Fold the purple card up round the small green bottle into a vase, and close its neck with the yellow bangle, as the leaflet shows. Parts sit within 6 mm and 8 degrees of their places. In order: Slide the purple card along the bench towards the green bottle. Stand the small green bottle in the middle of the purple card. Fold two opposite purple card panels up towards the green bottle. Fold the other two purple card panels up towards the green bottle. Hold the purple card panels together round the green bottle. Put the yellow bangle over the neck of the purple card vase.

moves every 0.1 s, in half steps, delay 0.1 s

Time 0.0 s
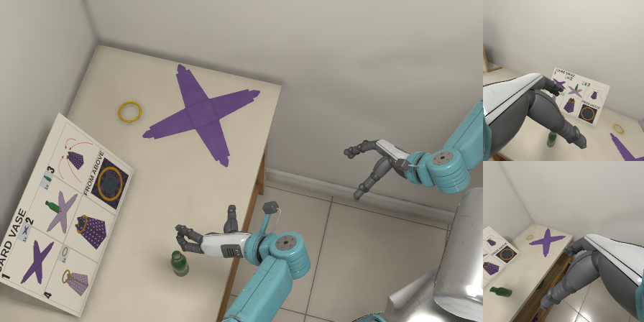C565 R558831393427564478495528596096t515488623i521606624m504606625e646808427 L479827364465559573591502542096t515512623i521394624m504394625e490783278

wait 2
R500504494494498500500
R500510483485496499500
R500516472477494498500
R498520461468492499500e501522503
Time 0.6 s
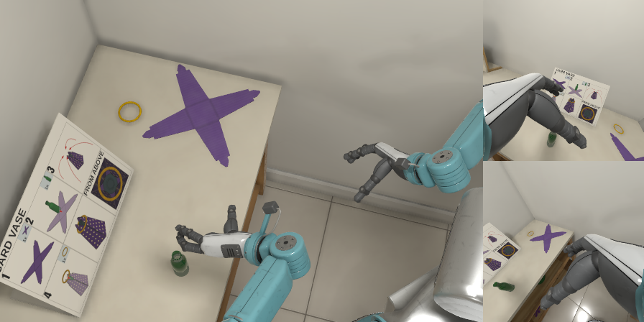C565 R558833391428563472494534594096t515488623i521606624m504606625e646810428 L479827364465559573591502542096t515512623i521394624m504394625e490783278

R500522449458490499500e506524502
R503518437448488497500
R506510427437488497500
R509500420427490495500e506548500
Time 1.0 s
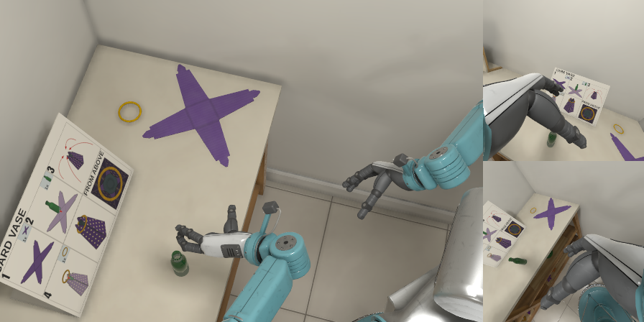C565 R558836378432551447488563577096t515488623i521606624m504606625e646815428 L479827364465559573591502542096t515512623i521394624m504394625e490783278

R511486416418490496500e513550501
R514468418409492497500e516556498
R515446427401494496500e517564496
R516424442393496493500e518568492
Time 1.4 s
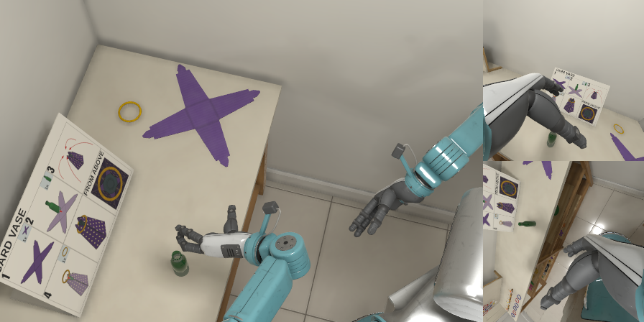C565 R561830359437511423487596525096t515488623i521606624m504606625e648826428 L479828364465559573591502542096t515512623i521394624m504394625e490783278

R514406465386500490500e520572486
R510394495378504488500e526574482
R507388533373508485500e529574479
R500394573369510484500e531576475
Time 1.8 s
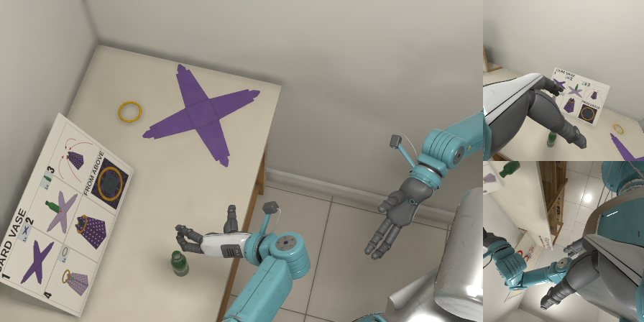C565 R564808355434455440494583444096t515488623i521606624m504606625e652840426 L479827364465559573591502542096t515512623i521394624m504394625e490783278

R496410610366512481500e533576470
R492438645364514475500e536574462
R491474668363514473500e537572459
R492518681363514471500e539568455
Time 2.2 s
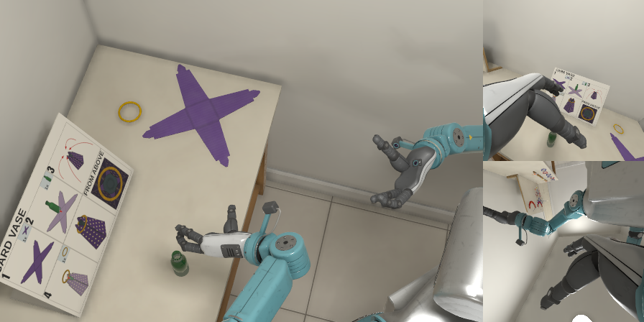C565 R562790382421439504494501400096t515488623i521606624m504606625e660855420 L479827364465559573591502542096t515512623i521394624m504394625e490783278

R495564685365514467500
R502604674367514466500
R510638652370514465500e542552446
R519666623375512463500e542546446
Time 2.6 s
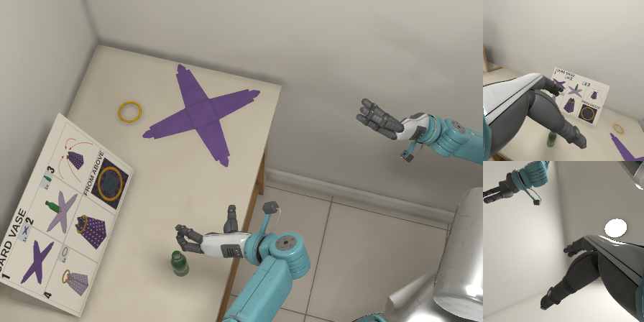C565 R562808421414490551475422443096t515488623i521606624m504606625e669867411 L479827364465559573591502542096t515512623i521394624m504394625e490783278

R530682589380508462500e544540446
R539688554385506464500e542534446
R549680523391506467500e541526449
R559666503396508469500e539520453
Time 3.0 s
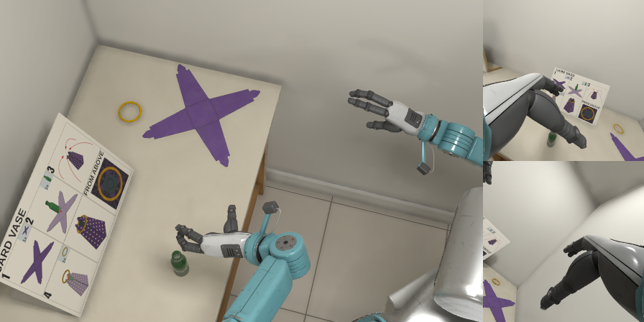C565 R569848437423554535450416521096t515488623i521606624m504606625e678876400 L479827364465559573591502542096t515512623i521394624m504394625e490783278

R566648489402508471500e538514457
R569628475409506474500e537510461
R567608464419506477500e535506464
R561586457429504479500e531502469
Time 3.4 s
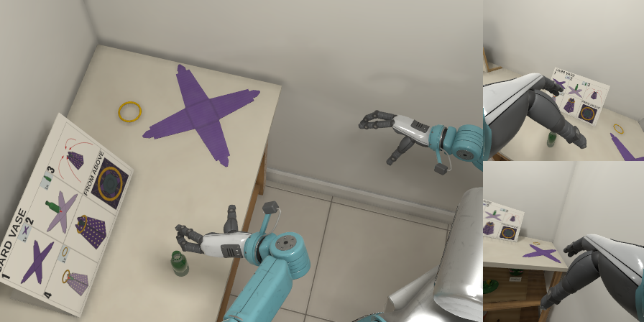C565 R583879432438577490440460569096t515488623i521606624m504606625e687879391 L479828364465559573591502542096t515512623i521394624m504394625e490783278

R556568455436502482500e525500473
R551550457446502484500e522498476
R542536463457502488500e520498482
R531526469467500492500e516498487
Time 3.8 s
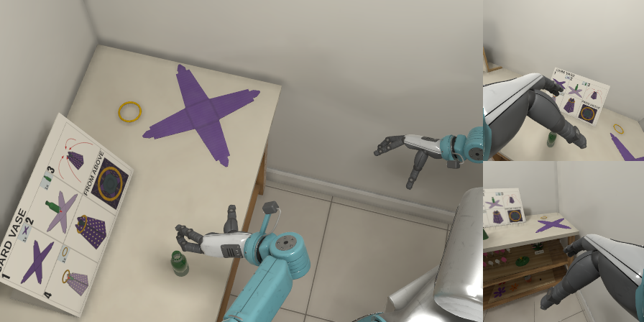C565 R595892422446573457439501579096t515488623i521606624m504606625e693879384 L479827364465559573591502542096t515512623i521394624m504394625e490783278

R522518476477500493500e510500491
R514510486487500495500e506498496
R507504494494500498500e503498499
hold
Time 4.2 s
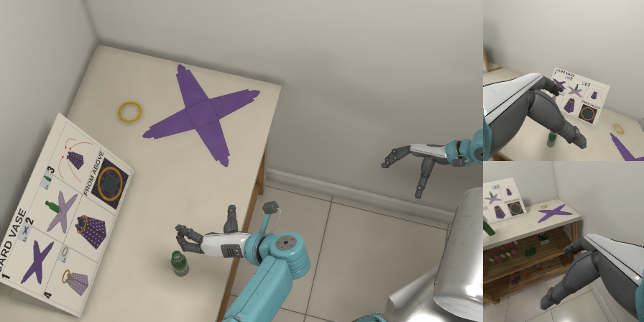C565 R600896417449568447439516578096t515488623i521606624m504606625e696879382 L479827364465559573591502542096t515512623i521394624m504394625e490783278

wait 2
L500502500501500498500
L503510499501500492500
L506522496502498484500e497508490
L508536495504498474500e497512486
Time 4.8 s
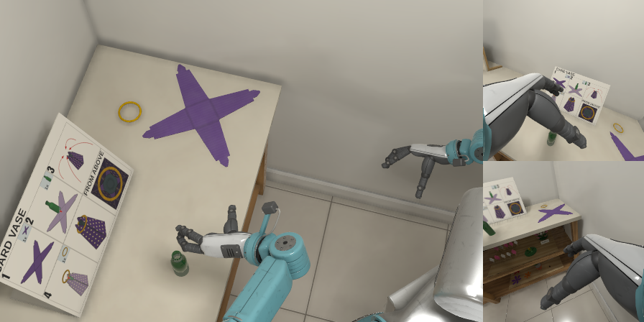C565 R600896417449568447440516578096t515488623i521606624m504606625e696879382 L479828364467560573591499542096t515512623i521394624m504394625e490783277

L516546493506498462500e497518480
L526554493510496450500e495524474
L538560495513494439500e494532472
L551562500516492429500e493538469
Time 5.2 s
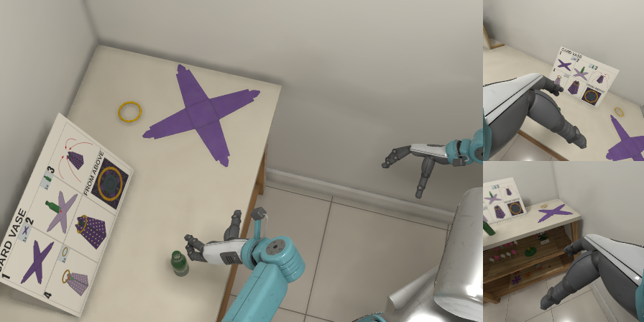C565 R600896417449568447439516578096t515488623i521606624m504606625e696879382 L483838363481563575586474543096t515512623i521394624m504394625e489787273

L564554505522490421500e493546467
L579542513528486410500e492552465
L590524522532482401500e493558469
L593502531535480393500e493566469
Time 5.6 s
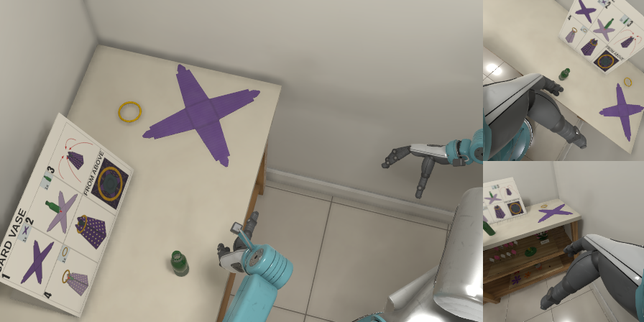C565 R600896417449568447439516578096t515488623i521606624m504606625e696879382 L497849365509552585553425540096t515512623i521394624m504394625e488796267

L589476541537476386500e493576474
L578446547540470378500e496580481
L558424550540466374500e496582488
L532410551538464369500e500586494
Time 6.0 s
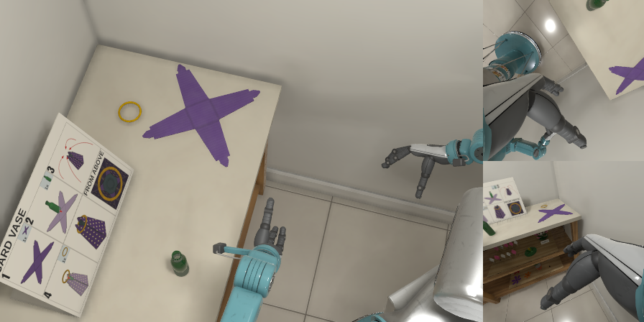C565 R600896417449568447439516578096t515488623i521606624m504606625e696879382 L516843373519512597472406517096t515512623i521394624m504394625e487810262

L501408548533462365500e500590504
L469416546525462364500e500592511
L447436544518462363500e502590522
L432466543511462365500
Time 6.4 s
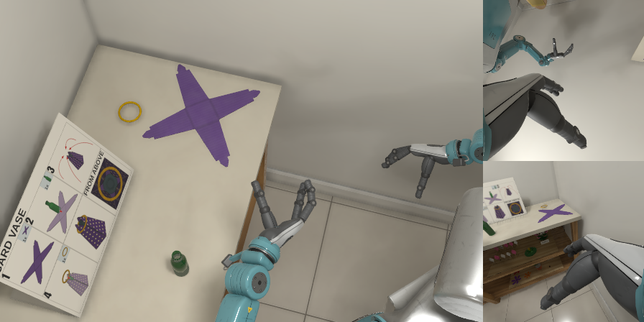C565 R600896417449568447439516578096t515488623i521606624m504606625e696879382 L516823383486484598406471482096t515512623i521394624m504394625e486828262

L429500541502466368500
L437534542491470372500e509578544
L456562543482474380500
L479584543475480387500
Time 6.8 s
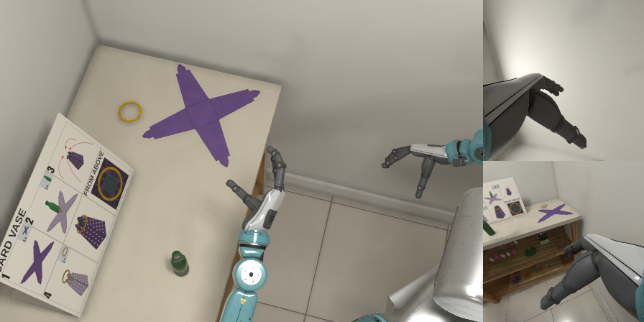C565 R600896417449568447440516578096t515488623i521606624m504606625e696879382 L501823392457513589431559458096t515512623i521394624m504394625e487844270

L506596539470484399500
L530600533464488409500
L550598526461494418500e515540555
L564590518459500429500e515534551
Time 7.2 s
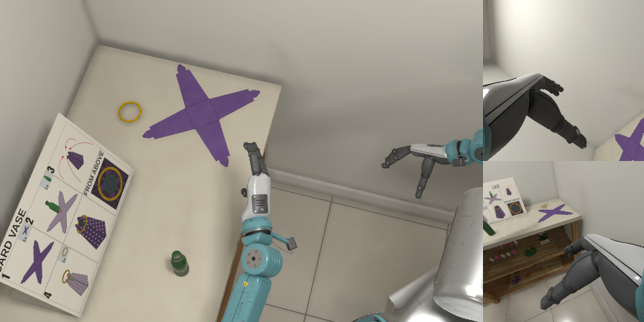C565 R600896417449568447440516578096t515488623i521606624m504606625e696879382 L502844400475559576493578437096t515512623i521394624m504394625e490855282

L571580510460502442500e514526548
L572568502462504453500
L567554498466506461500
L560542495471506470500
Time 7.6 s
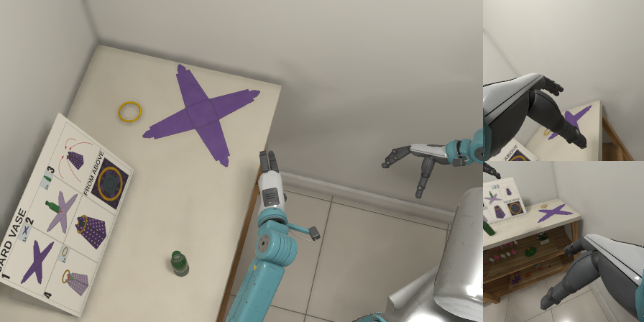C565 R600896417449568447440516578096t515488623i521606624m504606625e696879382 L517862402508583555523552418096t515512623i521394624m504394625e493862292

L548530493478506479500
L533520493484504485500
L519510496490502492500
hold
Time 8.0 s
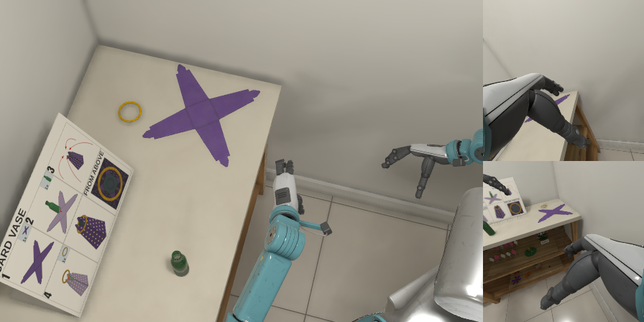C565 R600896417449568447440516578096t515488623i521606624m504606625e696879382 L528870400525588540527533410096t515512623i521394624m504394625e494864297

hold
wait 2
B501500501
B504500507
B510501517
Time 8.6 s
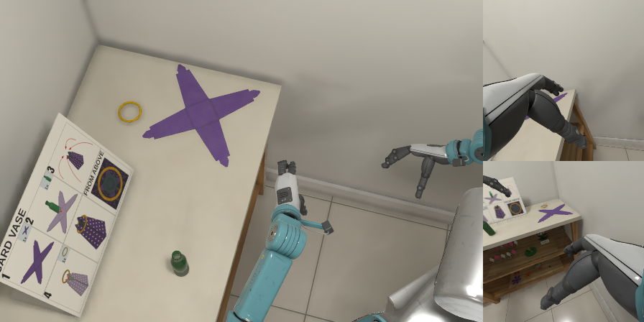C565 R600896417449568447439516578096t515488623i521606624m504606625e696879382 L529870400526589538528531409096t515512623i521394624m504394625e494864298

B517502528
B524503538
B530504548
B534504557
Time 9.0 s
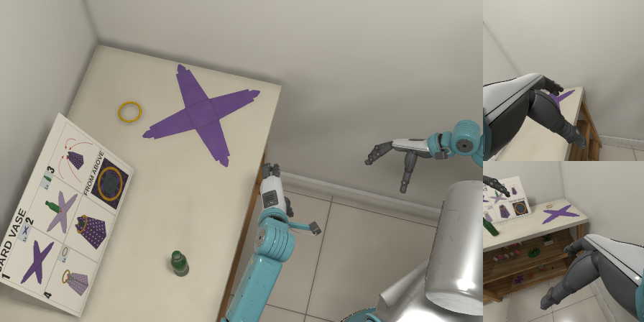C565 R587896421453568443433516573096t515488623i521606624m504606625e685879393 L518870398523589540535531412096t515512623i521394624m504394625e491864294

B538505564
B542506569
B545507573
B546507576
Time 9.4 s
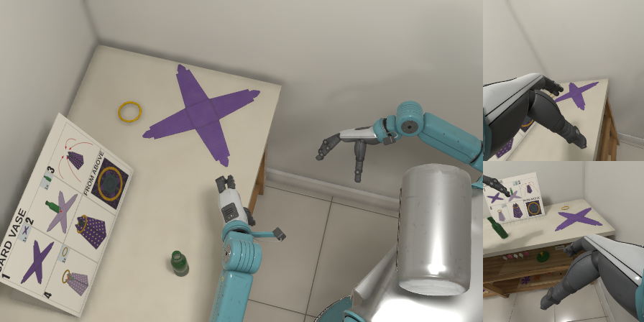C565 R554896426465568435421516559096t515488623i521606624m504606625e656879418 L491870390515589544551531420096t515512623i521394624m504394625e485864283

B547507577
L501500498 B546507576
B544507574
B542506569
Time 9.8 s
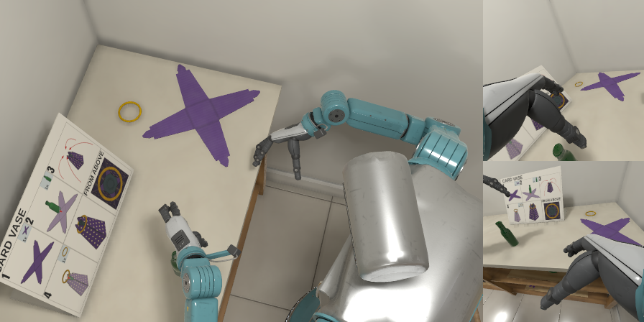C565 R514896423482568429409516538096t515488623i521606624m504606625e615879439 L461870374504589546568531434096t515512623i521394624m504394625e480864268

B539505563
R500500500500500500500 B534505557
B529504549
R503498499 B523503539
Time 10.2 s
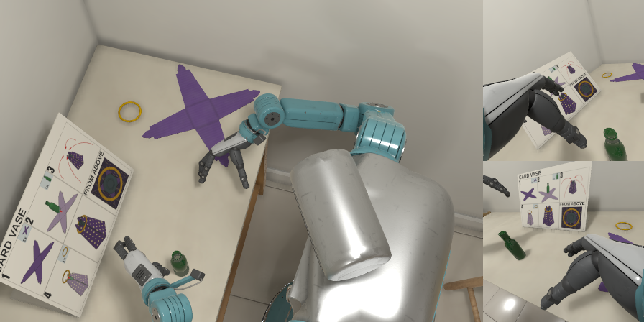C565 R481896414497568426403516519096t515488623i521606624m504606625e577879450 L439870355495589546580531449096t515512623i521394624m504394625e479864255

B517502528
B511501518
hold
hold
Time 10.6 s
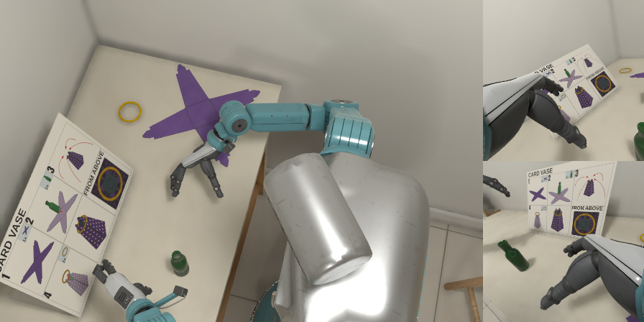C565 R467896407504568426402516510096t515488623i521606624m504606625e559879452 L430870344491589545585531457096t515512623i521394624m504394625e480864248

hold
hold
hold
hold
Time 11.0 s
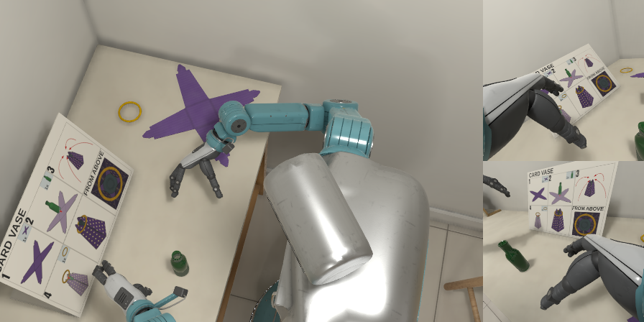C565 R467896407503568426402516510096t515488623i521606624m504606625e559879452 L431870344490589545585531457096t515512623i521394624m504394625e480864248

hold
R492506527507492503500
R483512556513484505500
R475518576519480505500
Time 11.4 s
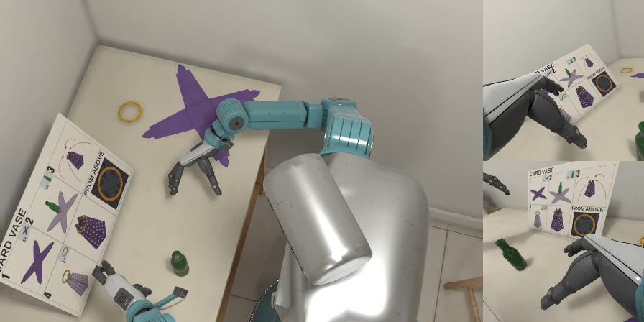C565 R466897411505570429401514507096t515488623i521606624m504606625e558878453 L431870344490589545585531457096t515512623i521394624m504394625e480864248

R471520585523476507500
R472520590524474509500
R471520592522476510500
R471522592521476512500
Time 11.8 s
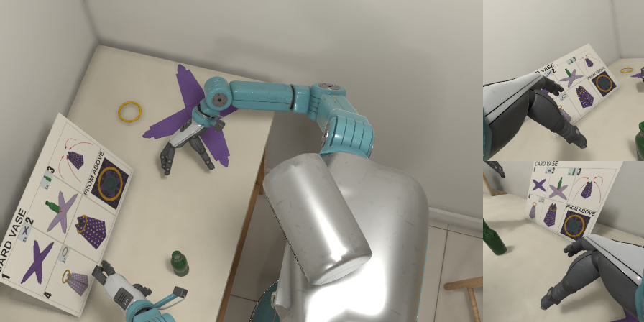C565 R460901429512581442401509491096t515488623i521606624m504606625e550872459 L431870344490589545585531457096t515512623i521394624m504394625e480864248

R472522590523476513500
R472522590523478513500
R472522590522478515500
R472522590521478517500
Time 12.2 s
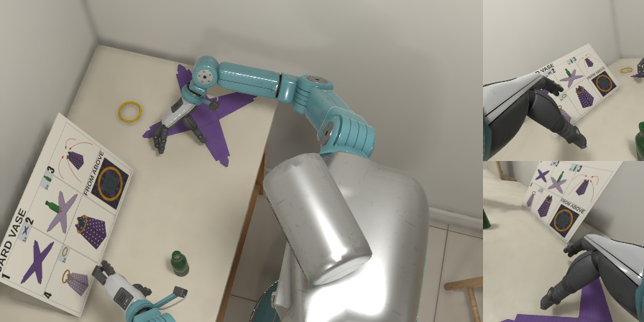C565 R454906449513590457403502476096t515488623i521606624m504606625e541868462 L431870344490589545585531457096t515512623i521394624m504394625e480864248

R473522588520478514500
R476518572517482513500
R484514554513486511500
R493508529
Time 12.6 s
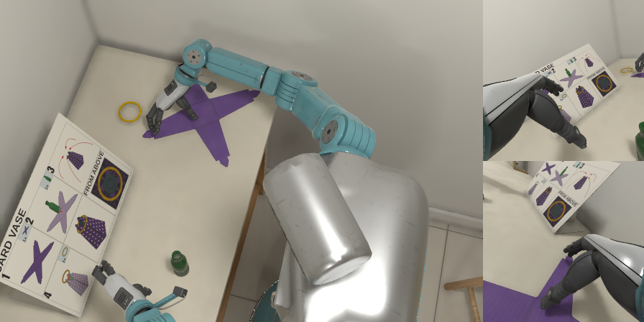C565 R449910466508595470408496462096t515488623i521606624m504606625e531864462 L431870344490589545585531457096t515512623i521394624m504394625e480864248

R498502512 L500500500
hold
hold
R500512500
R499524502
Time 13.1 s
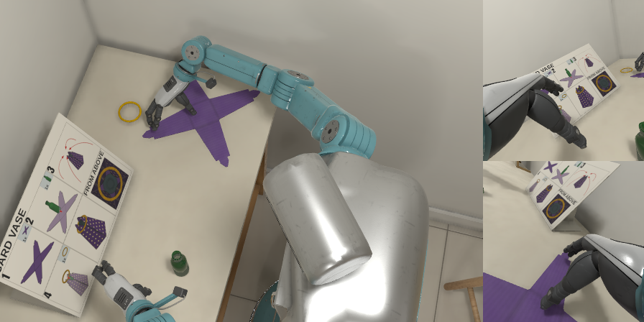C565 R448911469507596472409495460096t515488623i521606624m504606625e528862462 L431870344490589545585531457096t515512623i521394624m504394625e480864248

R499530502
R497528501
R500518500
R500506500
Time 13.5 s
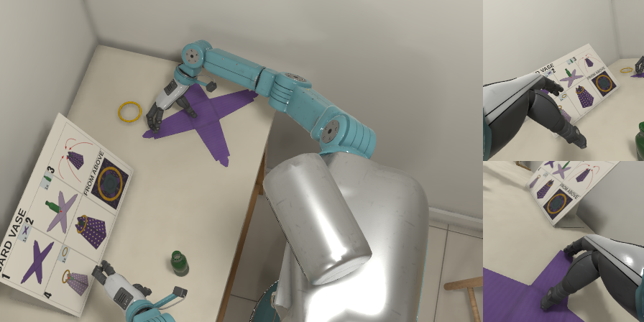C565 R448917469507596472408495460096t515488623i521606624m504606625e526863461 L431870344490589545585531457096t515512623i521394624m504394625e480864248

hold
hold
R499506470501498498500
R495508440501496498500
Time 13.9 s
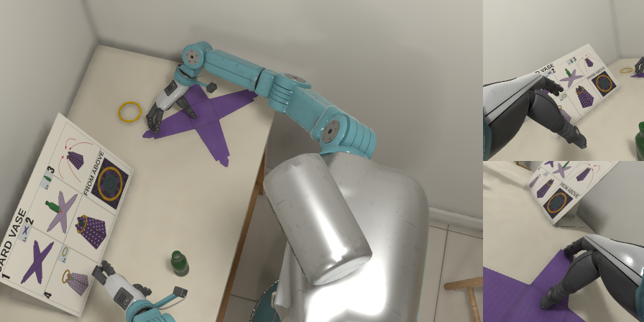C565 R448917469507596472409495460096t515488623i521606624m504606625e526863461 L431870344490589545585531457096t515512623i521394624m504394625e480864248

R496508421501494498500
R497508413501494498500
R498508411499492497500
R500508412
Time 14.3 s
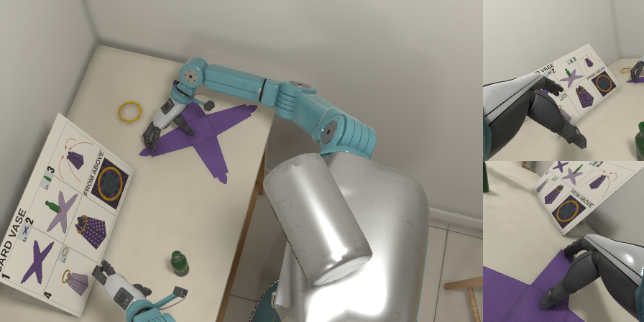C565 R446917453507596474410495457096t515488623i521606624m504607625e530868458 L431870344490589545585531457096t515512623i521394624m504394625e480864248

R498508411499494497500
R498508411499492497500
R498508411500492496500
R500508412500494496500m500499501
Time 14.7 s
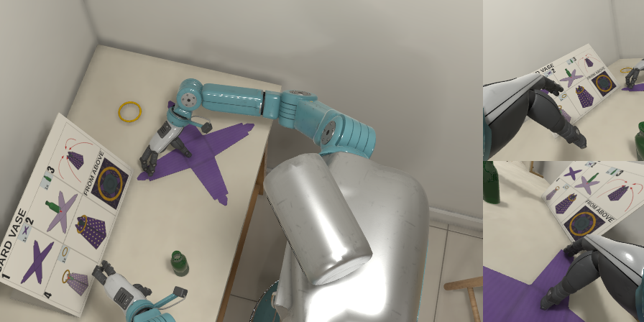C565 R445917436508596473412495453096t515488623i521606624m504607625e532873455 L431870344490589545585531457096t515512623i521394624m504394625e480864248

R500508412499494497500
R500508412499494497500
R500508412501492496500
R499508414m501500501
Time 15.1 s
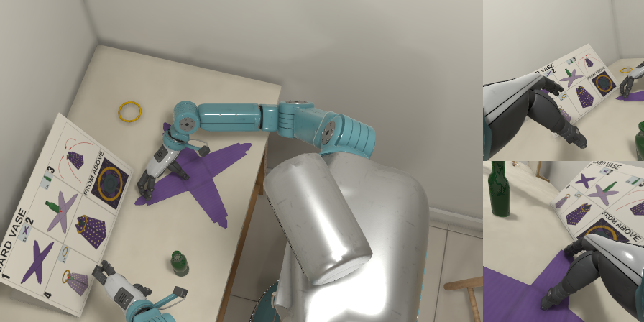C565 R444917418509596474414494450096t515487623i521606624m504606625e531876450 L431870344490589545585531457096t515512623i521394624m504394625e480864248

R500508421499494497500
R501508432499494497500
R501508458
hold
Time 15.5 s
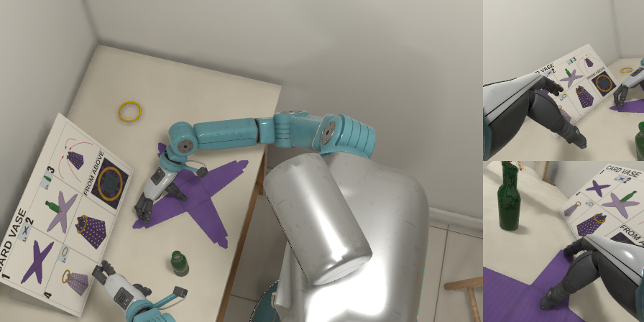C565 R444917403510596474416494446096t515487623i521606624m504606626e528879444 L431870344490589545585531457096t515512623i521394624m504394625e480864248

hold
hold
R502478501
R502446507t500501500 L503504503499502497500t500498501i500502501m500503500
R497428535503500499500 L515508512496510494500t500492501i500508501m500508500
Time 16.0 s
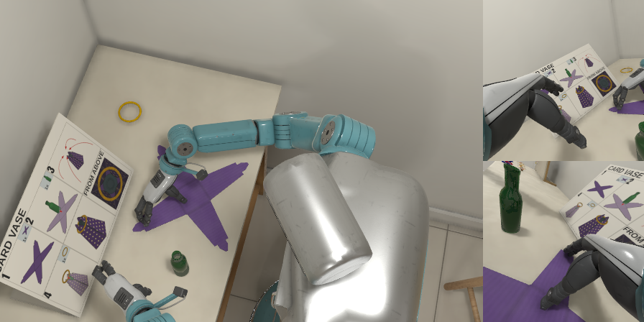C565 R444916402511596474416495446096t515488623i521606624m505607626e528879444 L431870344490589545585531457096t515512623i521394624m504394625e480864248

R495436564m500500499 L526516523493520491500t500489501i500511501m500512500
R491456584504500500500t500499500 L535522533487526489500t500493500i500506500m500511500
R491478597505500498500 L539526537486528486500t500495500i500504500m500505500
R491496602505500498500 L543526538486530486500m500501500
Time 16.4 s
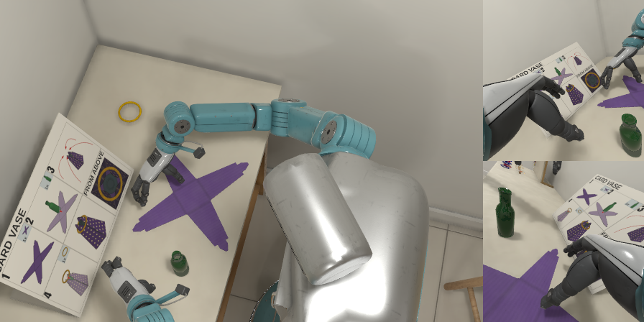C565 R443903414511597476416496446096t515488623i521606624m505606625e526873451 L436873348501591541580524445082t515502624i521405625m504405625e477863251

R488504603506500500500 L542528535483530487500t500490501i500507501m500502500
R489514601 L542528535483530487500t500498500i500501500m500501500
R491522597506500500500 L539526537485530490500t500494500i500502500m500502500
R491526578 L533520530486524492500t500503499i500499499m500501500
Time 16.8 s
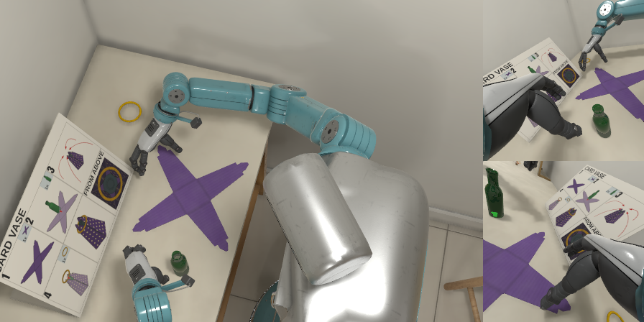C565 R441903436511597480416499446096t515488623i521606624m505606625e524867456 L445879356518594528568509427072t515495625i521409626m504408625e472863259

R493522557 L526514523490518494500t500503500m499500500
R497514531502500501500 L515508512495510496500m500499500
hold
R500500500
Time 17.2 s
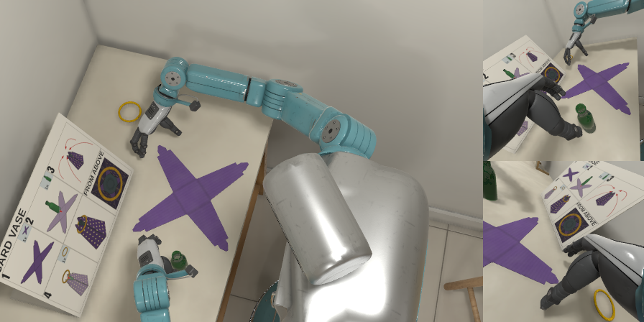C565 R439908449511598481416500446096t515488623i521606624m505606625e521864457 L451883360525595518557500418075t515498624i521409625m504408625e468863265

hold
L500504500t500498500i500504500m500503500
L505520504t500492500i500506500m500505500
L510538506t500491500i500506500m500505500
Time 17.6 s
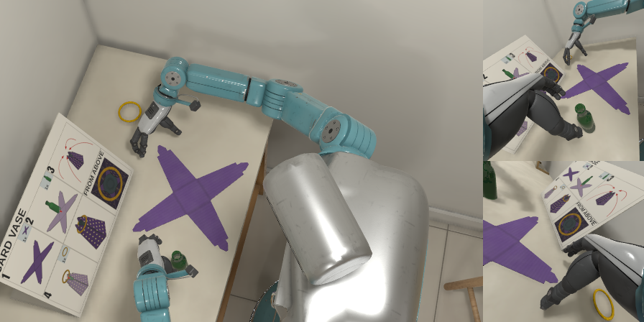C565 R439908449511598482416500446096t515488623i521606624m505606625e522864457 L451883360526595518557500418074t515498625i521409625m504408625e468863265

L514548509t500496500i500506500m500505500
L514550509t500497500m500505500
L512550509t500499500i500502500m500501500
L514550509t500494500i500504500m500501500
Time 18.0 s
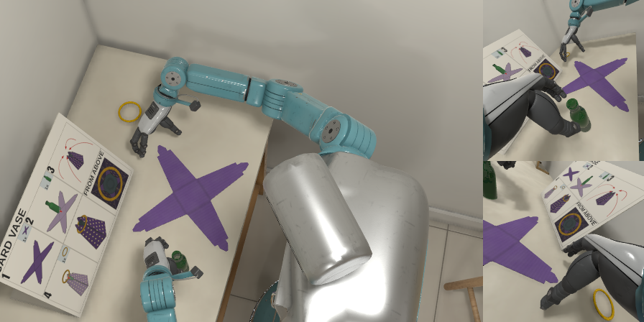C565 R439908449511598482416500446096t515488623i521606624m505606625e522864457 L454892362526595518557500418060t515491625i521417625m504415625e472867265

L514546509t500501500i500501500
L510540506t500497500i500503500m500503500
L506526502t500501500i500498500m500502500
L502510501
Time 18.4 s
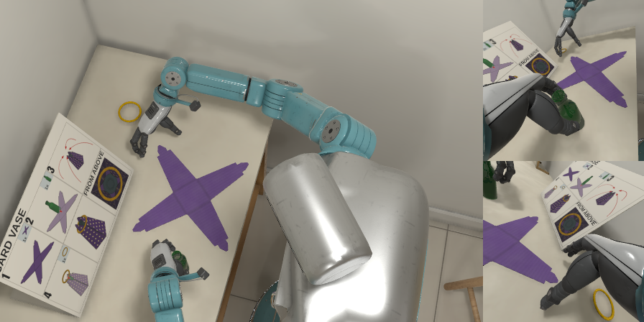C565 R439908449511598482416500446096t515488623i521606624m505606625e522864457 L456902364526595518557500418056t515489625i521419625m504416625e476871266

hold
Lt500498500i500503500m500503500
Lt500496500i500505500m500505500
Lt500496500i500505500m500505500
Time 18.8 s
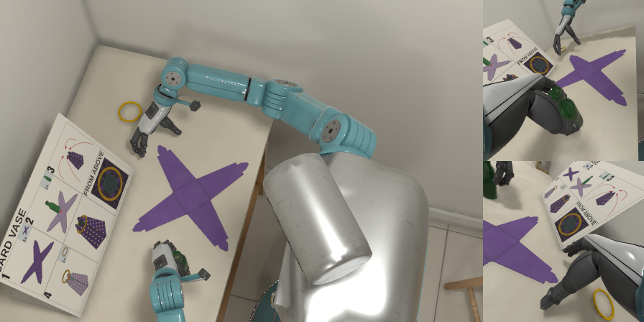C565 R439908449511598482416500446096t515488623i521606624m505606625e522864457 L457903364526595518557500418054t515488625i521419625m504419625e476872266

Lt500496500i500505500m500505500
Lt500496500i500505500m500505500
Lt500496500i500504500m500505500
Lt500496500i500504500m500505500
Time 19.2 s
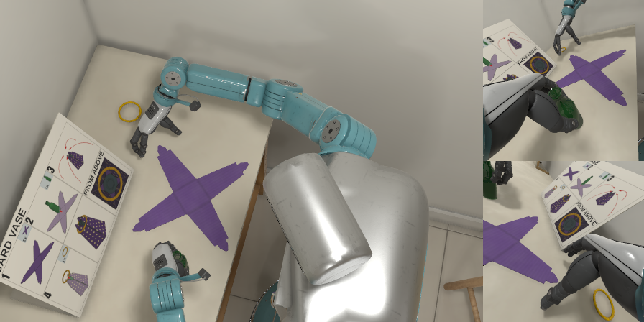C565 R439908449511598482416500446096t515488623i521606624m505606625e522864457 L457903364526595518557500418042t516483625i521426625m504426625e476872266

Lt500495500i500504500m500505500
Lt500495500i500504500m500505500
Lt499500500i500504500m500501500
Lt500496499i500501500m500501499
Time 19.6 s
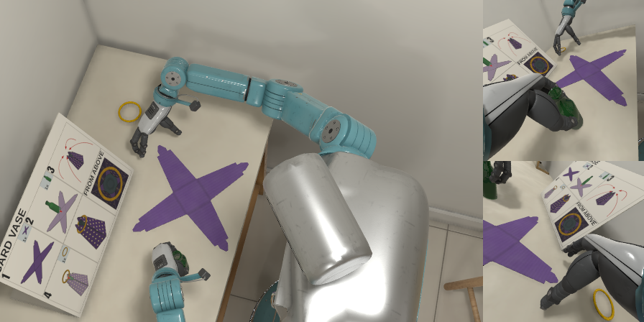C565 R439908449511598482416500446096t515488623i521606624m505606625e522864457 L457903364525595518557500418035t516480625i521430625m504430626e476872266

Lt500491498i500502499m500502499
Lt501487498i500505499m500504499
hold
Li500507499m500505499
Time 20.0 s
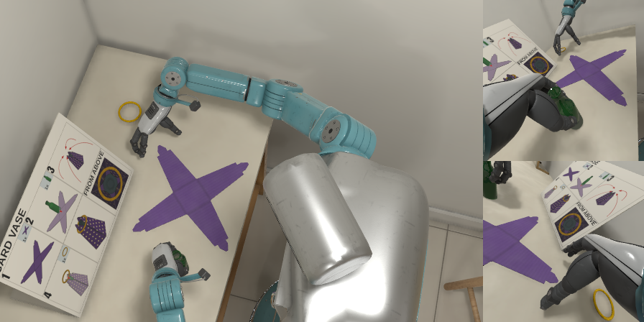C565 R439908449511598482416500446096t515488623i521606624m505606625e522864457 L457903364525595518557500418034t516478625i521430625m504430626e476872266

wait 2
L502474511500504500500
L502454529500510500500
L505460560500520500500
L508484585500530500500
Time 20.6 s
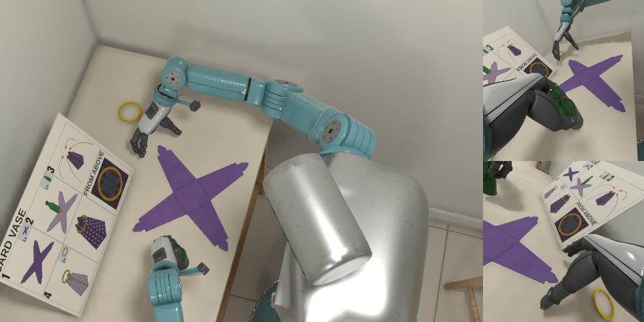C565 R439908449511598482416500446096t515488623i521606624m505606625e522864457 L457897368526595517553500415034t516479625i521430625m504430626e473870269

L509498600500534500500
L508502602500534500500
L511504601500534500500
L511504601501534503500
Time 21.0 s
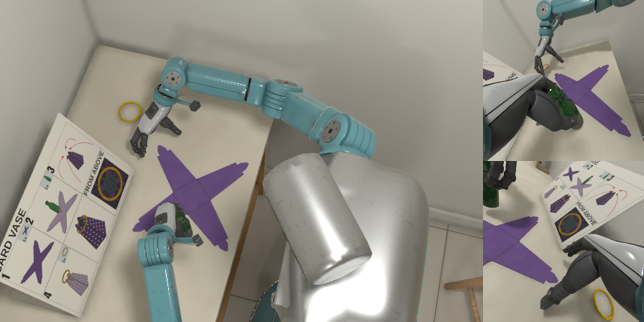C565 R439908449511598482416500446096t515488623i521606624m505606625e522864457 L459897388530595509531500405034t516479625i521430625m504430626e467867289

L511504601501534503500
L510504598500534500500e496444610
L507504582500528500500e496438593
L501502558502520501500e504450572
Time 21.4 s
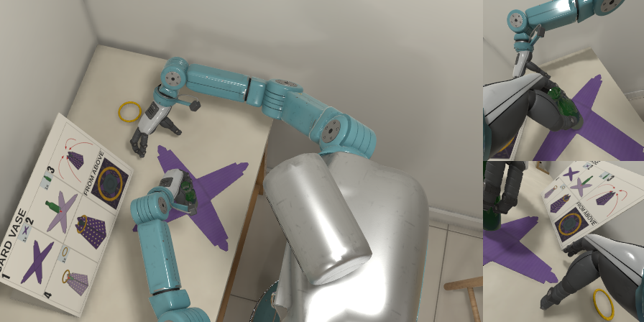C565 R439908449511598482416500446096t515488623i521606624m505606625e522864457 L461898409531595501505499400034t516479625i521430625m504430626e466859313

L501500530502510501500e506474539
hold
hold
hold
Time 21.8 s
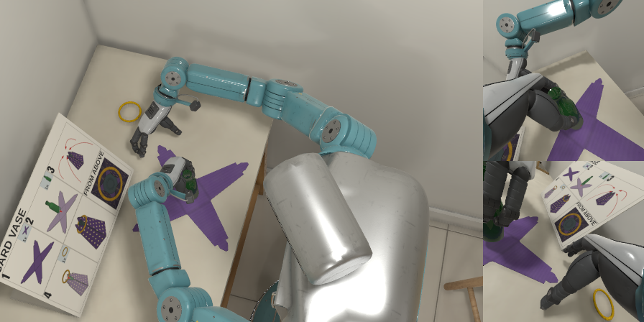C565 R439908449511598482416500446096t515488623i521606624m505606625e522864457 L462898415531595500499500400034t516479625i521430625m504430626e467852323

hold
L500510500509500505500e496508483
L498520499516500508500e492514471
L499522497515500506500e493512474
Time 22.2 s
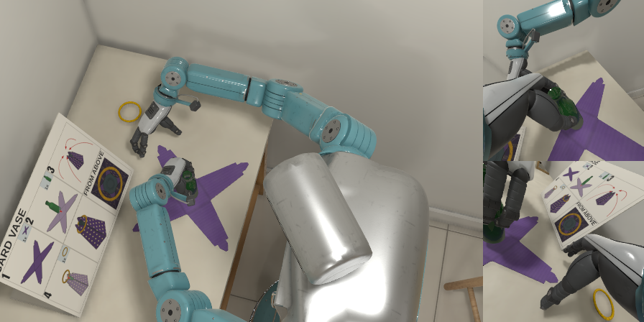C565 R439908449511598482416500446096t515488623i521606624m505606625e522864457 L462899415528596503499504400034t516479625i521430625m504430626e466853322

L501518498t500492499i499505499m500504499e496504488
R502500501 L502510501t500497500i500502500m500501500
Lt500501500i500499500m500499500
Lt500501500i500499500m500498500
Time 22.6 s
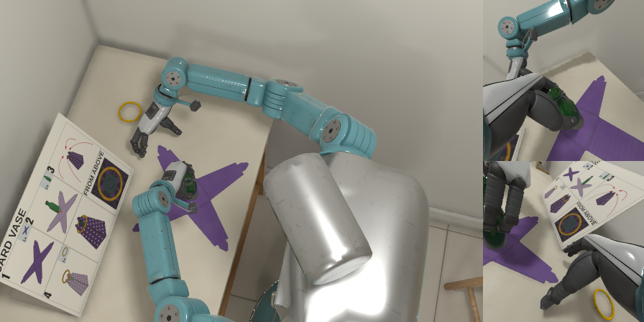C565 R440908449511598482416500446096t515488623i521606624m505606625e522864457 L462902415527596508499509400035t515479625i521430626m504430626e466854319

Lt500502500i500498500m500498500
Lt500502500i500497500m500498500
Lt500505500i500494500m500494500
Lt500509500i500490500m500489500
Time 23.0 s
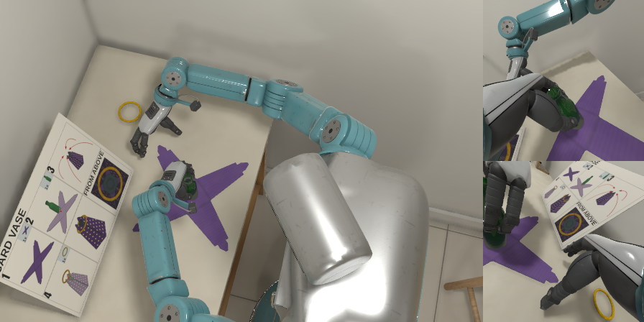C565 R440908449511598482416500446096t515488623i521606624m505606625e522864457 L461902415527596508499509400040t515482625i521427626m504427626e466854319

Lt500509500i500490500m500490500
Lm500494499
Lt500502499
hold
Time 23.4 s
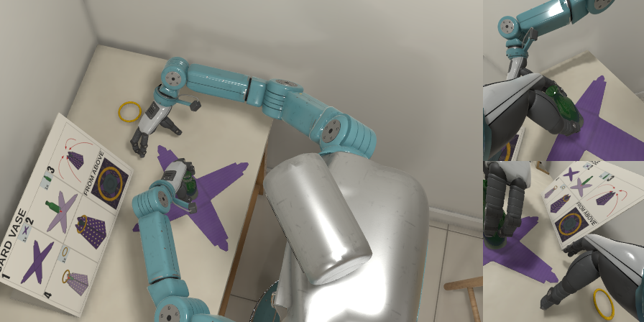C565 R440908449511598482416500446096t515488623i521606624m505606625e522864457 L461902415527596508499509400060t515491625i521416626m504416625e466854319

hold
hold
L493476497e483478494
L487452495e469454490
L481432495e466438489
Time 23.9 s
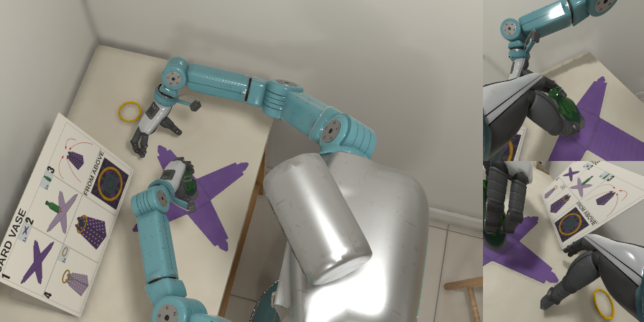C565 R440908449511598482416500446096t515488623i521606624m505606625e522864457 L460899415527596508499509400060t515490624i521416626m504416625e464853318

L479426494e469434490
L481434495e475440493
L486452497e484454496
L494474498e493474497
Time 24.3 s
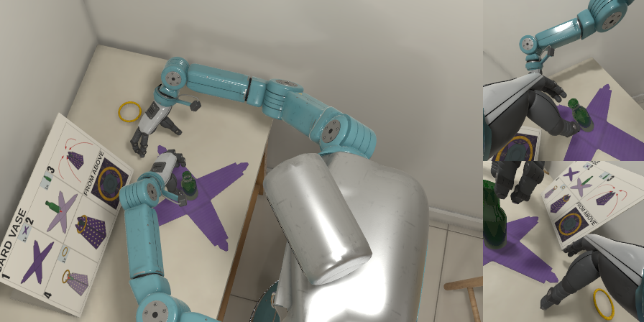C565 R440908449511598482416500446096t515488623i521606624m505606625e522864457 L457885413527596508499509400060t515490624i521416626m504416625e458840316

hold
L500500500
hold
L499504502
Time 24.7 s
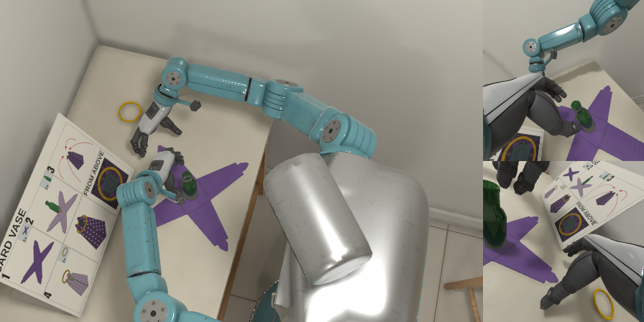C565 R440908449511598482416500446096t515488623i521606624m505606625e522864457 L456883413527596508499509400060t515490624i521416626m504416625e457836316

L503522508494500498500
L505540515489500496500t500498500i500502500m500502500
L509550516489500496500t500495500m500501500
L510550512491500496500t500498500m500502500
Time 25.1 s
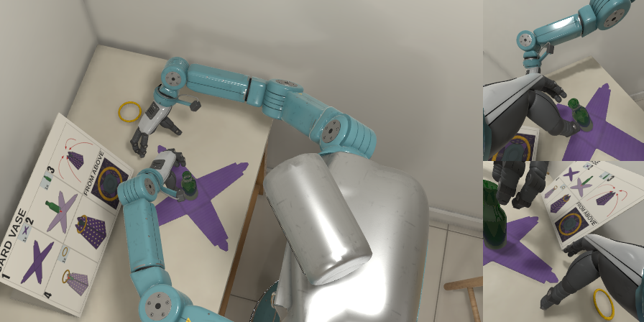C565 R440908449511598482416500446096t515488623i521606624m505606625e522864457 L457889415529596503499504400058t515490624i521417626m504417625e459838320

L512550507494500498500m500501500
L514548503t500501500
L513544501498500499500
L511536500
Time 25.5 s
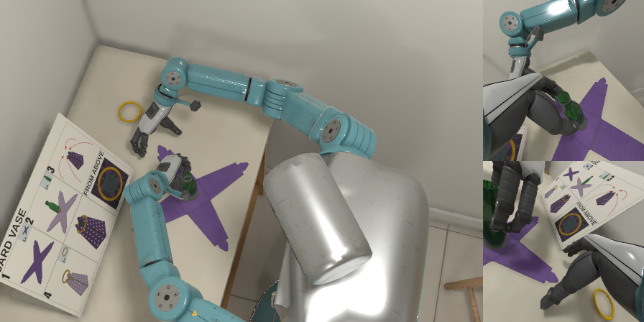C565 R440908449511598482416500446096t515488623i521606624m505606625e522864457 L460899416531595500499500400056t515488624i521418626m504418625e463843325

L508522501
hold
hold
Lt500497500i500502500m500503500
Lt500495500i500505500m500505500
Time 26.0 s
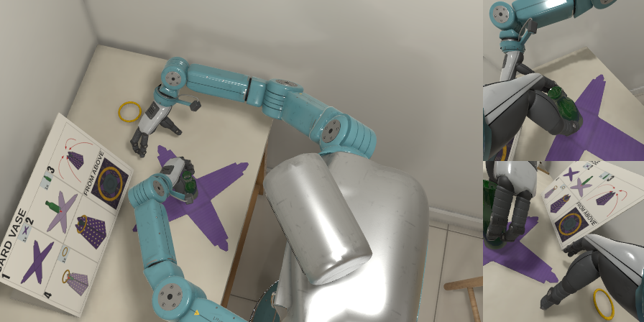C565 R440908449511598482416500446096t515488623i521606624m505606625e522864457 L461903416531595499499500400056t515488624i521418626m504418625e465845326

Li500505500m500505500
Lt500496500i500505500m500505500
Lt500496500i500506500m500505500
Lt500496500i500506500m500505500
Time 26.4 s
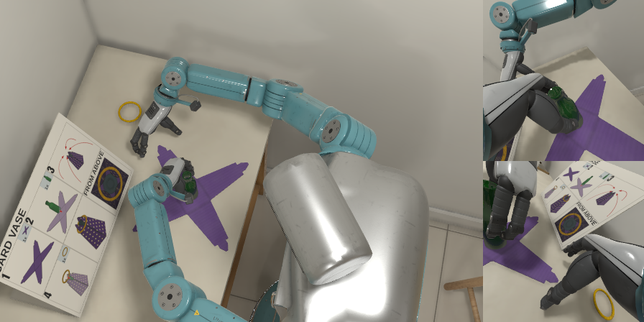C565 R440908449511598482416500446096t515488623i521606624m505606625e522864457 L461903416531595499499500400046t515483624i521423626m504423625e465845326

Li500506500m500505500
Lt500497500i500506500m500505500
Lt500501500i500506500m500505500
Li500502499m501500500
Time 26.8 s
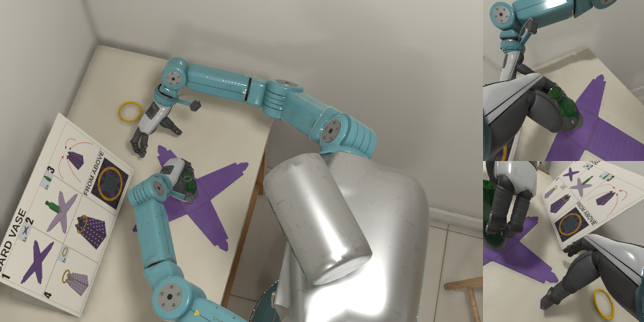C565 R440908449511598482416500446096t515488623i521606624m505606625e522864457 L461903416531595499499500400036t516481624i521430626m504429625e465845326

Lt500495500i500503499m500500499
Lt500489499i500504499
Lt501487498i500506499m500503499
Lt501490498i499507498
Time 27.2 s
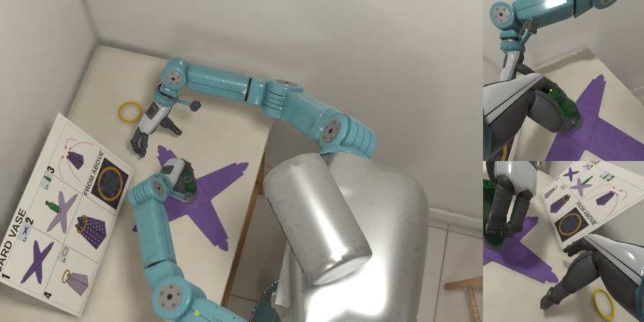C565 R440908449511598482416500446096t515488623i521606624m505606625e522864457 L461903416531595499499500400035t515480624i521431626m504430625e465845326

Lt501490498i499509498m500505499
hold
Lt501489498
hold
L501496498
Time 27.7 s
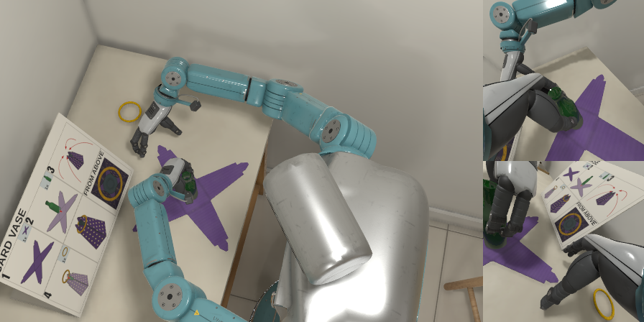C565 R440908449511598482416500446096t515488623i521606624m505606625e522864457 L461903416531595499499500400034t515480624i521431625m504431625e465845326

L501490496
L504492495
L505498493
L505506493
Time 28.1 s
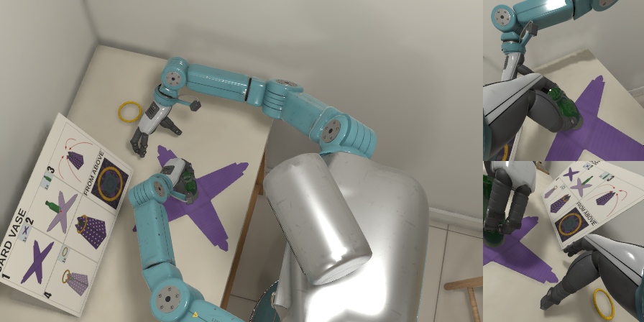C565 R440908449511598482416500446096t515488623i521606624m505606625e522864457 L462902416531595499499500400034t515480624i521431625m504431625e464845324

L501510496t500492499i500506499m500502500
Lt500497500i500502500m500501500
Lt500501500i500499500m500499500
Lt500501500i500499500
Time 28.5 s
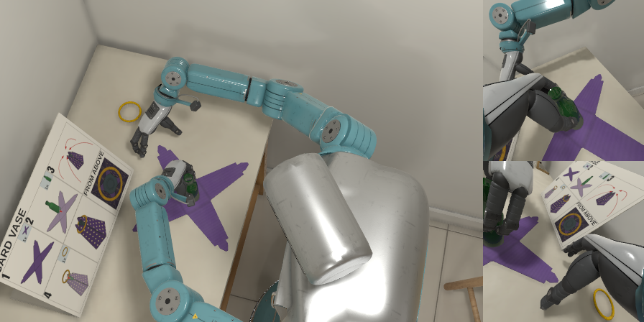C565 R440908449511598482416500446096t515488623i521606624m505606625e522864457 L462903415531595499499500400035t515481624i521431626m504431625e464846323

Lt500502500i500498500m500498500
Lt500502500i500498500m500497500
Lt500505500i500493500m500493500
Lt500510500i500487500m500488500
Lt500508500m500489500
Lt500504500
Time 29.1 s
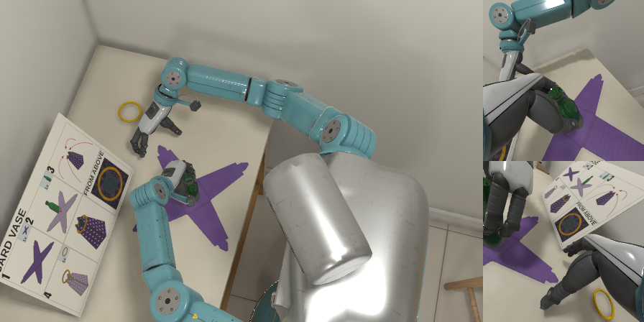C565 R440908449511598482416500446096t515488623i521606624m505606625e522864457 L462903415531595499499500400049t515487625i521422626m504422625e464846323

hold
hold
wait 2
L491476501e492482499
L485452501e484468496
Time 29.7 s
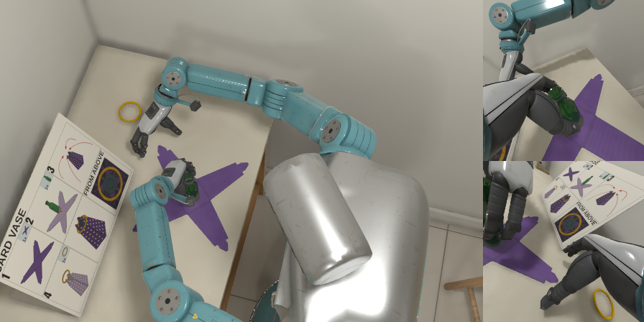C565 R440908449511598482416500446096t515488623i521606624m505606625e522864457 L462903415531595499499500400060t515491625i521416626m504416625e464846323

L478434500e484460496
L477428500
L478434500
L485452501
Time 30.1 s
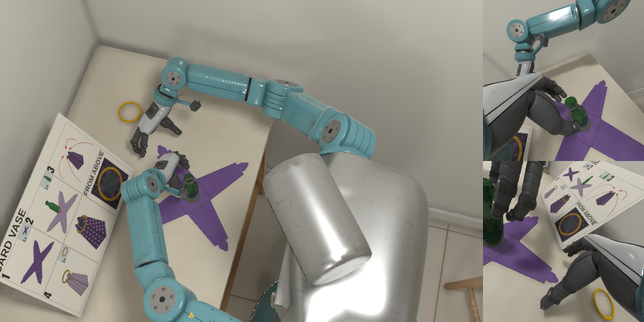C565 R440908449511598482416500446096t515488623i521606624m505606625e522864457 L458890415531595499499500400060t515491625i521416626m504416625e461838323

L491474501
hold
hold
hold
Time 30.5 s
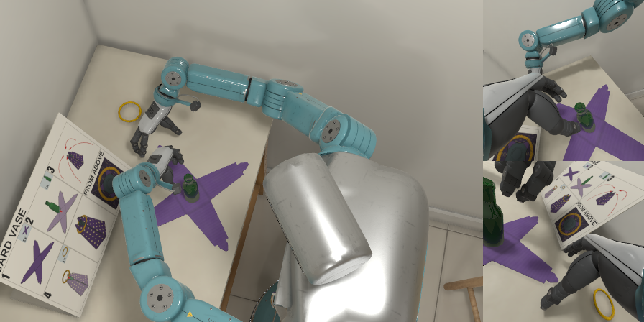C565 R440908449511598482416500446096t515488623i521606624m505606625e522864457 L456884415531595499499500400060t515491625i521416626m504416625e460835323

Li500498500m500501500
Lt500505501i498493501m500511497
Lt500513500i496487500m501532479
Lt500518499i495486499m502537461
Lt500516498i496487497m502525457
Li498491498
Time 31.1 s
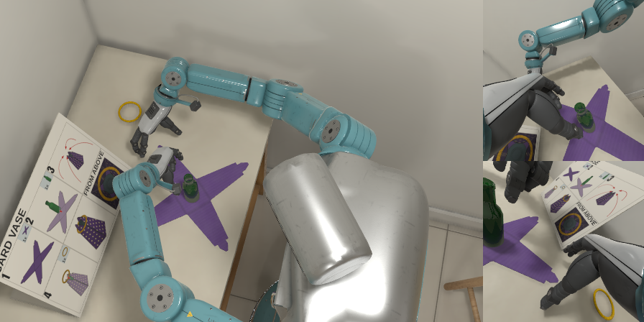C565 R440908449511598482416500446096t515488623i521606624m505606625e522864457 L456884415531595499499500400063t515503625i518403626m505448603e460835323

hold
Lm500500496
Lm500500498
hold
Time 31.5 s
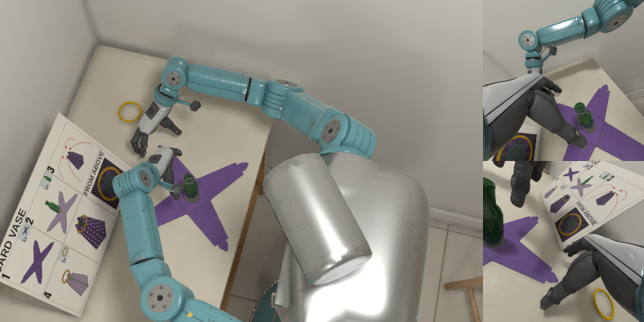C565 R440908449511598482416500446096t515488623i521606624m505606625e522864457 L456884415531595499499500400072t515512623i516394624m506456575e460835323

Ri499500500m499487500
Ri497500500m500461491
Ri495500500m501444468
Ri495500500m502455454
Rm502478461
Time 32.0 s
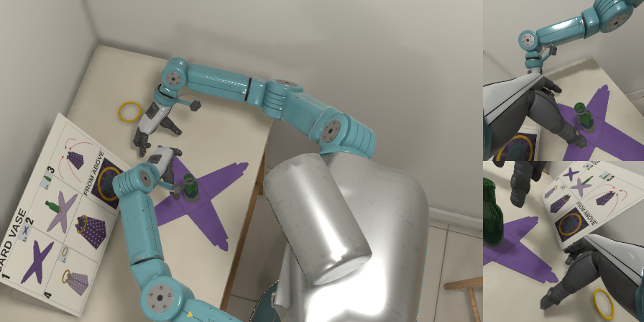C565 R440908449511598482416500446083t515488623i518605624m504565614e522864457 L456884415531595499499500400072t515512623i516394624m506456575e460835323

hold
hold
Rm500500498
Rt500501501i500494502 L501500498t500494502i500507502
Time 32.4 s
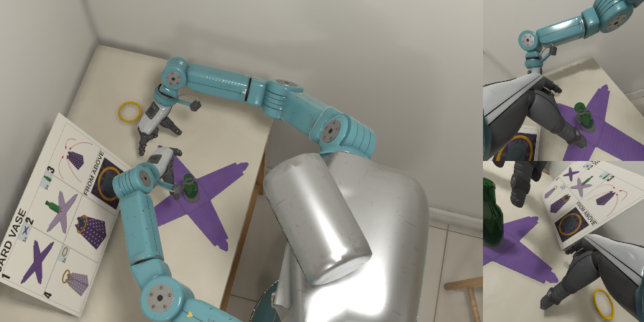C565 R440908449511598482416500446072t515488623i515605624m506543575e522864457 L456884415531595499499500400072t515512623i516394624m506456575e460835323

R500504500t500507502i500487502 L511498487501510503500t500488502i500513502
R500508500t500512501i500484498 L524494471502524507500t500485501i499516498
R500510500t500512501i500489496 L532496461501534509500t500489499i499512495
R500510500t500510500i500491488 L535502458501536509500t500492494i500511487
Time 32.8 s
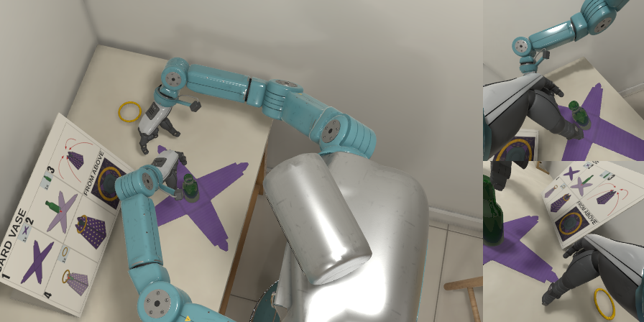C565 R440909449511598482416500446056t515495625i515589624m506544574e522865457 L459883411527596497487500401050t516499625i515410624m506456575e459835321

R500512500i501489485 L537512459502536507500t500492489i501511485
R498512499t500502497i501489487 L538518457502536507500t500490484i501510489e492508476
R498512499t500505493i501491494 L538526457502536507500t500490487i501508495e494510476
R500512500t500511485i500498498 L536532456503536508500t501490492i501502498e496518477
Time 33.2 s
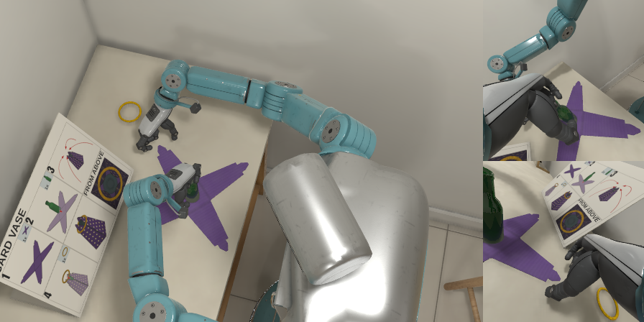C565 R439911449511598482416500446040t515504624i516576608m506544574e522865456 L467886402520598492462500408031t516486611i516424608m506456575e457837315

R500512500t500511484i500497500 L535542458504536506500t500497497i500503499e500526477
R500510500t500510488i500498500 L535548458504536506500t500496499i500502500
R500510500t500503499i500499500 L536556456504536506500t500500499i500502500m500500499
R500512500t500503500i501494498m500500498 L536564456506536507500t500501500m501500500
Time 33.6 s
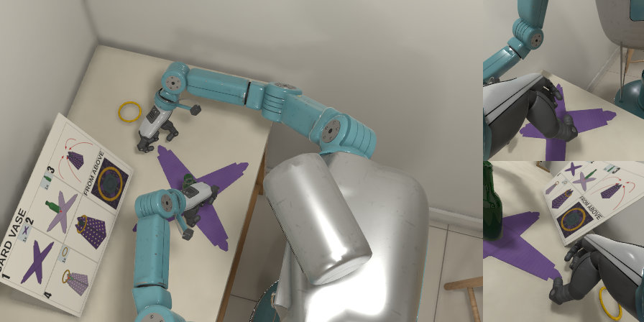C565 R439914449511598482416500446025t516518607i517572608m506544574e521866456 L474895393512599491439500421023t516480606i517428608m506456574e456842310

R500512500t501503499i500499500m500499500 L536572456506536507500m500501500
R500512500t500500499i500498500m500499500 L535576458506536507500t500499500i500503499m500500499
R500510500t500498498i499503501m500500501 L531570463505530504500t501497500i500500501m499500500e511530487
R500508500t501502499 L522558470503522503500t500499500i500501500
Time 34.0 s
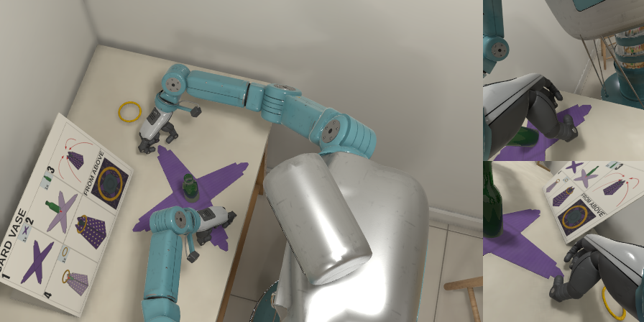C565 R439916449511598482416500446022t516520607i517570607m506543574e521866455 L481911384505600493420500440022t516480606i517430607m506457574e459850305

Rt501503499i500502500 L513534483502514501500t500498500i500499500m500500501
L505514493i500499500
Rt500501500
hold
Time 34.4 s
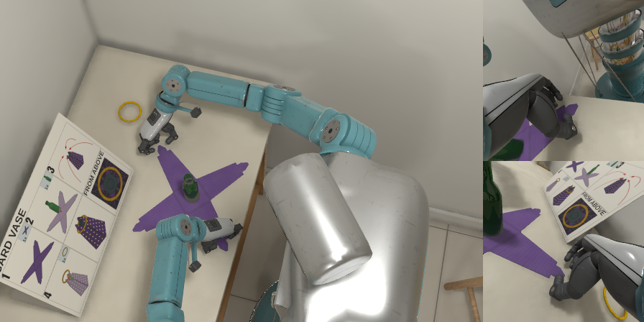C565 R439917449511598482416500446021t517522606i517572607m506543574e521866455 L484917381504600494416500446020t516478606i517429607m506456574e460854304

hold
R500510500 L500508500
R501522498 L500520500
R501528498 L502528501
R500528500 L502528501
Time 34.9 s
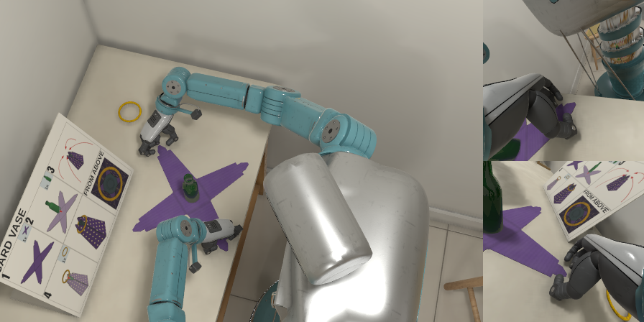C565 R439920449511598482416500446021t517522606i517572607m506543574e521867454 L484920380504600494416500446020t516477606i517429608m506456575e461855304

R500518500 L500518500
R500508500
L498506499
Rt500501500i500499500 Lt501499501i500501501
Rt500505501i500495501 Lt501496501i500504501
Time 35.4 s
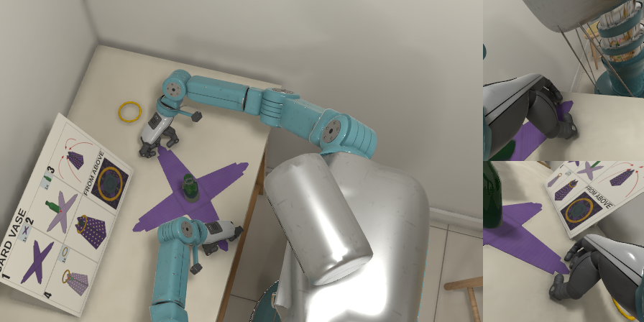C565 R439922449511598482416500446021t517522606i517572607m506543574e520867453 L484922381504600494416500446020t516477606i517429607m506456575e462856305

R501506498500500500500
Ri501495501 Lt501496500i501505500
Ri501495500 Lt500497500i500505500
Ri501495500 Lt500497500i500505500
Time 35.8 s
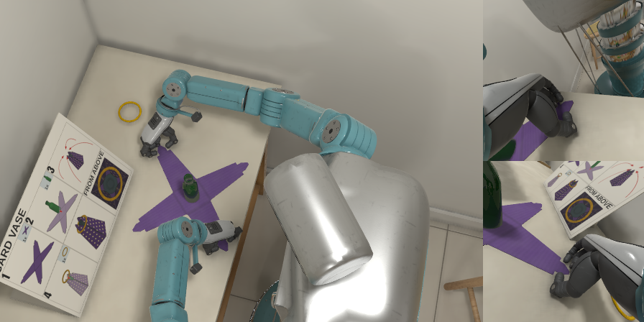C565 R439922449511598483416500446015t518525606i518566608m506543574e520867453 L484922381504600494416500446015t517475606i518434607m506456575e462856305

Rt500503500i500495500 Lt500497500i500504500
Rt500504500i500495500 Lt500497500i500504500
Rt500504500i500495500 Lt500501500i500500501
Rt500501500i501498499 Lt500499500i500502500m500500499
Rt500503498i501496497m500500497 Lt501497499i501504499m500500497
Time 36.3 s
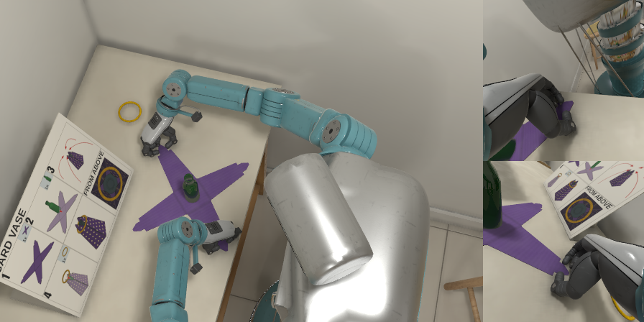C565 R439922449511598482416500446011t518527607i518562609m506543574e520867453 L484922381504600494416500446011t517473606i518437607m506457574e462856305

Rt500505497i501494496 Lt501495499i501505498
Rm500500497 Lm500500497
Rm500500497 Lt500496498m500500497
Rt500504498m500500497 Lm500500497
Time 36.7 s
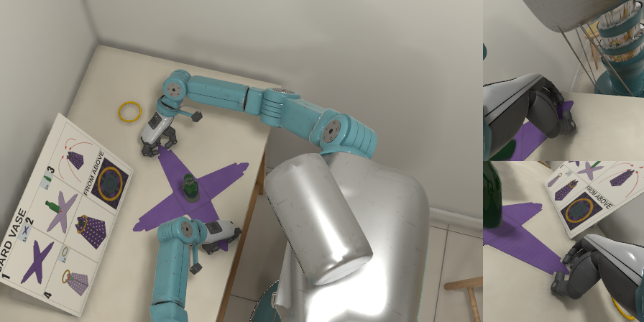C565 R439922449511598483416500446010t518528607i518563608m506543571e520867453 L484922381504600494416500446011t518472606i518436608m506456571e462856305

hold
Rm500500497 Lm500500497
hold
R501498498504500501500m500500497 L500498500496500499500m500500497
R501488498507500505500 L499488502491500495500
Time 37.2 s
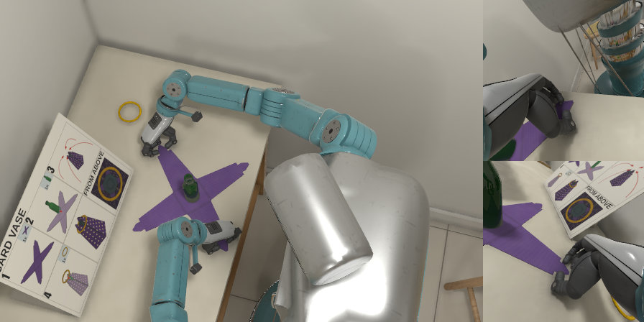C565 R439922449511598483416500446010t518528607i518563608m506543567e520867453 L484922381504600494416500446010t517472606i518436608m506456567e462856305

R501476496509500505500t500503498i501494497m500500497 L497478503486498492500m500500497
R504470495510502506500t500501499i501495498m500501498 L496470505484498492500
R505468493514500509500t500500499i501496498m500501500 L495468507483500489500
R505466491515500510500t500501499i501495498 L494466510480500486500m500499499
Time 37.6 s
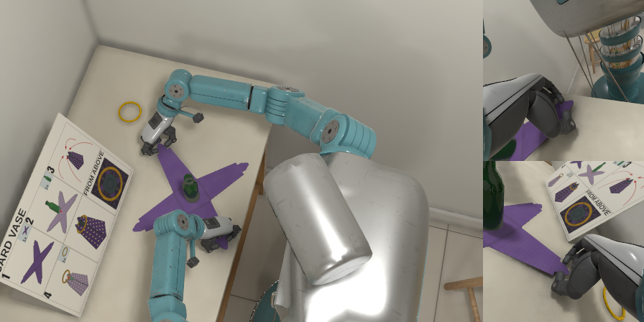C565 R440918449507599489416500446010t517528607i518563608m506544564e524868455 L484918381509599485416500446010t518471607i518436608m506456564e462854309

R508462486517500511500t500502498i501494497 L491462514476500484500
R509458482519500512500 L487458517474500484500
R509462478517500511500t500503498m500500499 L483460517475500486500
R507468475515500510500 L482466514477500487500t499498499
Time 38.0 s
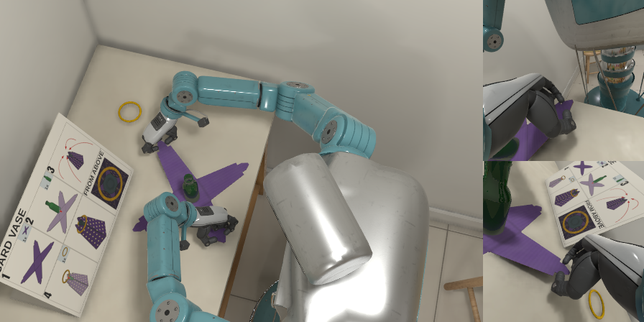C565 R441909447499600502416500446011t517528607i518563608m506545565e531868458 L482910382520593470416500446011t518471607i518436608m506455563e464850320

R505480481510500508500t500501499i500498499 L486478509484500492500t499499499i500502499
Rt500499500i500500499m500500501 Lt500501500i500499500
Rt500498500i500501500m500500501
Rt500497500i500502500 Lt499506500i499493500m500501504
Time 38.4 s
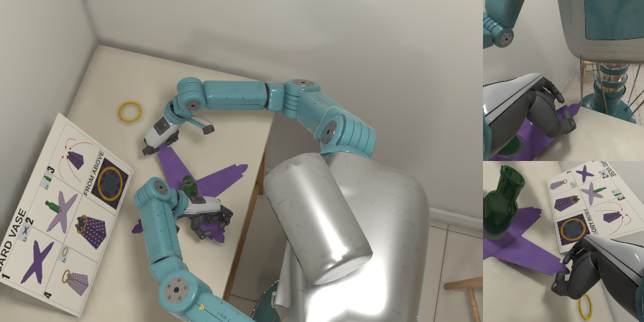C565 R442905443493599510415500447011t517528607i518563608m506544564e534868460 L480905384526588459416500446010t518471606i518437608m506455563e468847329

Rt499495500i499506500m500500503 Lt499508500i499491500m500502507
Rt499492501i499510500m500499505 Lm500502507
Rt500495500i499508500m500499507 Lt499503500i499496500m500500506
Rm500500506 Lm500499505
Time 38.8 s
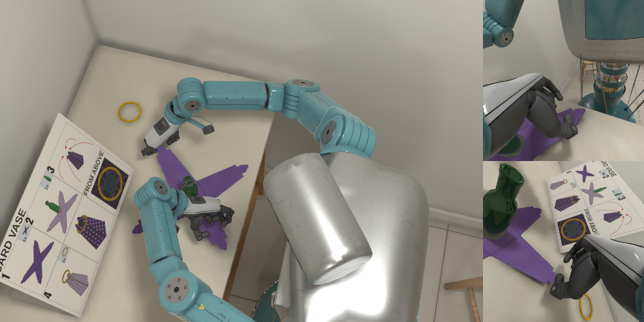C565 R442905443493599510415499447020t516522607i517569608m506544567e534868460 L480905384525588459416499446021t517479606i517428608m506458569e468847329

Rm500500504
R499500502
R494502510495500496500m500500501 L506502490509500505500
R485504522488500491500m500500501 L515504478519500512500e458506426
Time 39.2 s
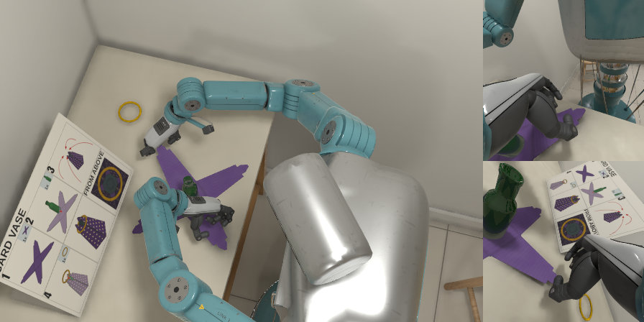C565 R441905444493599510415499447024t517520607i516574608m506543573e534868460 L480905384525588459416499446023t516480606i516427608m506457574e468847329

R477510527483498489500 L522508470526500516500e454506407
R472514528481500488500 L527512470530500518500e466508410
R468520526481500488500 L532520472530500518500e478514419
R465528523483500489500 L538528474530500516500e487518427
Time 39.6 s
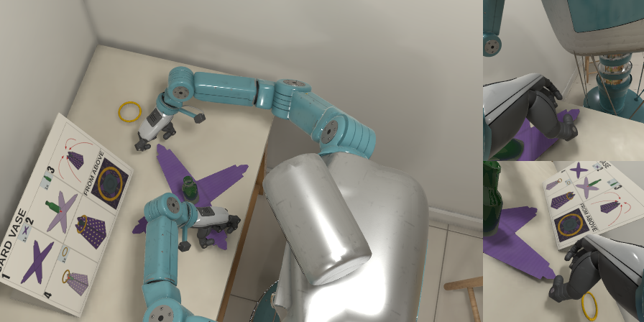C565 R437907448501600498416500446024t517520607i516574608m506543574e526866458 L484907379515596475416499446023t516480606i516427608m506457574e460848312

R463534518485500490500 L540532479527500514500
R465534514488500491500 L538532485523500513500
R477524508493500495500 L527522491516500508500
R490512503
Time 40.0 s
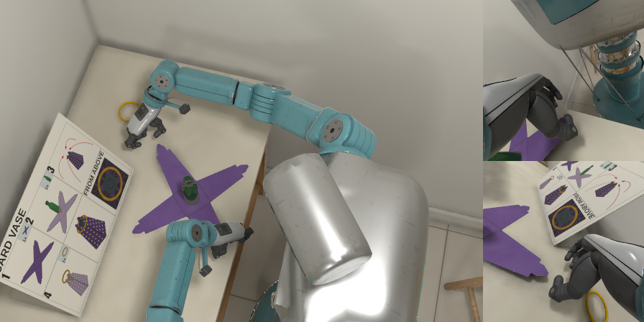C565 R430913452508599486416500446024t517520607i516574608m506543574e512861453 L491913376503600494416499446023t516480606i516427608m506457574e458852299

hold
hold
hold
R502500501
R503508499499500497500 L502508501
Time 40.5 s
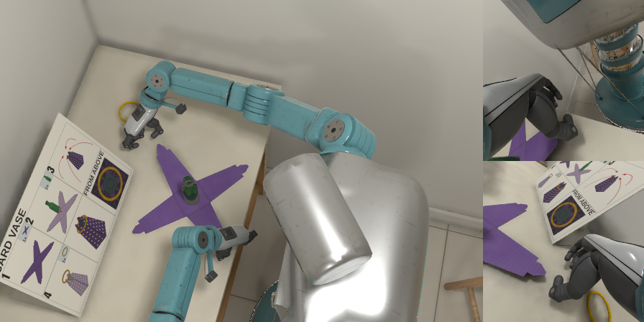C565 R429914452509599486416500446024t517520607i516574608m506543574e510860452 L493914375502600497416500446023t516480606i516427608m506457574e458853297

R507530494495502496500 L503530499503500503500
R510542485495502496500 L499542504505502504500
R518534475496500499500 L489530517
R520512471 L483510528502500501500
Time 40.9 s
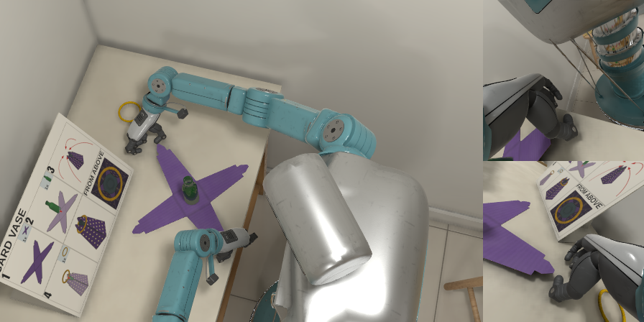C565 R431920450511598483415500447024t517520607i516574608m506543574e509862450 L492920376500600499415500447023t516480606i516427608m506457574e460856297

R518490475 L484490526
R512472481 L489476517
R509462486 L491464512
R508458490 L494458510
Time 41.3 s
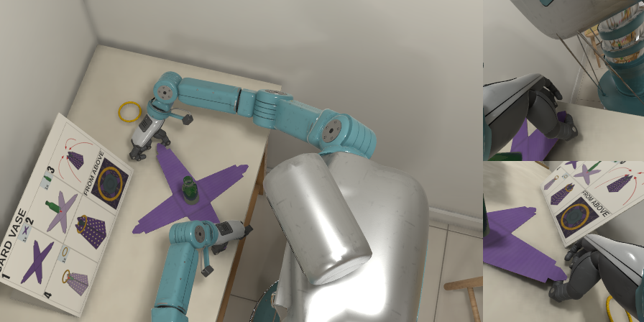C565 R434917445511598483416500446024t517520607i516574608m506543574e516866451 L489918381500600500416500446023t516480606i516427608m506457574e460855302

R507456488498500499500 L493456512502500501500
R511454483495500496500 L489452517504500501500
R516448474491500495500 L484446526509500505500e488468510
R521442467488500493500 L478442534512500509500e487464512
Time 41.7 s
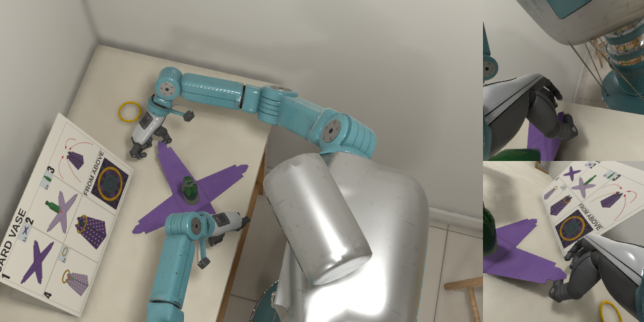C565 R436908441512597481415500447024t517520607i516574608m506543574e519866454 L487908384499600502416500446023t516480606i516427608m506457574e458851303

R526444461485500490500 L473444541515500510500e490470515
R529452451481500488500 L471452547517500511500e495476518
R533460448481500488500 L467458552517500511500
R536466445481500488500 L465466557517500511500
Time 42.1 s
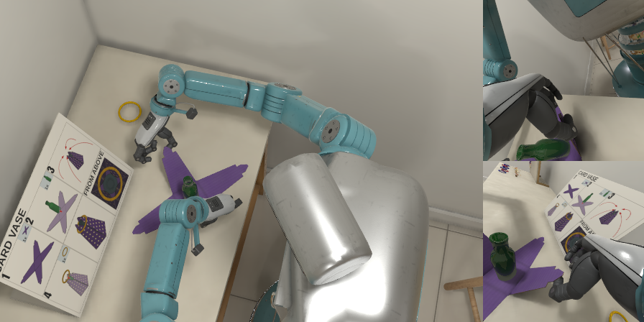C565 R442896432519593470415500447024t517520607i516574608m506543574e521866456 L481897394491599513416500446023t516480606i516427608m506457574e456845306

R537476442482498487500 L462476560519500512500
R536484441483498489500 L463484558517500511500
R534494445490500494500 L464492555512500507500
R522498466 L479498533503500503500
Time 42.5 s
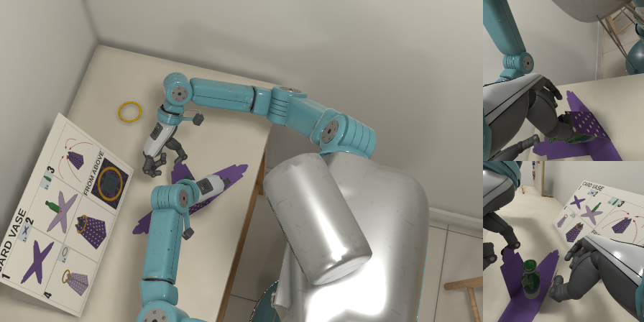C565 R450892419526588459416500446024t517520607i516574608m506543574e525869455 L473892406484596525415500447023t516480606i516427608m506457574e458843312

R493502512504500501500 L509502488494500498500
R465506553512500507500 L533506446488500493500
R452514574519500512500 L544516425483500489500
R450522579522500515500 L548524420478500485500e487506456
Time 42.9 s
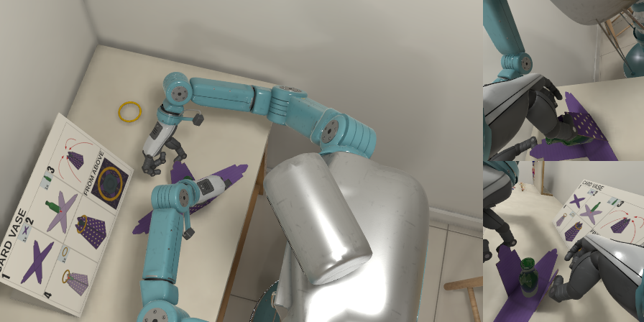C565 R447892424523590464416500446024t517520607i516574608m506543574e525868455 L476892402487597520415500447023t516480606i516427608m506457574e458843313

R450528579524500516500 L550530421476500484500e491506462
R454530575522500515500 L548530426478500485500
R461528562519500512500 L541528439481500488500
R472522545514500508500 L529524453486500491500
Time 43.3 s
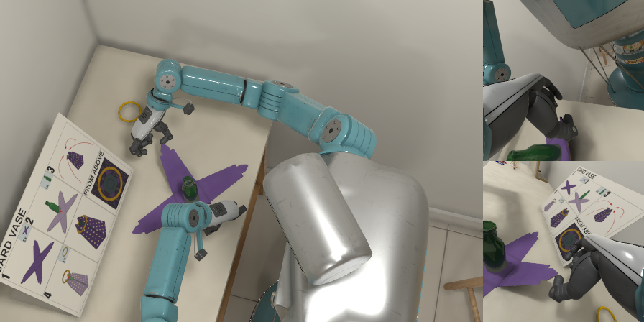C565 R437899441514597478416500446024t517520607i516574608m506543574e519864456 L486899385497600504416500447023t516480606i516427608m506457574e456845304

R485512522 L513512477493500495500
R495504507
L502500501
hold
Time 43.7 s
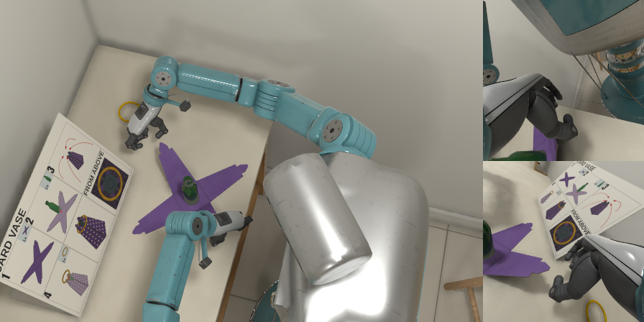C565 R434901445511598483416500446024t517520607i516574608m506543574e516862456 L489901381500600500416500446023t516480606i516427608m506457574e456847301

R507500505500506500500t500502499i500499499 L493500495500494500500t500499500i500501500
R523500519500518500500t500504499i501496499m500500499 L477498481498482499500t500497500i500503499m500500499
R537498531500530500500t500501500i500499500m499500500 L463498469497470497500t500499500i500501500m500500501
R547498535500534500500t500502500i500498500m500500499 L453500465497466497500t500497499i500503499m500500499
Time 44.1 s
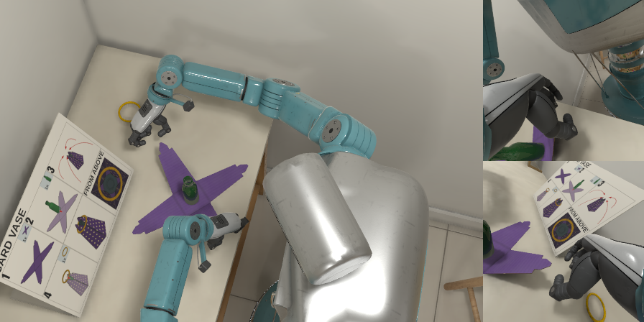C565 R437901448510598482411500454021t517522606i517572607m506543574e520863457 L486901378500600499421500439021t516478606i517428607m506457574e455846298

R549500534500536500500t500500501i499500500m500500501 L450502468497464497500t501500500i500500501m500500501
R552502531500536500500i500499500 L447502471497464497500
R555504525500536500500i500501500 L445502475497464497500i500499500e498490454
R559506520500536500500i500501500 L441504480497464497500e497490463
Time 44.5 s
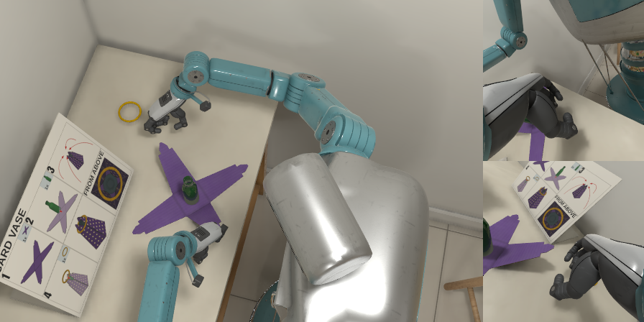C565 R447901455504598480402500479020t517522607i517571608m506543575e536866462 L476901371504600497439500421020t517477606i517429608m506457574e455846286

R560508517500536500500 L439506485497464497500t499500500e501494470
R560508510498536499500 L438508489497464497500e503498475
R561508504498536499500i500499500 L438510493498464495500e503500482
R562510500500536500500 L438512500498464495500
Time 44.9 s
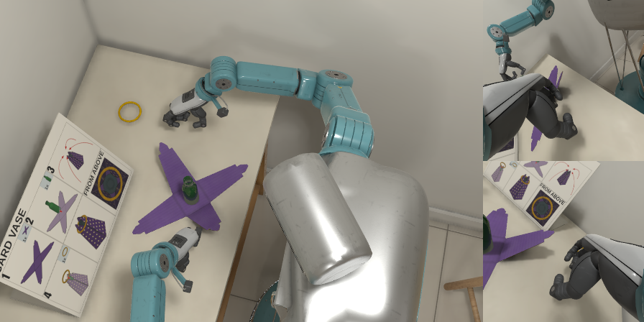C565 R460902458499598479400500505021t517522607i517572608m506543575e554866465 L463902368507600497462500407020t517478606i517428607m506457574e455844279

R560514495500534500500 L438512504500464496500
R560514489500534500500 L440512511499464497500
R560516484500536500500 L440514516499462497500
R559518480501536498500t500500499 L443516521500462496500
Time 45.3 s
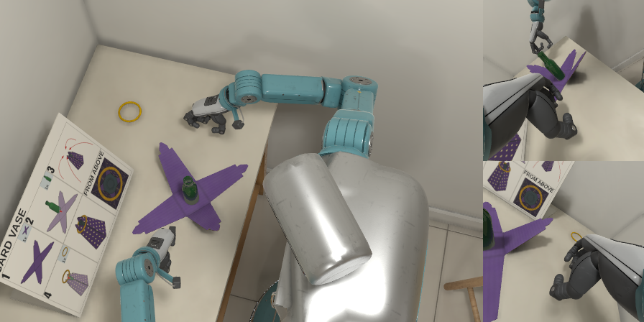C565 R473905456493598480405499531020t517522607i517571608m506543575e569868461 L450905370512599498488500401020t516478606i517428607m506457574e455845278

R557518475499536497500 L444518523501464496500
R553520469498536499500 L446518529501464496500
R550522466500536500500 L450520534501464496500e499502536
R546522460501536498500 L455522538501464496500
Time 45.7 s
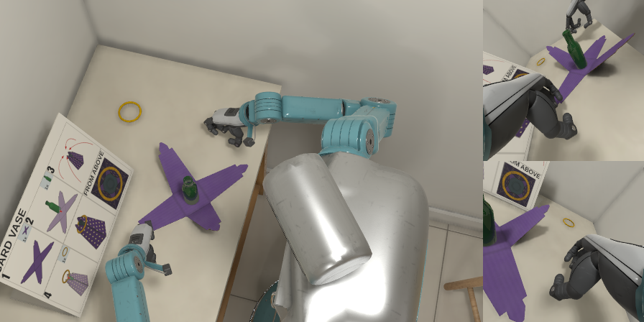C565 R484909451488598482417500555020t517522606i517571608m506543575e582874450 L438909375516599502516500401020t516478606i517428607m506457574e455847282

R541524456501536498500 L458522542501464496500
R537526454500536500500 L463526546501464496500
R531524452500534500500 L469524548501464498500
R524524454501532498500 L476524546501468498500
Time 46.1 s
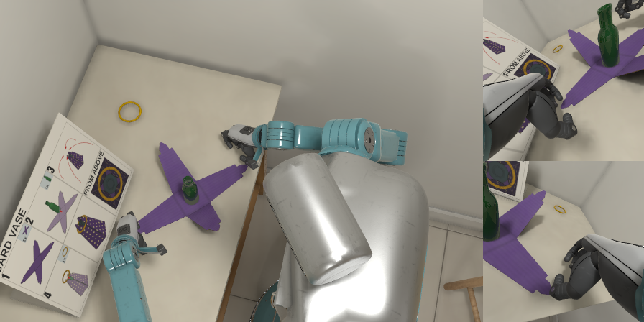C565 R493914442484598486434500575020t517522606i517571608m506543575e589880432 L430914385518598508541500409020t516478606i517428607m506457575e456849292

R517520462501524498500 L484518537503474499500
R508510479500512500500 L493510519
R502502494500504500500 L498504506
hold
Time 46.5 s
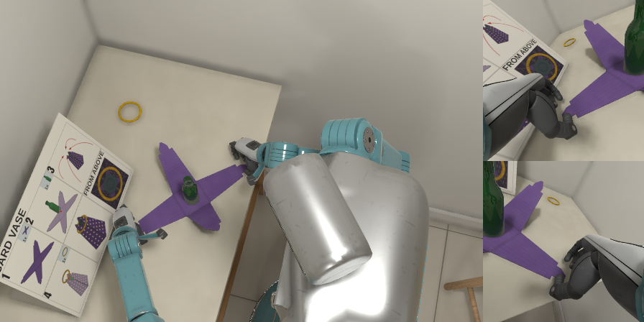C565 R496917435482598489446500584020t517522606i517571608m506543575e590884418 L427917391518598511554500416020t516478606i517428607m506457575e458851300

L500500500
R500504500 L500504500
R500516500 L500514500
R500526500e506498502 L500526500500498500500
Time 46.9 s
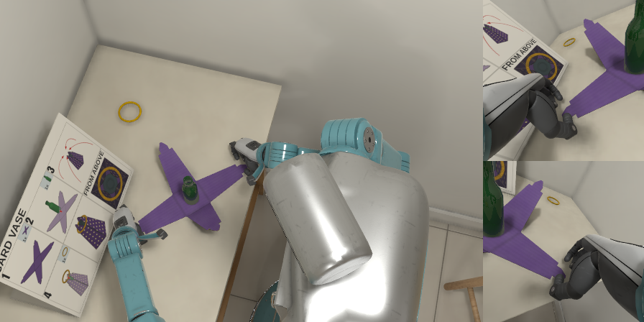C565 R496918435482598489446500584020t517522606i517571608m506543575e590884417 L427918391517598511554500416020t516478606i517428607m506457575e458851300

R500530500 L498530499
R500524500 L498524499500500500500
R500514500 L500512500
Rt500500501
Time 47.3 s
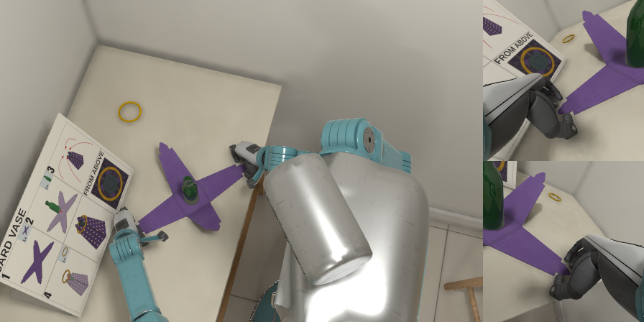C565 R496922435482598489446500584020t517522606i517571607m506543575e591884417 L427922391517598512554500416020t517477606i517428607m506457575e459854302

hold
Rt500504501i500496501 Lt500496501i500504501
R500508500
Ri500495501 Li501505501
Rt500504500i500495500 Li501505500
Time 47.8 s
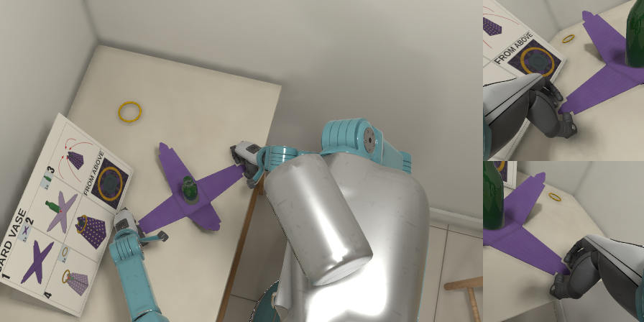C565 R496922435482598489446500584017t517524606i517568608m506543575e591884417 L427922391517598512554500416017t517476606i517432608m506457574e459854302

Ri500495500 Lt501497500i501505500
Ri500495500 Li500505500
Rt500503501i500495501 Lt500497500i500505500
Rt500503501 Lt500496500i500505500
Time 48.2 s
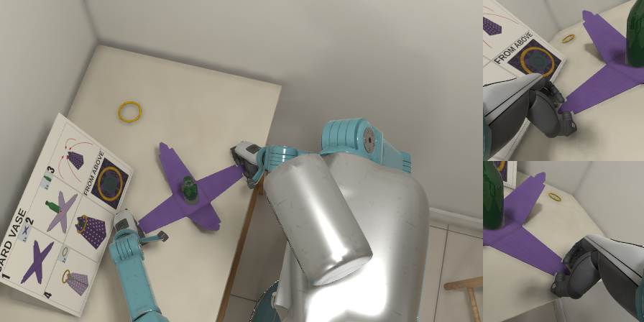C565 R496922435482598489446500584012t517527605i518563607m506543575e591884417 L427922391517598512554500416012t518473606i518437608m506457574e459854302

Rt500501500i500499499m500500499 Lt499500500i500501499
Rt500502499i501497498m500500498 Lt500498499i501503498m500500498
Rt500504498i501495497m500500497 Lt500496498i501505497m500500497
Rm500500497 Lt500495499i501506498m500500497
Rm500500497 Lm500500497
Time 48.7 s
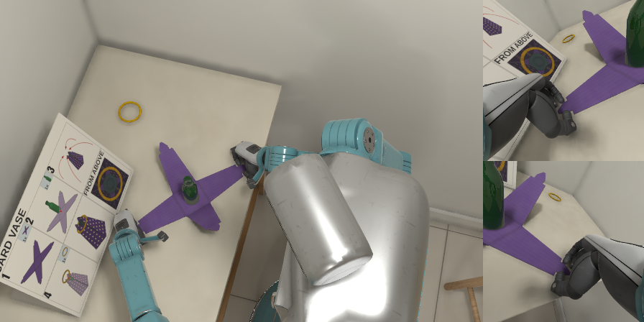C565 R496922435482598489446500584011t517528606i518563608m506543573e591884417 L427922391517598512554500416011t518472606i518437608m506456573e459854302

Rm500500497 Lm500500497
Rm500500497 L500510500m500500497
hold
Rm500500497 Lm500500497
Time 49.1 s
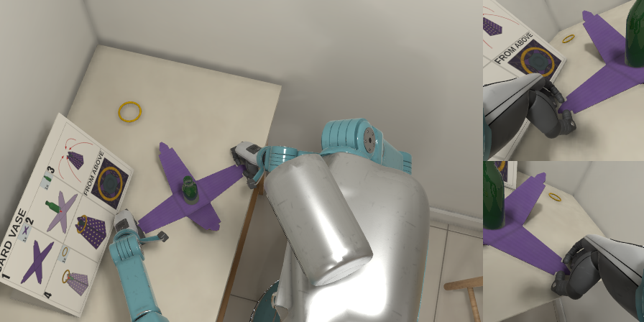C565 R496922435482598489446500584011t517528606i518564608m506544568e591884417 L427922391517598512554500416010t518472606i518437608m506456569e459854302

R499504502501500498500 L500506500497500501500
R497494501504500495500m500500497 L501494503496500505500m500500497
R496482500506500490500 L503482503495500509500
R494470498507500488500t500502498m500501498 L503472503493500512500t500498498i501506497m500499497
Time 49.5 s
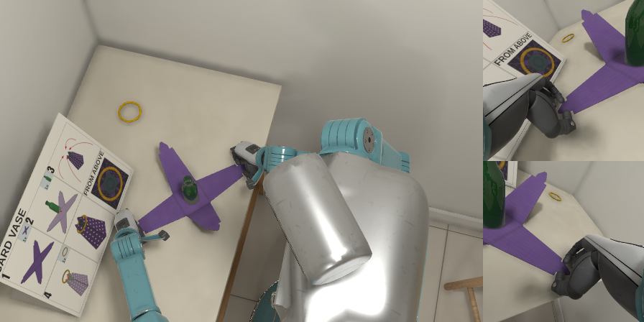C565 R496921435485598490446500584010t517529606i518564608m506544565e590884417 L427921391515598510554500416010t518472607i518437608m506456565e459853302

R493464497509500486500i501493497m500501498 L507466503491500514500e488472498
R488462498510498485500t500503498 L513462505490498515500e487470501
R480460501511494483500m500501499 L519460507487496517500t500497498i501507497
R473458509512488481500 L525460507487490517500
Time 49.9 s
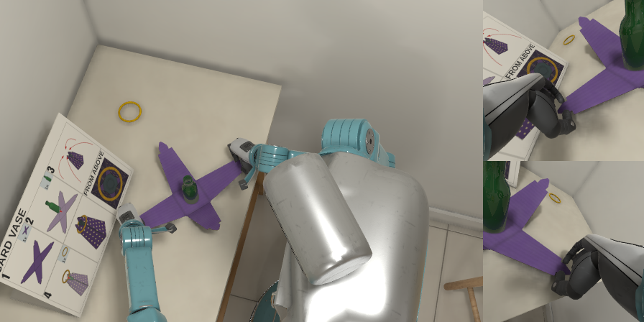C565 R494914435495600497445500584011t517529606i518564608m506545563e582888418 L428914391504600503555500417011t517472607i518437608m506455563e457848301

R469462518513482483500 L531464510487484517500
R466470528509478486500 L533472508491478514500
R466478532508476490500 L534480507492476510500
R467486535505474493500 L532486506495476507500
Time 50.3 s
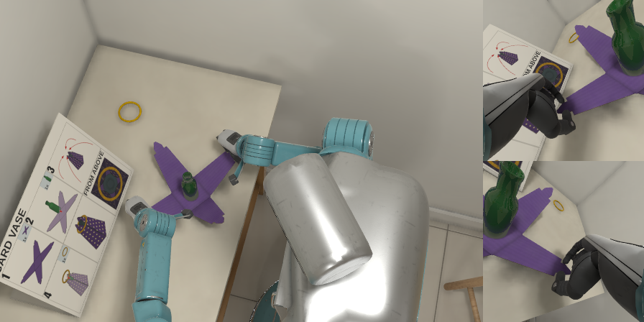C565 R489907440506600506435500576011t517529606i518564608m506545563e568890426 L433907392493600495566500425011t517471607i518436609m506455563e456845303

R474492529503478497500t501502499i501496498 L525492503497480503500t500498499i501504498
R485496516t500501500i500499500 L516498504498488499500t500499500i500501500
R494500504500496500500t500499500i500501500 Lt500501500i500499500
Rt500498500i500502500 L502502501t500502500i500498500
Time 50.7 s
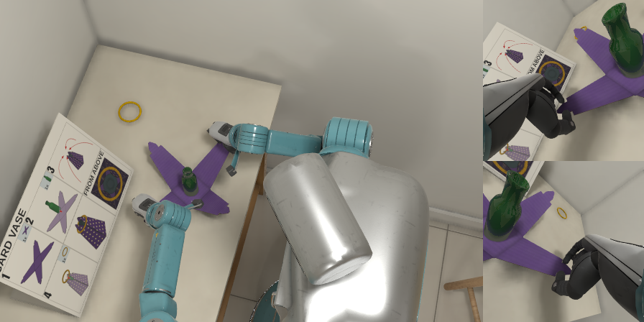C565 R485905445507599508426500567011t517529607i518564608m506545563e564889432 L437905392492599492574500433011t517471607i517436609m506455563e457845307

Rt500497501i500503500 Lt500504500i500495499m500501502
Rt499494501i499506500m500499503 Lt500508500i499490499m500501506
Rt500493500i499508500m500498507 Li499492499m500502507
Rt500495499m500498507 Lm500500506
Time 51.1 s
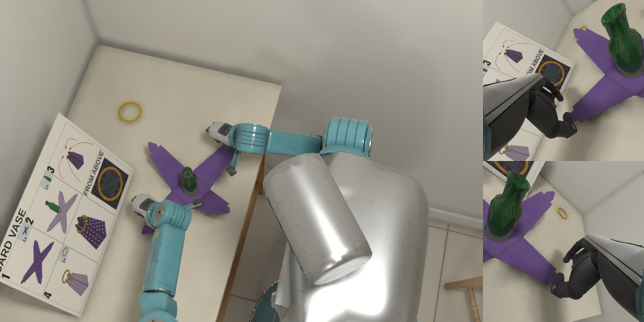C565 R485905445508599508426500567018t516524607i517569608m506545564e564889432 L437905392492599491574500433020t517478607i517429608m506457567e457845307

Rm500499507 Lm500500505
Rm500500505 Lm500499504
R506502507497500503500 L494502493503500497500
R519508524488500510500 L480508479512500490500
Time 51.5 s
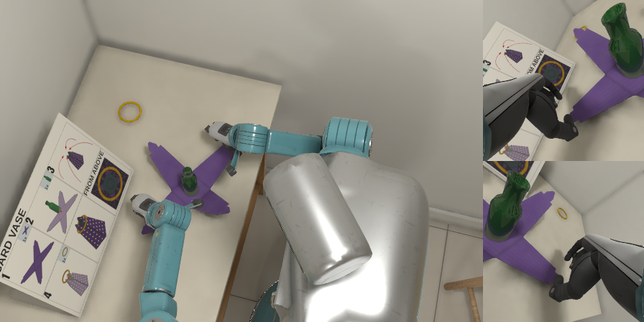C565 R485905445507599508426500567023t517520606i517574608m506543573e564889432 L437905392493599492574500433024t517480607i517426608m506457573e457845307

R525516540480500518500e574480507 L463516469520500482500
R526528551477500521500m500500501 L452528469523500479500
R518536554479500520500 L447538477522500481500
R511538549483500517500 L452540486518500486500e503512482
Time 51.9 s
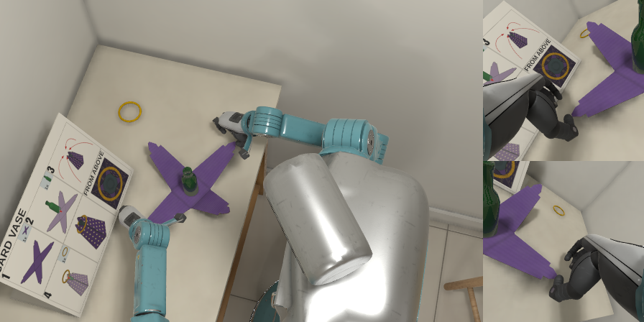C565 R489910453495600494426501567023t517520606i517574608m506543574e577885433 L429909387505600505574500433024t517480607i517426608m506456574e456848297

R505532536489500511500 L464532493512500490500e501508496
R502518518 L482516497
R500506506499500502500
R500500500
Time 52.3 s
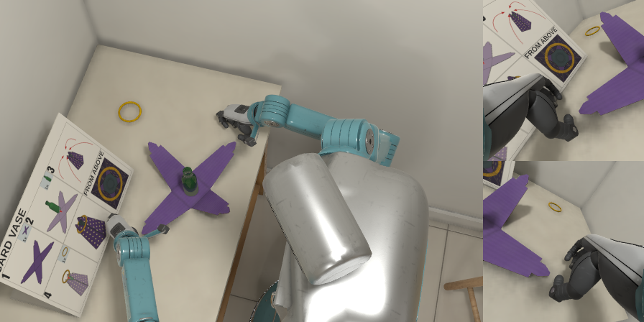C565 R490915459489599487426500567023t517520606i517574608m506543574e583883433 L423915386511599513574500433024t517480607i517426608m506456574e456850295

hold
hold
R499522497497502503500 L502524505503500497500
R495542496494502504500 L505544510504500495500
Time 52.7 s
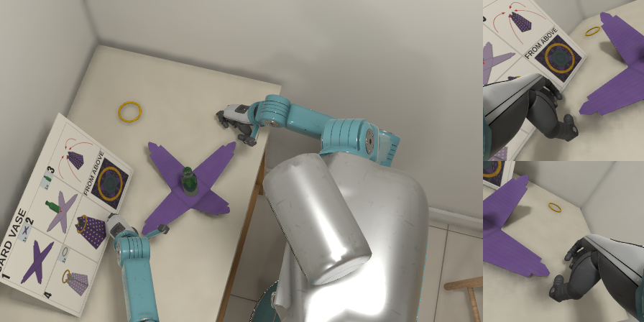C565 R489915459488598487426500567023t517520606i517574608m506543574e583883433 L423915386511598513574500433024t517480607i517426608m506456574e457850295

R486536486 L514540520504500495500
R477516476499500502500 L522518528
R477496476 L523494524
R483480483 L517476517
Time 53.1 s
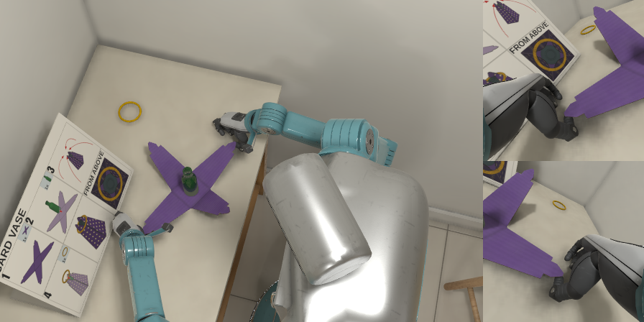C565 R486921456486598485426500567023t517520606i517574608m506543574e582885430 L427921391514598515574500433024t517480607i517426608m506456574e459854299

R490466488 L510464512
R491458490 L509458510
R491456490 L509456510
R488456487497500501500 L512454513503500499500e489476500
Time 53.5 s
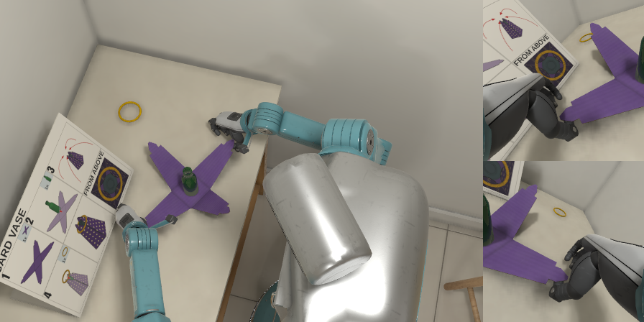C565 R484914453486598485426500568023t517520606i517574608m506543574e578886430 L429914393514598515574500433024t517480607i517426608m506456574e458852300

R482450480493500506500 L518450520507502494500
R476442474490500509500 L526444527510500491500
R468444466487500512500 L532444534511500487500
R464448460484500513500 L536448540514500486500
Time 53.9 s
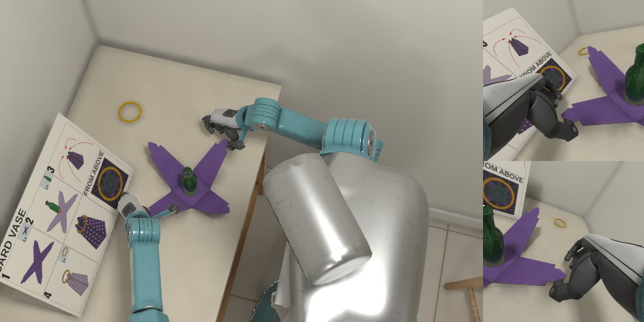C565 R479902448481596480426500568023t517520606i517574608m506543574e573887432 L434903398518596521574500433024t517480607i517426608m506456574e456848300

R459456456484500513500 L540456546516500487500
R456464453484498513500 L543464549516500487500
R453474450483500515500 L547474550517500485500
R452482447486500514500 L548482553517500485500
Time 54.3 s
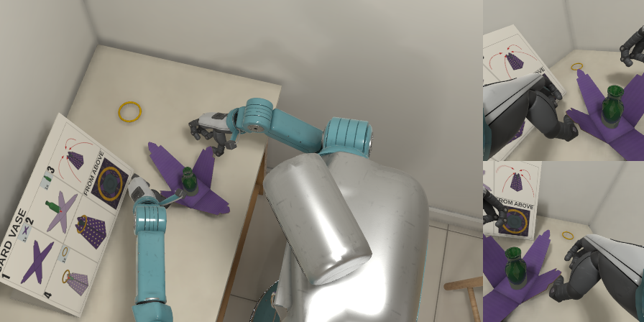C565 R470894438472591469426500567023t516520606i517574608m506543574e564890430 L443893408528591531574500433024t517480607i517426608m506456574e457848303

R455490450490500509500 L546492548511500489500e511506532
R465496463 L535498537
R498502499503500499500 L501500503497500503500
R535504537508500495500 L465504463492500510500
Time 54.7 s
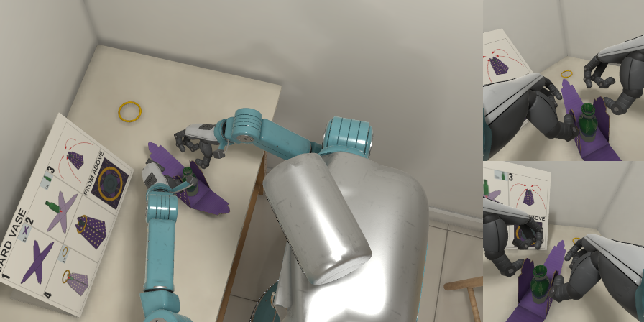C565 R462892429467587464426500567023t516520606i517574608m506543574e556892425 L451892417533587536574500433024t517480607i517426608m506456574e459849310

R557512558513500488500 L443512437486500514500
R562520567518500481500 L439522431481500516500
R563528569521500480500 L437528431478500517500
R561530569520500482500 L438528433480500518500e487482467
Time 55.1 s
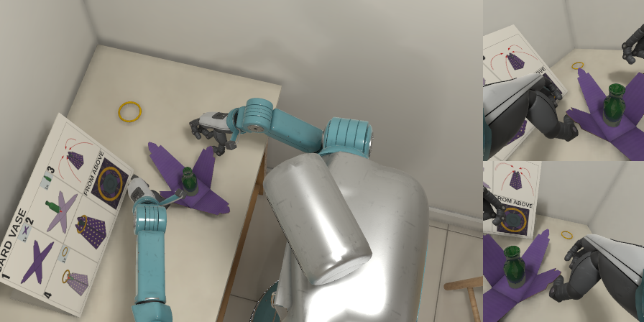C565 R474895442476593474426500568023t516520606i517574608m506543574e564890431 L439895404524594526574500433024t517480607i517426608m506456574e457847303

R552528559517500485500 L447528443483500515500
R540524546513500488500 L457524456487500512500
R524516526 L476514474
L493504491
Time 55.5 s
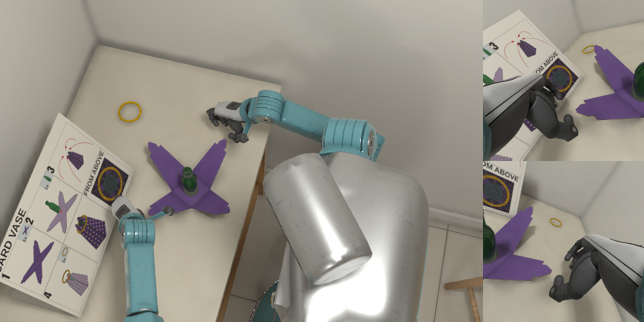C565 R484901454486598484426500567023t516520606i517574608m506543574e574886435 L428901393514598516574500433024t517480607i517426608m506456574e455845298

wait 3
L500500500
Lt500500501i500498501m500500501
Lt500509509i500488504m499496512
Lt500526514i501465507m498473535
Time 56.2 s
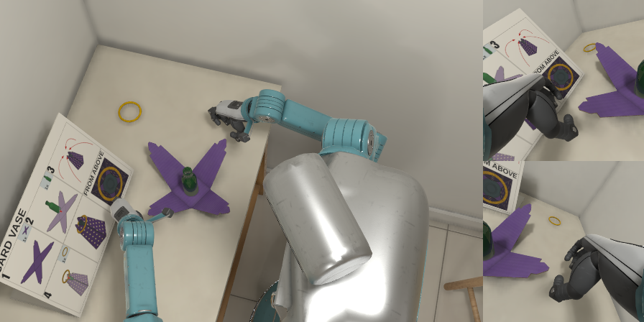C565 R485901454486598484426500567023t516520606i517574608m506543574e575885435 L428901392514598515574500433024t517480607i517426608m506456574e455845297

Lt500542507i503455501m498436538
Lt498545491i505460494m499423519
Lt497530487m500445500
Lt497514490
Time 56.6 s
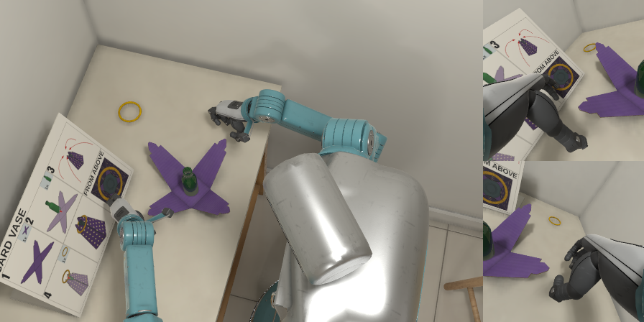C565 R485901454486598484426500568023t516520606i517574608m506543574e575885435 L428901392514598515574500433096t517521618i519379612m504399617e455845297

Lt500506494i501497498m500489495
Lt501502497i500499499
R492498503497492501500t499495501i499505500 L508496490503494499500
R479494511493480506500t499489509i499510508 L523490473507480494500
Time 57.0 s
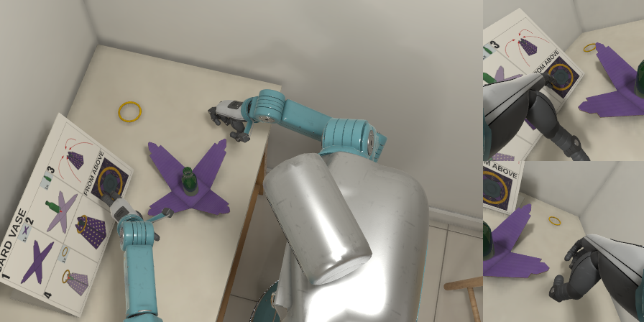C565 R485901454486598484426500568023t516520606i517574608m506543574e575885435 L428901392514598515574500433096t515536607i521370607m504371609e455845297

R469490518490470509500t499487514i499515516 L535488460512470492500
R464488521488466510500t498484515i500516515 L542490456514468491500
R461490517486466509500t499483509i500513508 L548492458514466491500
R460494515484466509500t502483503i500513501 L552494464514466491500
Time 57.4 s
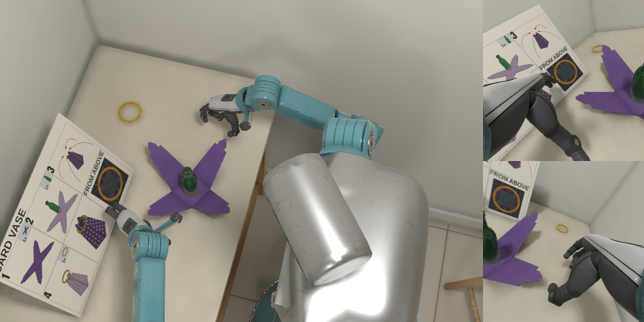C565 R479899457485596475415500552047t515505621i515591624m506543574e572882443 L435899385515595526585501447096t515536606i521370607m504370608e456849287

R462496511484466507500i500510498 L555496470516466493500e521534467
R460498508484466507500t500494499 L558498477516466493500e523536479
R459500501483468506500 L561500487516466493500e526542493
R457504494483468504500 L561504498515466495500
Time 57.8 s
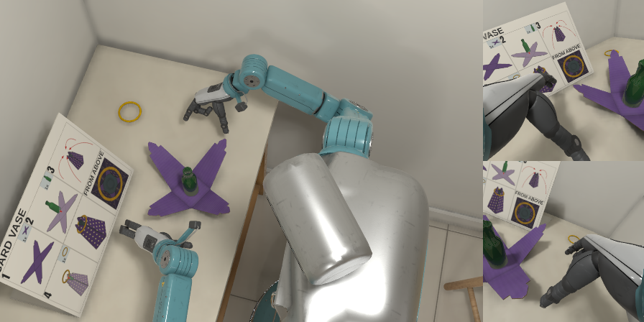C565 R470898459488591461404500529070t516489623i515605624m506543574e564878451 L446897379512591540596501471096t515536606i521370607m504370608e461857279

R458506486484466502500 L562508511516466498500
R461510479482466502500 L562510524518468498500
R468522471485472501500 L550522532518472498500
R480540469487482501500 L531540536515480499500e536540535
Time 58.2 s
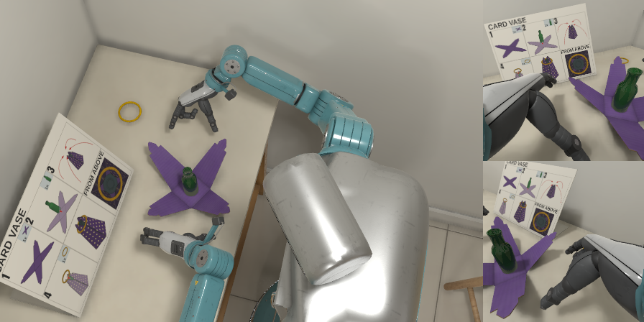C565 R462899455498585447400500504072t515488623i515606624m506543574e552876455 L459898381502585553600500495096t515536606i521370607m504370608e468868284

R491550469489490500500 L516550532515490501500e529528520
R497552473494496500500 L507552526513498501500e523522507
R499540480 L502540518509500499500
R501520492 L499520508
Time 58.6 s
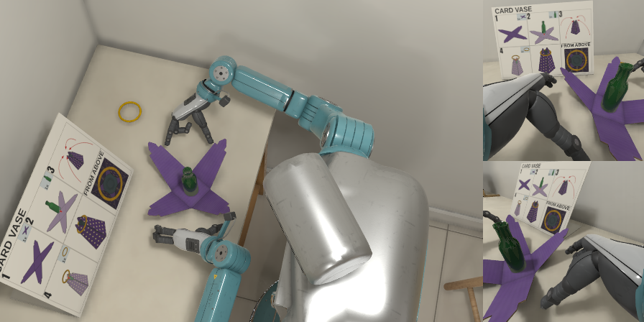C565 R460908449503581441400500495072t515488623i515606624m506543574e547878452 L463907388497579561600500505096t515536606i521370607m504370608e475875289

hold
hold
hold
R499500502498500499500
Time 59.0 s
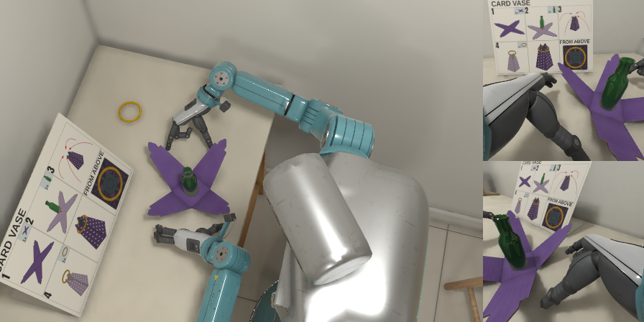C565 R460911448503581441400500495072t515488623i515606624m506543574e547879451 L463910390497578563600500505096t515536606i521370607m504370608e476876289

hold
R500500500
hold
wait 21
R501500487497500501500 L499500515508500501500
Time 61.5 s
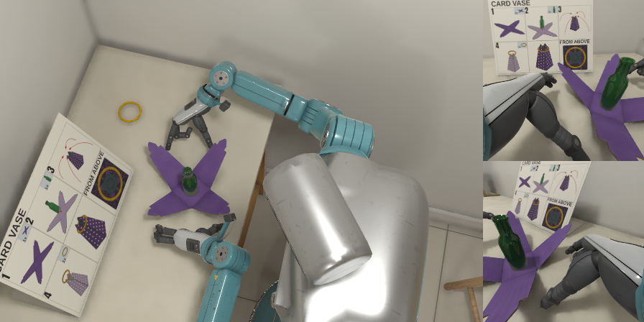C565 R460911448503580440400500495072t515488623i515606624m506543574e547879451 L463910390497578563600500505096t515536606i521370607m504370608e476876289

R501498475496500500500 L499500530515498501500
R501492470494500500500 L501500537519498501500
R501488475494500500500 L502498535521496502500
R502482479 L502498533521494502500e517512517
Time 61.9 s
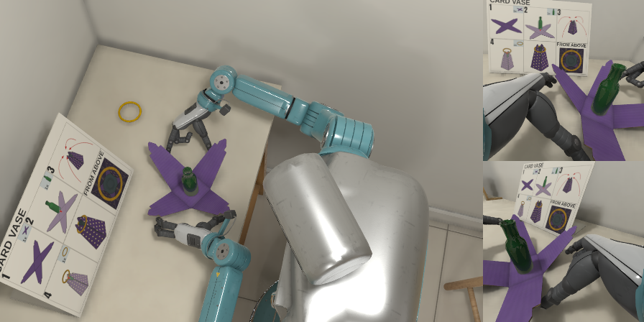C565 R460910443503578438400500495072t515488623i515606624m506543574e548880450 L463909396496571571600500506096t515536606i521370607m504370608e478878291

R501476485 L502498535523494502500e518512520
R501472492 L503496536526492504500e523516518
R500468496 L502494533531492503500e530518516
R500466496 L502492533531494503500e528516515
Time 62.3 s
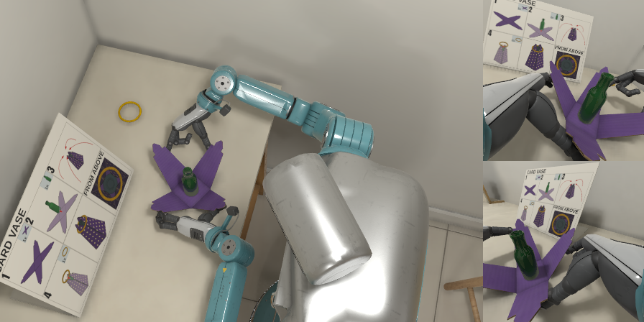C565 R460905440503577437400500495072t515488623i515606624m506543574e549881449 L463908404491557582599500511096t515536606i521370607m504370608e482881295

R499468491t500504501i500496501 L499492532528494504500e526512521
R501472487 L498492533523494502500e522510526
R502474484t500506501i500493502 L497490535518494503500e518506531
R501476481498500499500t500505501i500493502 L497492535514496503500t500498502i500502501m500501501
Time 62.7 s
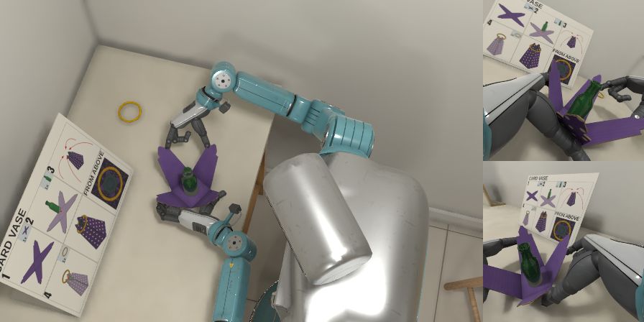C565 R460898438503578437400500495066t515492624i515602624m506543574e549880451 L463906411486540590599500515096t515536606i521370607m504370608e488884299

R500480478t500508502i500490502m500500498 L495490535510498502500t500495504i500504502m500502501
R501484475t500504500i500496500m500501500 L493490534t500493505i500505503m500503501
R503488471t500506499 L493490536502500501500t500494504i500504503m500503501
R501490470t500506498i500500499m500500501 L495490535t500499501i500501501m500501501
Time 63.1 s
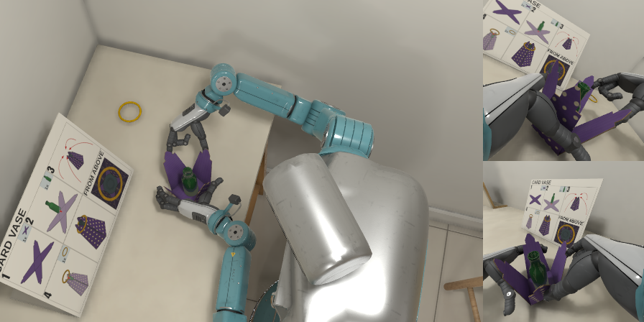C565 R460894433503577436400500495055t515499625i515593626m506544574e549880450 L461904419484534593599500517096t515531610i521375609m504372609e490884306

R501492470t500503500i500497500 L496490533
R501496481t500502499i500496499 L497494520t500501500m500500501
Rt500504500i500498500 Lt500499501i500501501m500501501
Rt500509500i500494501m500500498 Lt500498501m500502501
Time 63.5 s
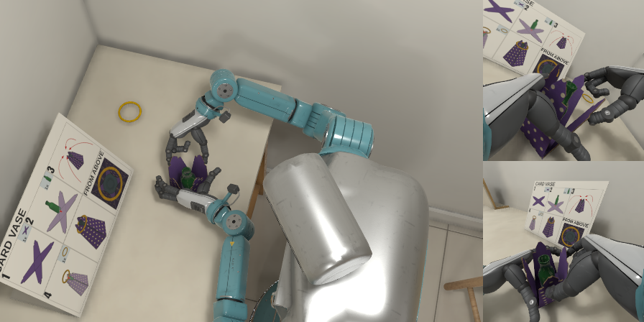C565 R461893429503577436400500495048t515504624i515590625m506544574e549881449 L461902424484534593599500517096t515530611i521375610m504373610e491882312

Rt501511500i501491501m500500497 Lt500497502i500502502m500502501
Rt501507500i501493501m500500497 Lt500496502i500503502m500502501
Rt500502500i500497500m500500497 Lt500498501i500502501m500501501
Rt500499500i500501500m500500497 Lt500501500i501500500
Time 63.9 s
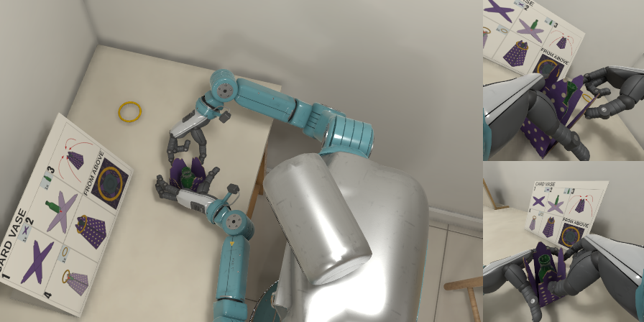C565 R461893428503577436400500495035t516513624i516583626m506544571e549881449 L461902424484534593599500517096t515527613i521378612m504375611e491882312

Rt500498500i500502500m500500497 Li500499500
Rt500498500i500503500m500500497 Lt500501500
Rt500498500m500500497 Lt500498501i500501501m500501501
Rm500501498 Lt500501500i500500501m500501502
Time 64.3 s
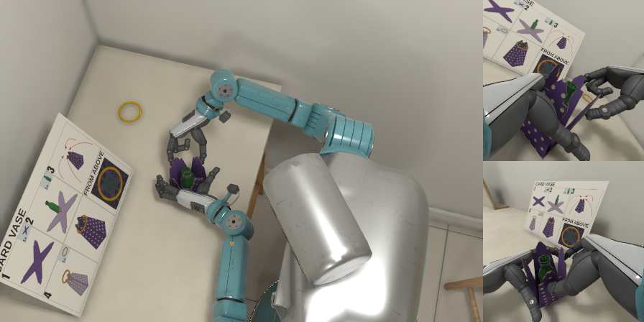C565 R460893429503577436400500495039t515511624i516585626m506544567e549881449 L461902424484534593599500517096t515528613i521377612m504375612e491882312

Rt501500500i500499500 Lt500496503i500506505m500506506
Rt500493500i499505499m500500502 Lt500492505i500510508m500510508
Rt500496500i500502499m500499508 Lt500492505i500512508m500512508
Rt500502501i500497500m500499505 Lt500493504i500513507m500512507
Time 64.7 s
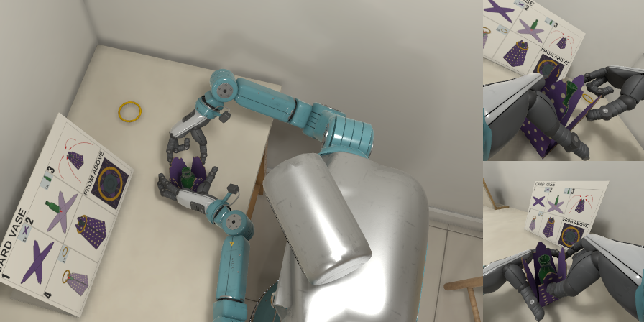C565 R460893429503577436400500495044t515507624i515588626m506544567e549881449 L461902424484534593599500517096t515522617i521384619m504383619e491882312

Rt500505500m500500499 Li500514506m500512505
Rt500503500m500500497 Lt500496502i500512503m500511503
Ri500499500m500500497 Lt500494503i500509501m500511501
Ri500501500m500500497 Lt500493503i500501500m500511500
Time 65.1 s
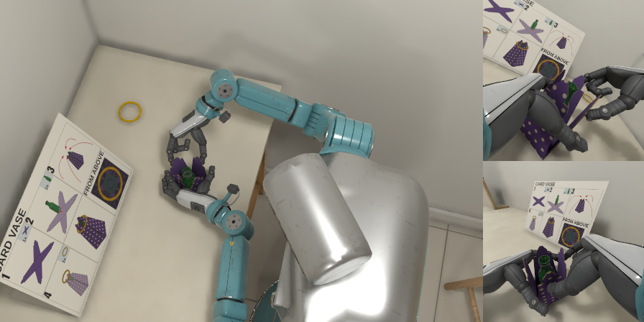C565 R460893428503577436400500495039t515510624i515584626m506543569e549881449 L461902424484534593599500517096t515516621i521400625m504398625e491882312

Rt500494499i500506498m500500506 Lt500490503m500512500
Rt499494499m500500506 Lt500501500i500504501m500500501
Rm500500506 Lt500499500i500511501m500497500
Lt500496501i500512501m500499500
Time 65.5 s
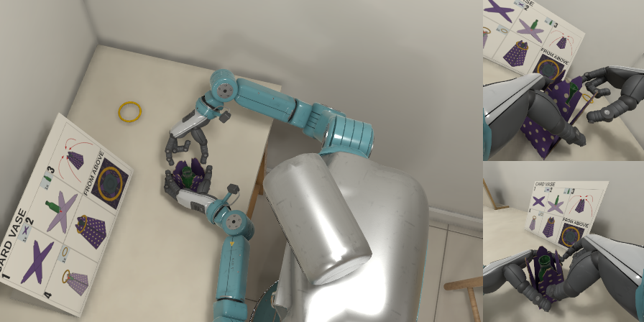C565 R461893429503577436400500495046t515505624i515589624m506543573e549881449 L461902424484534593599500517092t515511623i521403625m504406626e491882312

Rt500499500 Lt500490502m500502500
Rt501500500 Lt500491502i500503501
Rt501500500 Lt500488503i500508500m500508500
Li500509499
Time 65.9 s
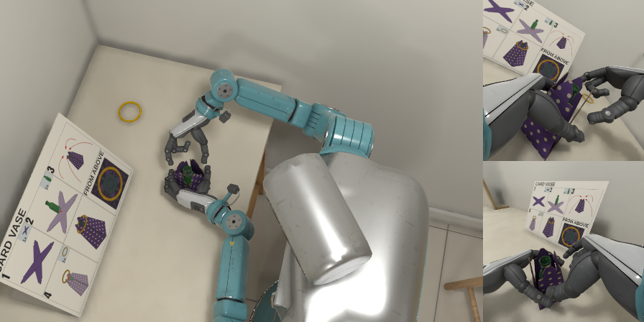C565 R461893428503577436400500495047t515504623i515590624m506543575e549881449 L461902424484534593599500517080t515504625i521410626m504407626e491882312

hold
Lt500494500i500506499m500504499
Lt500493500
Lt500493500i500506500m500503500
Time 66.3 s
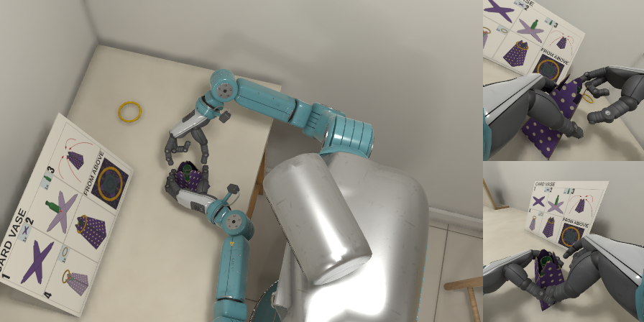C565 R460893429503577436400500495047t515504623i515590624m506543575e549881449 L461902424484534593599500517068t515498626i521417625m504415625e491882312

R499500502 Lt500494500i500507500m500503500
R496496526502504501500 Lt499494500m500504500
R490492558502508501500t500500499i500498497 Lt499494500i500507500
R475498576504518500500t500504494i500492489 Lt499493500m500503500
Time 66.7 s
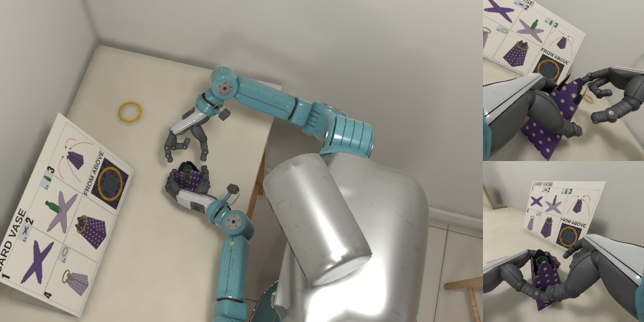C565 R460892432502577437400500497047t515504623i515590624m506543575e549880450 L461902424484534593599500517063t515496626i521419625m504417625e491882312

R462512576507530498500t500510486i500488484e483496504 Lt500492500i499507500m500503500
R456522564509536499500t501511485i501490488
R453524555509538499500t501511489i501490494
R453526550509540499500t501511495i501491499 Lt500495500i500506500
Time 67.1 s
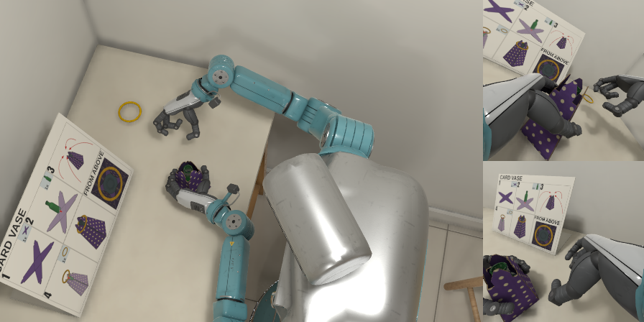C565 R451895447490580441402500518029t516515609i516576608m506543575e546879451 L461902424484534593599500517061t515495625i521420625m504418625e491882312

R453528550510540497500t501510498i501495499 Lt500496500i500505500
R452526548510540497500t501509500i501495500 Lt500497500i500504500m500501500
R452526548510540497500t500499500i500499499 Lt500498500i500502500
R452526548508540497500t499496500i500497499m500500498 Lt499500500i500501500m500499500
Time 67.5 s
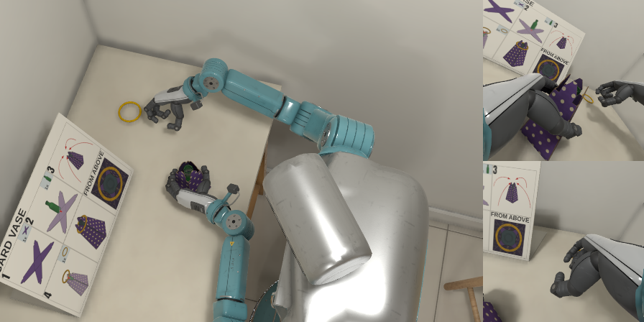C565 R441901458476584451411500545014t517527607i517568608m506543575e541880449 L461902424484534593599500517062t515496625i521420625m504418625e491882312

R452526548508540495500t500498500i500497500m500501500 Lt500501500
R452526548508538495500t500503500 Lt500501500i500501500m500499500
R452528548508538495500t501504500m500500501
R452528548507540494500t501503500i500500501 Lt500498500m500501500
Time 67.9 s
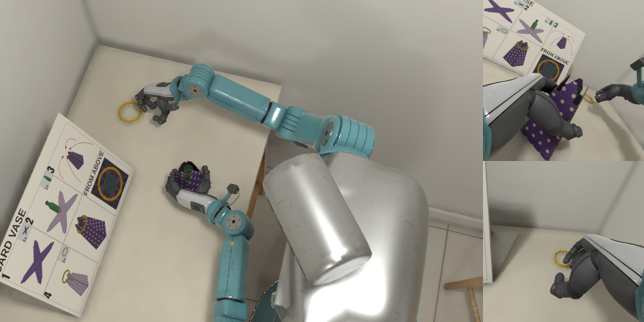C565 R430906469467587464427501568014t517526607i517565608m506544574e533880446 L461902424484534593599500517065t515498625i521419625m504418625e491882312

R449526549507540494500t500502499i500497499m500500499 Lt500497500i500502500
R449526549507540492500t500500499i500499500m499500500 Lt500495500i500504500m500503500
R450526547507540492500t500500499m499500500
R453524544505538493500t500501500i500501500m500500501 Lt499498500
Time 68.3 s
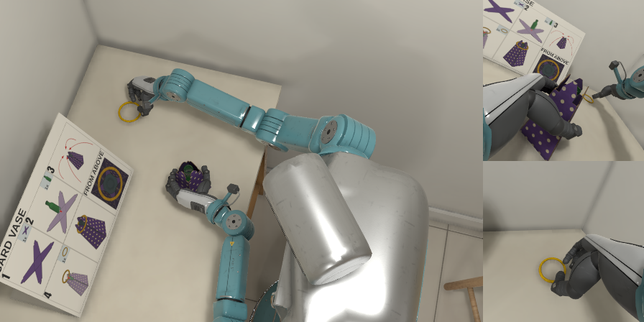C565 R420912480463590477449501586011t517528606i518564608m506543574e519876442 L461902424484534593599500517062t516496624i521420625m504419625e491882312

R457522539505534493500 Lt499499500i500502500
R471514525504522495500t500501501 Lt499500500m500501500
hold
hold
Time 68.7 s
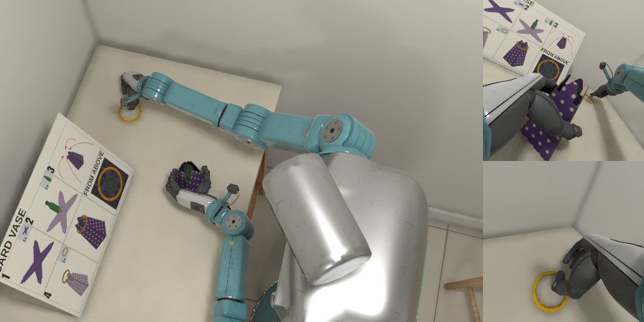C565 R412916487463592487467500594010t517529606i518565608m506543575e505867439 L461902424484534593599500517062t515497624i521420625m504419625e491882312

Li500501500
Lt500500501
R500510500
R500522500 Lt500499500
R500530500 Lt500496500i499502500
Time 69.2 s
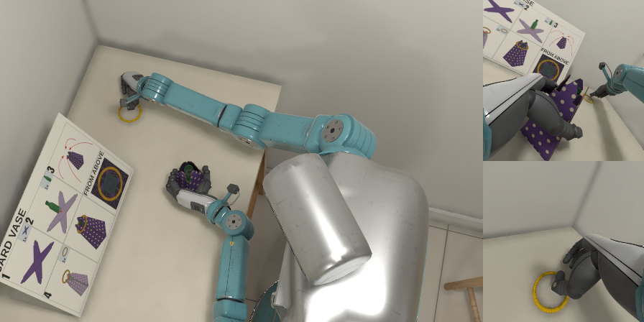C565 R412917487463592487467500594010t517529607i518565608m506543575e504866439 L461902424484534593599500517064t515499625i522420625m504419625e491882312

R500530500 Lt500491500i499504500m500501500
R500520500 Lt500493500
R500508500 Lt500496500i500503500
Lt500499500i500502500
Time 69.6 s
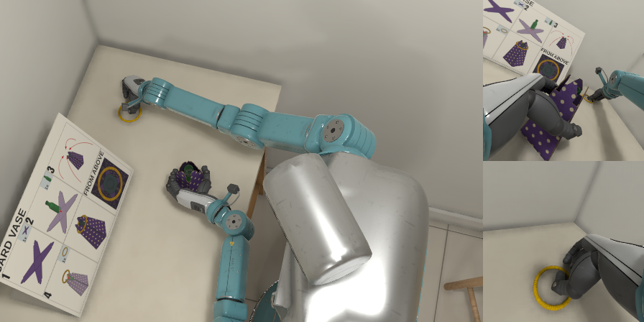C565 R412922487463592487467500594010t517529606i518565608m506543575e503865439 L461902424484534593599500517061t515496624i521421625m504420625e491882312

Rt500501500i500499500
Rt500505500i500495500 Lt500500501
Li500501500
Ri501495500 Lt500499500
Ri501495500
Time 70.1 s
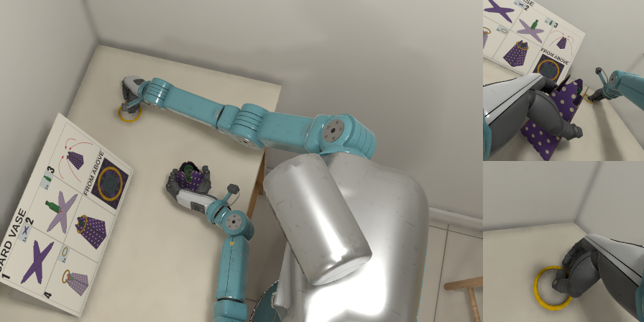C565 R412922487463592487467500594004t518533606i518561608m506543575e503865439 L461902424484534593599500517064t515499625i521420625m504420625e491882312

Ri501495500 Lt500496500i500503500
Rt500502500i500495500 Lt500497500i500502500
Rt500503500i500495500 Lt500498500
Ri500495500 Lt500499500i500501500
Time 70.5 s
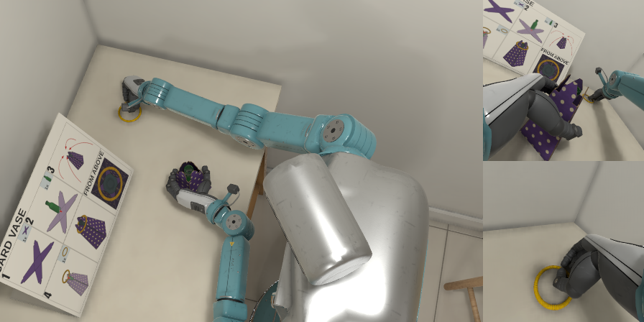C565 R412922487463592487467500594000t518535606i519555608m506543575e503865439 L461902424484534593599500517062t515497624i521420625m504420625e491882312

Rt500503500
Rt500499500i500500499
Rt500502498i501498498m500500498
Rm500500497 Lt499500500i500501500
Rt500503499i501497499m500500497
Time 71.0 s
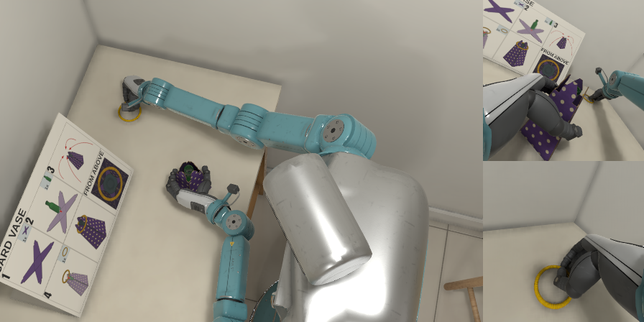C565 R412922487463592487467500594000t518536606i519553607m506544574e503865439 L461902424484534593599500517063t515498624i521420625m504420625e491882312

Ri500497499m500500497
Rm500500497
Rm500500497 Lt500499500
hold
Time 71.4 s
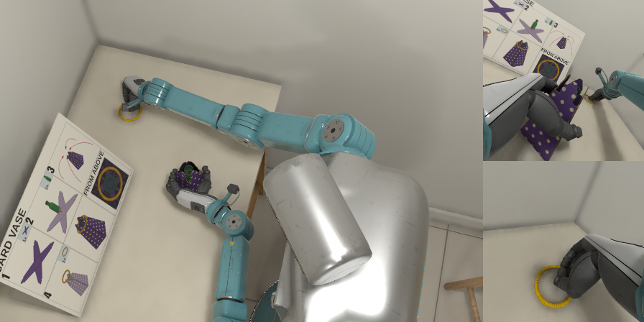C565 R412922487463592487467500594000t518536606i519553607m506544570e503865439 L461902424484534593599500517063t515498624i521420625m504420625e491882312

R502496501m500500497
R503486499
R504476495500496500500t500502499m500500497
R508474486500492500500i500498499m500500499
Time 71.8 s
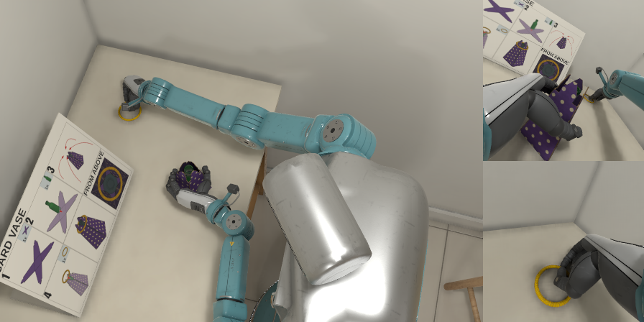C565 R412921487463592487467500594000t518536606i519553608m506544567e504866439 L461902424484534593599500517063t515498624i521420625m504420625e491882312

R519466469500482500500m500500501
R531456448500470500500
R540448436499462502500m500500502
R542446430498460499500
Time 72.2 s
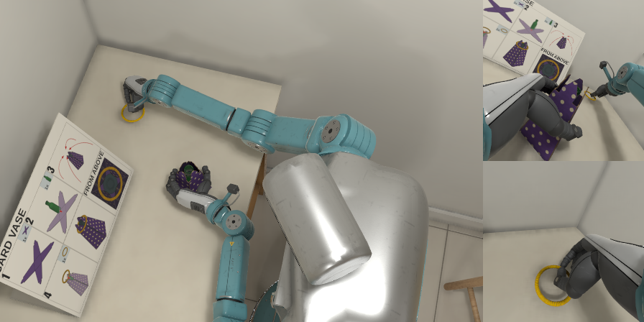C565 R416914481465592483455500590000t518536606i519553608m506544566e512873439 L461902424484534593599500517063t515498624i521420625m504420625e491882312

R542446428498460499500
R542444428498460499500t500503499i501497499
R542446430500460500500m500501499
R540446430498458499500i501496498m500501498
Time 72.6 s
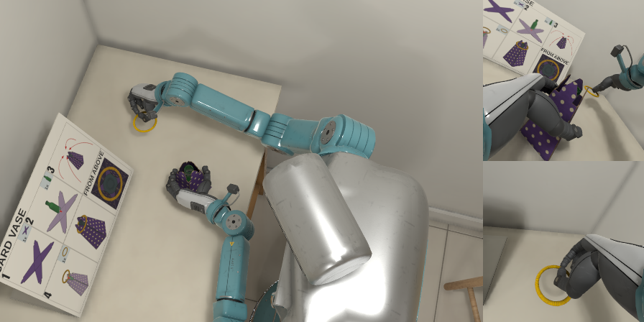C565 R426902466471592474432500573000t518536606i519553608m506544568e523879440 L461902424484534593599500517063t515498624i521420625m504420625e491882312

R540446430498458499500t500504499
R542444430498460499500m500500498
R542446430498460499500
R540448430498460499500
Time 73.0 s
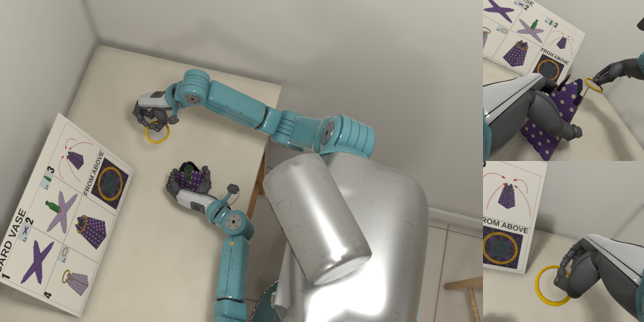C565 R435890451480592467414499551000t518536606i520552608m506545565e529880444 L461902424484534593599500517063t515498624i521420625m504420625e491882312

R540460430498460499500
R540472430498460499500
R540486430498458499500
R539496431500460500500
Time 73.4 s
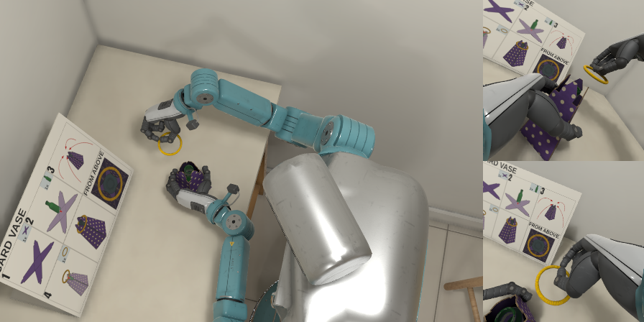C565 R444882435490592462403499524000t518537607i520552608m506544565e532880446 L461902424484534593599500517063t515498624i521420625m504420625e491882312

R535502436500464500500
R532504444498468499500t500503498i500497498
R521502463499480497500
R508502486499492497500t500502499i500498499m500500501
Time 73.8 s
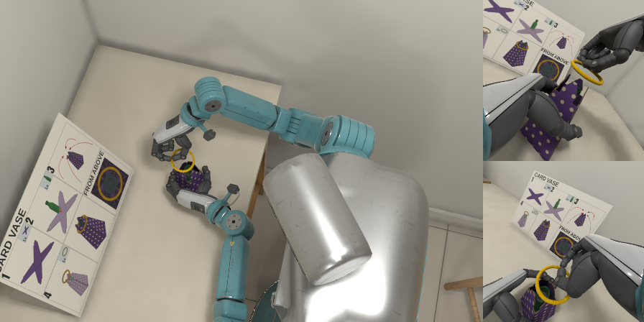C565 R452882422500592461400499497000t518537606i519552608m506544565e534881445 L461902424484534593599500517063t515498624i521420625m504420625e491882312

Rm500500502
Rm500500503
hold
R500508500
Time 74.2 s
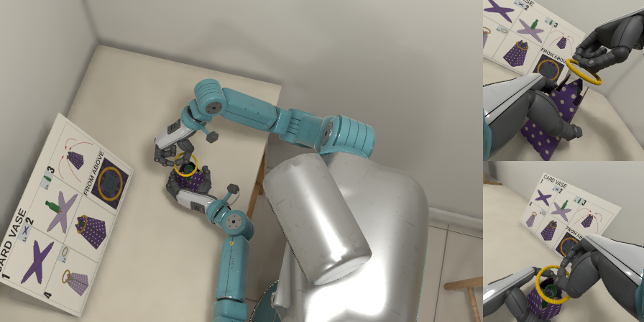C565 R453882420503592461400500494000t518536606i519552608m506544566e534881445 L461902424484534593599500517063t515498624i521420625m504420625e491882312

R500520500500498500500
R501526498
R501524498
R500522500
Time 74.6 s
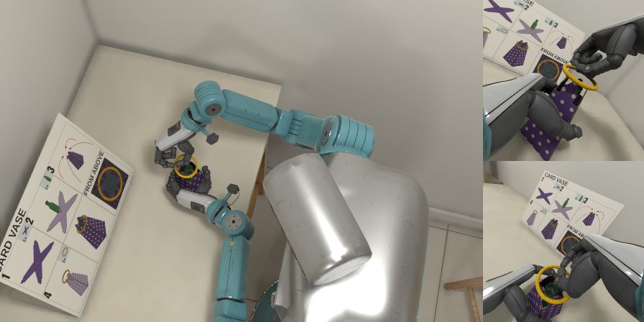C565 R454885420503592461400501493000t518536606i519552608m506544567e535881445 L461902424484534593599500517063t515498624i521420625m504420625e491882312

R500522500
R500516500t500501500i500499500
R499508502t499500500i500501500
R499502502t500499500
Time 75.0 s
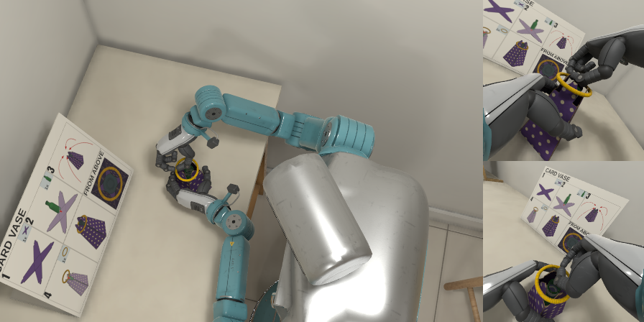C565 R454889420503592461400500493000t518536606i519552608m506544567e537883444 L461902424484534593599500517063t515498624i521420625m504420625e491882312

Rt500498500i500502500
Rt499496501i499503500
Rt499494502i499505500
Rt498493501i499507500m500500502
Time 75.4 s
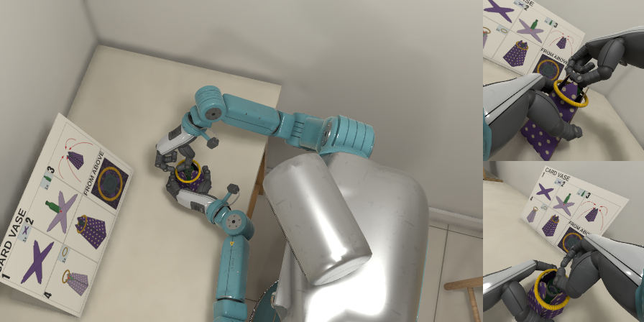C565 R453889420503592461400500493000t519535606i519555608m506544568e537883444 L461902424484534593599500517063t515498624i521420625m504420625e491882312

Rt498493500
Rt498495499m500500502
Rm500500502
R500482500i500500499m500500502
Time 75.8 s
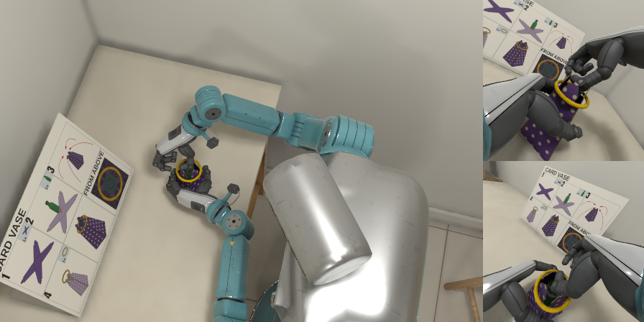C565 R453889420503592461400500493010t518528607i518561608m506544570e537883444 L461902424484534593599500517064t515499624i521420625m504420625e491882312

R500458500t499500499m500500502
R500446500m500500502
R500450500t500503499m500500502
R500468500t501504500
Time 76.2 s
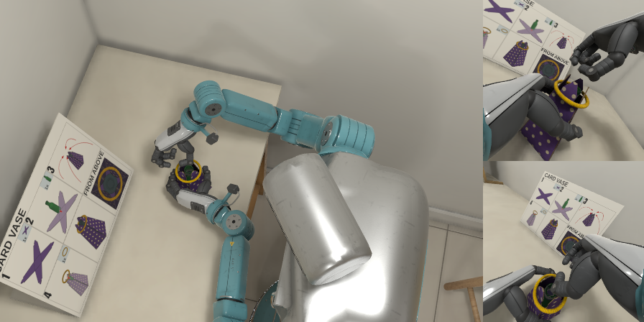C565 R453882420503592461400500493011t517527606i518561608m507544572e534881445 L461902424484534593599500517063t515499624i521420625m504420625e491882312

Rt501505499m500500502
R500498500t501503500
Rt500501501
hold
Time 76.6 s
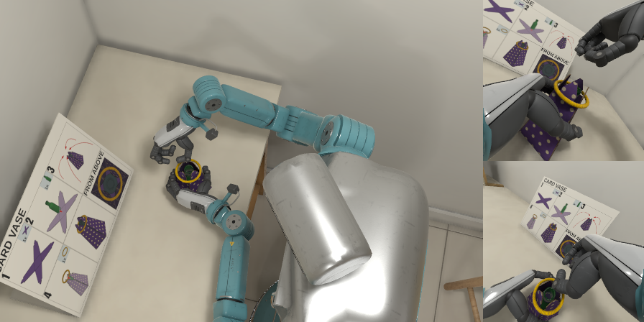C565 R453878420503592461400500493006t518532605i518561608m507544574e532879446 L461902424484534593599500517063t515498624i521420625m504420625e491882312

Lt500499500
Lt500501500i500499500m500499500
hold
Lt500502500i500498500m500498500
Lt500503500i500497500m500497500
Lt500505500i500494500m500494500
Lt500509500i500486500m500486500
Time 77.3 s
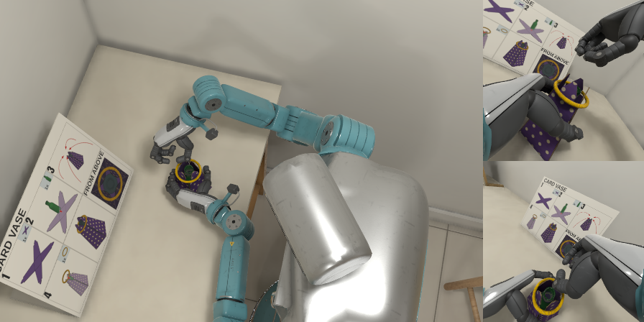C565 R453878420503592461400500493006t518532606i518561608m507544574e532879447 L461902424484534593599500517069t515501624i521417626m504417625e491882312

Lt500511499i500482500m500482500
Lt500513495m500481499
Lt500514493i500484494m500482496
Lt500514492i500485492m500485494
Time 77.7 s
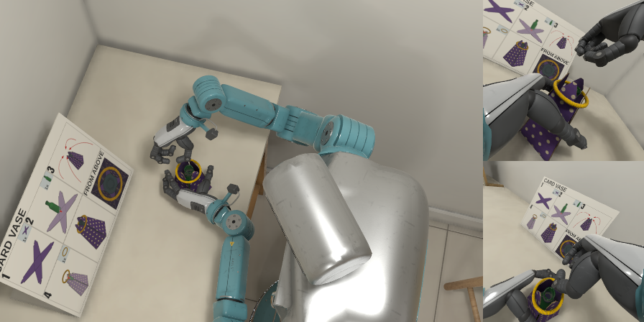C565 R453878420503592461400500493006t518532606i518561608m507544574e532879447 L461902424484534593599500517096t515515621i522398625m504396625e491882312

Lt500509495m500490495
Lt500502498
Lt500497501
R499494515 L503494480493500497500t502497502e487498484
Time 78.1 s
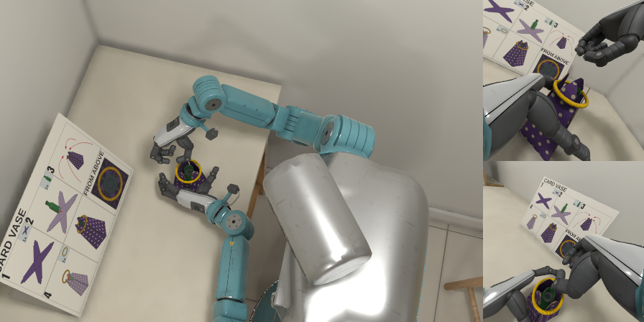C565 R453878420503592461400500493006t518532606i518561608m507544574e532879447 L461902424484534593599500517096t515525616i522384618m504384620e491882312

R498486533 L508486456484500496500e478498464
R497482546 L509476443478500496500t499500500e475498458
R500482551 L509468443474500496500e476496463
R497482557 L507454447469500497500e472488478
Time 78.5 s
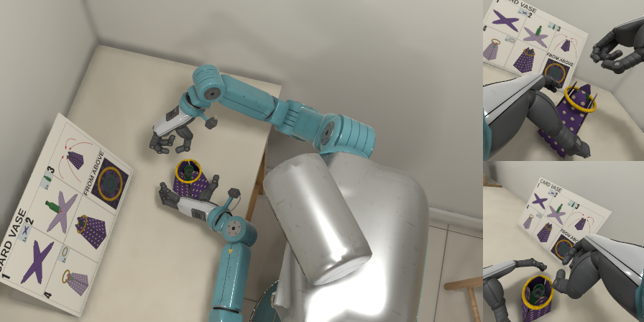C565 R453875427503592461400500493006t518532606i518561608m507544574e531877449 L462899415485545588599500517096t516523617i522384618m504383619e487882306

R497480563 L507440453465500495500e467478498
R497482559 L508436462466500493500e469474514
R498484551 L506442472468500494500e474474524
R500490534 L504462484480500497500
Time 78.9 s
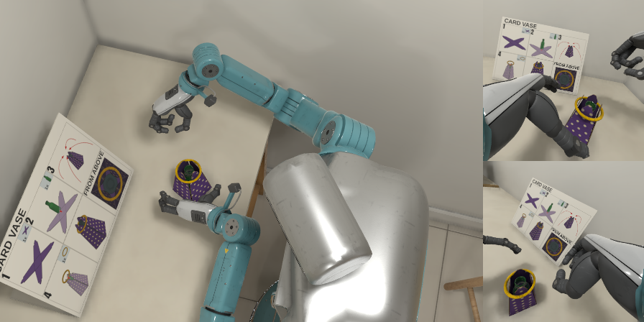C565 R452872439503592461400500493006t518532606i518561608m507544574e531872454 L464888405487565575599500517096t515523617i522384618m504383619e481878304

L500484494492500499500
hold
L500498500
hold
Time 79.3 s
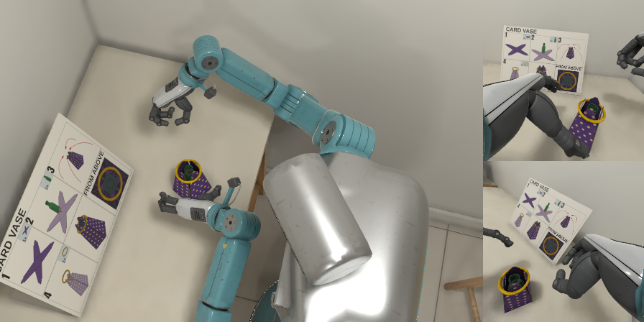C565 R452871442503592461400500493006t518532606i518561608m507544574e530871456 L464884403488570570599500517096t515523617i522384618m504383619e479876307

hold
hold
hold
hold
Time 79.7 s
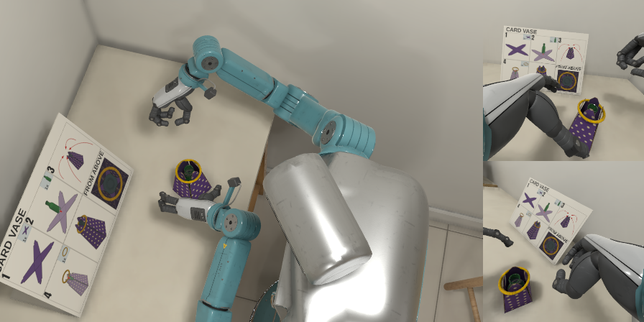C565 R452871442503592461400500493006t518532606i518561608m507544574e530871456 L464884403488570570599500517096t515523617i522384618m504383619e479876307

hold
hold
hold
hold
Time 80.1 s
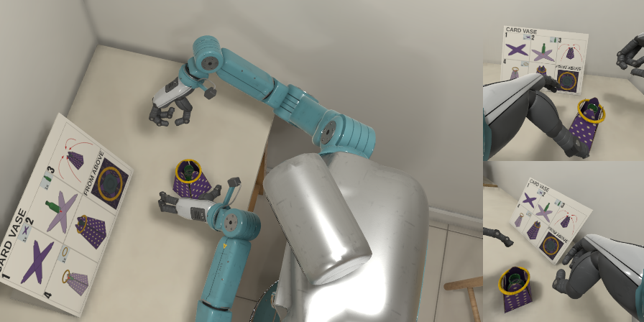C565 R452871442503592461400500493006t518532606i518561608m507544574e530871456 L464884403488570570599500517096t515523617i522384618m504383619e479876307

done
